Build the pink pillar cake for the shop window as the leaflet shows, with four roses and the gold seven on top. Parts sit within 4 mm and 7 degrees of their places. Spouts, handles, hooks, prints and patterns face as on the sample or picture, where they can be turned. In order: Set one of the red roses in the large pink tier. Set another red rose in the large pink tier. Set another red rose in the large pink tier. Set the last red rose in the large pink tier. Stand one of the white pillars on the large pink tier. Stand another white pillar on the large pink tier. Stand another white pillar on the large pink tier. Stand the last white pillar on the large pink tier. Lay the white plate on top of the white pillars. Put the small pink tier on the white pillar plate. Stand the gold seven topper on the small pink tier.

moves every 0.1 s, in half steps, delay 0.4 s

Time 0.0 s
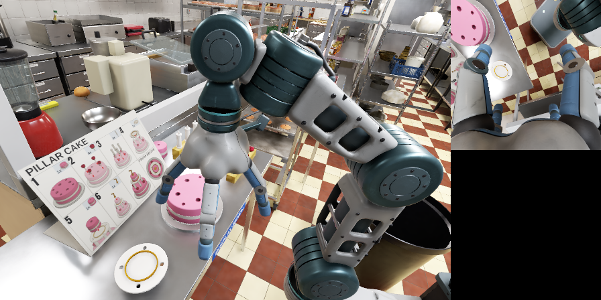C533 R498577323500600500490500400160t500407658i593500658m500593658r407500658e561546317

hold
R500494500
R500482500e500482500
R500466500e500464500
R500452500e497456500
R500446500e494458499
R500452500e497458500
R500460500e500458500
R500462500e501458502
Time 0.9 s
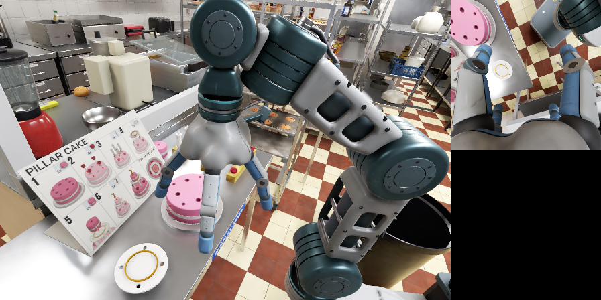C533 R498571323500600500490500400160t500407658i593500658m500593658r407500658e561543317

R500468500e506458501
R500482500e507470499
hold
hold
hold
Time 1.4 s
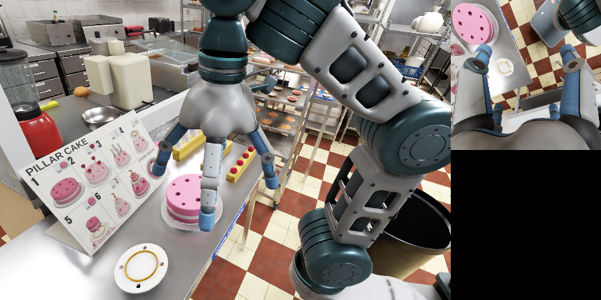C533 R498559323500600500490500400160t500407658i593500658m500593658r407500658e560529317

hold
hold
B500500497
B499500490
B499500480
R503500503 B498500471
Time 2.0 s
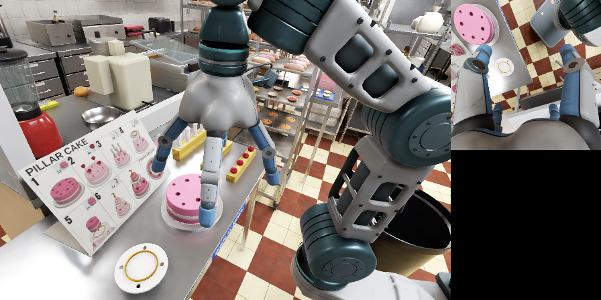C533 R498558323500600500490500400160t500407658i593500658m500593658r407500658e561528316

R500500503 B498500463
B498500456
B497500450
R501500501 B496500444
B496500438
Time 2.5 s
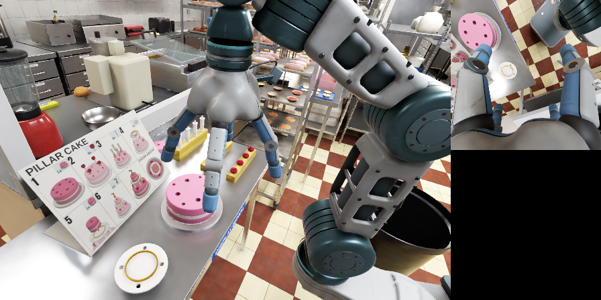C533 R501558330500600500483500401160t500407658i593500658m500593658r407500658e563528319

B496500432
R499500502 B496500428
B496500425
B495500422
B495500420
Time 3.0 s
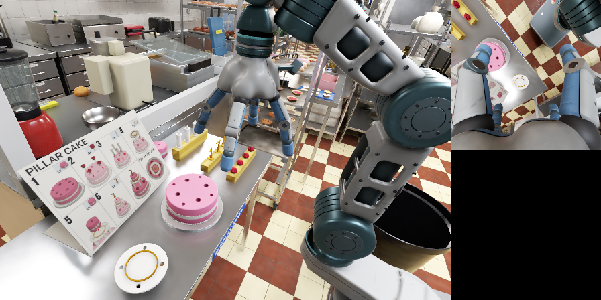C533 R514558355500600500460500408160t500407658i593500658m500593658r407500658e572528330

B495500419
B495500419
B495500420
B496500422
B496500425
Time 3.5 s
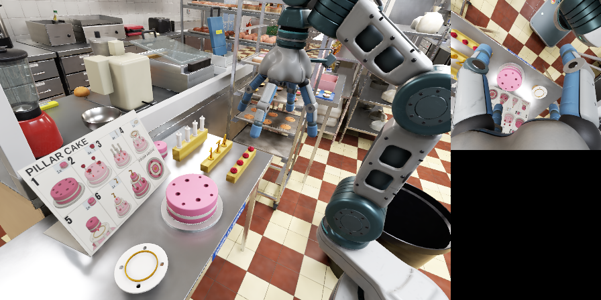C533 R536558378500600500437500422160t500407658i593500658m500593658r407500658e583528337

B495500429
B495500433
B496500438
B497500445
B497500452
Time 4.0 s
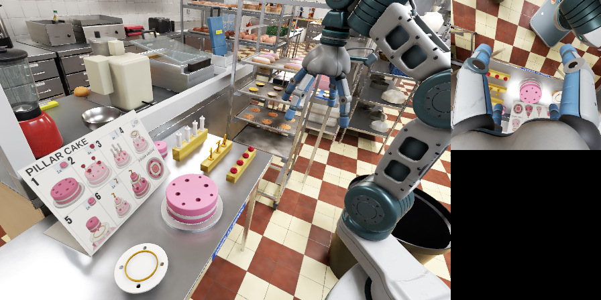C533 R568558397500600500416500446160t500407658i593500658m500593658r407500658e602528343

B497500460
B498500467
R498500500 B499500475
B499500483
R498500499 B499500492
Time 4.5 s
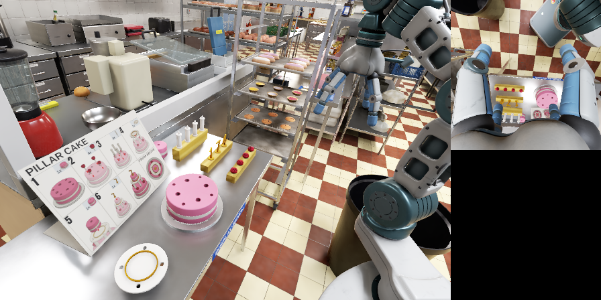C533 R590558402500600500407500464160t500407658i593500658m500593658r407500658e612528344

B503500500
B511500506
B521500513
B532501519
B541501524
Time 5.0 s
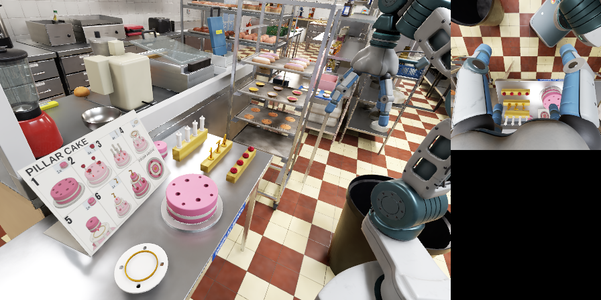C533 R598558403500600500404500470160t500407658i593500658m500593658r407500658e616528343

R497500503 B549502526
B556502529
B561502531
B563502531
B565502532
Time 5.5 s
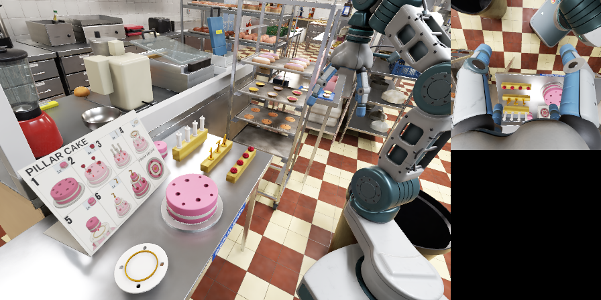C533 R583558420500600500407500464160t500407658i593500658m500593658r407500658e606528361

B565502532
B563502531
B558502529
B552502526
B545502522
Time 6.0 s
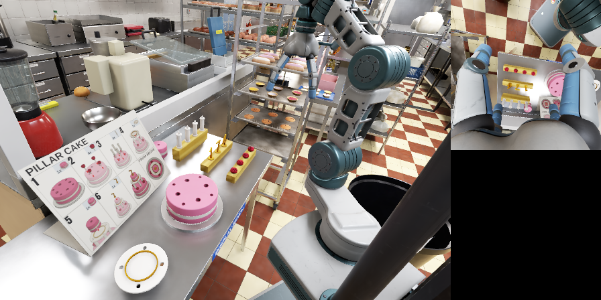C533 R558558445500600500412500453160t500407658i593500658m500593658r407500658e589528386

B537501517
B528501512
B517501508
hold
hold
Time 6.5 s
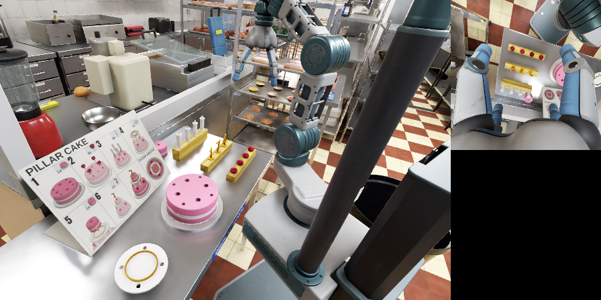C533 R531558466500600500417500444160t500407658i593500658m500593658r407500658e568528412

hold
hold
hold
hold
B500500500 E502501
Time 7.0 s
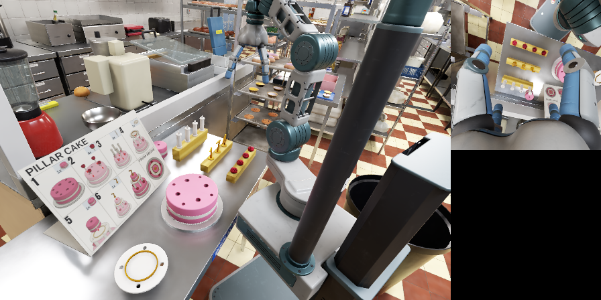C533 R526558469500600500418500443160t500407658i593500658m500593658r407500658e562528418

E517506
E546516
E580528
E610539
E627545
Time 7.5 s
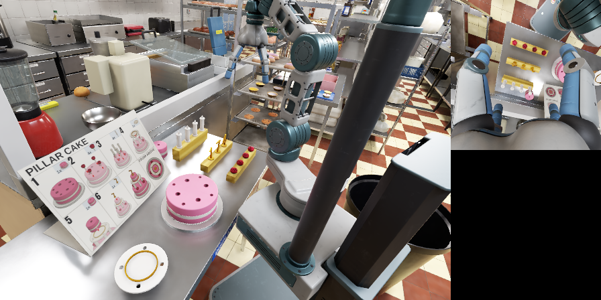C533 R526558470500600500418500443160t500407658i593500658m500593658r407500658e562528418

E630546
E617542
E590532
E555519
hold
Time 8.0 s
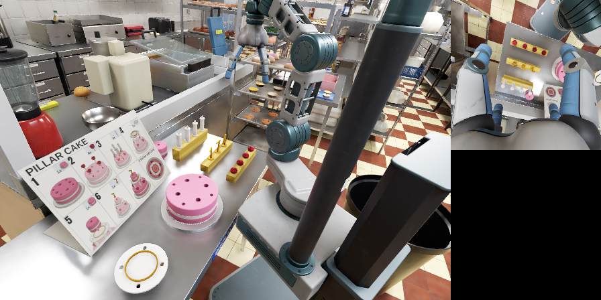C533 R526558470500600500418500443160t500407658i593500658m500593658r407500658e562528418

hold
hold
hold
hold
hold
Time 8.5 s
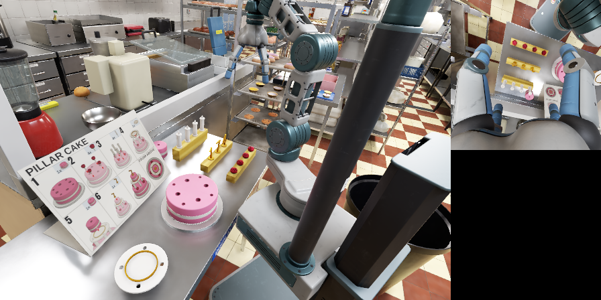C533 R526558470500600500418500443160t500407658i593500658m500593658r407500658e562528418

R503512500500502500500t500506500i494500500m500494500r506500500
R507530500500506500500t500512500i488500500m500488500r512500500
R514556499500512500500t500512500
R520578500500516500500t500511499i489500499m500489499r511500499
R523594501500520500500t500511500i489500500m500489500r511500500
R523600501500522500500t500511500i489500500m500489500r511500500
R526604501500522500500t500512500i488500500m500488500r512500500
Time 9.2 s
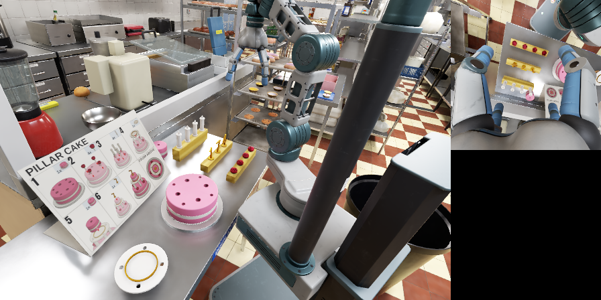C533 R527561470500600500417500444156t500413658i588500658m500588658r412500658e563528417

R526602501500522500500t500511500i489500500m500489500r511500500
R522598499501518502500t500511500i489500500m500489500r511500500
R514596499501514502500t500512500i489500500m500489500r511500500
R509598499502508499500t500512500i489500500m500489500r511500500
R504604499t500512500i489500500m500488500r512500500
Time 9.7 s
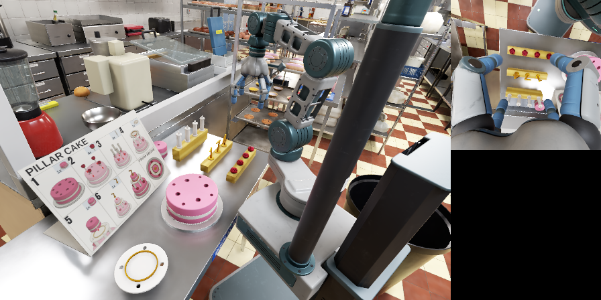C533 R533589470500600499408500462117t500433658i569500658m500569658r431500658e570529408

R502606499500500500500t500512500i488500500m500488500r512500500
R500606500t500512500i488500500m500488500r512500500
R501602502t500512500i488500500m500488500r512500500
R500592500t500512500i487500500m500487500r513500500
R500566500t500506500i487500500m500487500r513500500
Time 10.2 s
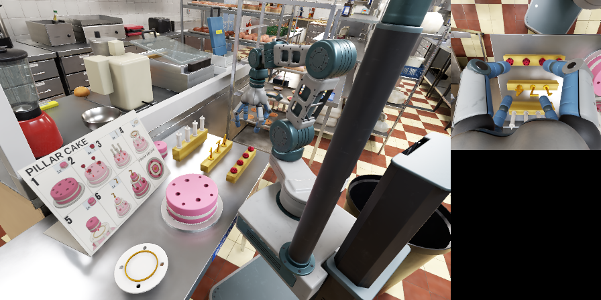C533 R536616470500600500404500470083t500451658i554500658m500553658r447500658e569529411

R500538500t500505500i494500500m500494500r506500500
R500518500i494500500m500495500r505500500
Rt500507498i491500497m500491497r509500497
Rt500501500i497500500m500497500r503500500
Rt500499500
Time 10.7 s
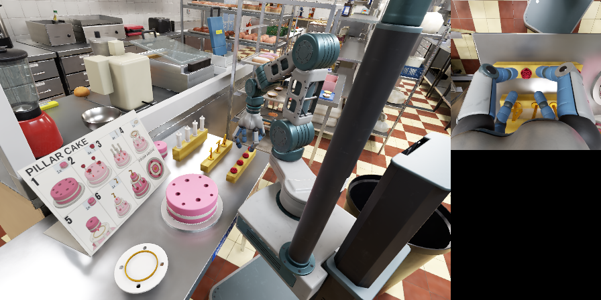C533 R536638470500600499404500471051t500467658i537500658m500537658r463500658e564528421

hold
hold
R499506498t500503500i496500499m500496499r504500499
R499516498t500508498i489500496m500489496r511500496
R498528497t500503499i495500498m500495498r505500498
R498538497t500506497i490500496m500489496r510500496e490502534
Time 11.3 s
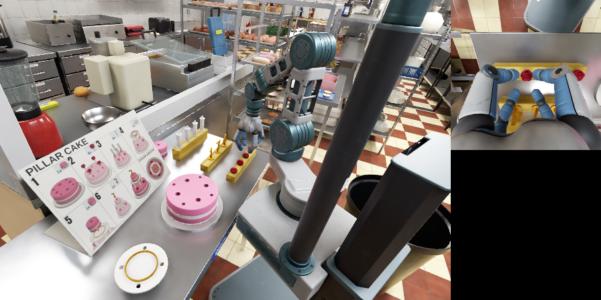C533 R536640470500600500404500471043t500469657i531500658m500531658r469500658e563528423

R499538498t500498501i504500502m500504502r496500502e494504536
R500532500t500501501i500500502m500500502r500500502e495506531
R500518500t500500502i501500503m500501503r499500503e499504518
R500508500t500503501e501502509
Rt500504501i496500501m500496501r504500501e502500503
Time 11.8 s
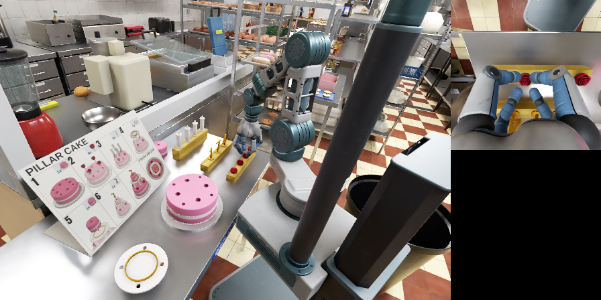C533 R536647469500600500404500470027t500475655i522500655m500522655r478500655e561528427

Rt500505500i495500500m500495500r505500500
Rt500500499i499500500m500497500r501500500
Rt500506497i491500496m500491496r509500496
R500500500t500511494i483500491m500483491r517500491
R500492500t500516493i477500487m500477487r523500487
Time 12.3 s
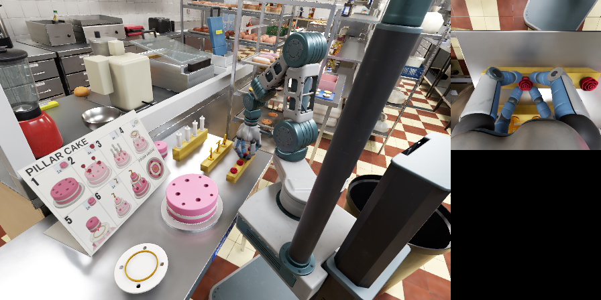C533 R536651469500600500404500471027t500477658i523500658m500522658r477500658e560529432

R500480500e518496487
R500464500t500514493e534496478
R498448497e543496471
R483440483e544496465
R464440467e537498466
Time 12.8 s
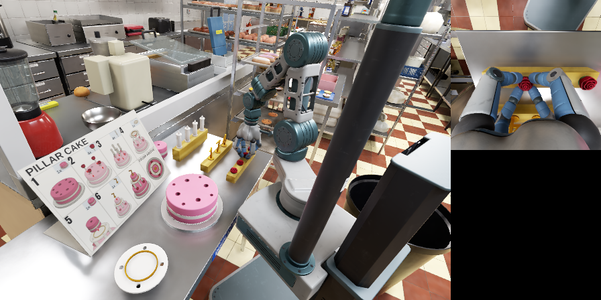C533 R536649469500600500404500471023t500478657i521500657m500520657r479500657e561529432

R444448450500498500500e525500477
R430460437500494500500e511500487
R421470429500492500500
R419478426497492500500
R419480426498494501500
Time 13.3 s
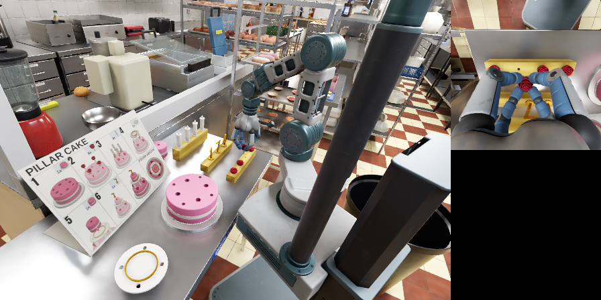C533 R531635465500600500404500471023t500478657i521500657m500520657r479500657e571528423

R421482426498494501500
R421482426498494501500
R420482427498494501500
R418482428500494500500
R420482427500494500500
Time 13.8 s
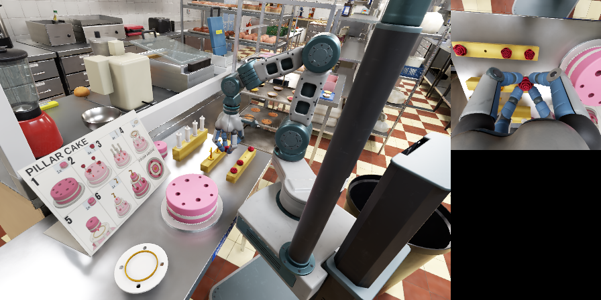C533 R510628446500600501406500465023t500478657i521500657m500520657r479500657e569528421

R419482426498494501500
R421482426498492501500
R420486427498492501500
R420492427500492500500
R426506433500494500500
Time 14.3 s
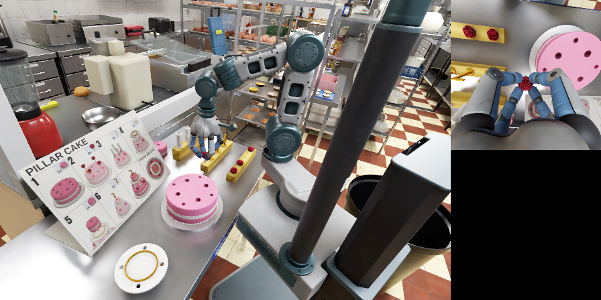C533 R488623426500600501408500460023t500478656i521500657m500520657r479500657e555528419

R439520443
R462528465
R484526485
R498516497
R500506500t500513494m500478487
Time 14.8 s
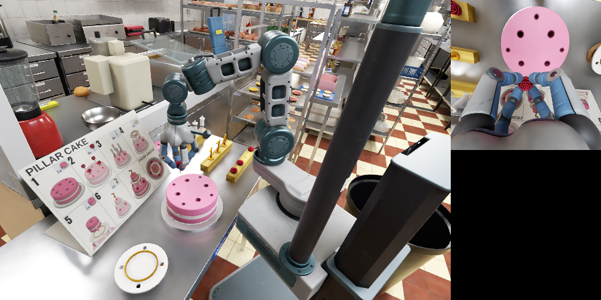C533 R468622407501600500411501454023t500478656i521500657m500520657r479500657e535529414

hold
R501500502
hold
hold
hold
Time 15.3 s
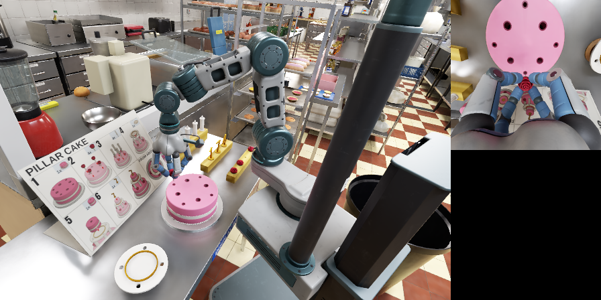C533 R464627403500600500411500454023t500478657i521500657m500520657r479500657e528530411

R498510501t500516492i473500484m500473483r527500484
R498522501t500517491i472500483m500472482r528500483
R500526503
R501526502
R503532500
R502538499
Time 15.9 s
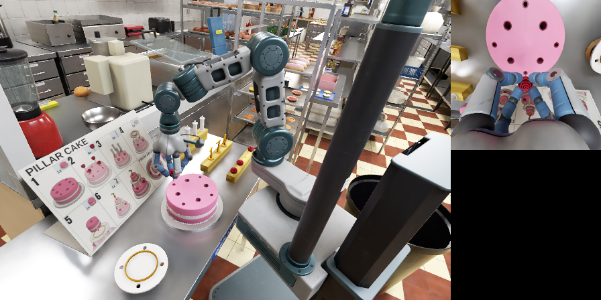C533 R464627404500600500411500454023t500478657i521500657m500520657r479500657e528530411

R503538500
R503530500
R503516500
hold
R501510502
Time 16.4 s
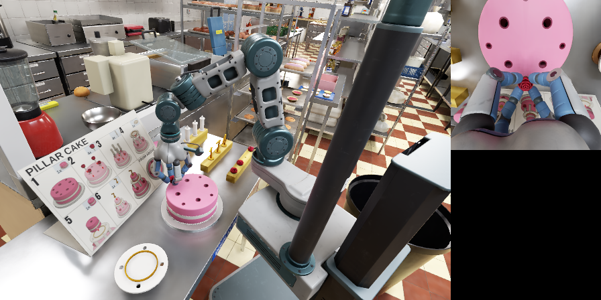C533 R464635404500600500411500454022t500479656i521500657m500520657r479500657e524531411

hold
Rt500513494i478500488m500478488r522500488
R501504502t500504499i492500497m500492497r508500497
R501500502t500499500i501500500m500501500r499500500
Rt500497500i503500500m500503500r497500500
Rt500495500i505500500m500505500r495500500
Rt500491500i509500500m500510500r490500500
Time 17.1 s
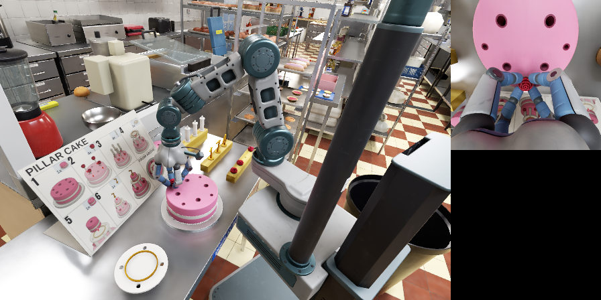C533 R464638404500600500411500454023t500478656i521500657m500520657r479500657e523531411

Rt500493500m500510500
Rt500496500m500506500r495500500
Rt500499501i502500500
R500484500
R500464500
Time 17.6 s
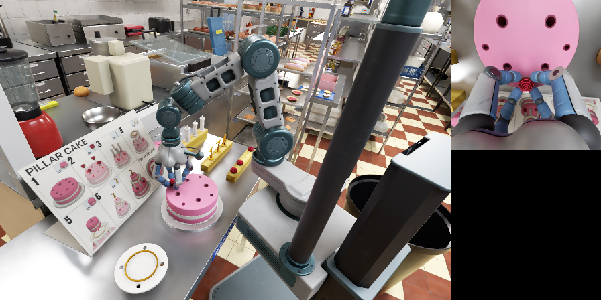C533 R464638404500600500411500454034t500473657i526500657m500526657r474500657e523531411

R512452506
R527450517
R551462532500502500500
R571478547500506500500
R583492556500508500500
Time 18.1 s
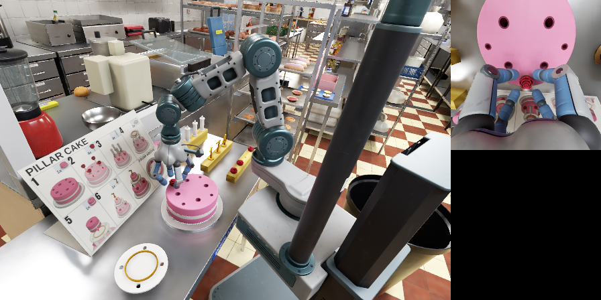C533 R464635404500600500411500454044t500468658i531500657m500532657r469500657e525531411

R586500556499510498500
R587504555499510498500
R587508555499508498500
R587510558502508499500e576500516
R586512556502510499500e572500517
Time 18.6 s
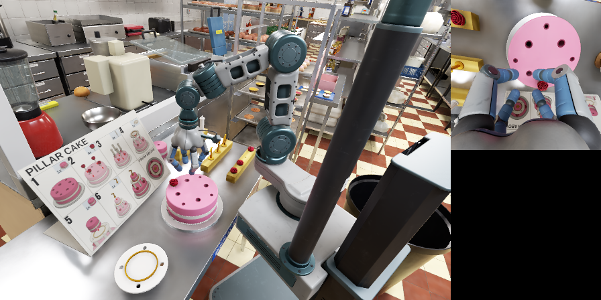C533 R479626414499600500409499457044t500468658i531500657m500532657r469500657e543528416

R586514556500510497500e568500515
R584518555499510498500e561500510
R575530549500508500500e546500506
R564542540e525500507
R542544527
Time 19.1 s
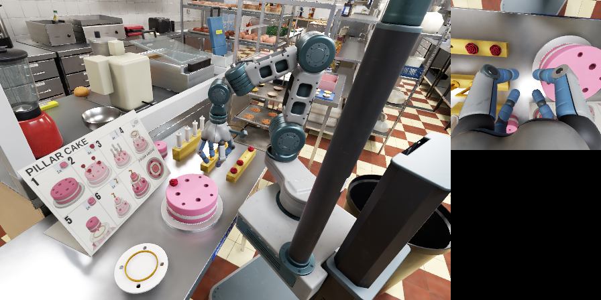C533 R504629430500600500406500466044t500468658i531500657m500532657r469500657e568528421

R519536513
R504522505
R500508500
R500502500
hold
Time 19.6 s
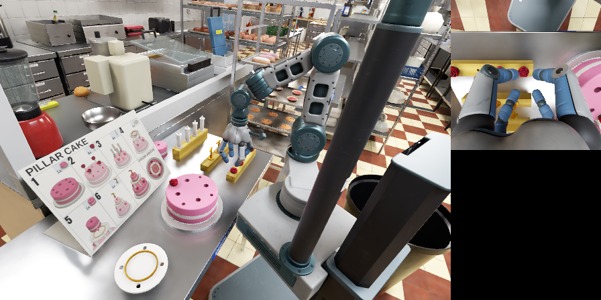C533 R520637440500600500404500470044t500468658i531500657m500532657r469500657e574528423

hold
hold
Rt500502500i499500500r501500500
R500506500t500503499i497500499m500498499r503500499
R499516498t500507498i490500497m500490497r510500497
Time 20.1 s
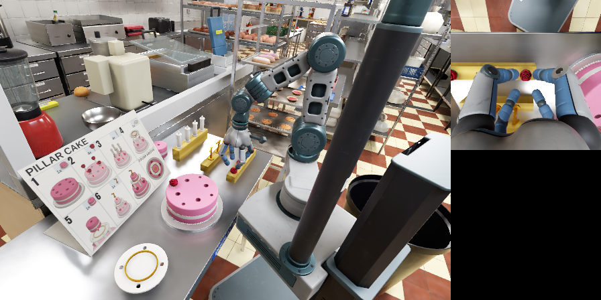C533 R521640441500600500404500470044t500468658i531500657m500532657r469500657e573528423

R499530498t500502499i497500499m500497499r503500499e480510510
R500540500t500506498i492500497m500492497r508500497e477512512
R503540500t500499501i501500501m500502501r499500501e474512509
R497532500t500504499i494500499m500495499r506500499
R497518500t500501502i501500503m500501503r499500503
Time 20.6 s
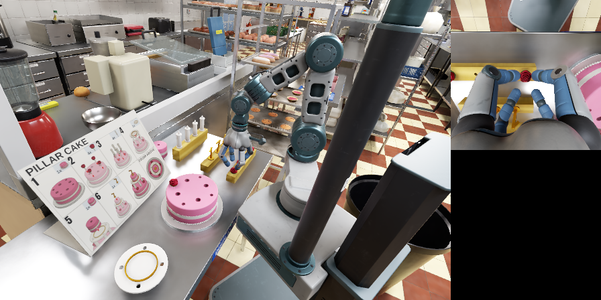C533 R520644441500600500404500470034t500474656i525500656m500526655r475500656e570529424

R502506499t500502501i499500502m500500502r501500502e500506500
Rt500497501i504500502m500500502r495500502e503504500
R500502500m500497500
Rt500497500i503500500m500496500r497500500
Rm500496500
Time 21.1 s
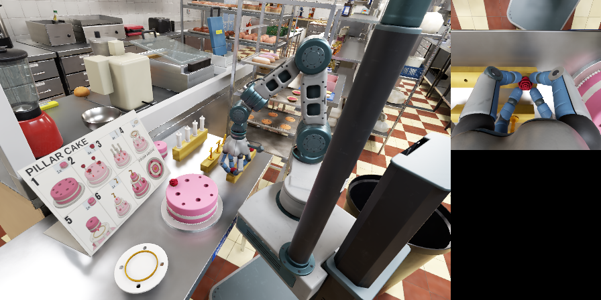C533 R520650441500600500404500470030t500476657i523500656m500524656r477500656e565531426

Rm500496500
Rm500496500
R500502500m500496500
Rt500502499i497500499m500498499r503500499
Rt500507497i488500495m500490495r512500495
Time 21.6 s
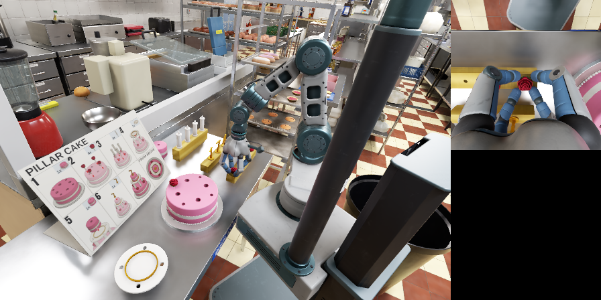C533 R520651440500600500404500470029t500473657i527500657m500521657r473500657e565531426

Rt500513495i480500491m500482490r520500491
Rt500514494i480500490m500479488r520500490
Ri484500492r518500491
R500494500
R500486500
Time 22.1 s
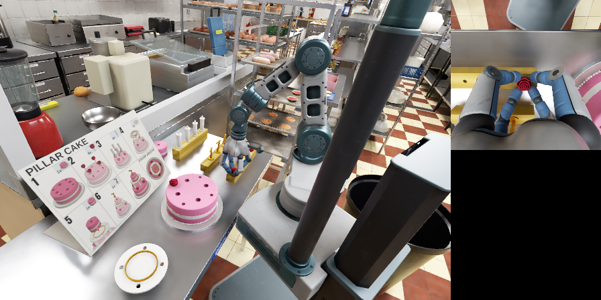C533 R520651440500600500404500470025t500475656i522500656m500518657r477500656e565531426

R500470500
R500454500
R492438489
R479428471
R461432449499498498500
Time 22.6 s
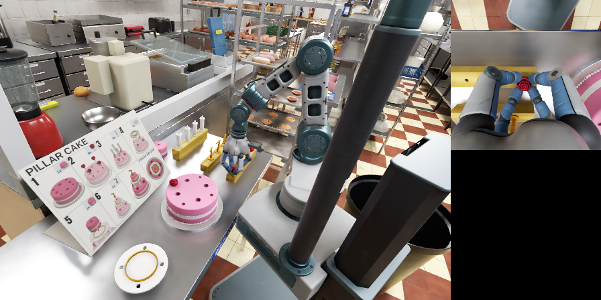C533 R520649440500600500404500470023t500476656i520500655m500518656r478500656e566531426

R447444430499496498500
R438458419500492500500
R435468414500490500500
R434474412499490498500
R434478412499490498500
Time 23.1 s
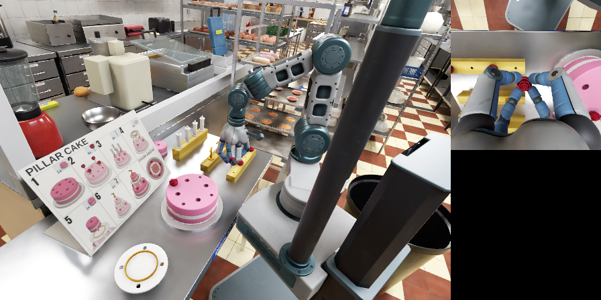C533 R515632433500600500405500470023t500476656i520500655m500518656r478500656e575529422

R434480412498492501500
R435482411498492501500e438508476
R435484411500490500500
R436488413500488500500
R434500417498490501500
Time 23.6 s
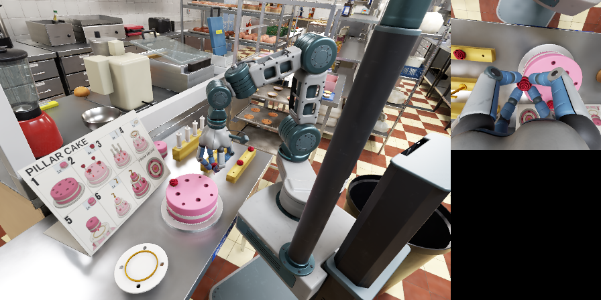C533 R497624410501600500408501462023t500476656i520500655m500518656r478500656e563529421

R440514425
R461524447
R481528474
R495522494
R500510500
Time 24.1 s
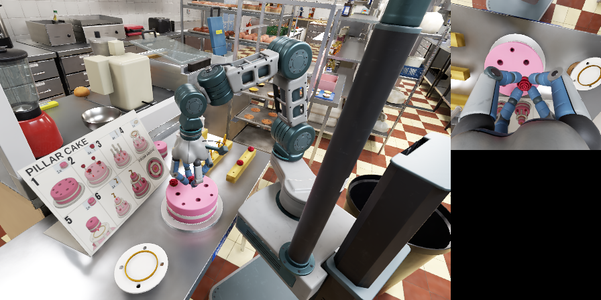C533 R479623385501600500411501454023t500476656i520500655m500518656r478500656e540532412

hold
R500500500
hold
hold
R497512500t500515493i481501490m499477487r521501489
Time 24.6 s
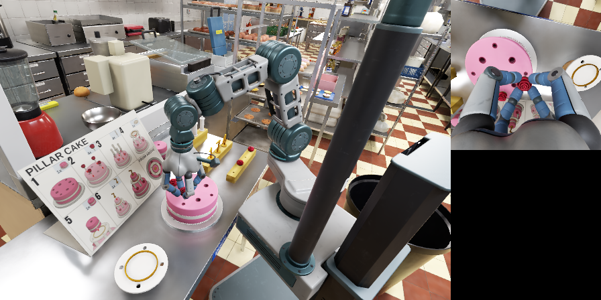C533 R476627381500600500411500454023t500476656i520500655m500518656r478500656e536534409

R494522499t500517492i478501488m499475485r523501487
R494526499i478501488m499474484r524501487
R499524498i478501488m499474484r524501487
R500532500i478501488m499474484r524501487
R500538500
R500538500t500517491i478501487m499474484r524501486
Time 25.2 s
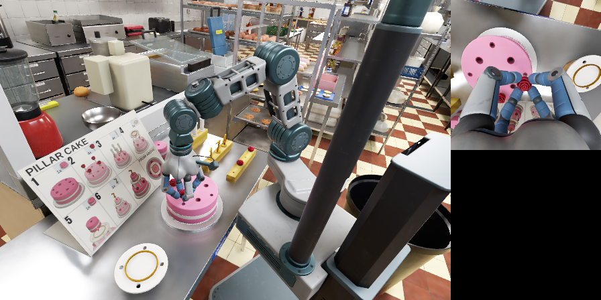C533 R475630381500600500411500454023t500476656i520500655m500518656r478500656e535534409

R500530500t500513494i483501491m499480489r518501491
R500512500t500504498i494500497m500493496r506500497
R501502502t500499500i501500500m500501500r499500500
Rt500497500i503500500m500503500r497500500
Rt500495500i505500500m500505500r495500500
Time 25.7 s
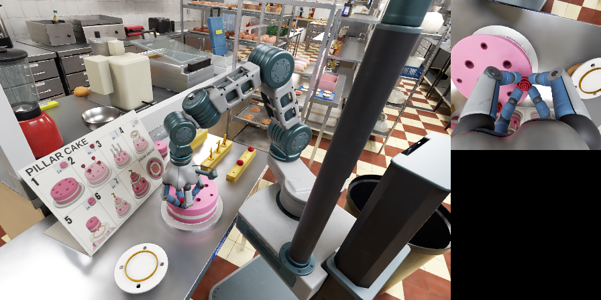C533 R475638381500600500411500454022t500476656i520500655m500518656r478500655e532536407

R500502500t500493501i508500501m500512500r493500501
Rt500495501i508500502m500515501r493500501
R500498500t500496502m500515502r495500502
R501478502t500496502m500505501r496500502
R502458503t500497501
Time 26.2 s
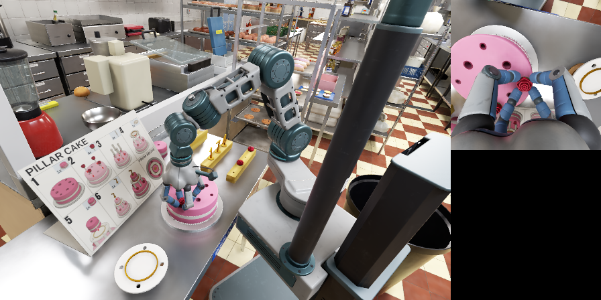C533 R475639381500600500411500454030t500472656i524500655m500521656r474500656e531537407

R512448516t500505498i493500498m500490497r507500497
R525452534t500502500i501500501m500498500r500500499
R541466559500502500500t500501500i502500501r499500500
R554480577500504500500i504500501
R560492585500506500500m500501501
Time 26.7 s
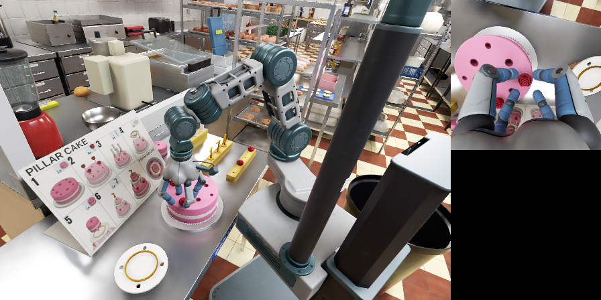C533 R476633381500600500411500454048t500466658i531500657m500534657r468500658e533535408

R562500586502508499500
R562504586502508499500
R560506585502506499500
R560506585499506498500
R560506585499506498500
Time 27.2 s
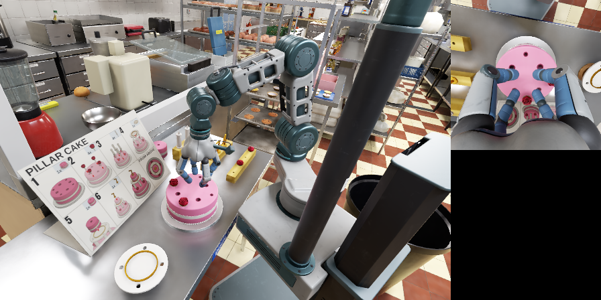C533 R490627402499600500409499458044t500468657i531500657m500532658r468500657e553530418

R561506584502506499500
R561506584502506499500
R560508585502508499500
R561510587502508499500
R560514585502508499500
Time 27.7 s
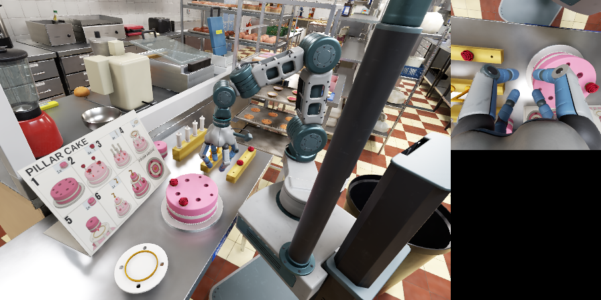C533 R506628425500600499407499463044t500468657i532500657m500532658r468500657e570528422

R559520581500506500500
R551532570500504500500
R538542556
R522540534
R508530511
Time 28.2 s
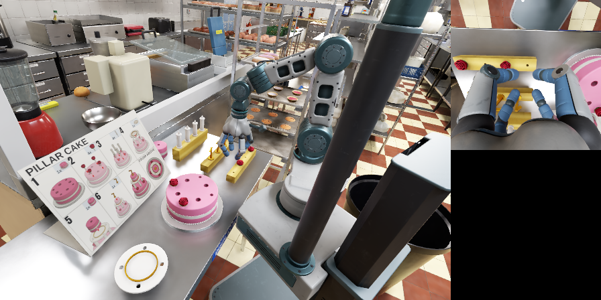C533 R521631445500600499405500469044t500468657i532500657m500532658r468500657e577528422

R503516500
R499506498
hold
hold
hold
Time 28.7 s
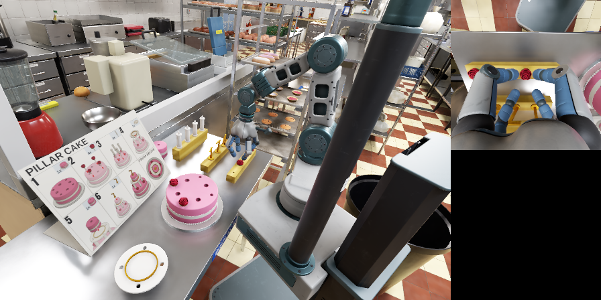C533 R528640455500600499405500470044t500468657i532500657m500532658r468500657e576529426

R500508500t500502499i497500499m500496499r503500499
R500516500t500507497i490500496m500489496r510500496
R502530499500502500500t500502500i496500499m500496499r504500499
R502538499t500505498i491500497m500491496r509500497e481512514
R502538499t500498501i502500501m500501501r498500501e481512514
R502530499t500503499i495500499m500494499r505500499e487510509
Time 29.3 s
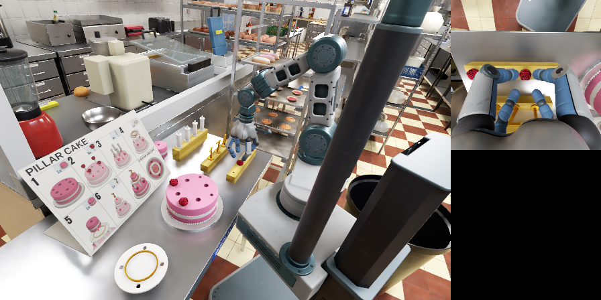C533 R528642455500600500405500470042t500469657i530500657m500530657r469500657e574529427

R499520498t500500502i501500503m500501503r499500503
Rm500500502
R500502500t500502501i505500502m500499502r495500502
Rt500504501m500497501
Rt500505500i503500500m500496500
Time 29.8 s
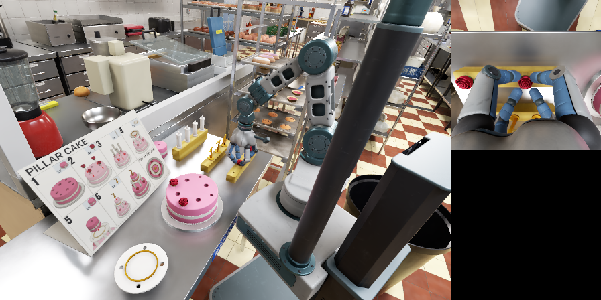C533 R528650455500600500404500471032t500473656i524500655m500523655r475500655e570532429

Rt500505500m500495500
Rt500504497i491500497m500492496r509500497
R500502500t500509495i483500493m500483491r518500493
Rt500514492i477500489m500476486r524500489
Ri482500491m500478487r518500491
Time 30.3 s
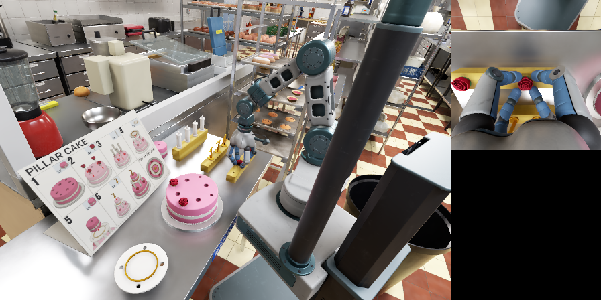C533 R528651455500600500404500471026t500477658i528500657m500522658r472500657e569532430

hold
Rm500479488
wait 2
R500492500
R500480500
R500464500
R498448497
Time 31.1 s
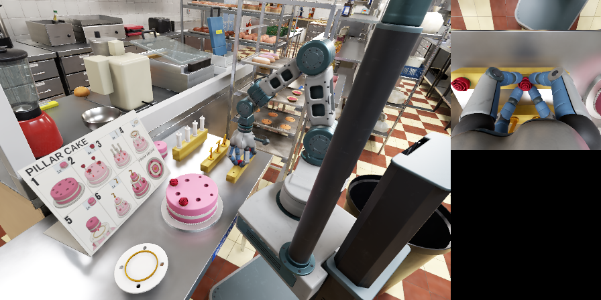C533 R528651455500600500404500471023t500478656i521500655m500519657r479500655e569532430

R490440480
R481438460
R470446438502496499500
R461454422500492500500
R456464413499492498500
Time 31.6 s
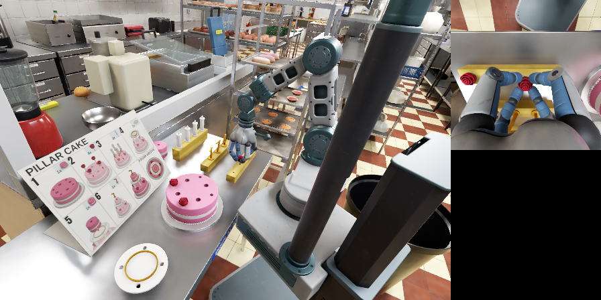C533 R528644455500600500404500471023t500478656i521500655m500519657r479500655e574530427

R456470409499490498500
R455474407500490500500
R455476407498492501500
R456476409497492500500
R456478409497492500500
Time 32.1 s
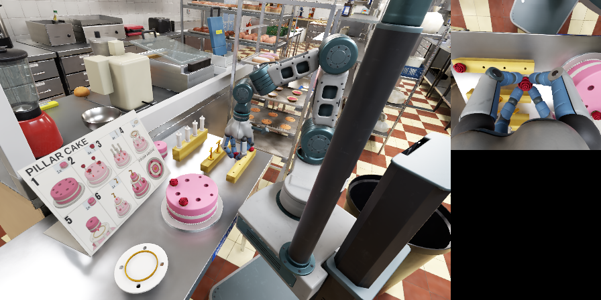C533 R520630438500600501406500467023t500478656i521500655m500519657r479500655e579528421

R455482407498490501500
R456488409500488500500
R459502416
R467516430
R479524458
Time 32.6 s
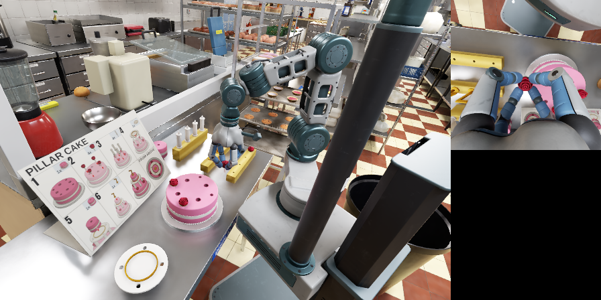C533 R506623410500600500409500459023t500478656i521500655m500519657r479500655e570528421

R493524483
R499516498
R500506500498498501500
hold
hold
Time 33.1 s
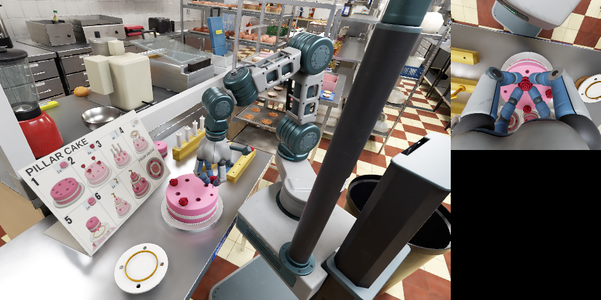C533 R498625393501600501411501455023t500478656i521500655m500519657r479500655e558529418

hold
R498512501t500516492i479500489m500473484r522500488
R498522501t500517491i477500488m500472483r523500487
R498524501i477500487m500472482e493508490
R500524500
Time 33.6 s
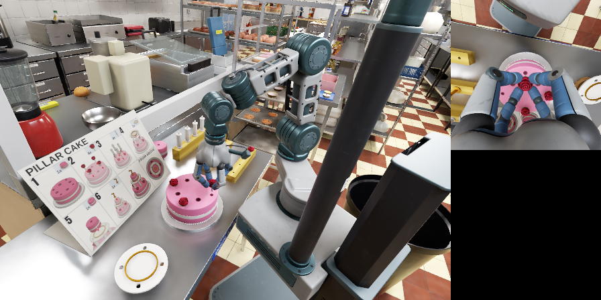C533 R498627393500600500411500454023t500478656i521500655m500519657r479500655e557529417

R502532499
R500540500
R501538502
R503528500t500513494i483500491m500478488r518500491
Rt500504498i494500497m500492496r506500497
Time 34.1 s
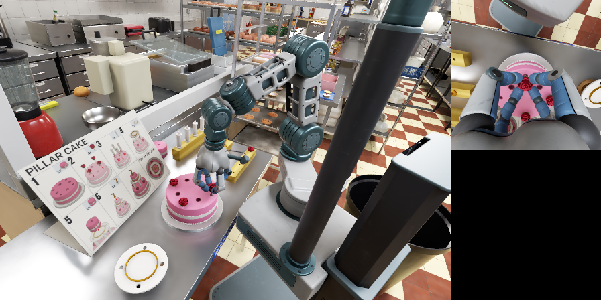C533 R498633393500600500411500454022t500478656i521500655m500519657r479500655e555530416

R501502502t500499500i501500500m500501500r499500500
Rt500497500i503500500m500503500r497500500
Rt500495500i505500500m500505500r495500500
Rt500493500i508500501m500511500r492500501
Rt500494501i508500502m500513501
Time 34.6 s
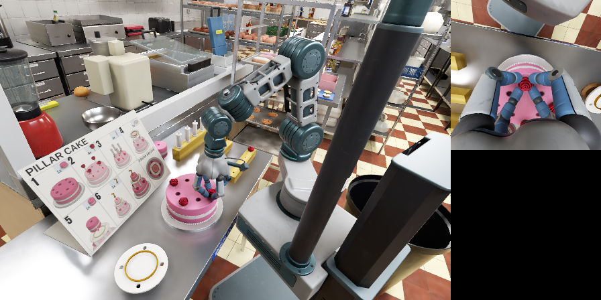C533 R498638393500600500411500454024t500477656i522500655m500520657r479500655e552531415

R500496500t500495501i505500502m500513501r495500502
R500478500t500498501m500510501
R501458502m500503501
R511448522m500498500
R523450545t500501500m500496500
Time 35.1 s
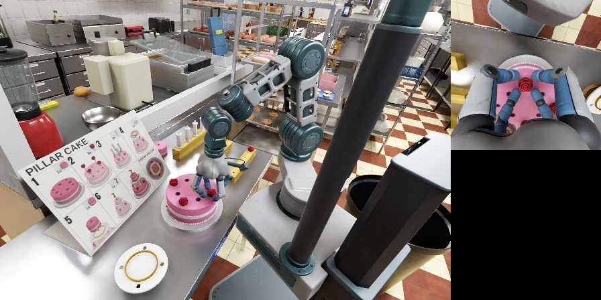C533 R498638393500600500411500454041t500469657i530500657m500529657r471500656e552531415

R537466575500502500500
R547482592500506500500m500498500
R551494601499508498500
R553500603500508497500
R551506601502506499500
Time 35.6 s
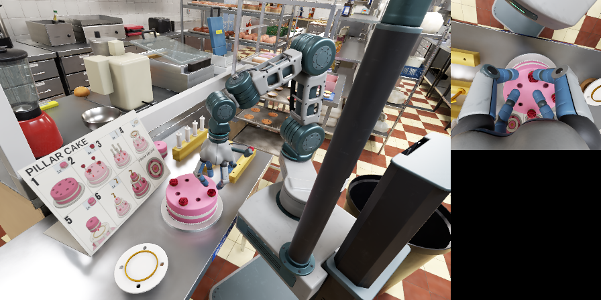C533 R501628400499600500411500454046t500468657i531500657m500533657r469500658e561529418

R551506601502506499500
R551506604502506499500
R550506602503506500500
R551508601503506500500
R553506603502506499500
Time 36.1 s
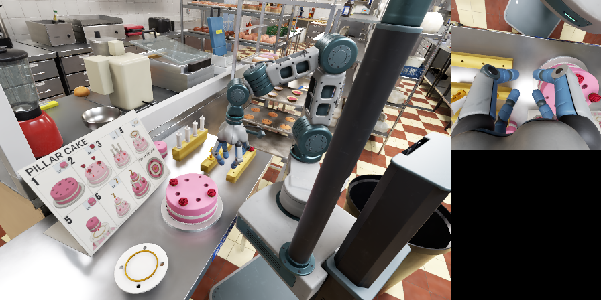C533 R515627427500600499408500460044t500469657i531500657m500532657r469500658e577528421

R551506604502506499500
R550508602502508499500
R550512602502510499500
R549518601503508500500
R543532590503506500500
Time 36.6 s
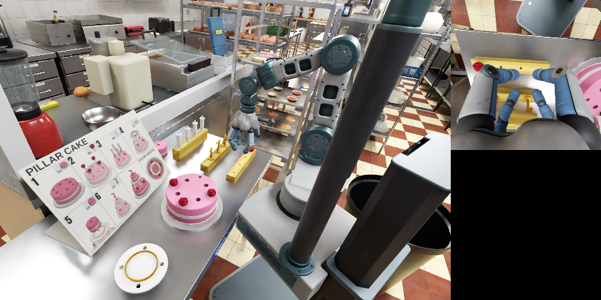C533 R530629457500600499406500465044t500469657i531500657m500532657r469500658e582528422

R537542575
R520542545e491520539
R506534518
R501520502
R497508500
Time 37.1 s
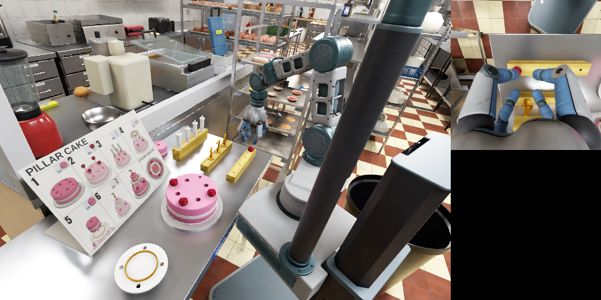C533 R542634480500600499404500471044t500469657i531500657m500532657r469500658e580530430

R497502500500500500500
hold
hold
R499506498m500499500r501500500
R499516498t500504499i493500498m500494498r507500498
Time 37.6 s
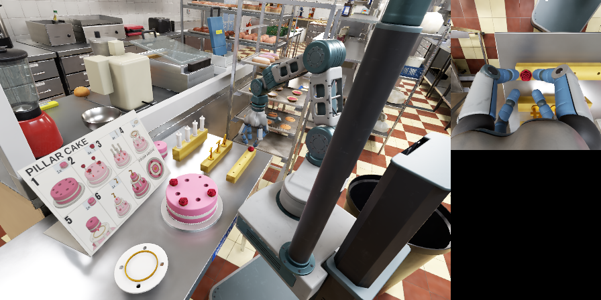C533 R544640484500600500404500471044t500469657i531500657m500532657r469500658e578533436

R499530498t500503500i497500500m500497500r503500500
R500540500t500504499i493500498m500494498r507500498
R500538500t500501501i500500501m500499501r499500501
R498530501t500503499i495500498m500495498r506500498
R498518501t500503500i498500501m500498501r502500501
R500508500t500504500i497500501m500497501r503500501
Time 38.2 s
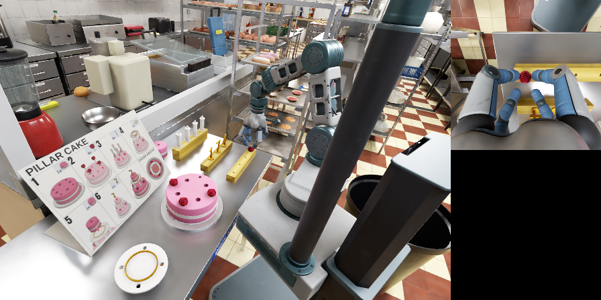C533 R543644483500600500404500471038t500471657i528500657m500529656r473500657e577534438

Rt500503501r502500502
Rt500504501i496500501m500497501r504500501
R500500500500498500500t500502500i495500500m500496500r505500500
Rt500499500i499500500m500495500r501500499
Rt500504499i495500498m500496499r506500498
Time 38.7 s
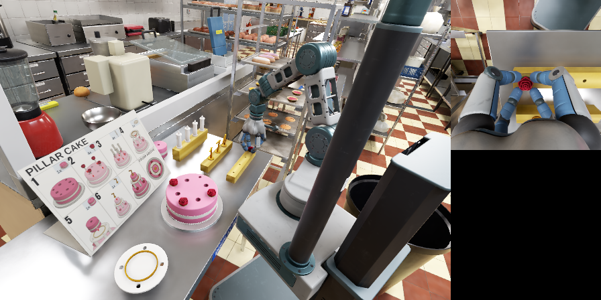C533 R543651484500600500404500471030t500475657i524500657m500525657r476500657e574536441

Rt500510496i487500493m500489494r514500493
R500492500t500516493i478500489m500481490r522500489
R499482498t500516492i476500487m500478488r525500487
R499464498r524500487
R496448495
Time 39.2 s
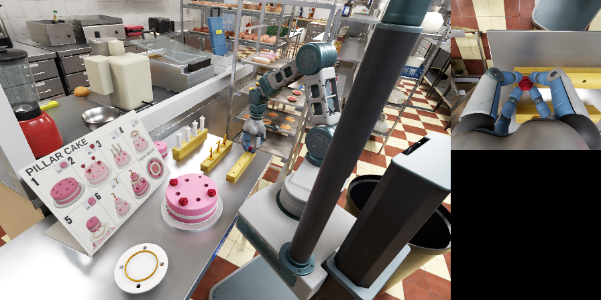C533 R543651484500600500405500470025t500477658i522500658m500522658r478500658e574536441

R483438480
R467436462
R451446439500498500500
R437458424500494500500
R432468416499492498500
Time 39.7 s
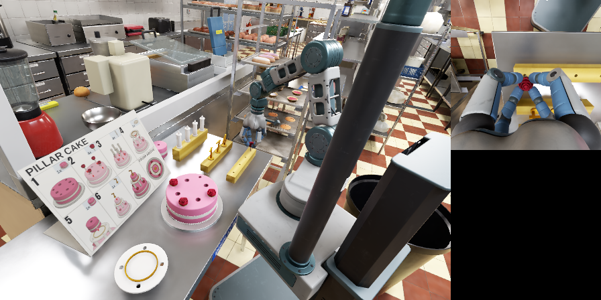C533 R542640482500600500405500470023t500479657i521500657m500521657r479500658e577532435

R428476414497492500500
R428478414498492501500
R429478413498492501500
R428478414498492501500
R428480414499492498500
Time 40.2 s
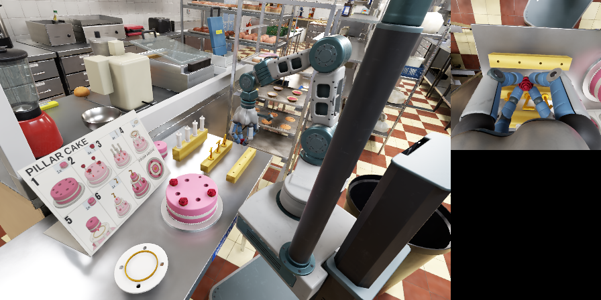C533 R526629462500600501406500466023t500479657i521500657m500521657r479500658e577529426

R428480414499494498500
R428480414498494501500
R428484414498490501500
R430490415498488501500
R432502421
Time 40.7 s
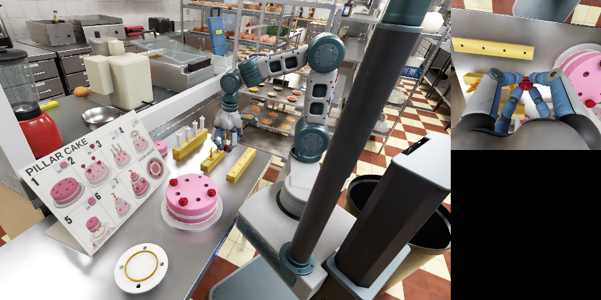C533 R508624441501600501408501460023t500479657i521500657m500521657r479500658e572528424

R442516431
R464526457
R484528482e478512494
R498518497
hold
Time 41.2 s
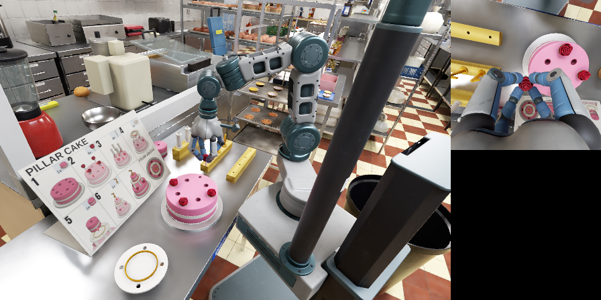C533 R490622419500600500411500454023t500479657i521500657m500521657r479500658e558529422

hold
hold
R503500500
hold
hold
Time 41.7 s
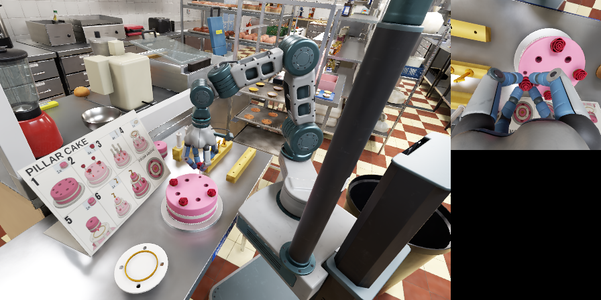C533 R486626415500600500411500454023t500479657i521500657m500521657r479500658e552531420

hold
R501510502t500517491i474499485m500475485r527499484
R501520504t500519490i471499483m500472483r529499482
R500524503i471499483r530499482
R500524500i471499483r530499482
R502532499i471499483r530499482
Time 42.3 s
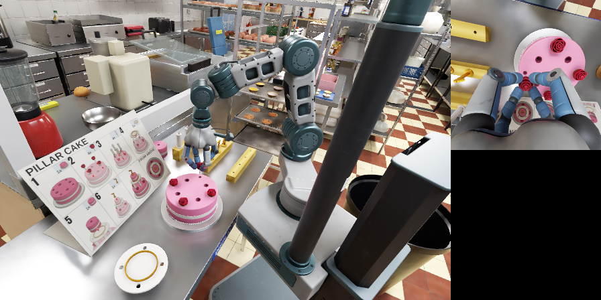C533 R487627415500600500411500454023t500479657i521500657m500521657r479500658e552531420

R502540499
R500538500
R500530500t500515493i477499488m500478488r523499488
R502512499t500505498i492500497m500492497r508500497
R502500499t500499500i501500500m500501500r499500500
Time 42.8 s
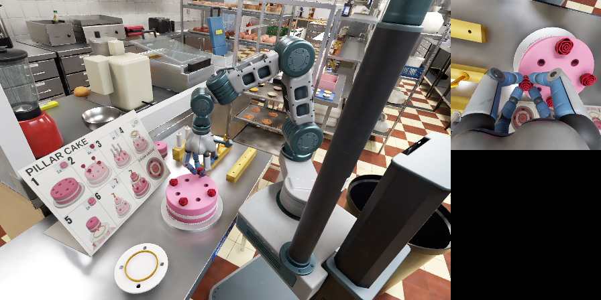C533 R487634415500600500411500454022t500479657i521500657m500521657r480500657e549532420

Rt500497500i503500500m500503500r497500500
Rt500495500i505500500m500505500r495500500
Rt500490500i510500500m500510500r490500500
Rt500492500i508500500r490500499
Rm500505500r494500499
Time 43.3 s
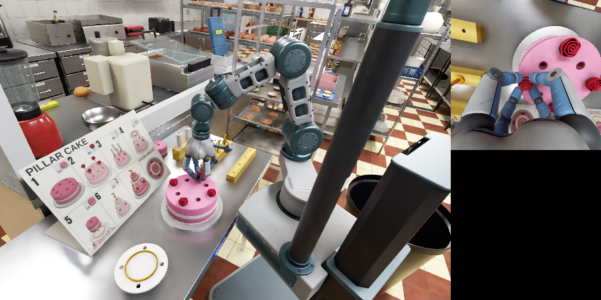C533 R487638415500600500411500454026t500477657i522500658m500522657r478500658e547533420

Rt500499500r498500500
R500484500
R500464500t500501500i499500500m500499500
R493446515t500503500i495500499m500496499r504500499
R481436539t500508497i487500495m500488495r512500495
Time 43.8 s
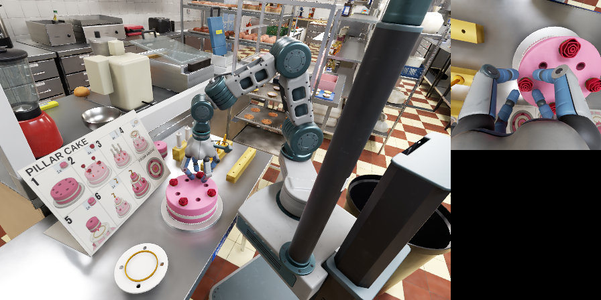C533 R487638415500600500411500454044t500468657i532500658m500531657r468500657e547533420

R468440565500504500500t500503499i495500498m500495498r506500498
R458454585502508499500t500498501i503500501m500503501r498500501
R453464596502512499500
R450472601500512500500
R451476603500510500500t500499500
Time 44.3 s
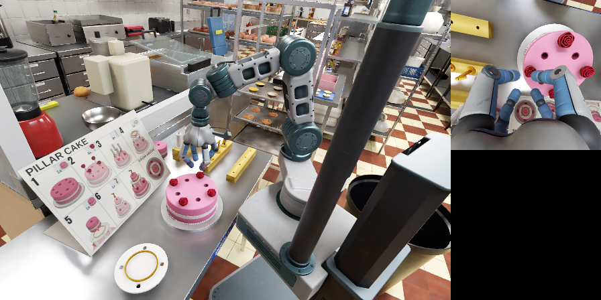C533 R484626421499600500411499454033t500473656i525500655m500525655r474500655e550531421

R451480602500510500500
R449482604503512500500
R449486604503514500500
R453500596501510502500
R460518584e447544543
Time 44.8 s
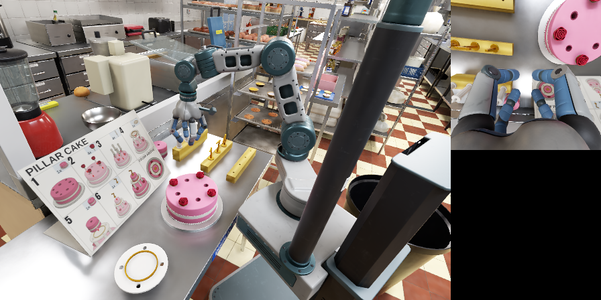C533 R472617447500600499407500462041t500470658i530500657m500530657r470500657e541534429

R472528557
R486532525
R495524504
R499512498
hold
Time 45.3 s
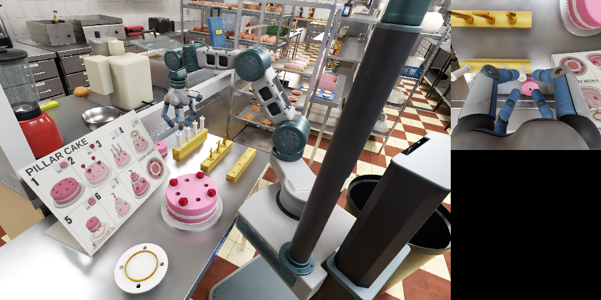C533 R460617472500600499405500470042t500469657i530500657m500530657r470500657e525543440

R500500500
hold
hold
R500512500500502500500t500501500m500499500r501500500
R501528502t500505498i493500497m500493497r508500497
R501548502t500503500i497500500m500497500r503500500
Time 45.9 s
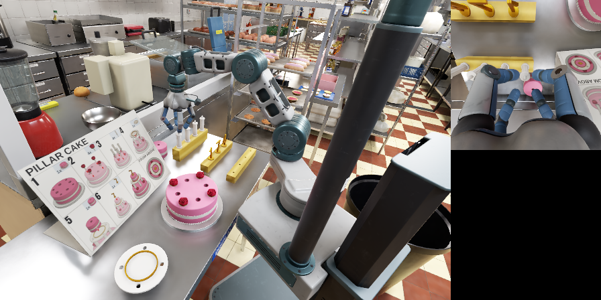C533 R459621473500600500405500470042t500469657i530500657m500530657r470500657e523546442

R503560500t500504499i493500498m500494498r507500498
R502560499t500502501i499500501m500499501r501500501
R500548500t500503501i498500501m500498501r503500501
R500528500t500503501i498500502
R500512500t500504500i497500501m500497501r503500501
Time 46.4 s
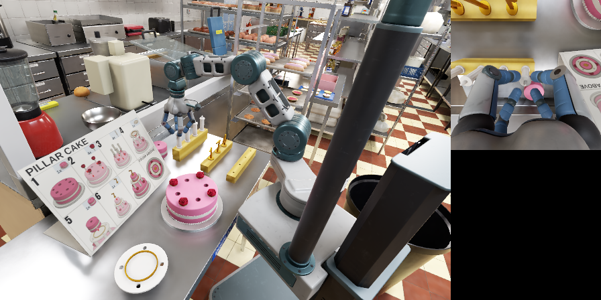C533 R459629474500600500404500471034t500473657i526500656m500526656r474500656e522547442

Rt500505500i496500500m500496501r504500500
Rt500505500i495500500m500496500r505500500
Rt500505500i495500500m500495500r505500500
Rt500505500i495500500m500495500r505500500
R500496500t500505500i495500500m500495500r505500500
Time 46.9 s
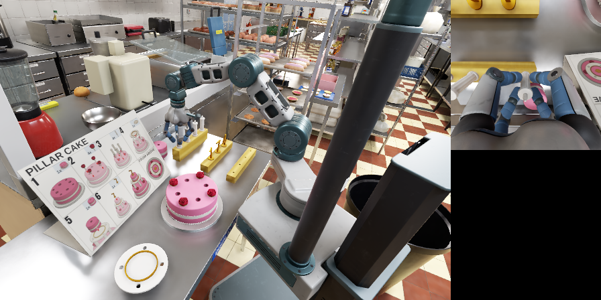C533 R459638473500600500404500471027t500478657i523500658m500524657r478500658e521550443

R500484500t500500499i497500500m500495500r500500499
R500464500t500507496i490500495m500490495r511500494
R500436500t500514492i480500488m500480488r521500488
R501414494i479500488m500480488r522500488
R508418474t500514493i480500488m500480488
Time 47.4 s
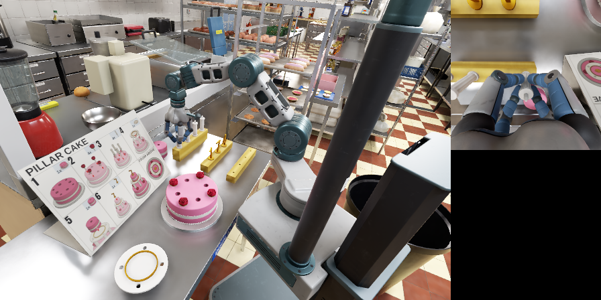C533 R459636473500600500404500471016t500483658i517500658m500518658r482500658e521549443

R516432451t500516491i477500486m500478486r524500486
R525450422499498498500t500517490i475500484m500475484r526500484
R531462403499494498500t500518490i474500483m500474484r527500483
R534474394500492500500
R537480391500492500500
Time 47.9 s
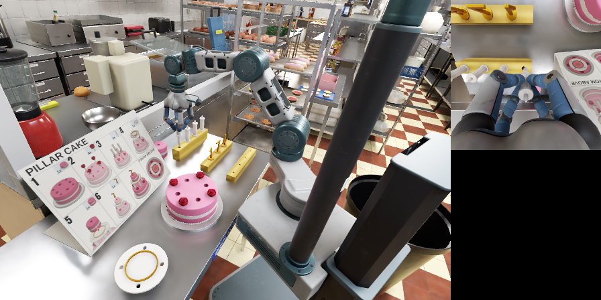C533 R460619470499600500404499470013t500484657i516500657m500516657r483500657e524544441

R536484390499492498500
R536486390499494498500
R536486390499494498500
R536486390499494498500
R533486389499494498500
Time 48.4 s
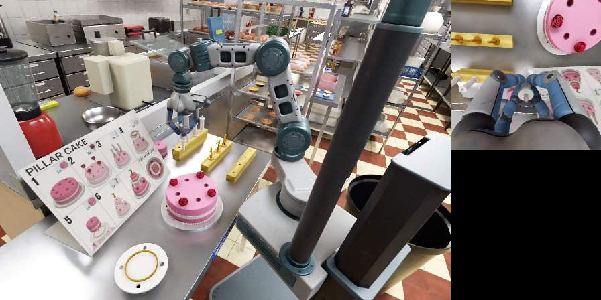C533 R469611444499600501406499465013t500484657i515500657m500516657r484500657e537534429

R533488389499492498500
R535490388497490500500
R536496390497490500500
R534508396
R527522408499496498500e495504484
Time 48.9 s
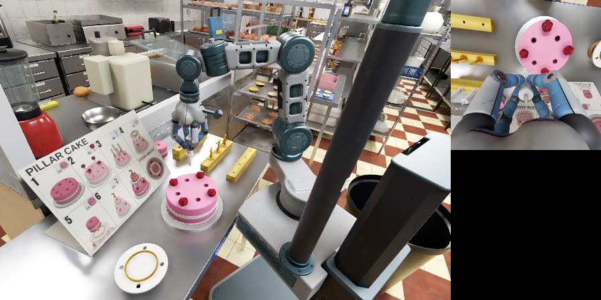C533 R478607414500600501408500460013t500484657i515500657m500516657r484500657e548529421

R516530441
R508530474
R501520494
R499508498t500512494i481499489m499481489r520499489
Ri482499489m499482489r519499489
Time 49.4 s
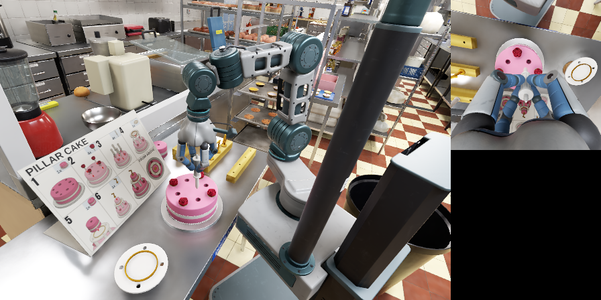C533 R487610387500600501411500454013t500484657i515500657m500516657r484500657e551529416

R500500500i481499489m499482489r520499489
Ri481499489m499481489r520499489
hold
hold
R501516502
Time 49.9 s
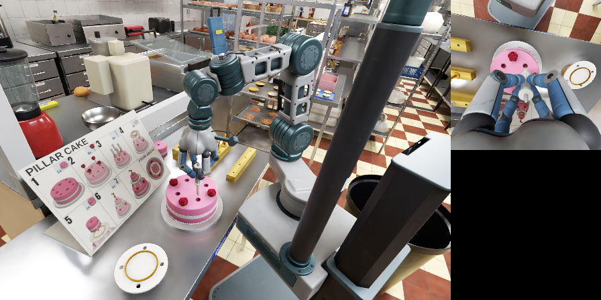C533 R487612386500600500411500454013t500484657i516500657m500516657r483500657e550529416

R501532502
R501534502
R500528500
R500534500i481499489m499481489r519499489
R500544500i481499489m499481489r519499489
R503554500i481499489m499481489r519499489
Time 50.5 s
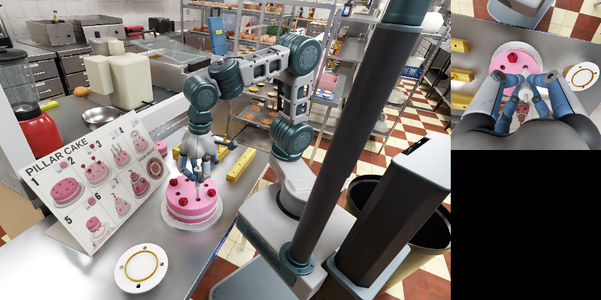C533 R487617387500600500411500454013t500484657i516500657m500516657r483500657e549529415

R503558500t500514493i478499487m499479488r522499488
R502552499t500516492i476499485m499476486r525499486
R502538499t500513494i480499489m499481489r520499489
R503514500t500504498i493500497m500493497r507500497
R502504499t500499500i502500500m500501500r499500500
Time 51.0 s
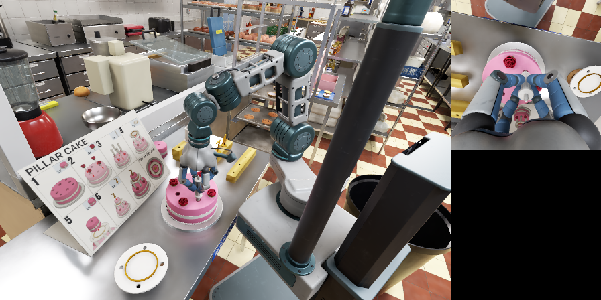C533 R487628387500600500411500454013t500484657i516500657m500516657r483500657e547530414

R502502499t500496500i504500500m500503500r497500500
R502502499t500495500i505500500m500505500r495500500
Rt500486500i514500500m500514500r486500500
Rt500488500i512500500m500514500r486500500
Rt500492500m500509500r492500500
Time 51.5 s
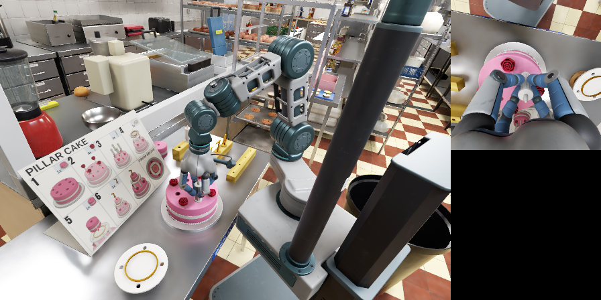C533 R487631387500600500411500455016t500483657i517500657m500518657r482500657e545531413

Ri503500500m500502500
R500496500
R500488500
R500476500
R500454500
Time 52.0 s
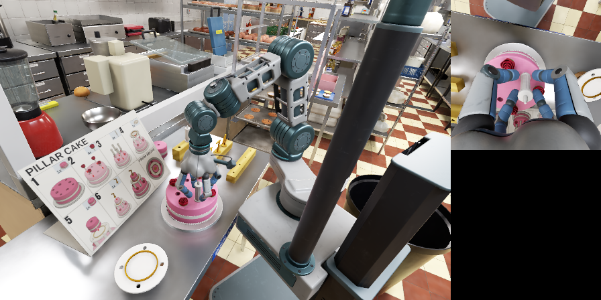C533 R488632386500600500411500454043t500469657i530500657m500531657r469500657e545531413

R499434506
R496428522
R492436543
R485452571
R480468591500502500500
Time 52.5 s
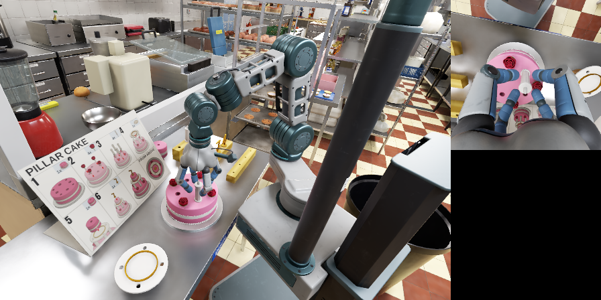C533 R488624386500600500411500454042t500469657i530500657m500530657r469500657e547530414

R478482602500506500500
R479492604502510499500
R478498602502508499500
R479500604502506499500
R479502604501506502500
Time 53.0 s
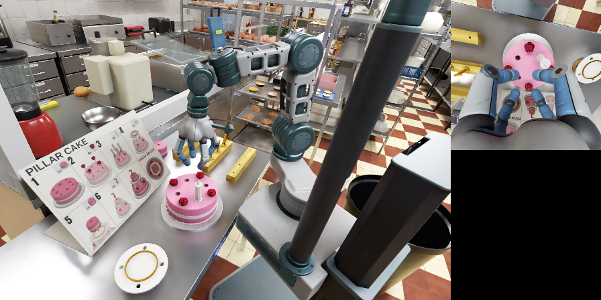C533 R484611403500600499410499455042t500469657i530500657m500530657r469500657e553529419

R478504602501506502500
R478504602501506502500
R477504604503506500500e468520531
R479502604503506500500
R479502604
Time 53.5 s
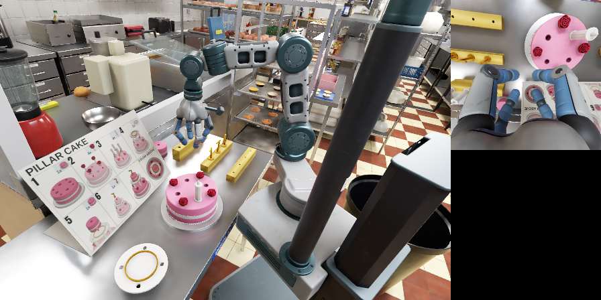C533 R478610431500600499408500461042t500469657i530500657m500530657r469500657e549530423

R478504602501506502500
R475506602501508502500
R478510602500508500500
R479518600502506499500
R481532586503504500500
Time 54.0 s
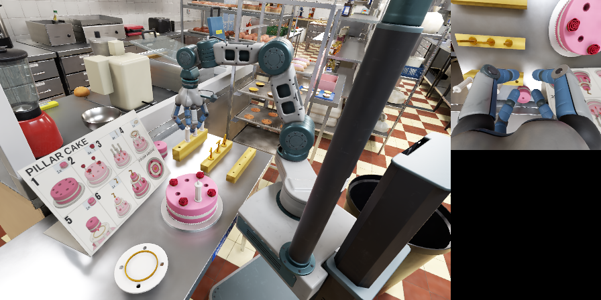C533 R473611459500600500406500466042t500469657i530500657m500530657r469500657e540535432

R485542568
R491538539
R495530514
R497518500
hold
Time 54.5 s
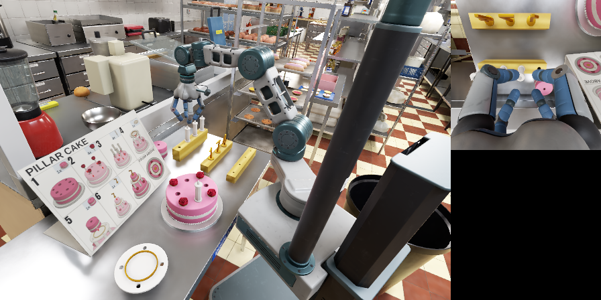C533 R468616485501600499404500471042t500469657i530500657m500530657r469500657e528544445

hold
hold
hold
R500512500t500501500i498500500m500498500r502500500
R499526498t500507498i489500496m500489496r511500496
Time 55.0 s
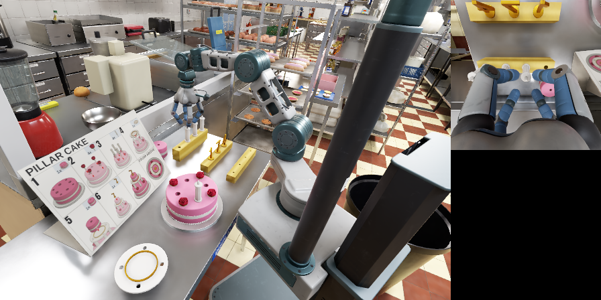C533 R467622488500600500404500471042t500469657i530500657m500530657r469500657e526547448

R499546498t500502500i497500499m500497499r504500499
R499560498500498500500t500507498i489500496m500489496r511500496e496520508
R499558498t500502501i500500502m500500502r500500502
R500548500t500502501
R500528500t500501502i501500503m500502503r499500503
R500512500t500503501i498500502m500498502r502500502
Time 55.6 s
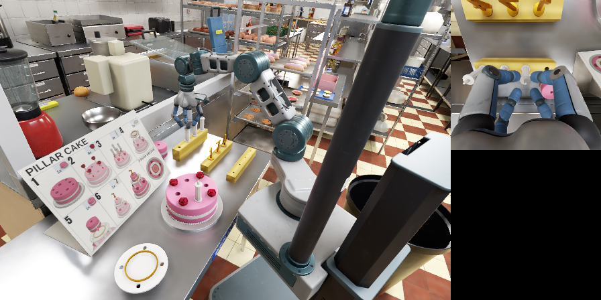C533 R467627488500600500404500471031t500474656i524500655m500524655r475500655e525548448

Rt500504501i496500501r504500501
Rt500505500i495500500m500495500r505500500
Rt500506500i494500500m500494500r506500500
Rt500506500i494500500m500494500r506500500
R501496502t500506500i495500500m500495500r506500500
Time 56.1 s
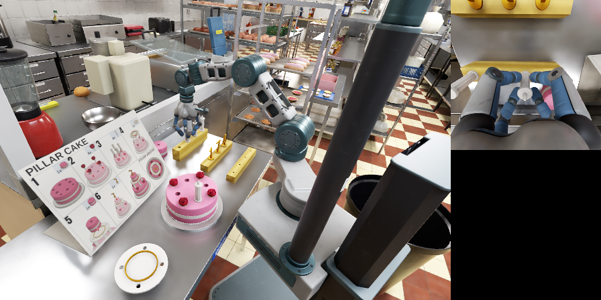C533 R466638488500600500405500470027t500477658i523500657m500523657r477500658e524551450

R500484500t500505497i493500496m500493496r508500496
R500464500t500512493i483500490m500483490r518500489
R500436500t500518489i474500483m500473483r527500482
R500416497t500519488i473500482m500472482r528500481
R501420477t500518490m500473483
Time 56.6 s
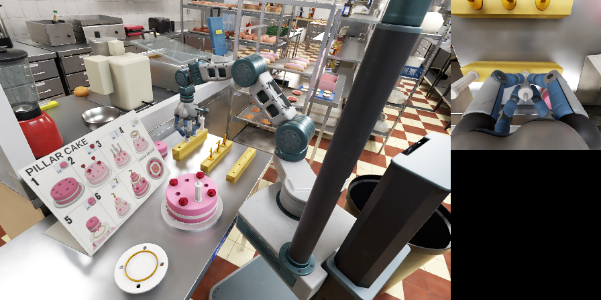C533 R467637488500600500405500470016t500483659i517500659m500518659r482500659e524551450

R502434452r527500483
R502452424500498500500t500517490i474500483
R503464406500494500500
R503474396499492498500
R504480393499494498500
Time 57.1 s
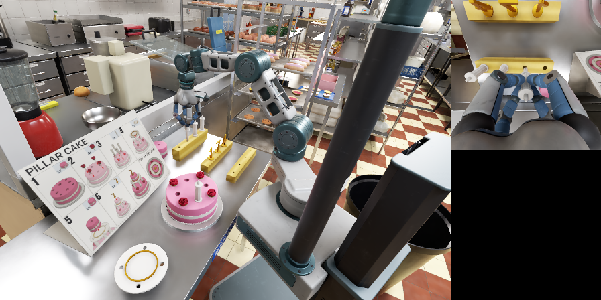C533 R466621486500600500405500470013t500484657i515500657m500516657r484500657e527546447

R504486393497494500500
R506486392497494500500
R504486393499494498500
R503488392499494498500
R503488392499494498500
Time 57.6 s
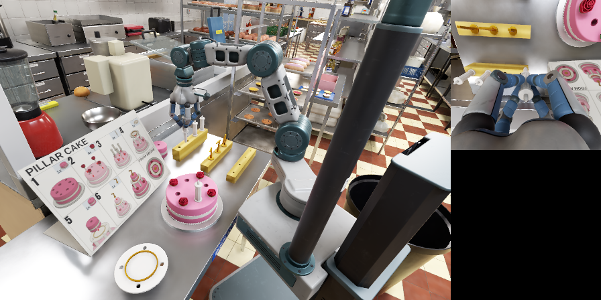C533 R467612462500600501406500466013t500484657i515500657m500516657r484500657e534537434

R504486393498494501500
R504486393498494501500
R503488392499492498500
R503492392499492498500e495502476
R502500394499492498500
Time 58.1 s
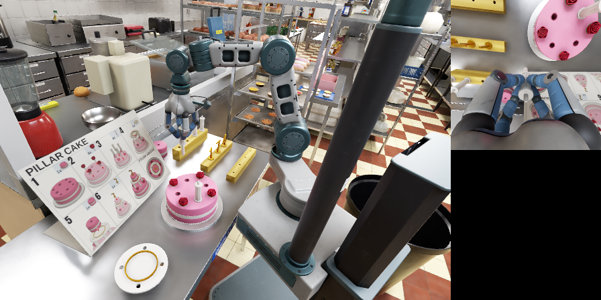C533 R469608430500600501408500461013t500484657i515500657m500516657r484500657e540531423

R505512405
R503524419
R502530449498498501500
R502526479
R500516497
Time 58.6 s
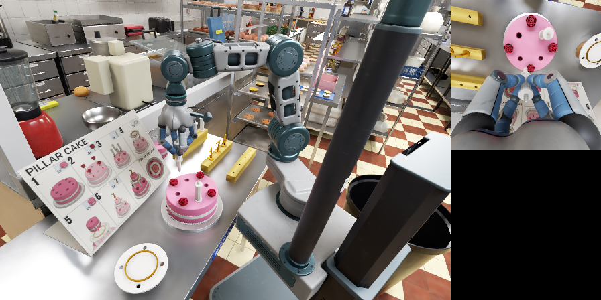C533 R470606401500600501411500455013t500484657i515500657m500516657r484500657e539531416

hold
hold
hold
hold
R500500500
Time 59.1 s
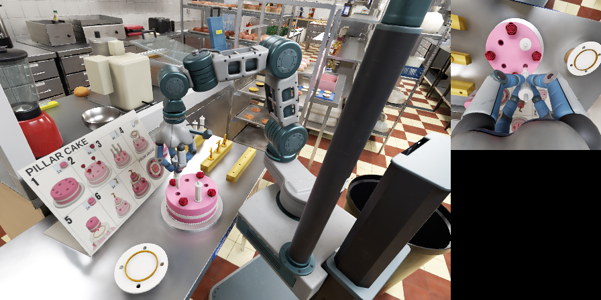C533 R470612392500600500411500454013t500484657i515500657m500516657r484500657e537531414

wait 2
R500506500
R498512501
R498518501500502500500
R497522502
R498524501
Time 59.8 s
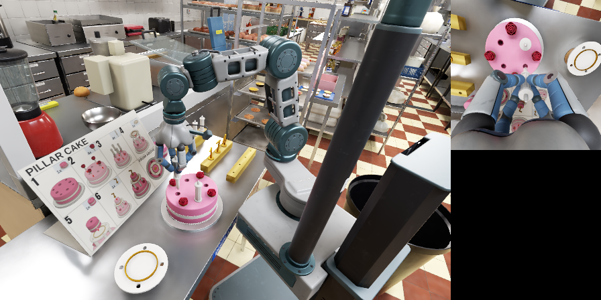C533 R470613392500600500411500454013t500484657i515500657m500516657r484500657e537532414

R500526500
R500536500
R502546499
R502554499
R502558499
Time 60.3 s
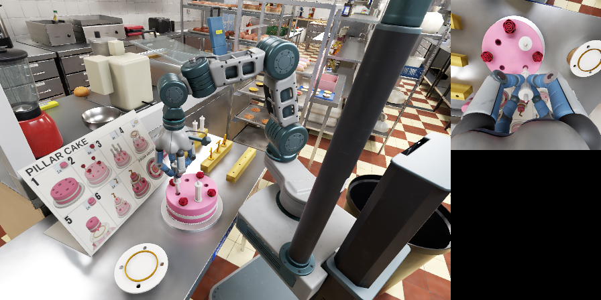C533 R469618392500600500411500455013t500484657i515500657m500516657r484500657e536532413

R503552500
R503538500t500513494i480500488m500479488r521500488
R502512499t500504498i493500497m500493497r507500497
R502504499t500499500i501500500m500501500r499500500
R500502500t500497500i503500500m500503500r497500500
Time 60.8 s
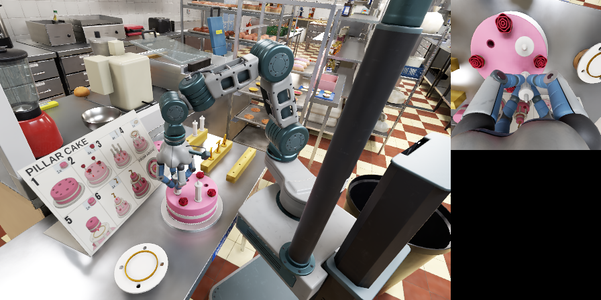C533 R469630392500600500411500455013t500484657i515500657m500516657r484500657e532534412

R500500500t500495500i505500500m500505500r495500500
Rt500486500i515500500m500514500r487500500
Rm500513500r487500500
Rt500492500i509500500m500509500r492500500
Rm500503500
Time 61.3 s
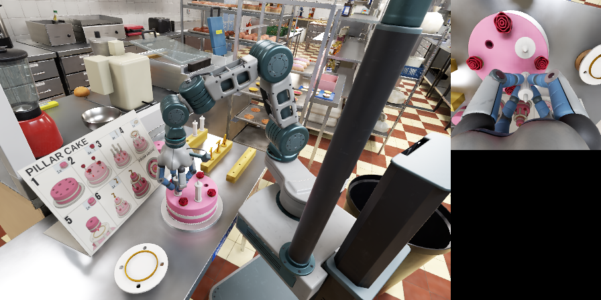C533 R470631392500600500411500455018t500482657i518500657m500519657r481500657e532534412

R500498500
R500488500
R500476500
R500454500
R500436503
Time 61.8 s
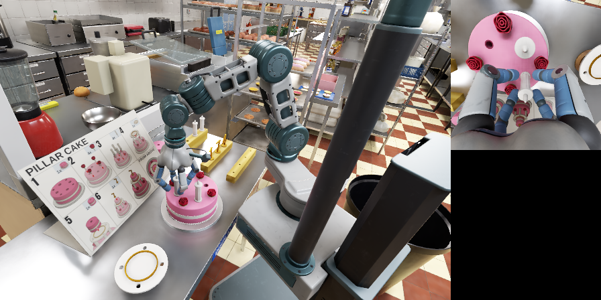C533 R470631392500600500411500455042t500469657i530500657m500531657r469500658e532534412

R502428523
R503434548
R503450579
R505468598502502499500
R506484610502506499500
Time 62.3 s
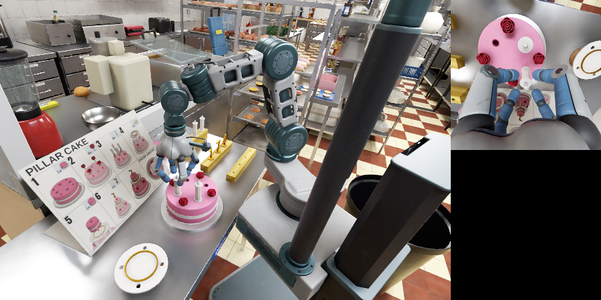C533 R470620393499600500411499454042t500469657i530500657m500531657r469500658e535532413

R504492611500508500500
R505498612500508500500
R505502612500506500500
R506502610502506499500e496514532
R504502611502506499500
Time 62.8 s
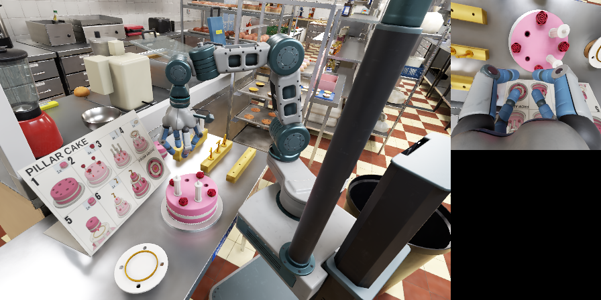C533 R471610416500600500410500457042t500469657i530500657m500531657r469500658e541531419

R506504610501506502500
R504504611501506502500
R504502611
R505502612502504499500
R504504611502506499500
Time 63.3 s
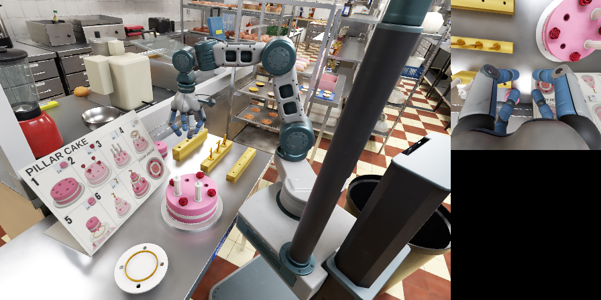C533 R472610446501600499407500462042t500469657i530500657m500531657r469500658e541533428

R504506611501508502500
R504510611501508502500
R504516608503506500500
R502530595503504500500
R502540578
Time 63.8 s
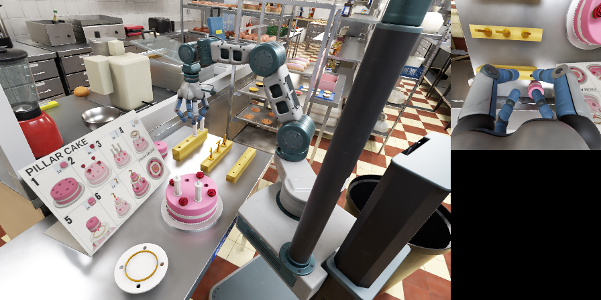C533 R473611476501600499406500467042t500469657i530500657m500531657r469500658e536538440

R501540546
R499532518
R497518500
hold
R500502500
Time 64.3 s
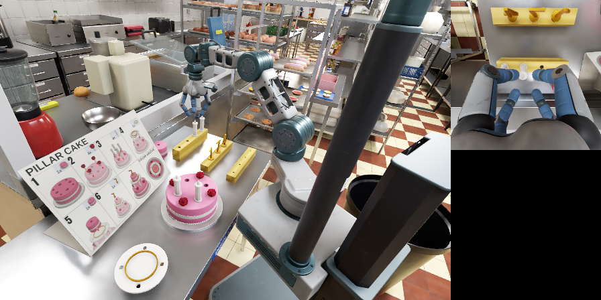C533 R475618501500600499404500471042t500469657i530500657m500531657r469500658e529548453

hold
hold
hold
R499512498t500501500i498500499m500497499r503500499
R499526498t500507498i489500496m500488496r512500496
R500546500t500502500i497500499m500496499r504500499e499516508
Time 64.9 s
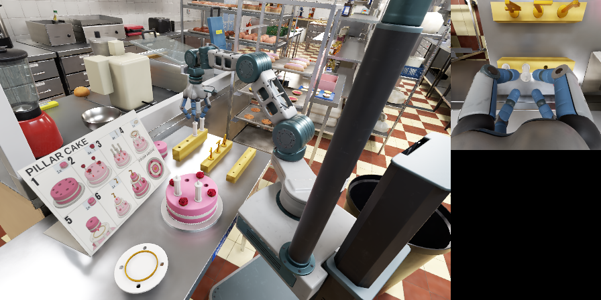C533 R474622502500600500404500471042t500469657i530500657m500531657r469500658e528550454

R500558500t500507497i489500496m500489496r511500495e500522510
R500558500t500502501i501500502m500500502r500500502
R500548500
R500528500t500500502i502500503m500502503r493500503
R500512500t500503501i499500502m500498502
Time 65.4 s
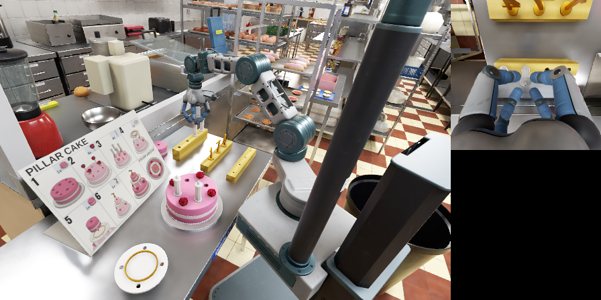C533 R474631502500600500404500470031t500473656i524500655m500524655r477500655e528553456

R500502500t500504501i497500501
Rt500504500i496500500m500495500
Rt500505500i495500500m500494500
Rt500506500i495500500m500494500
Ri495500500m500495500
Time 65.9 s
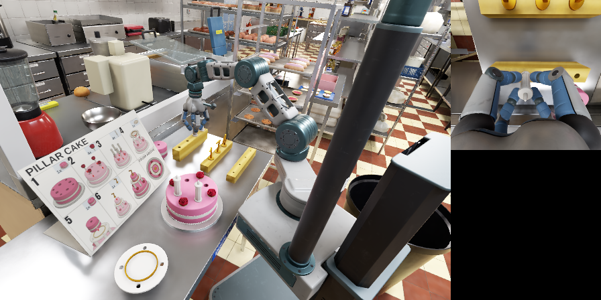C533 R474638502500600500404500471025t500478658i523500658m500522658r473500657e527554457

Rt500500499i495500500m500499500
R500502500t500499499i495500500
R500504500t500506497i495500497m500491496r505500498
Rt500513495i486500492m500482491r515500494
Rt500519491i478500486m500473485r524500489
Rt500515493i482500490m500478488r516500493
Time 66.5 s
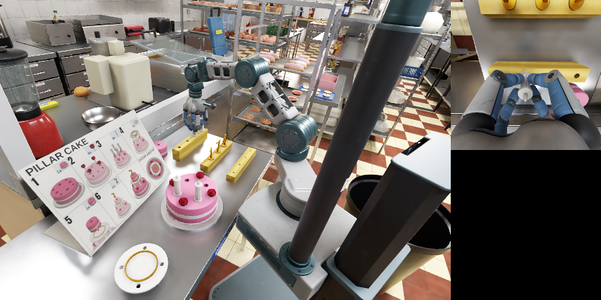C533 R474637502500600500404500471016t500482658i517500658m500518659r472500657e527554457

Rm500478487r510500495
R500490500i483500490m500477487
R500474500i482500490r511500495
R500446500t500515492i482500489m500476486r511500494
R500420500
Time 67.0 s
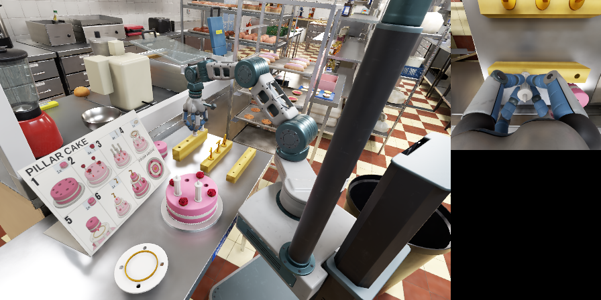C533 R474638502500600500404500471013t500484657i514500656m500516658r481500654e527554457

R504414485t500516491i481500488m500475485r513500493
R506426461t500517491i479500487m500474484r514500492
R513444433499498498500t500519490i477500486m500471482r517500491
R517458411499496498500i476500485m500470481r518500490
R518472395500494500500
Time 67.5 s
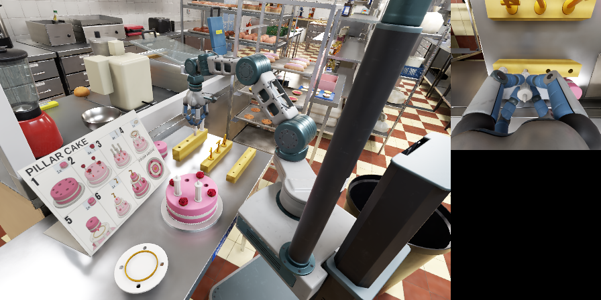C533 R474625502500600501404500471013t500484657i514500656m500516658r481500654e529549454

R522480390500492500500
R522484390497492500500
R522486390497494500500
R520488389499494498500
R520486389499494498500
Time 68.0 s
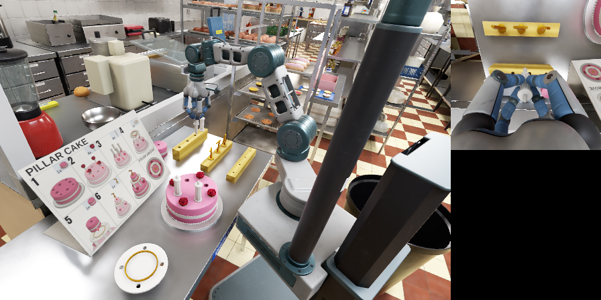C533 R478613484500600501405500468013t500484657i514500656m500516658r482500654e537540443

R519486390497494500500
R519488390497494500500
R520488389499494498500
R520488389499494498500
R520490389497494500500
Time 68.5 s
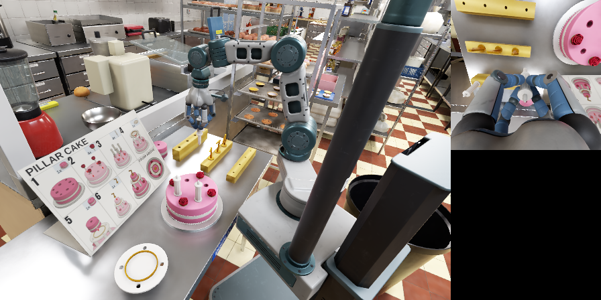C533 R483609454500600501407500462013t500484657i514500656m500516658r482500654e550531429

R520494389497492500500
R520504394499492498500
R515518402
R510528429
R506532464
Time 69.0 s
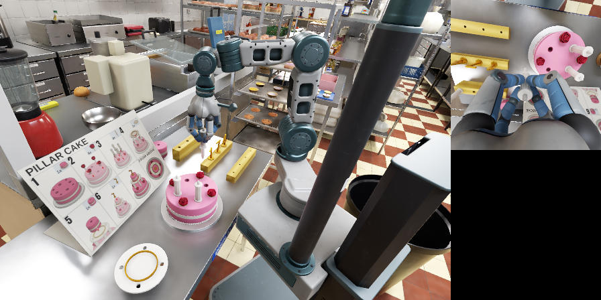C533 R489606425500600501409500458013t500484657i514500656m500516658r482500654e560528422

R502524489
R500512497
hold
hold
hold
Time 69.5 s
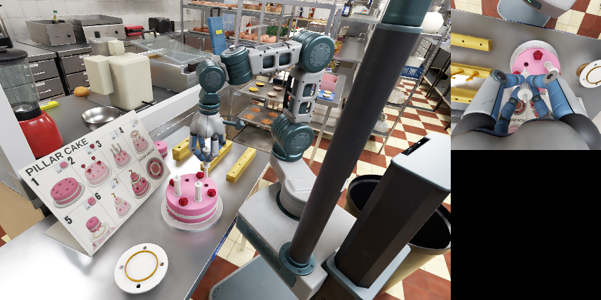C533 R493611404500600501411501455013t500484657i514500656m500516658r482500654e560528421

R500504500
R500512500m501470480
R500520500
R500524500
R500526500
R502526499
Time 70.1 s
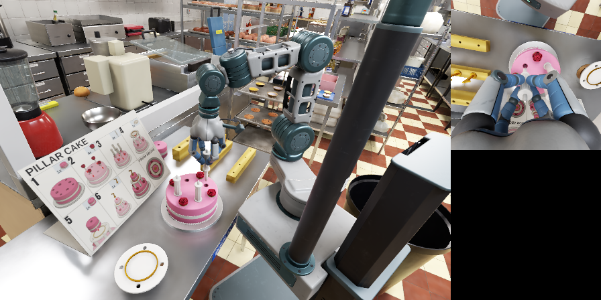C533 R493612404500600500411500455013t500484657i514500656m500516658r482500654e560528421

R502534499
R502544499e490508493
R501556502
R503560500498498501500
R500552500
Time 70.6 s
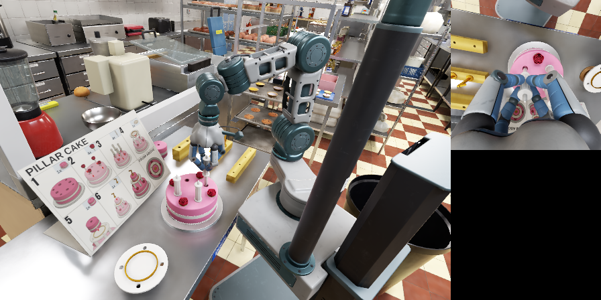C533 R493619404500600500411501455012t500484657i514500656m500516658r482500654e558528420

R503536500t500514493i482500490m501477487r514500493
R503516500t500505498i494500497m500492496r505500498
R500506500t500499500i501500500m500501500r499500500
R500504500t500497500i503500500m500503500r497500500
R502504499t500495500i505500500m500505500r495500500
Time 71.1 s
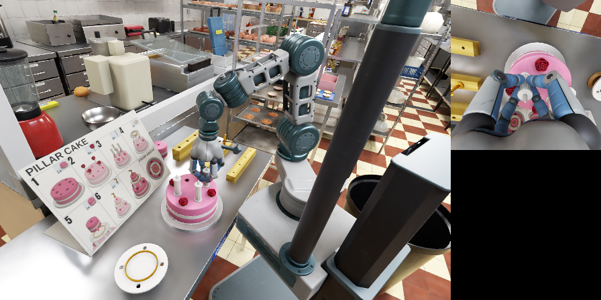C533 R493631404500600500411500454012t500484657i514500656m500515657r482500654e553530419

Rt500486500i516500500m500515499r484500502
R500500500i515500501m500515499r482500503
Rt500492500i510500501m500509500r489500503
Rr499500502
R500496500m500499500r506500501
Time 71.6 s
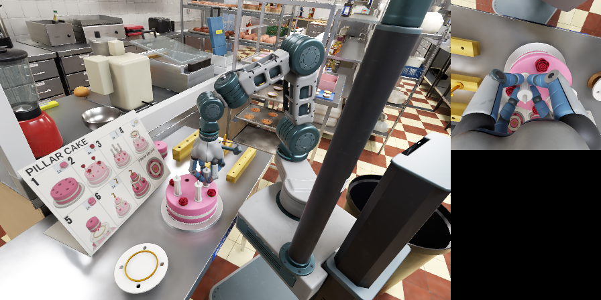C533 R493632404500600500411500454019t500481657i517500656m500519658r478500654e554530419

R500488500m500499500
R500474500r503500500
R500452500
R500436503
R498430524
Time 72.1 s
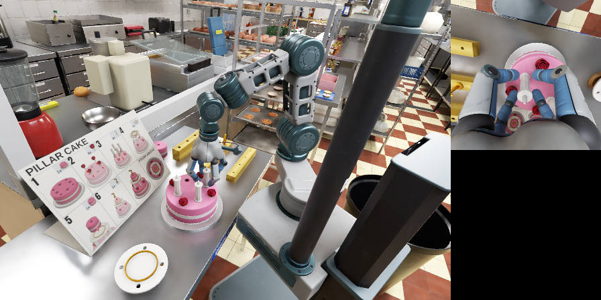C533 R493631404500600500411500454043t500469657i530500657m500531658r466500658e554530419

R493434552
R490450581502502499500
R490468601502504499500
R490484611500506500500
R489492614500508500500
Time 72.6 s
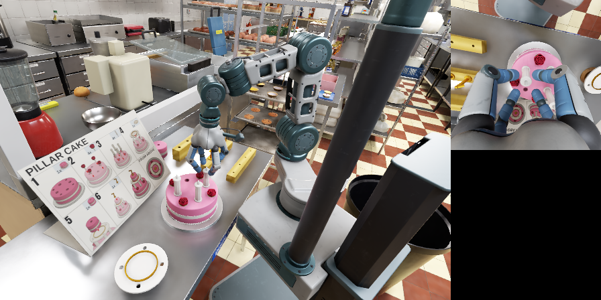C533 R493618406500600500411500454042t500469657i530500657m500531657r469500658e560528420

R488498615502508499500
R488502615503508500500
R488504615501506502500
R489502614501506502500
R486504614
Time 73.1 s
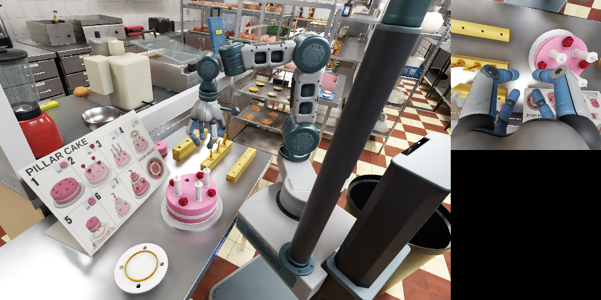C533 R490610432500600499410500457042t500469657i530500657m500531657r469500658e560529424

R486504614503504500500
R488504615503506500500e462530553
R488504615503506500500
R488504615503506500500
R485506612501506502500
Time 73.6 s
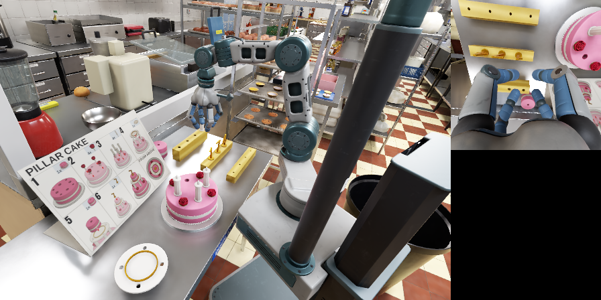C533 R487610462500600499407500462042t500469657i530500657m500531657r469500658e551532432

R485510612501508502500
R487516611503508500500
R487530601
R488542583
R492542550
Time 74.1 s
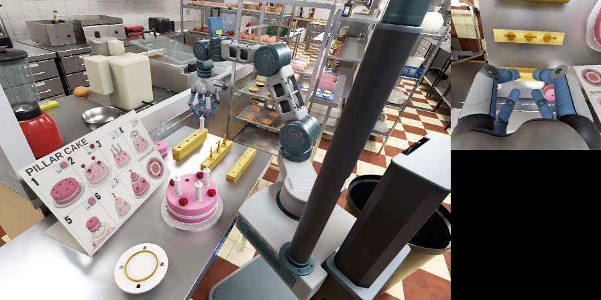C533 R484611493500600499406500467042t500469657i530500657m500531657r469500658e540541448

R494536519
R496520501
hold
hold
R500500500500500500500
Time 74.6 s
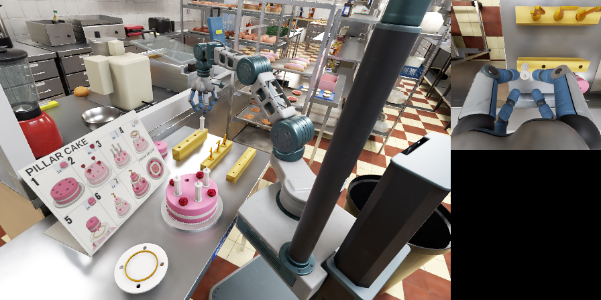C533 R482620517500600500405500470042t500469657i530500657m500531657r469500658e529555462

hold
hold
hold
R499512498t500502500i497500499m500497499r503500499
R499528498t500508497i488500495m500488495r512500495
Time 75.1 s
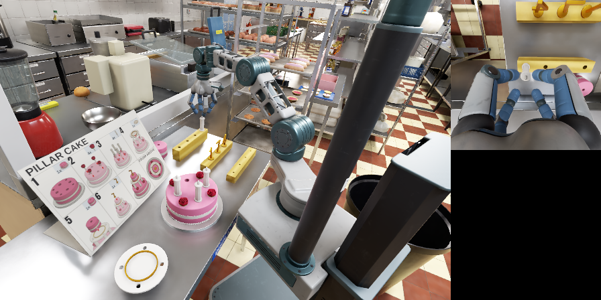C533 R482621517500600500405500470042t500469657i530500657m500531657r469500658e529555462

R502548499t500502500i496500499m500496499r505500499
R502560499t500507497i489500496m500489496r511500496
R500560497t500501502i501500503m500501503r499500503
R500548500500502500500i501500502m500501502r500500502
R500528500t500500502i507500503m500501503r494500503
R500512500t500504500m500498501r495500501
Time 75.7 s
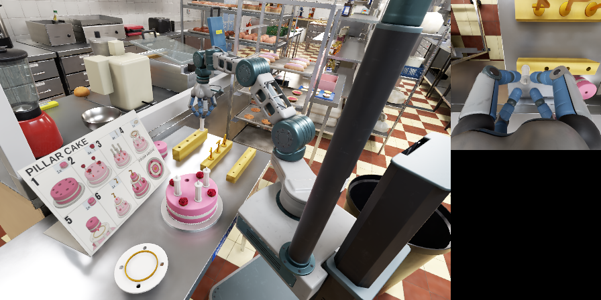C533 R482627517500600500405500470030t500474656i523500655m500524655r477500655e529556462

Rt500505500m500496501
Rt500505500m500495500
Rt500505500m500495500
Rt500505500m500495500
Rt500505500m500495500
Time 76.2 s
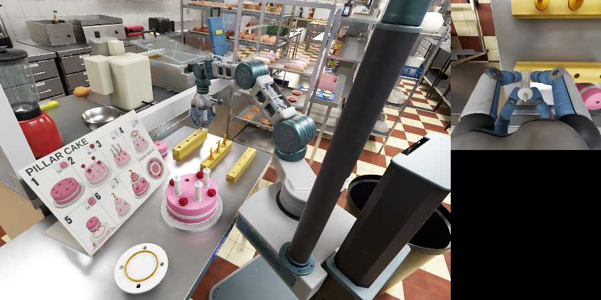C533 R482638516500600500404500471025t500478657i527500657m500522657r474500657e529558464

Rt500505497i491500497m500492496r509500497
R500502500t500511493i481500492m500481489r519500492
Rt500517488i472500485m500472481r528500485
R500502500t500517490r521500488
Ri485500491r517500490
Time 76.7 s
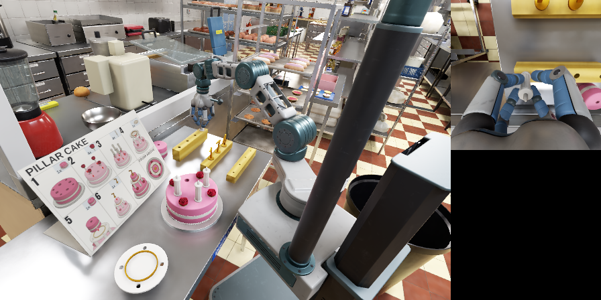C533 R482637516500600500404500471015t500483658i526500657m500518659r474500657e529558464

Rm500474483
hold
R500488500
R500472500
R500448500e506492495
R499422498
R499416486
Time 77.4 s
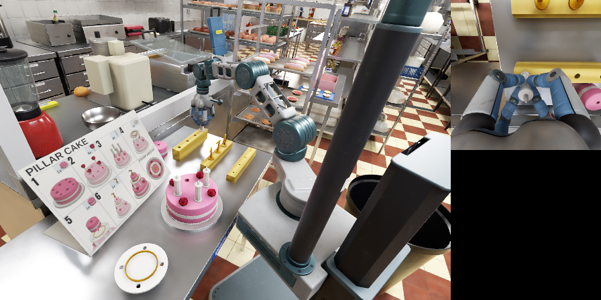C533 R482638516500600500404500471013t500484656i515500653m500516657r483500654e529558464

R499428464
R496446436500498500500
R495460412500496500500
R495472398500494500500
R494480393499494498500
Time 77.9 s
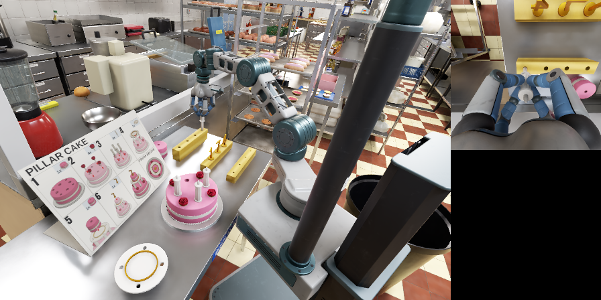C533 R482623515500600500404500471013t500484656i515500653m500516657r483500654e530555462

R494484393497494500500
R492488394497494500500
R494488393497494500500
R491488393499494498500
R493488391499494498500
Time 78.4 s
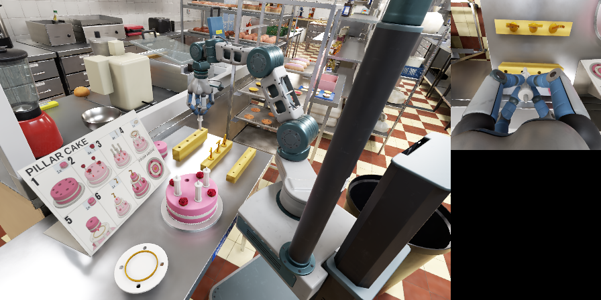C533 R480612490500600501406500467013t500484656i515500653m500516657r483500654e538540444

R493488391498494501500
R492488394498496501500
R492488394497496500500i486500492m500473482
R491490393499494498500
R494490393499494498500
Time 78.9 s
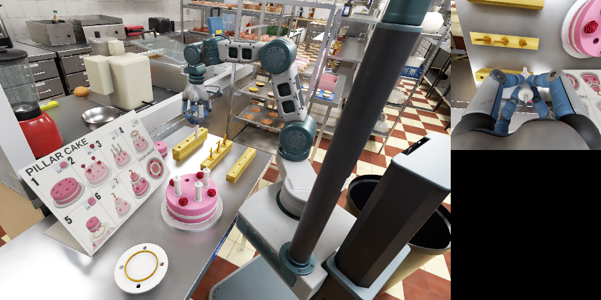C533 R478609464500600501407501462013t500484656i515500653m500516657r483500654e543534434

R494492393499494498500
R494496393497492500500
R493508399
R494520410500496500500e487506482
R496528436500498500500
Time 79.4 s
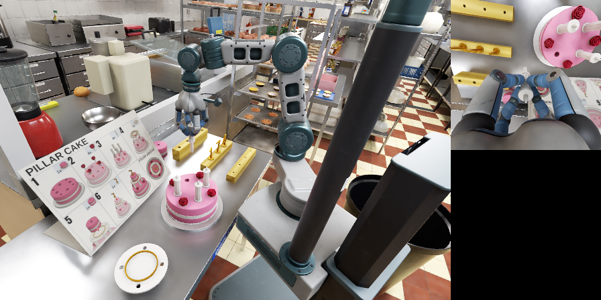C533 R477606435500600501409500458013t500484656i515500653m500516657r483500654e547530425

R498528470
R500522493
hold
hold
hold
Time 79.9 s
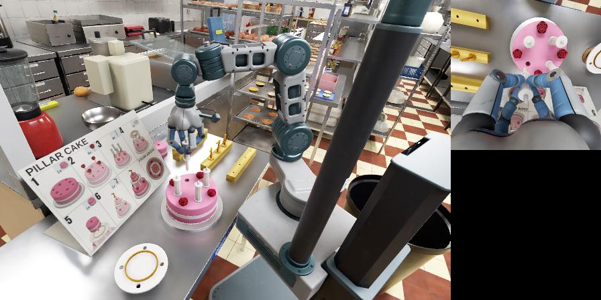C533 R475610410500600501411501454013t500484656i515500653m500516657r483500654e545530419

hold
R498506501
R498514501
R497522500
R499526498
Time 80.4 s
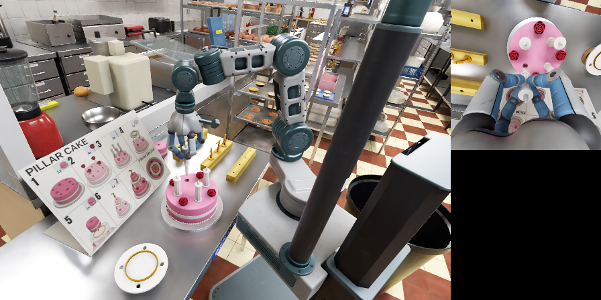C533 R475612410500600500411500454013t500484656i515500653m500516657r483500654e545531419

R500526500
R501526502
R500534500
R502546499
R503556500
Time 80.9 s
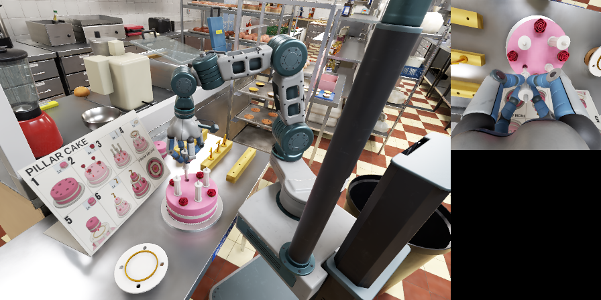C533 R474617410500600500411500454013t500484656i515500653m500516657r483500654e543531419

R503560500
R503550500
R502536499t500512494i490500495m499479487r512500494
R502518499t500504498i497500498m500493496r504500498
R500508500t500499500i501500500m500501500r499500500
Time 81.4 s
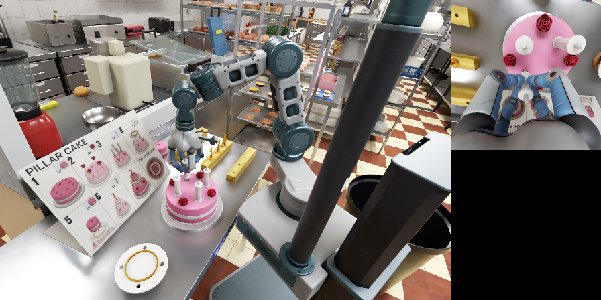C533 R475629410500600500411500454013t500484656i515500653m500516657r483500654e540532418

R499506498t500497500i503500500m500503500r497500500
Rt500495500i505500501m500505501r495500501
Rt500487501i514500503m500514501r487500503
Rt500487501i513500504r485500503
R500496500t500492501i508500503m500509500r492500502
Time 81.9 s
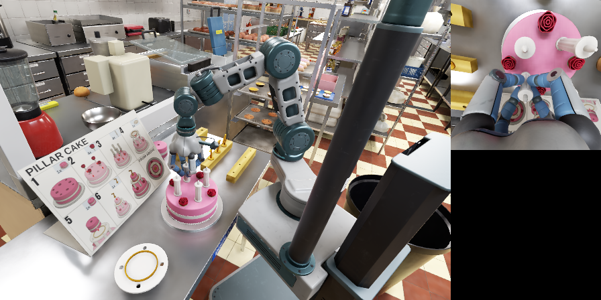C533 R475632410500600500411500454015t500483656i517500653m500517656r482500654e539533418

Ri503500502m500503500r498500501
Rt500493500i508500501m500508500r494500501
R500490500t500481500i520500501m500519500r482500501
R500474500t500471500i531500500m500530500r471500500
R500452500t500465500i537500500m500537500r463500500
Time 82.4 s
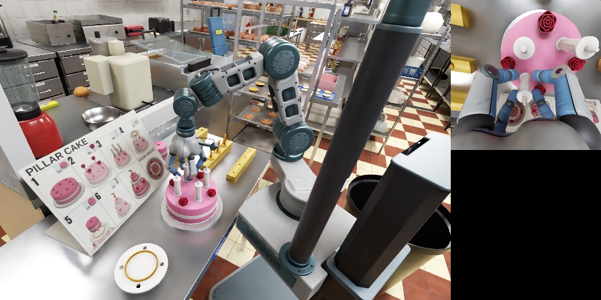C533 R475632410500600500411500454042t500469657i529500656m500530657r468500656e538533418

R499434498t500466500i540500500m500539500r461500500
R495428484t500473500i531500500m500531500r469500500
R490434463t500483499i519500499
R481458433500496500500m500508499
R474484410499490498500
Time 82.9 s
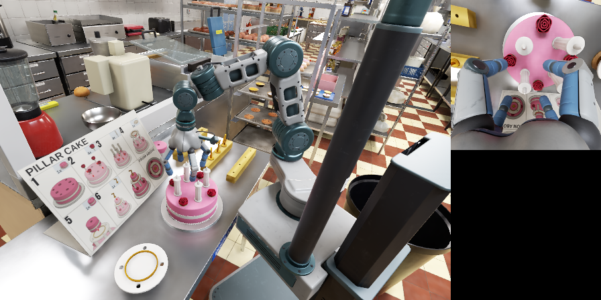C533 R475625410500600500411500454109t500435658i563500658m500563658r437500658e540532418

R471506400499482498500t500499500
R471518400500476500500
R471526400500476500500
R471530400500480500500
R470534401498482501500
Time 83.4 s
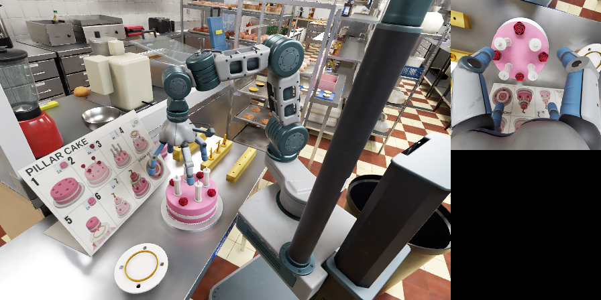C533 R471613394500600500413500450155t500413657i587500658m500587658r412500658e539531415

R471534402498482501500
R472534404498482501500
R474536403500480500500e452536444
R473540406498480501500
R475546412498480501500
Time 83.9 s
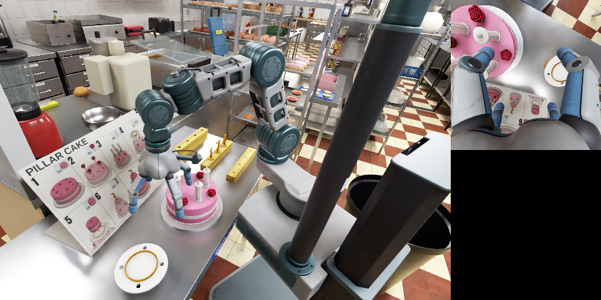C533 R462622364500600500426500433156t500412657i587500657m500587657r412500658e521536400

R478554422
R482558439
R490548465
R496534488
R500518500
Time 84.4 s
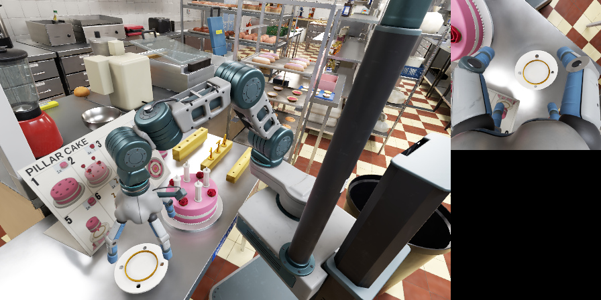C533 R456632342501600500438501422156t500412657i587500657m500587657r412500658e510543387

hold
hold
hold
hold
R501510502t500506500i495500500m500495500r505500500
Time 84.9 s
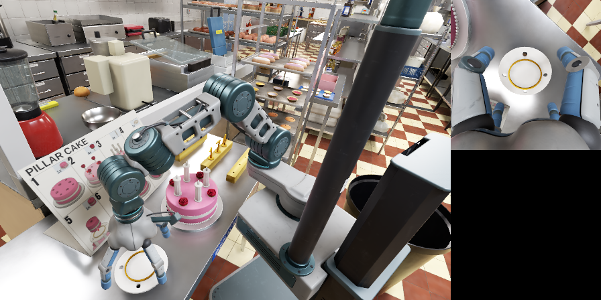C533 R454642336500600500438500422156t500412657i587500657m500587657r412500658e504549379

R500524503500498500500
R500542503
R501554502t500502501i496500501m500496501r503500501
R501554502t500500501i499500500m500499500r501500500
R500544500t500505500i496500500m500496500r504500500
R500524500t500503499
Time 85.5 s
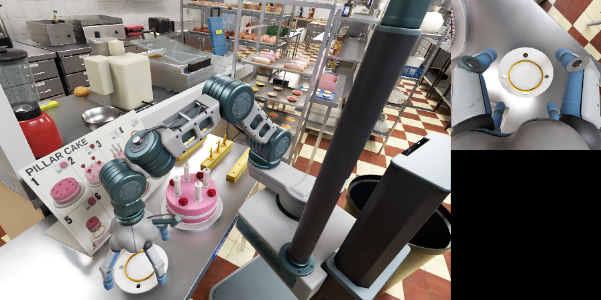C533 R454646336500600500438500421146t500418657i583500658m500583658r417500658e503551378

R500510500t500503499i496500499m500496499r503500499
Rt500504500i496500500m500496500r504500500
R500500500t500505500i496500500m500496500r504500500
Rt500506500i495500500m500495500r505500500
Rt500499500i499500500m500499500
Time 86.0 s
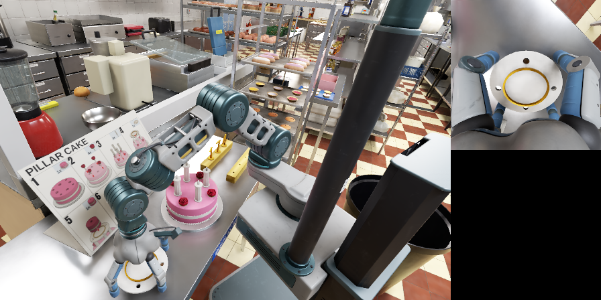C533 R454656336500600500438500421138t500422657i579500658m500579658r421500658e501554376

Rt500503501i496500501m500496501
Rt500509501i488500501m500487501r511500501
R500498500t500515501i480500502m500479502r518500502
R500488500t500515500i478500501m500478501r521500501
R501472502m500478501
R504446509r520500501e520480520
R511424522t500513501
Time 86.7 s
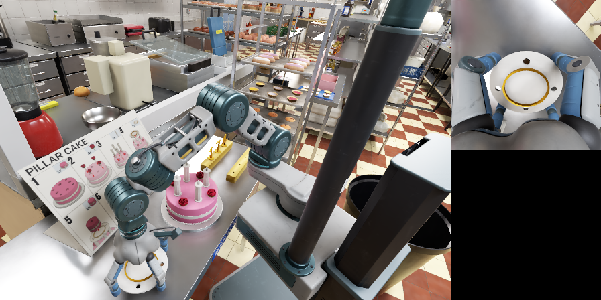C533 R454656336500600500438500421130t500426658i574500658m500575657r425500657e501554376

R517414537
R523416552
R529426568502490499500
R534434577502482499500
R536444580500480500500
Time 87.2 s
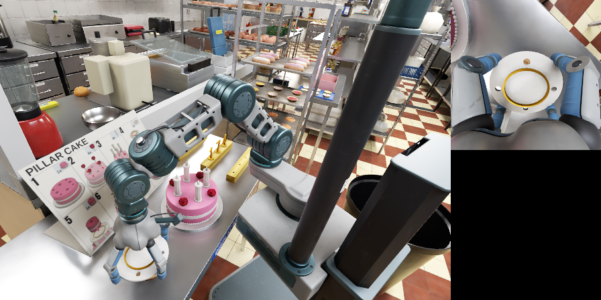C533 R456641340500600499438499421128t500427657i574500658m500575658r426500658e507547383

R537450585500482500500
R538454589502482499500
R539458591502484499500
R539462591502484499500
R540464592502482499500
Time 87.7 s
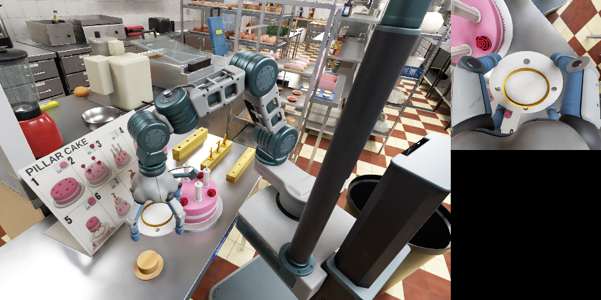C533 R463626358499600499448499414128t500427657i574500658m500575658r426500658e519538395

R540470592502480499500
R539480591502480499500
R535500579
R529518563
R516526535
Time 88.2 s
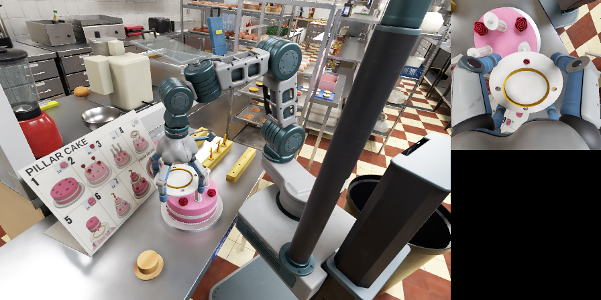C533 R474615382499600500463500407128t500427657i574500658m500575658r426500658e536532410

R506526515
R500516503500500500500
R500506500
hold
hold
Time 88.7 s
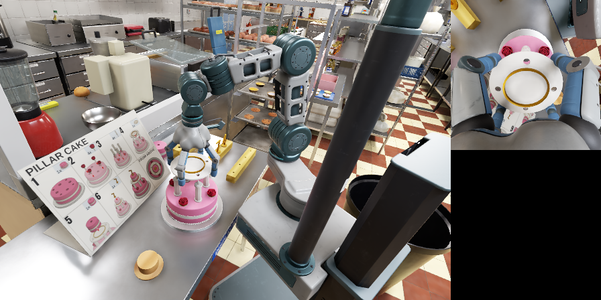C533 R481618399500600500470500405128t500427657i574500658m500575658r426500658e547530417

hold
R502508499
R502516499500498500500
R502522499
R500522500
R500518500
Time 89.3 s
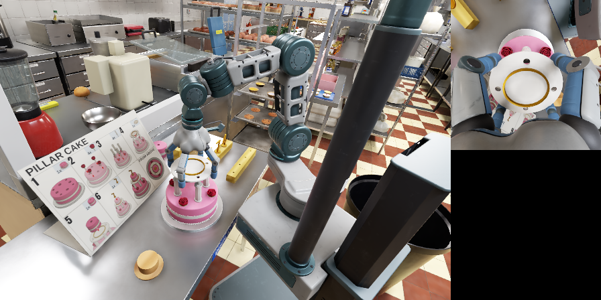C533 R481619399500600500470500405128t500427657i574500658m500575658r426500658e547530417

R500514500t500510501i485501501m500484501r515501501
R500508500t500503501i495500501m500495501r505500501
Rt500499500i501500500m500501500r499500500
Rt500497500i503500500m500503500r497500500
Rt500495500i505500500m500505500r495500500
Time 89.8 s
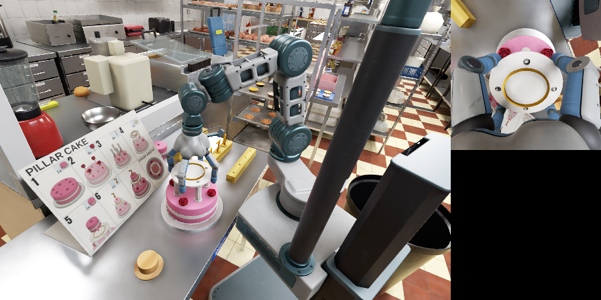C533 R481625398500600500471500404128t500427657i574500658m500575658r426500658e545530416

Rt500488500i511500500m500511500r489500500
Rt500491500i509500500m500509500r491500500
Rt500495500i504500500m500504500r495500500
hold
R500484500t500501500r501500500
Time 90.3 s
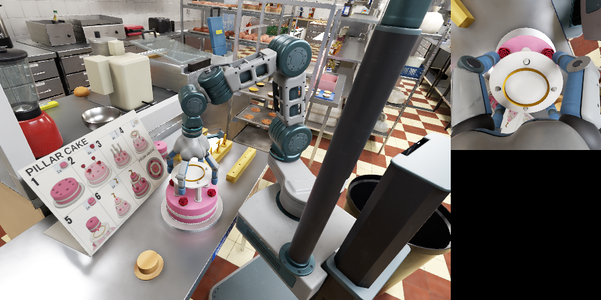C533 R481626398500600500471500404138t500422657i578500658m500579658r422500658e544531416

R500460500t500502500m500499500
R496442515t500512500i489500500m500488500r512500500
R491434539t500512500
R485448561500506500500t500512500i489500500m500489500r511500500
R481470573500512500500t500512500i489500500m500489500r511500500
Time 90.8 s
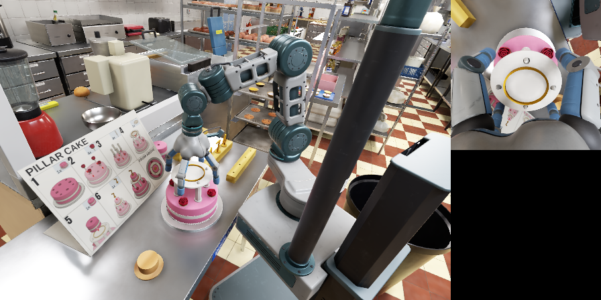C533 R481622398500600500471500404150t500416657i584500658m500585658r415500658e546530417

R478488582502522499500t500512500i489500500m500489500r511500500
R477498591502532499500t500512500i489500500m500489500r511500500
R474504600500534500500t500505500i489500500m500489500r511500500
R472508607500532500500t500504500i496500500m500496500r504500500
R470512611500532500500i496500500m500496500r504500500
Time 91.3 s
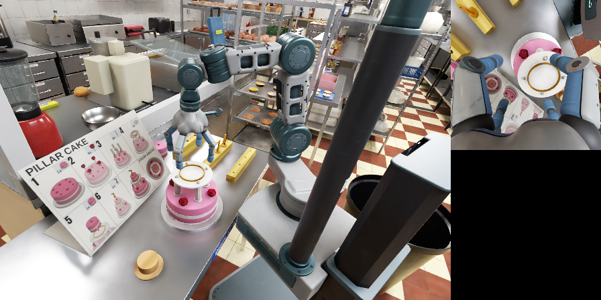C533 R477611414500600500462500407114t500435657i568500658m500568658r432500658e547530420

R466514609501532502500t500504500i497500500m500497500r503500500e458524538
R462514607503532500500t500508499i490500499m500490499r510500499
R458514605503534500500t500503500i496500500m500496500r504500500
R445514597501532502500t500498500i501500500m500501500r499500500
R437514593501526502500
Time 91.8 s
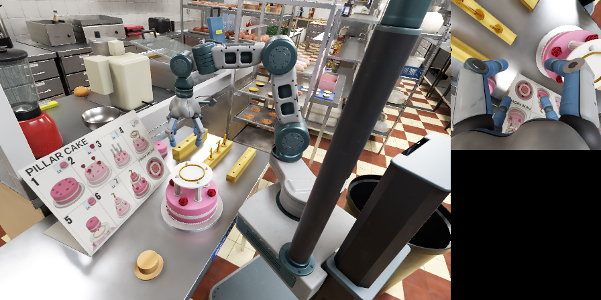C533 R469613442500600499436500423097t500443657i559500658m500559658r441500658e538534428

R424512583501522502500i503500500m500503500r497500500
R408514564501520502500
R403530546503520500500
R409556532503518500500
R431578518501514502500
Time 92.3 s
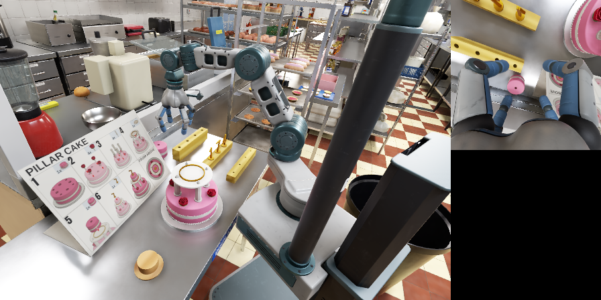C533 R457616467501600499419500441094t500444657i557500658m500557658r443500658e524542437

R459592508
R481582504
R492558499
R496532498
hold
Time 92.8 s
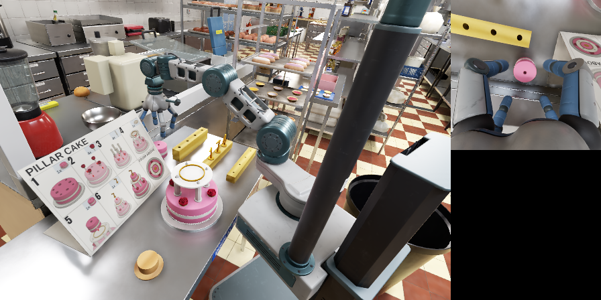C533 R436629477501600499411500454095t500443657i557500658m500557658r443500658e500559444

hold
hold
R499500498
hold
hold
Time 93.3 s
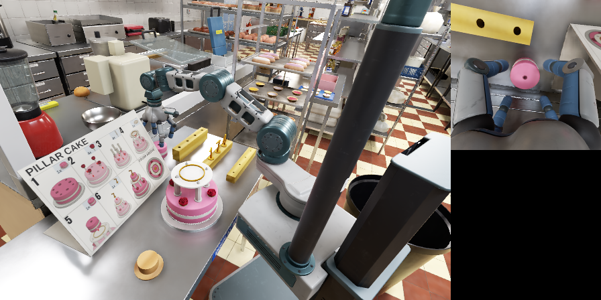C533 R434640477500600499411500454095t500443657i557500658m500557658r443500658e498564445

Rt500501500i499500500m500499500r501500500
R500508500t500505500i495500500m500495500r505500500e502508503
R501520502e501510504
R501538504t500501500i498500500m500498500r502500500e501516504
R500548503t500504500i493500499m500493499r507500499e496520505
R498548501t500501500i499500500m500499500r501500500e495520504
R500538500t500504499i494500499m500494499r506500499e497514502
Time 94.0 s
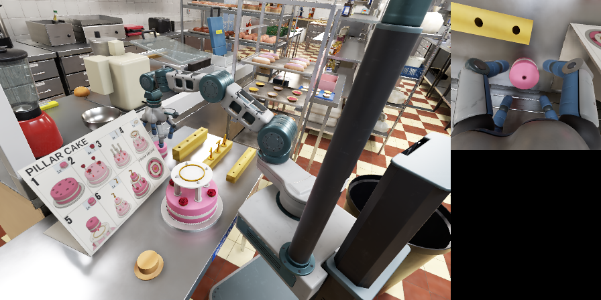C533 R434641477500600500411500454091t500446657i555500658m500555658r445500658e498565445

R500522500t500504500i496500500m500496500r504500500e498508501
R500508500t500505500i495500500m500495500r505500500e498504501
R500502500i496500500m500496500r504500500
Rt500504500i495500500m500496500r504500500
Rt500499500m500496500r499500500
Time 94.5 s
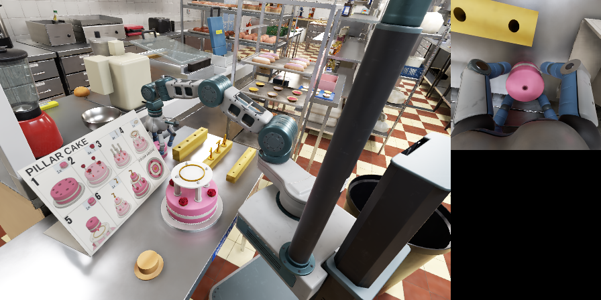C533 R434652478500600499411500454081t500450657i550500657m500550657r450500657e496570446

Rt500499500i495500500m500496500r499500500
R500498500t500502500i497500500m500497500r504500500
R500486500t500507499i491500498m500491498r511500498
R503468500t500511498i485500496m500485496r517500496
R514438495t500511497i484500495m500484495r516500496
R530414490r516500496
R554410483m500485496
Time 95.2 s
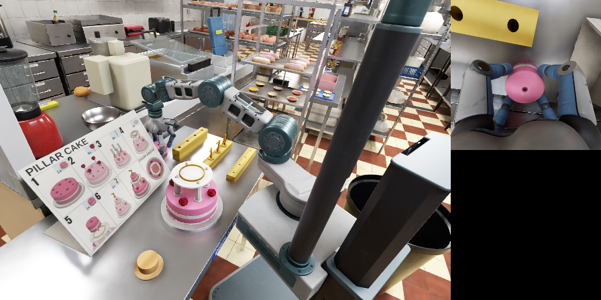C533 R434653478500600500411500454072t500453657i544500658m500545658r453500657e496570446

R574424473
R585438460
R586446448
R578448434
R567448422
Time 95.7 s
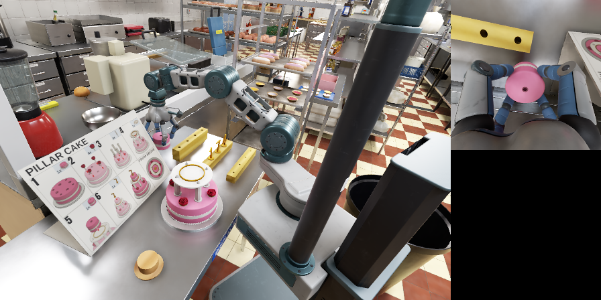C533 R440637476500600500411500454069t500455657i543500657m500543657r454500657e504559444

R555448413e569456459
R546448407e565466460
R539448405
R535448403
R531448400
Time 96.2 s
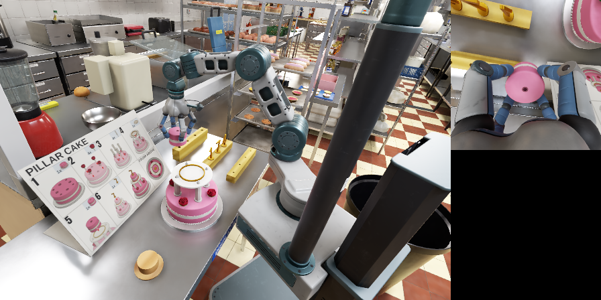C533 R461623461499600500411499454069t500455657i543500657m500543657r454500657e527540435

R530448399
R527450398
R526454397
R527464394
R527476394
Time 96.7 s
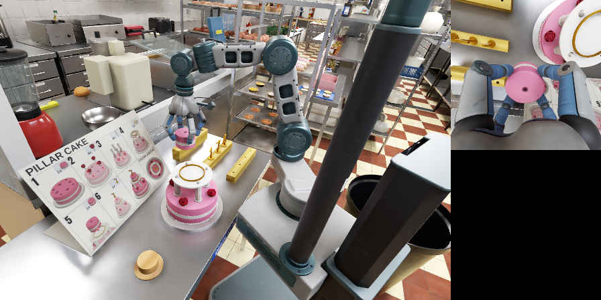C533 R472609436500600500411500454069t500455657i543500657m500543657r454500657e542532425

R522502408
R516528427t500509498i485501496m501485496r516501496
R509538459i485501496m501485496r516501496
R503532483i485501496m501485496r516501496
R500518497i485501496m501485496r516501496
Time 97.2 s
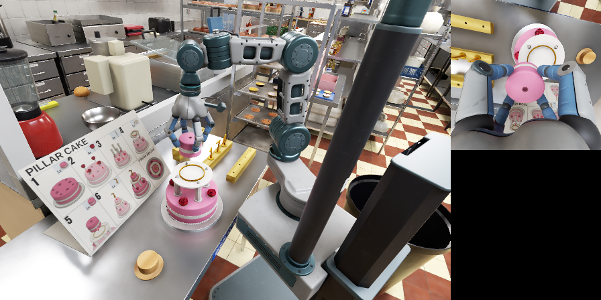C533 R480599406500600500411500454069t500455657i543500657m500543657r454500657e551528419

R500506500500500500500i485502496m501485496r516502496
Ri485502496m501485496r516502496
Ri485502496m501485496r516502496
Ri485502496m501485496r516502496
Ri485502496m502485496r516502496
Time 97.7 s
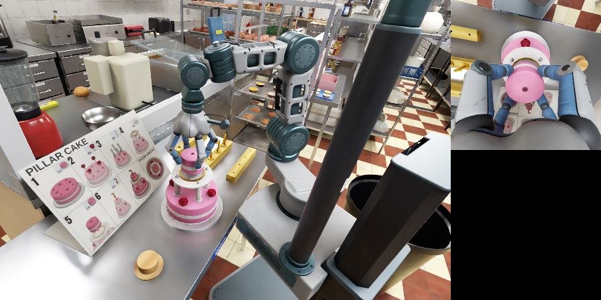C533 R481607398500600500411500454069t500455657i543500657m500543657r454500657e550529418

Ri485502496m502485496r516502496
Ri485502496m502485496r516502496
R500500500i485502496m502485496r516502496
R499510498i485502496m502485496r516502496
R498520497i485502496m502485496r516502496
R499522498i485502496m502485496r516502496
R500522500t500507499i489502497m501488497r512502497
Rt500502499i496501499m500496499r504501499
R500500500t500499500i501500500m500501500r499500500
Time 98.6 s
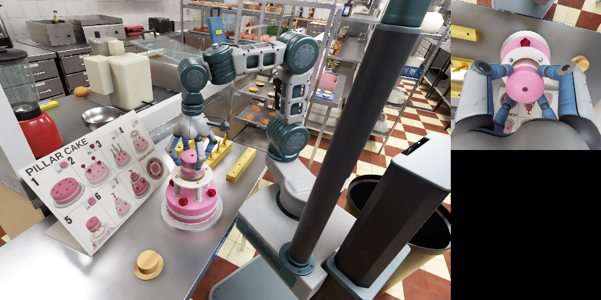C533 R481609398500600500411500454069t500455657i543500657m500543657r454500657e549529418

Rt500497500i503500500m500503500r497500500
Rt500495500i505500500m500505500r495500500
Rt500489500i512500500m500512500r490500500
Rt500492500i510500500m500510500r492500500
Rm500507500r495500500
Rm500502500
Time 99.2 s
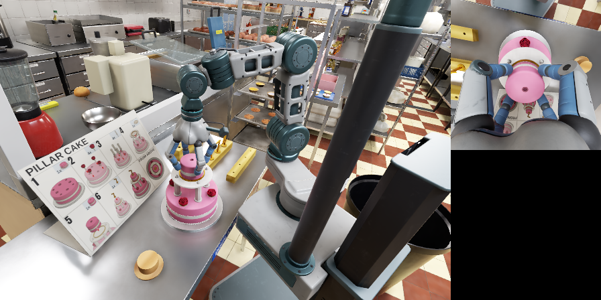C533 R481612398500600500411500454074t500453657i545500657m500546657r452500657e548529417

R500494500
R500486500
R500472500
R500458500t500502500i498500500m500498500r502500500
R503454515t500512500i488500500m500488500r512500500
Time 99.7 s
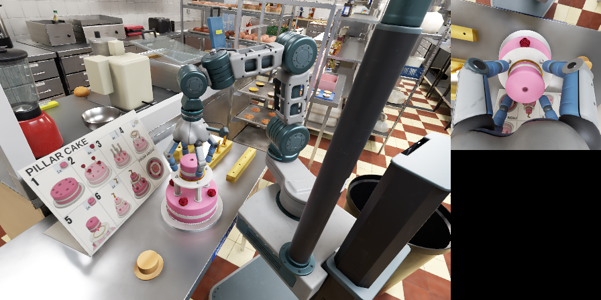C533 R481612398500600500411500454092t500444657i555500657m500555657r445500657e548529417

R510460537
R518476566500502500500t500512500i488500500m500488500r512500500
R526496590500506500500t500511500i488500500m500488500r512500500
R530514602500508500500t500511500i488500500m500488500r512500500
R529524605500508500500i492500500m500492500r508500500
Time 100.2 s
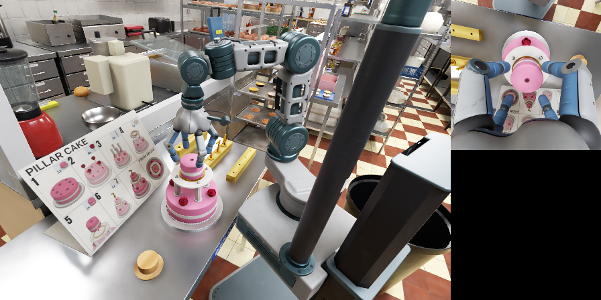C533 R481603400500600500411500454081t500450657i550500657m500550657r450500657e550528418

R529528605502508499500t500503500i495500499m500495499r505500499
R528530603502508499500t500503500i496500500m500496500r504500500
R530530602502506499500t500503499i495500498m500495498r505500498
R530530602501506502500t500500501i500500501m500500501r500500501
R528530603501508502500t500501499i497500499m500497499r503500499
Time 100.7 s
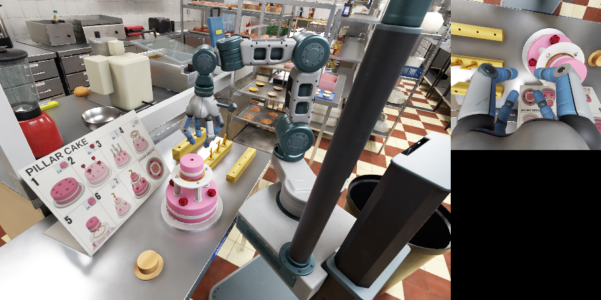C533 R488605425500600499409499459049t500466657i534500657m500534657r466500657e559528422

R528532603502508499500t500499501i501500501m500501501r499500501
R528536603502508499500t500502499i497500499m500497499r503500499e493512535
R527540599503510500500t500505499i492500498m500492498r508500498
R528548589t500500501i500500501m500499500r501500500
R520558575t500503500i495500499m500495499r505500499
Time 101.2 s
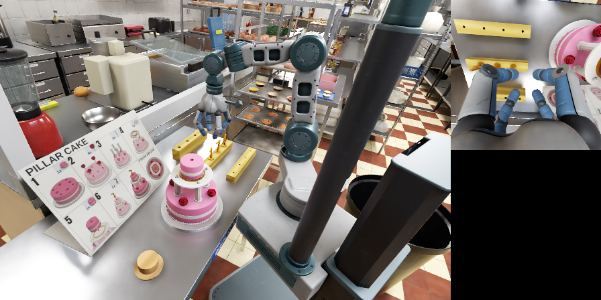C533 R496613452500600499406500465044t500468657i531500657m500531657r469500657e561529426

R511554549t500498501i504500502m500504502r496500502
R505540521
R500524503i504500501
hold
hold
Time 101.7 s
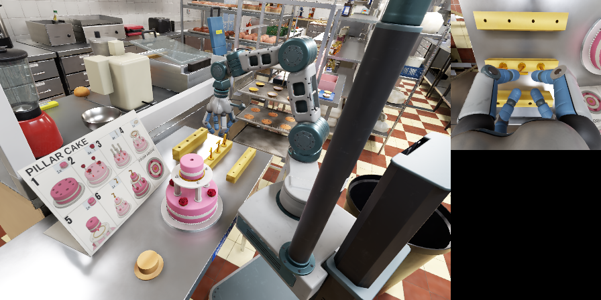C533 R503626476500600499405500470037t500471657i527500656m500527656r473500656e558533436

Rm500501500r499500500
hold
hold
R501514502500502500500t500505500i495500500m500495500r505500500
R503530500
R503544500t500505500m500495500r505500500
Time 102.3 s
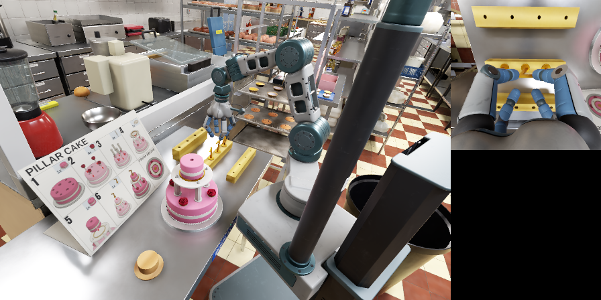C533 R503630477500600500405500470042t500469657i531500657m500530658r469500658e556534438

R503546500t500505500i495500500m500495500r506500500
R501532502t500505500i495500500m500495500r505500500
Rt500505500i495500500m500495500r505500500
R500502500t500505500i495500500m500495500r506500500
Rt500505500i495500500m500495500r506500500
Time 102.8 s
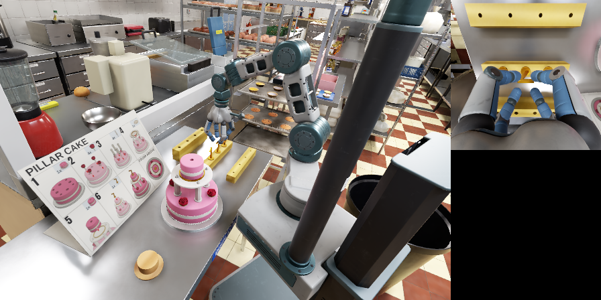C533 R503637477500600500404500471033t500474657i526500657m500526658r474500658e554535440

Rt500505500i495500500m500495500r506500500
Rt500505500i495500500m500494500r506500500
Rt500505500i495500500m500494500r506500500
Rt500499500i495500500m500494500r501500500
Rt500504498i495500498m500494497r507500497
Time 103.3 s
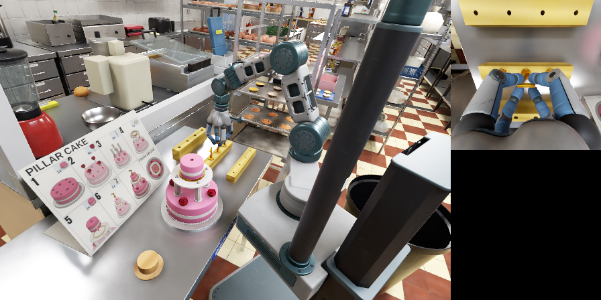C533 R504640478500600500404500471018t500482657i519500657m500519658r482500658e553536441

R500492500t500510494i487500492m500487492r515500491
R500482500t500516492i480500487m500480487r523500486
R500464500t500515491i479500486m500478486r523500485
R500446497t500514492i480500488m500479487r522500486
R496422488
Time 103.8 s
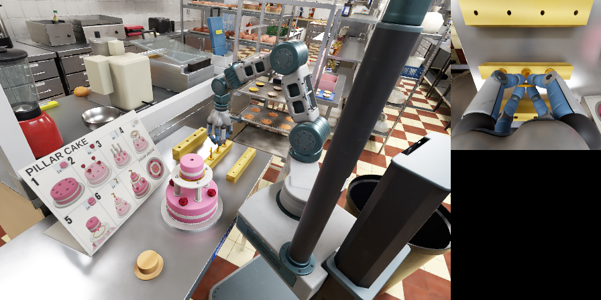C533 R504639477500600500404500471010t500485657i515500658m500514658r486500658e553536441

R492404476t500513493r522500487
R487404458
R482410441
R479420426499496498500
R477430418499494498500
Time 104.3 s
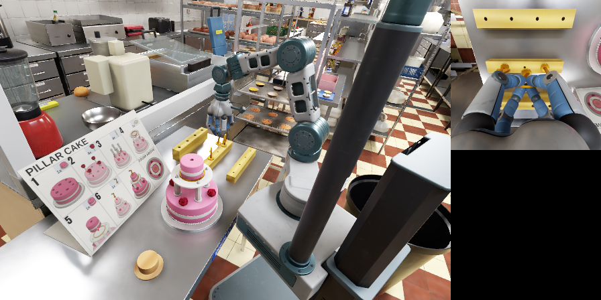C533 R503625476500600501404500471007t500486656i513500656m500513657r487500657e557533437

R475438412497492500500
R473442408497492500500
R471446405499492498500
R471450402499492498500
R471454402500492500500
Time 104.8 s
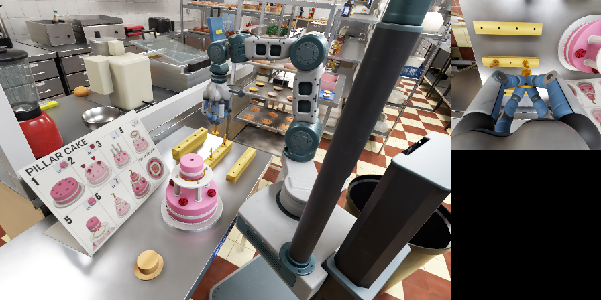C533 R497602456500600500405500467007t500486656i513500656m500513657r487500657e563528426

R472454404500494500500
R471454402497494500500
R471454402499492498500
R473456401499490498500
R474462403500490500500
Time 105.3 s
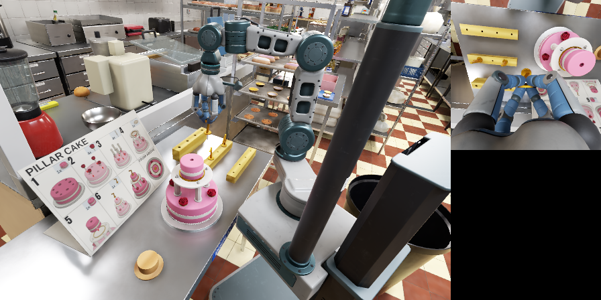C533 R490588430500600501408500461007t500486656i513500656m500513657r487500657e562528422

R474478410
R477496425
R486514453
R495522479
R499516496
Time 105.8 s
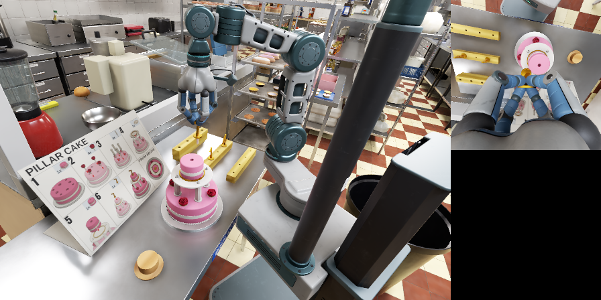C533 R483578405500600500411500455007t500486656i513500656m500513657r487500657e552528419

R500506500
hold
hold
hold
R500506500i481499488m499480487r522499486
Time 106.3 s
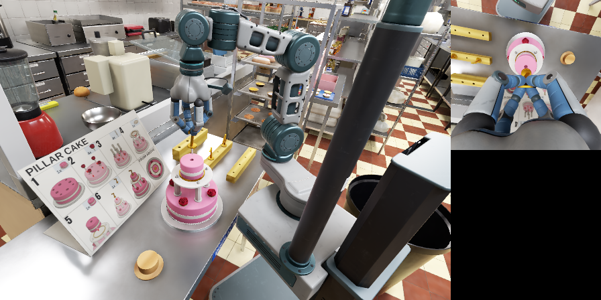C533 R481582398500600500411500455007t500486656i513500656m500513657r487500657e549528418

R500512503500498500500i481499488m499480487r522499486
R501520504i481499488m499480487r522499486
R501526504i481499489m499480488r522499487
R501526502i481499489m499480488r522499487
R500524500i481499489m499480488r522499487
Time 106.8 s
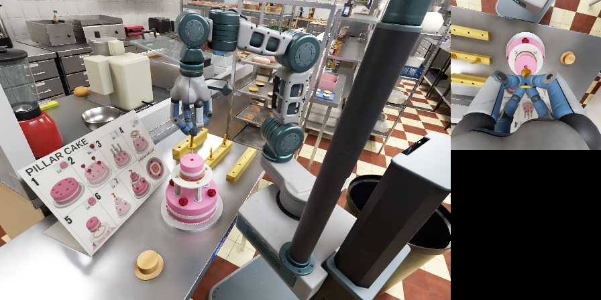C533 R481583398500600500411500455007t500486656i513500656m500513657r487500657e550528418

R500532500i481498489m499480488r522498487
R499540498i481498489m499480488r522498487
R499540498i481498489m499480488r522498487
R500532497i481498489m499480488r522498487
R502518499i481498489m499480488r522498487
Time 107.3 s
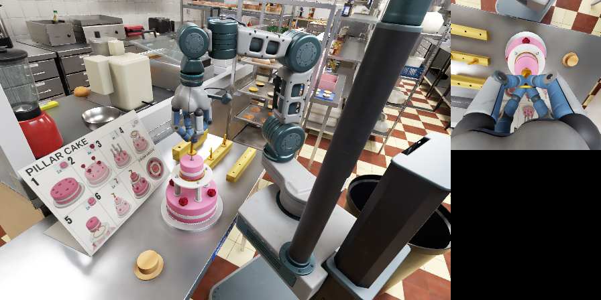C533 R481589399500600500411500454007t500486656i513500656m500513657r487500657e550528418

Ri481498489m499480488r522498487
Ri481498489m499480488r522498487
R500512500i481498489m499480488r522498487
Rt500510495i485499492m499485491r517499490
R500508500t500503498i495499497m500495497r506499497
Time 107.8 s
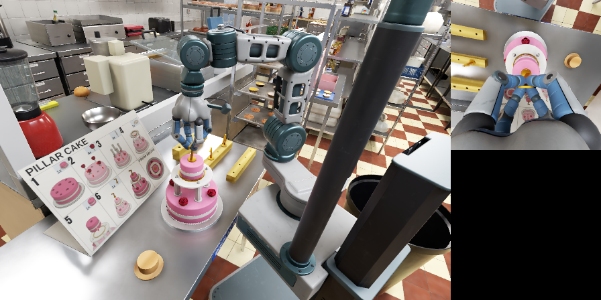C533 R481595398499600500411499454008t500486656i514500656m500513656r487500657e551528418

R500504500t500499500i501500500m500501500r499500500
R500502500t500497500i503500500m500503500r497500500
R500500500t500495500i505500500m500505500r495500500
R500498500t500482500i518500500m500518500r481500499
R500494500t500472500i534500500m500534500r466500499
R500478500t500468501i539500500m500539500r461500499
R500462503t500466500i535500500m500535500r465500500
R506454518t500477500i521500500
R513452538r489500500
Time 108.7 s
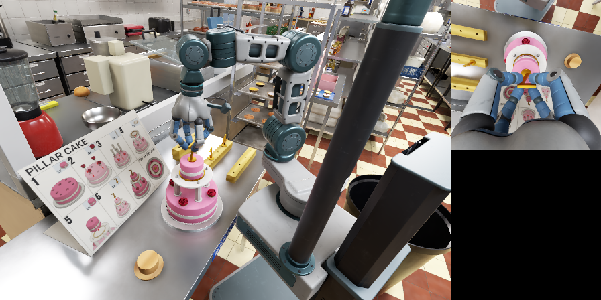C533 R481594398500600500411500454042t500469657i530500657m500530657r470500657e550528418

R520464565r496500500
R527478584
R529490595
R531496596
R531500596
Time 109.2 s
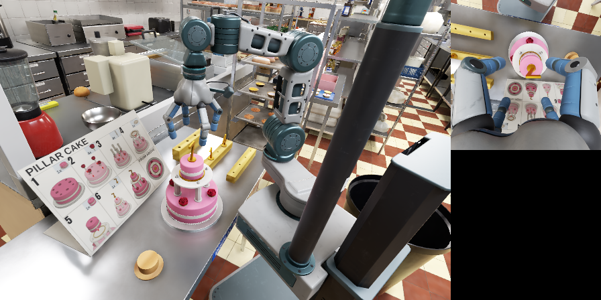C533 R483584404500600500411500454109t500436657i563500657m500564657r436500657e552528419

R529498595
R529496588
R524496577
R517496554
R510494535e504504512
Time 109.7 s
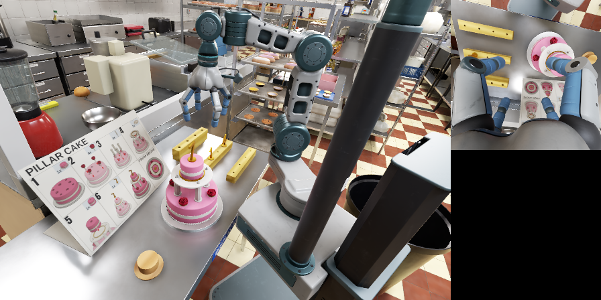C533 R491583429500600500411500454110t500435657i564500657m500564657r436500657e561527422

R505494516500500500500
hold
hold
hold
hold
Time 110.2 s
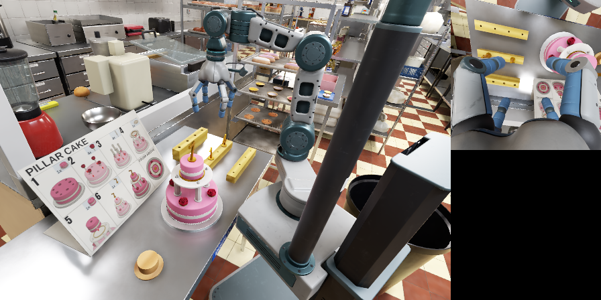C533 R495583445500600500411500454110t500435657i564500657m500564657r436500657e564528424

hold
hold
hold
hold
hold
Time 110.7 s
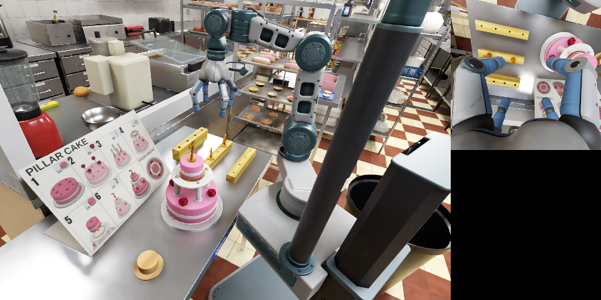C533 R495582445500600500411500454110t500435657i564500657m500564657r436500657e564528424

hold
hold
hold
hold
hold
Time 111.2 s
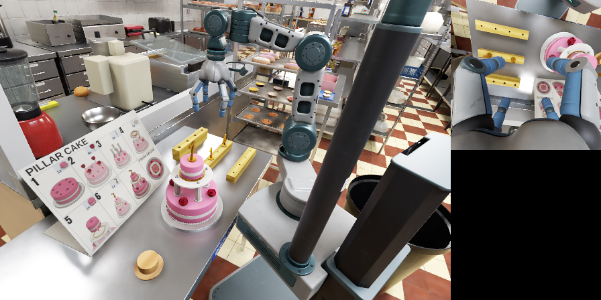C533 R495582445500600500411500454110t500435657i564500657m500564657r436500657e564528424

hold
hold
hold
hold
hold
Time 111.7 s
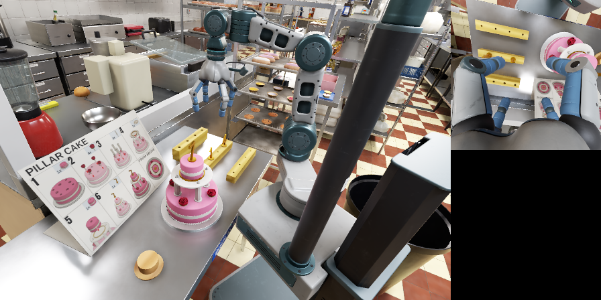C533 R495582445500600500411500454110t500435657i564500657m500564657r436500657e564528424

done
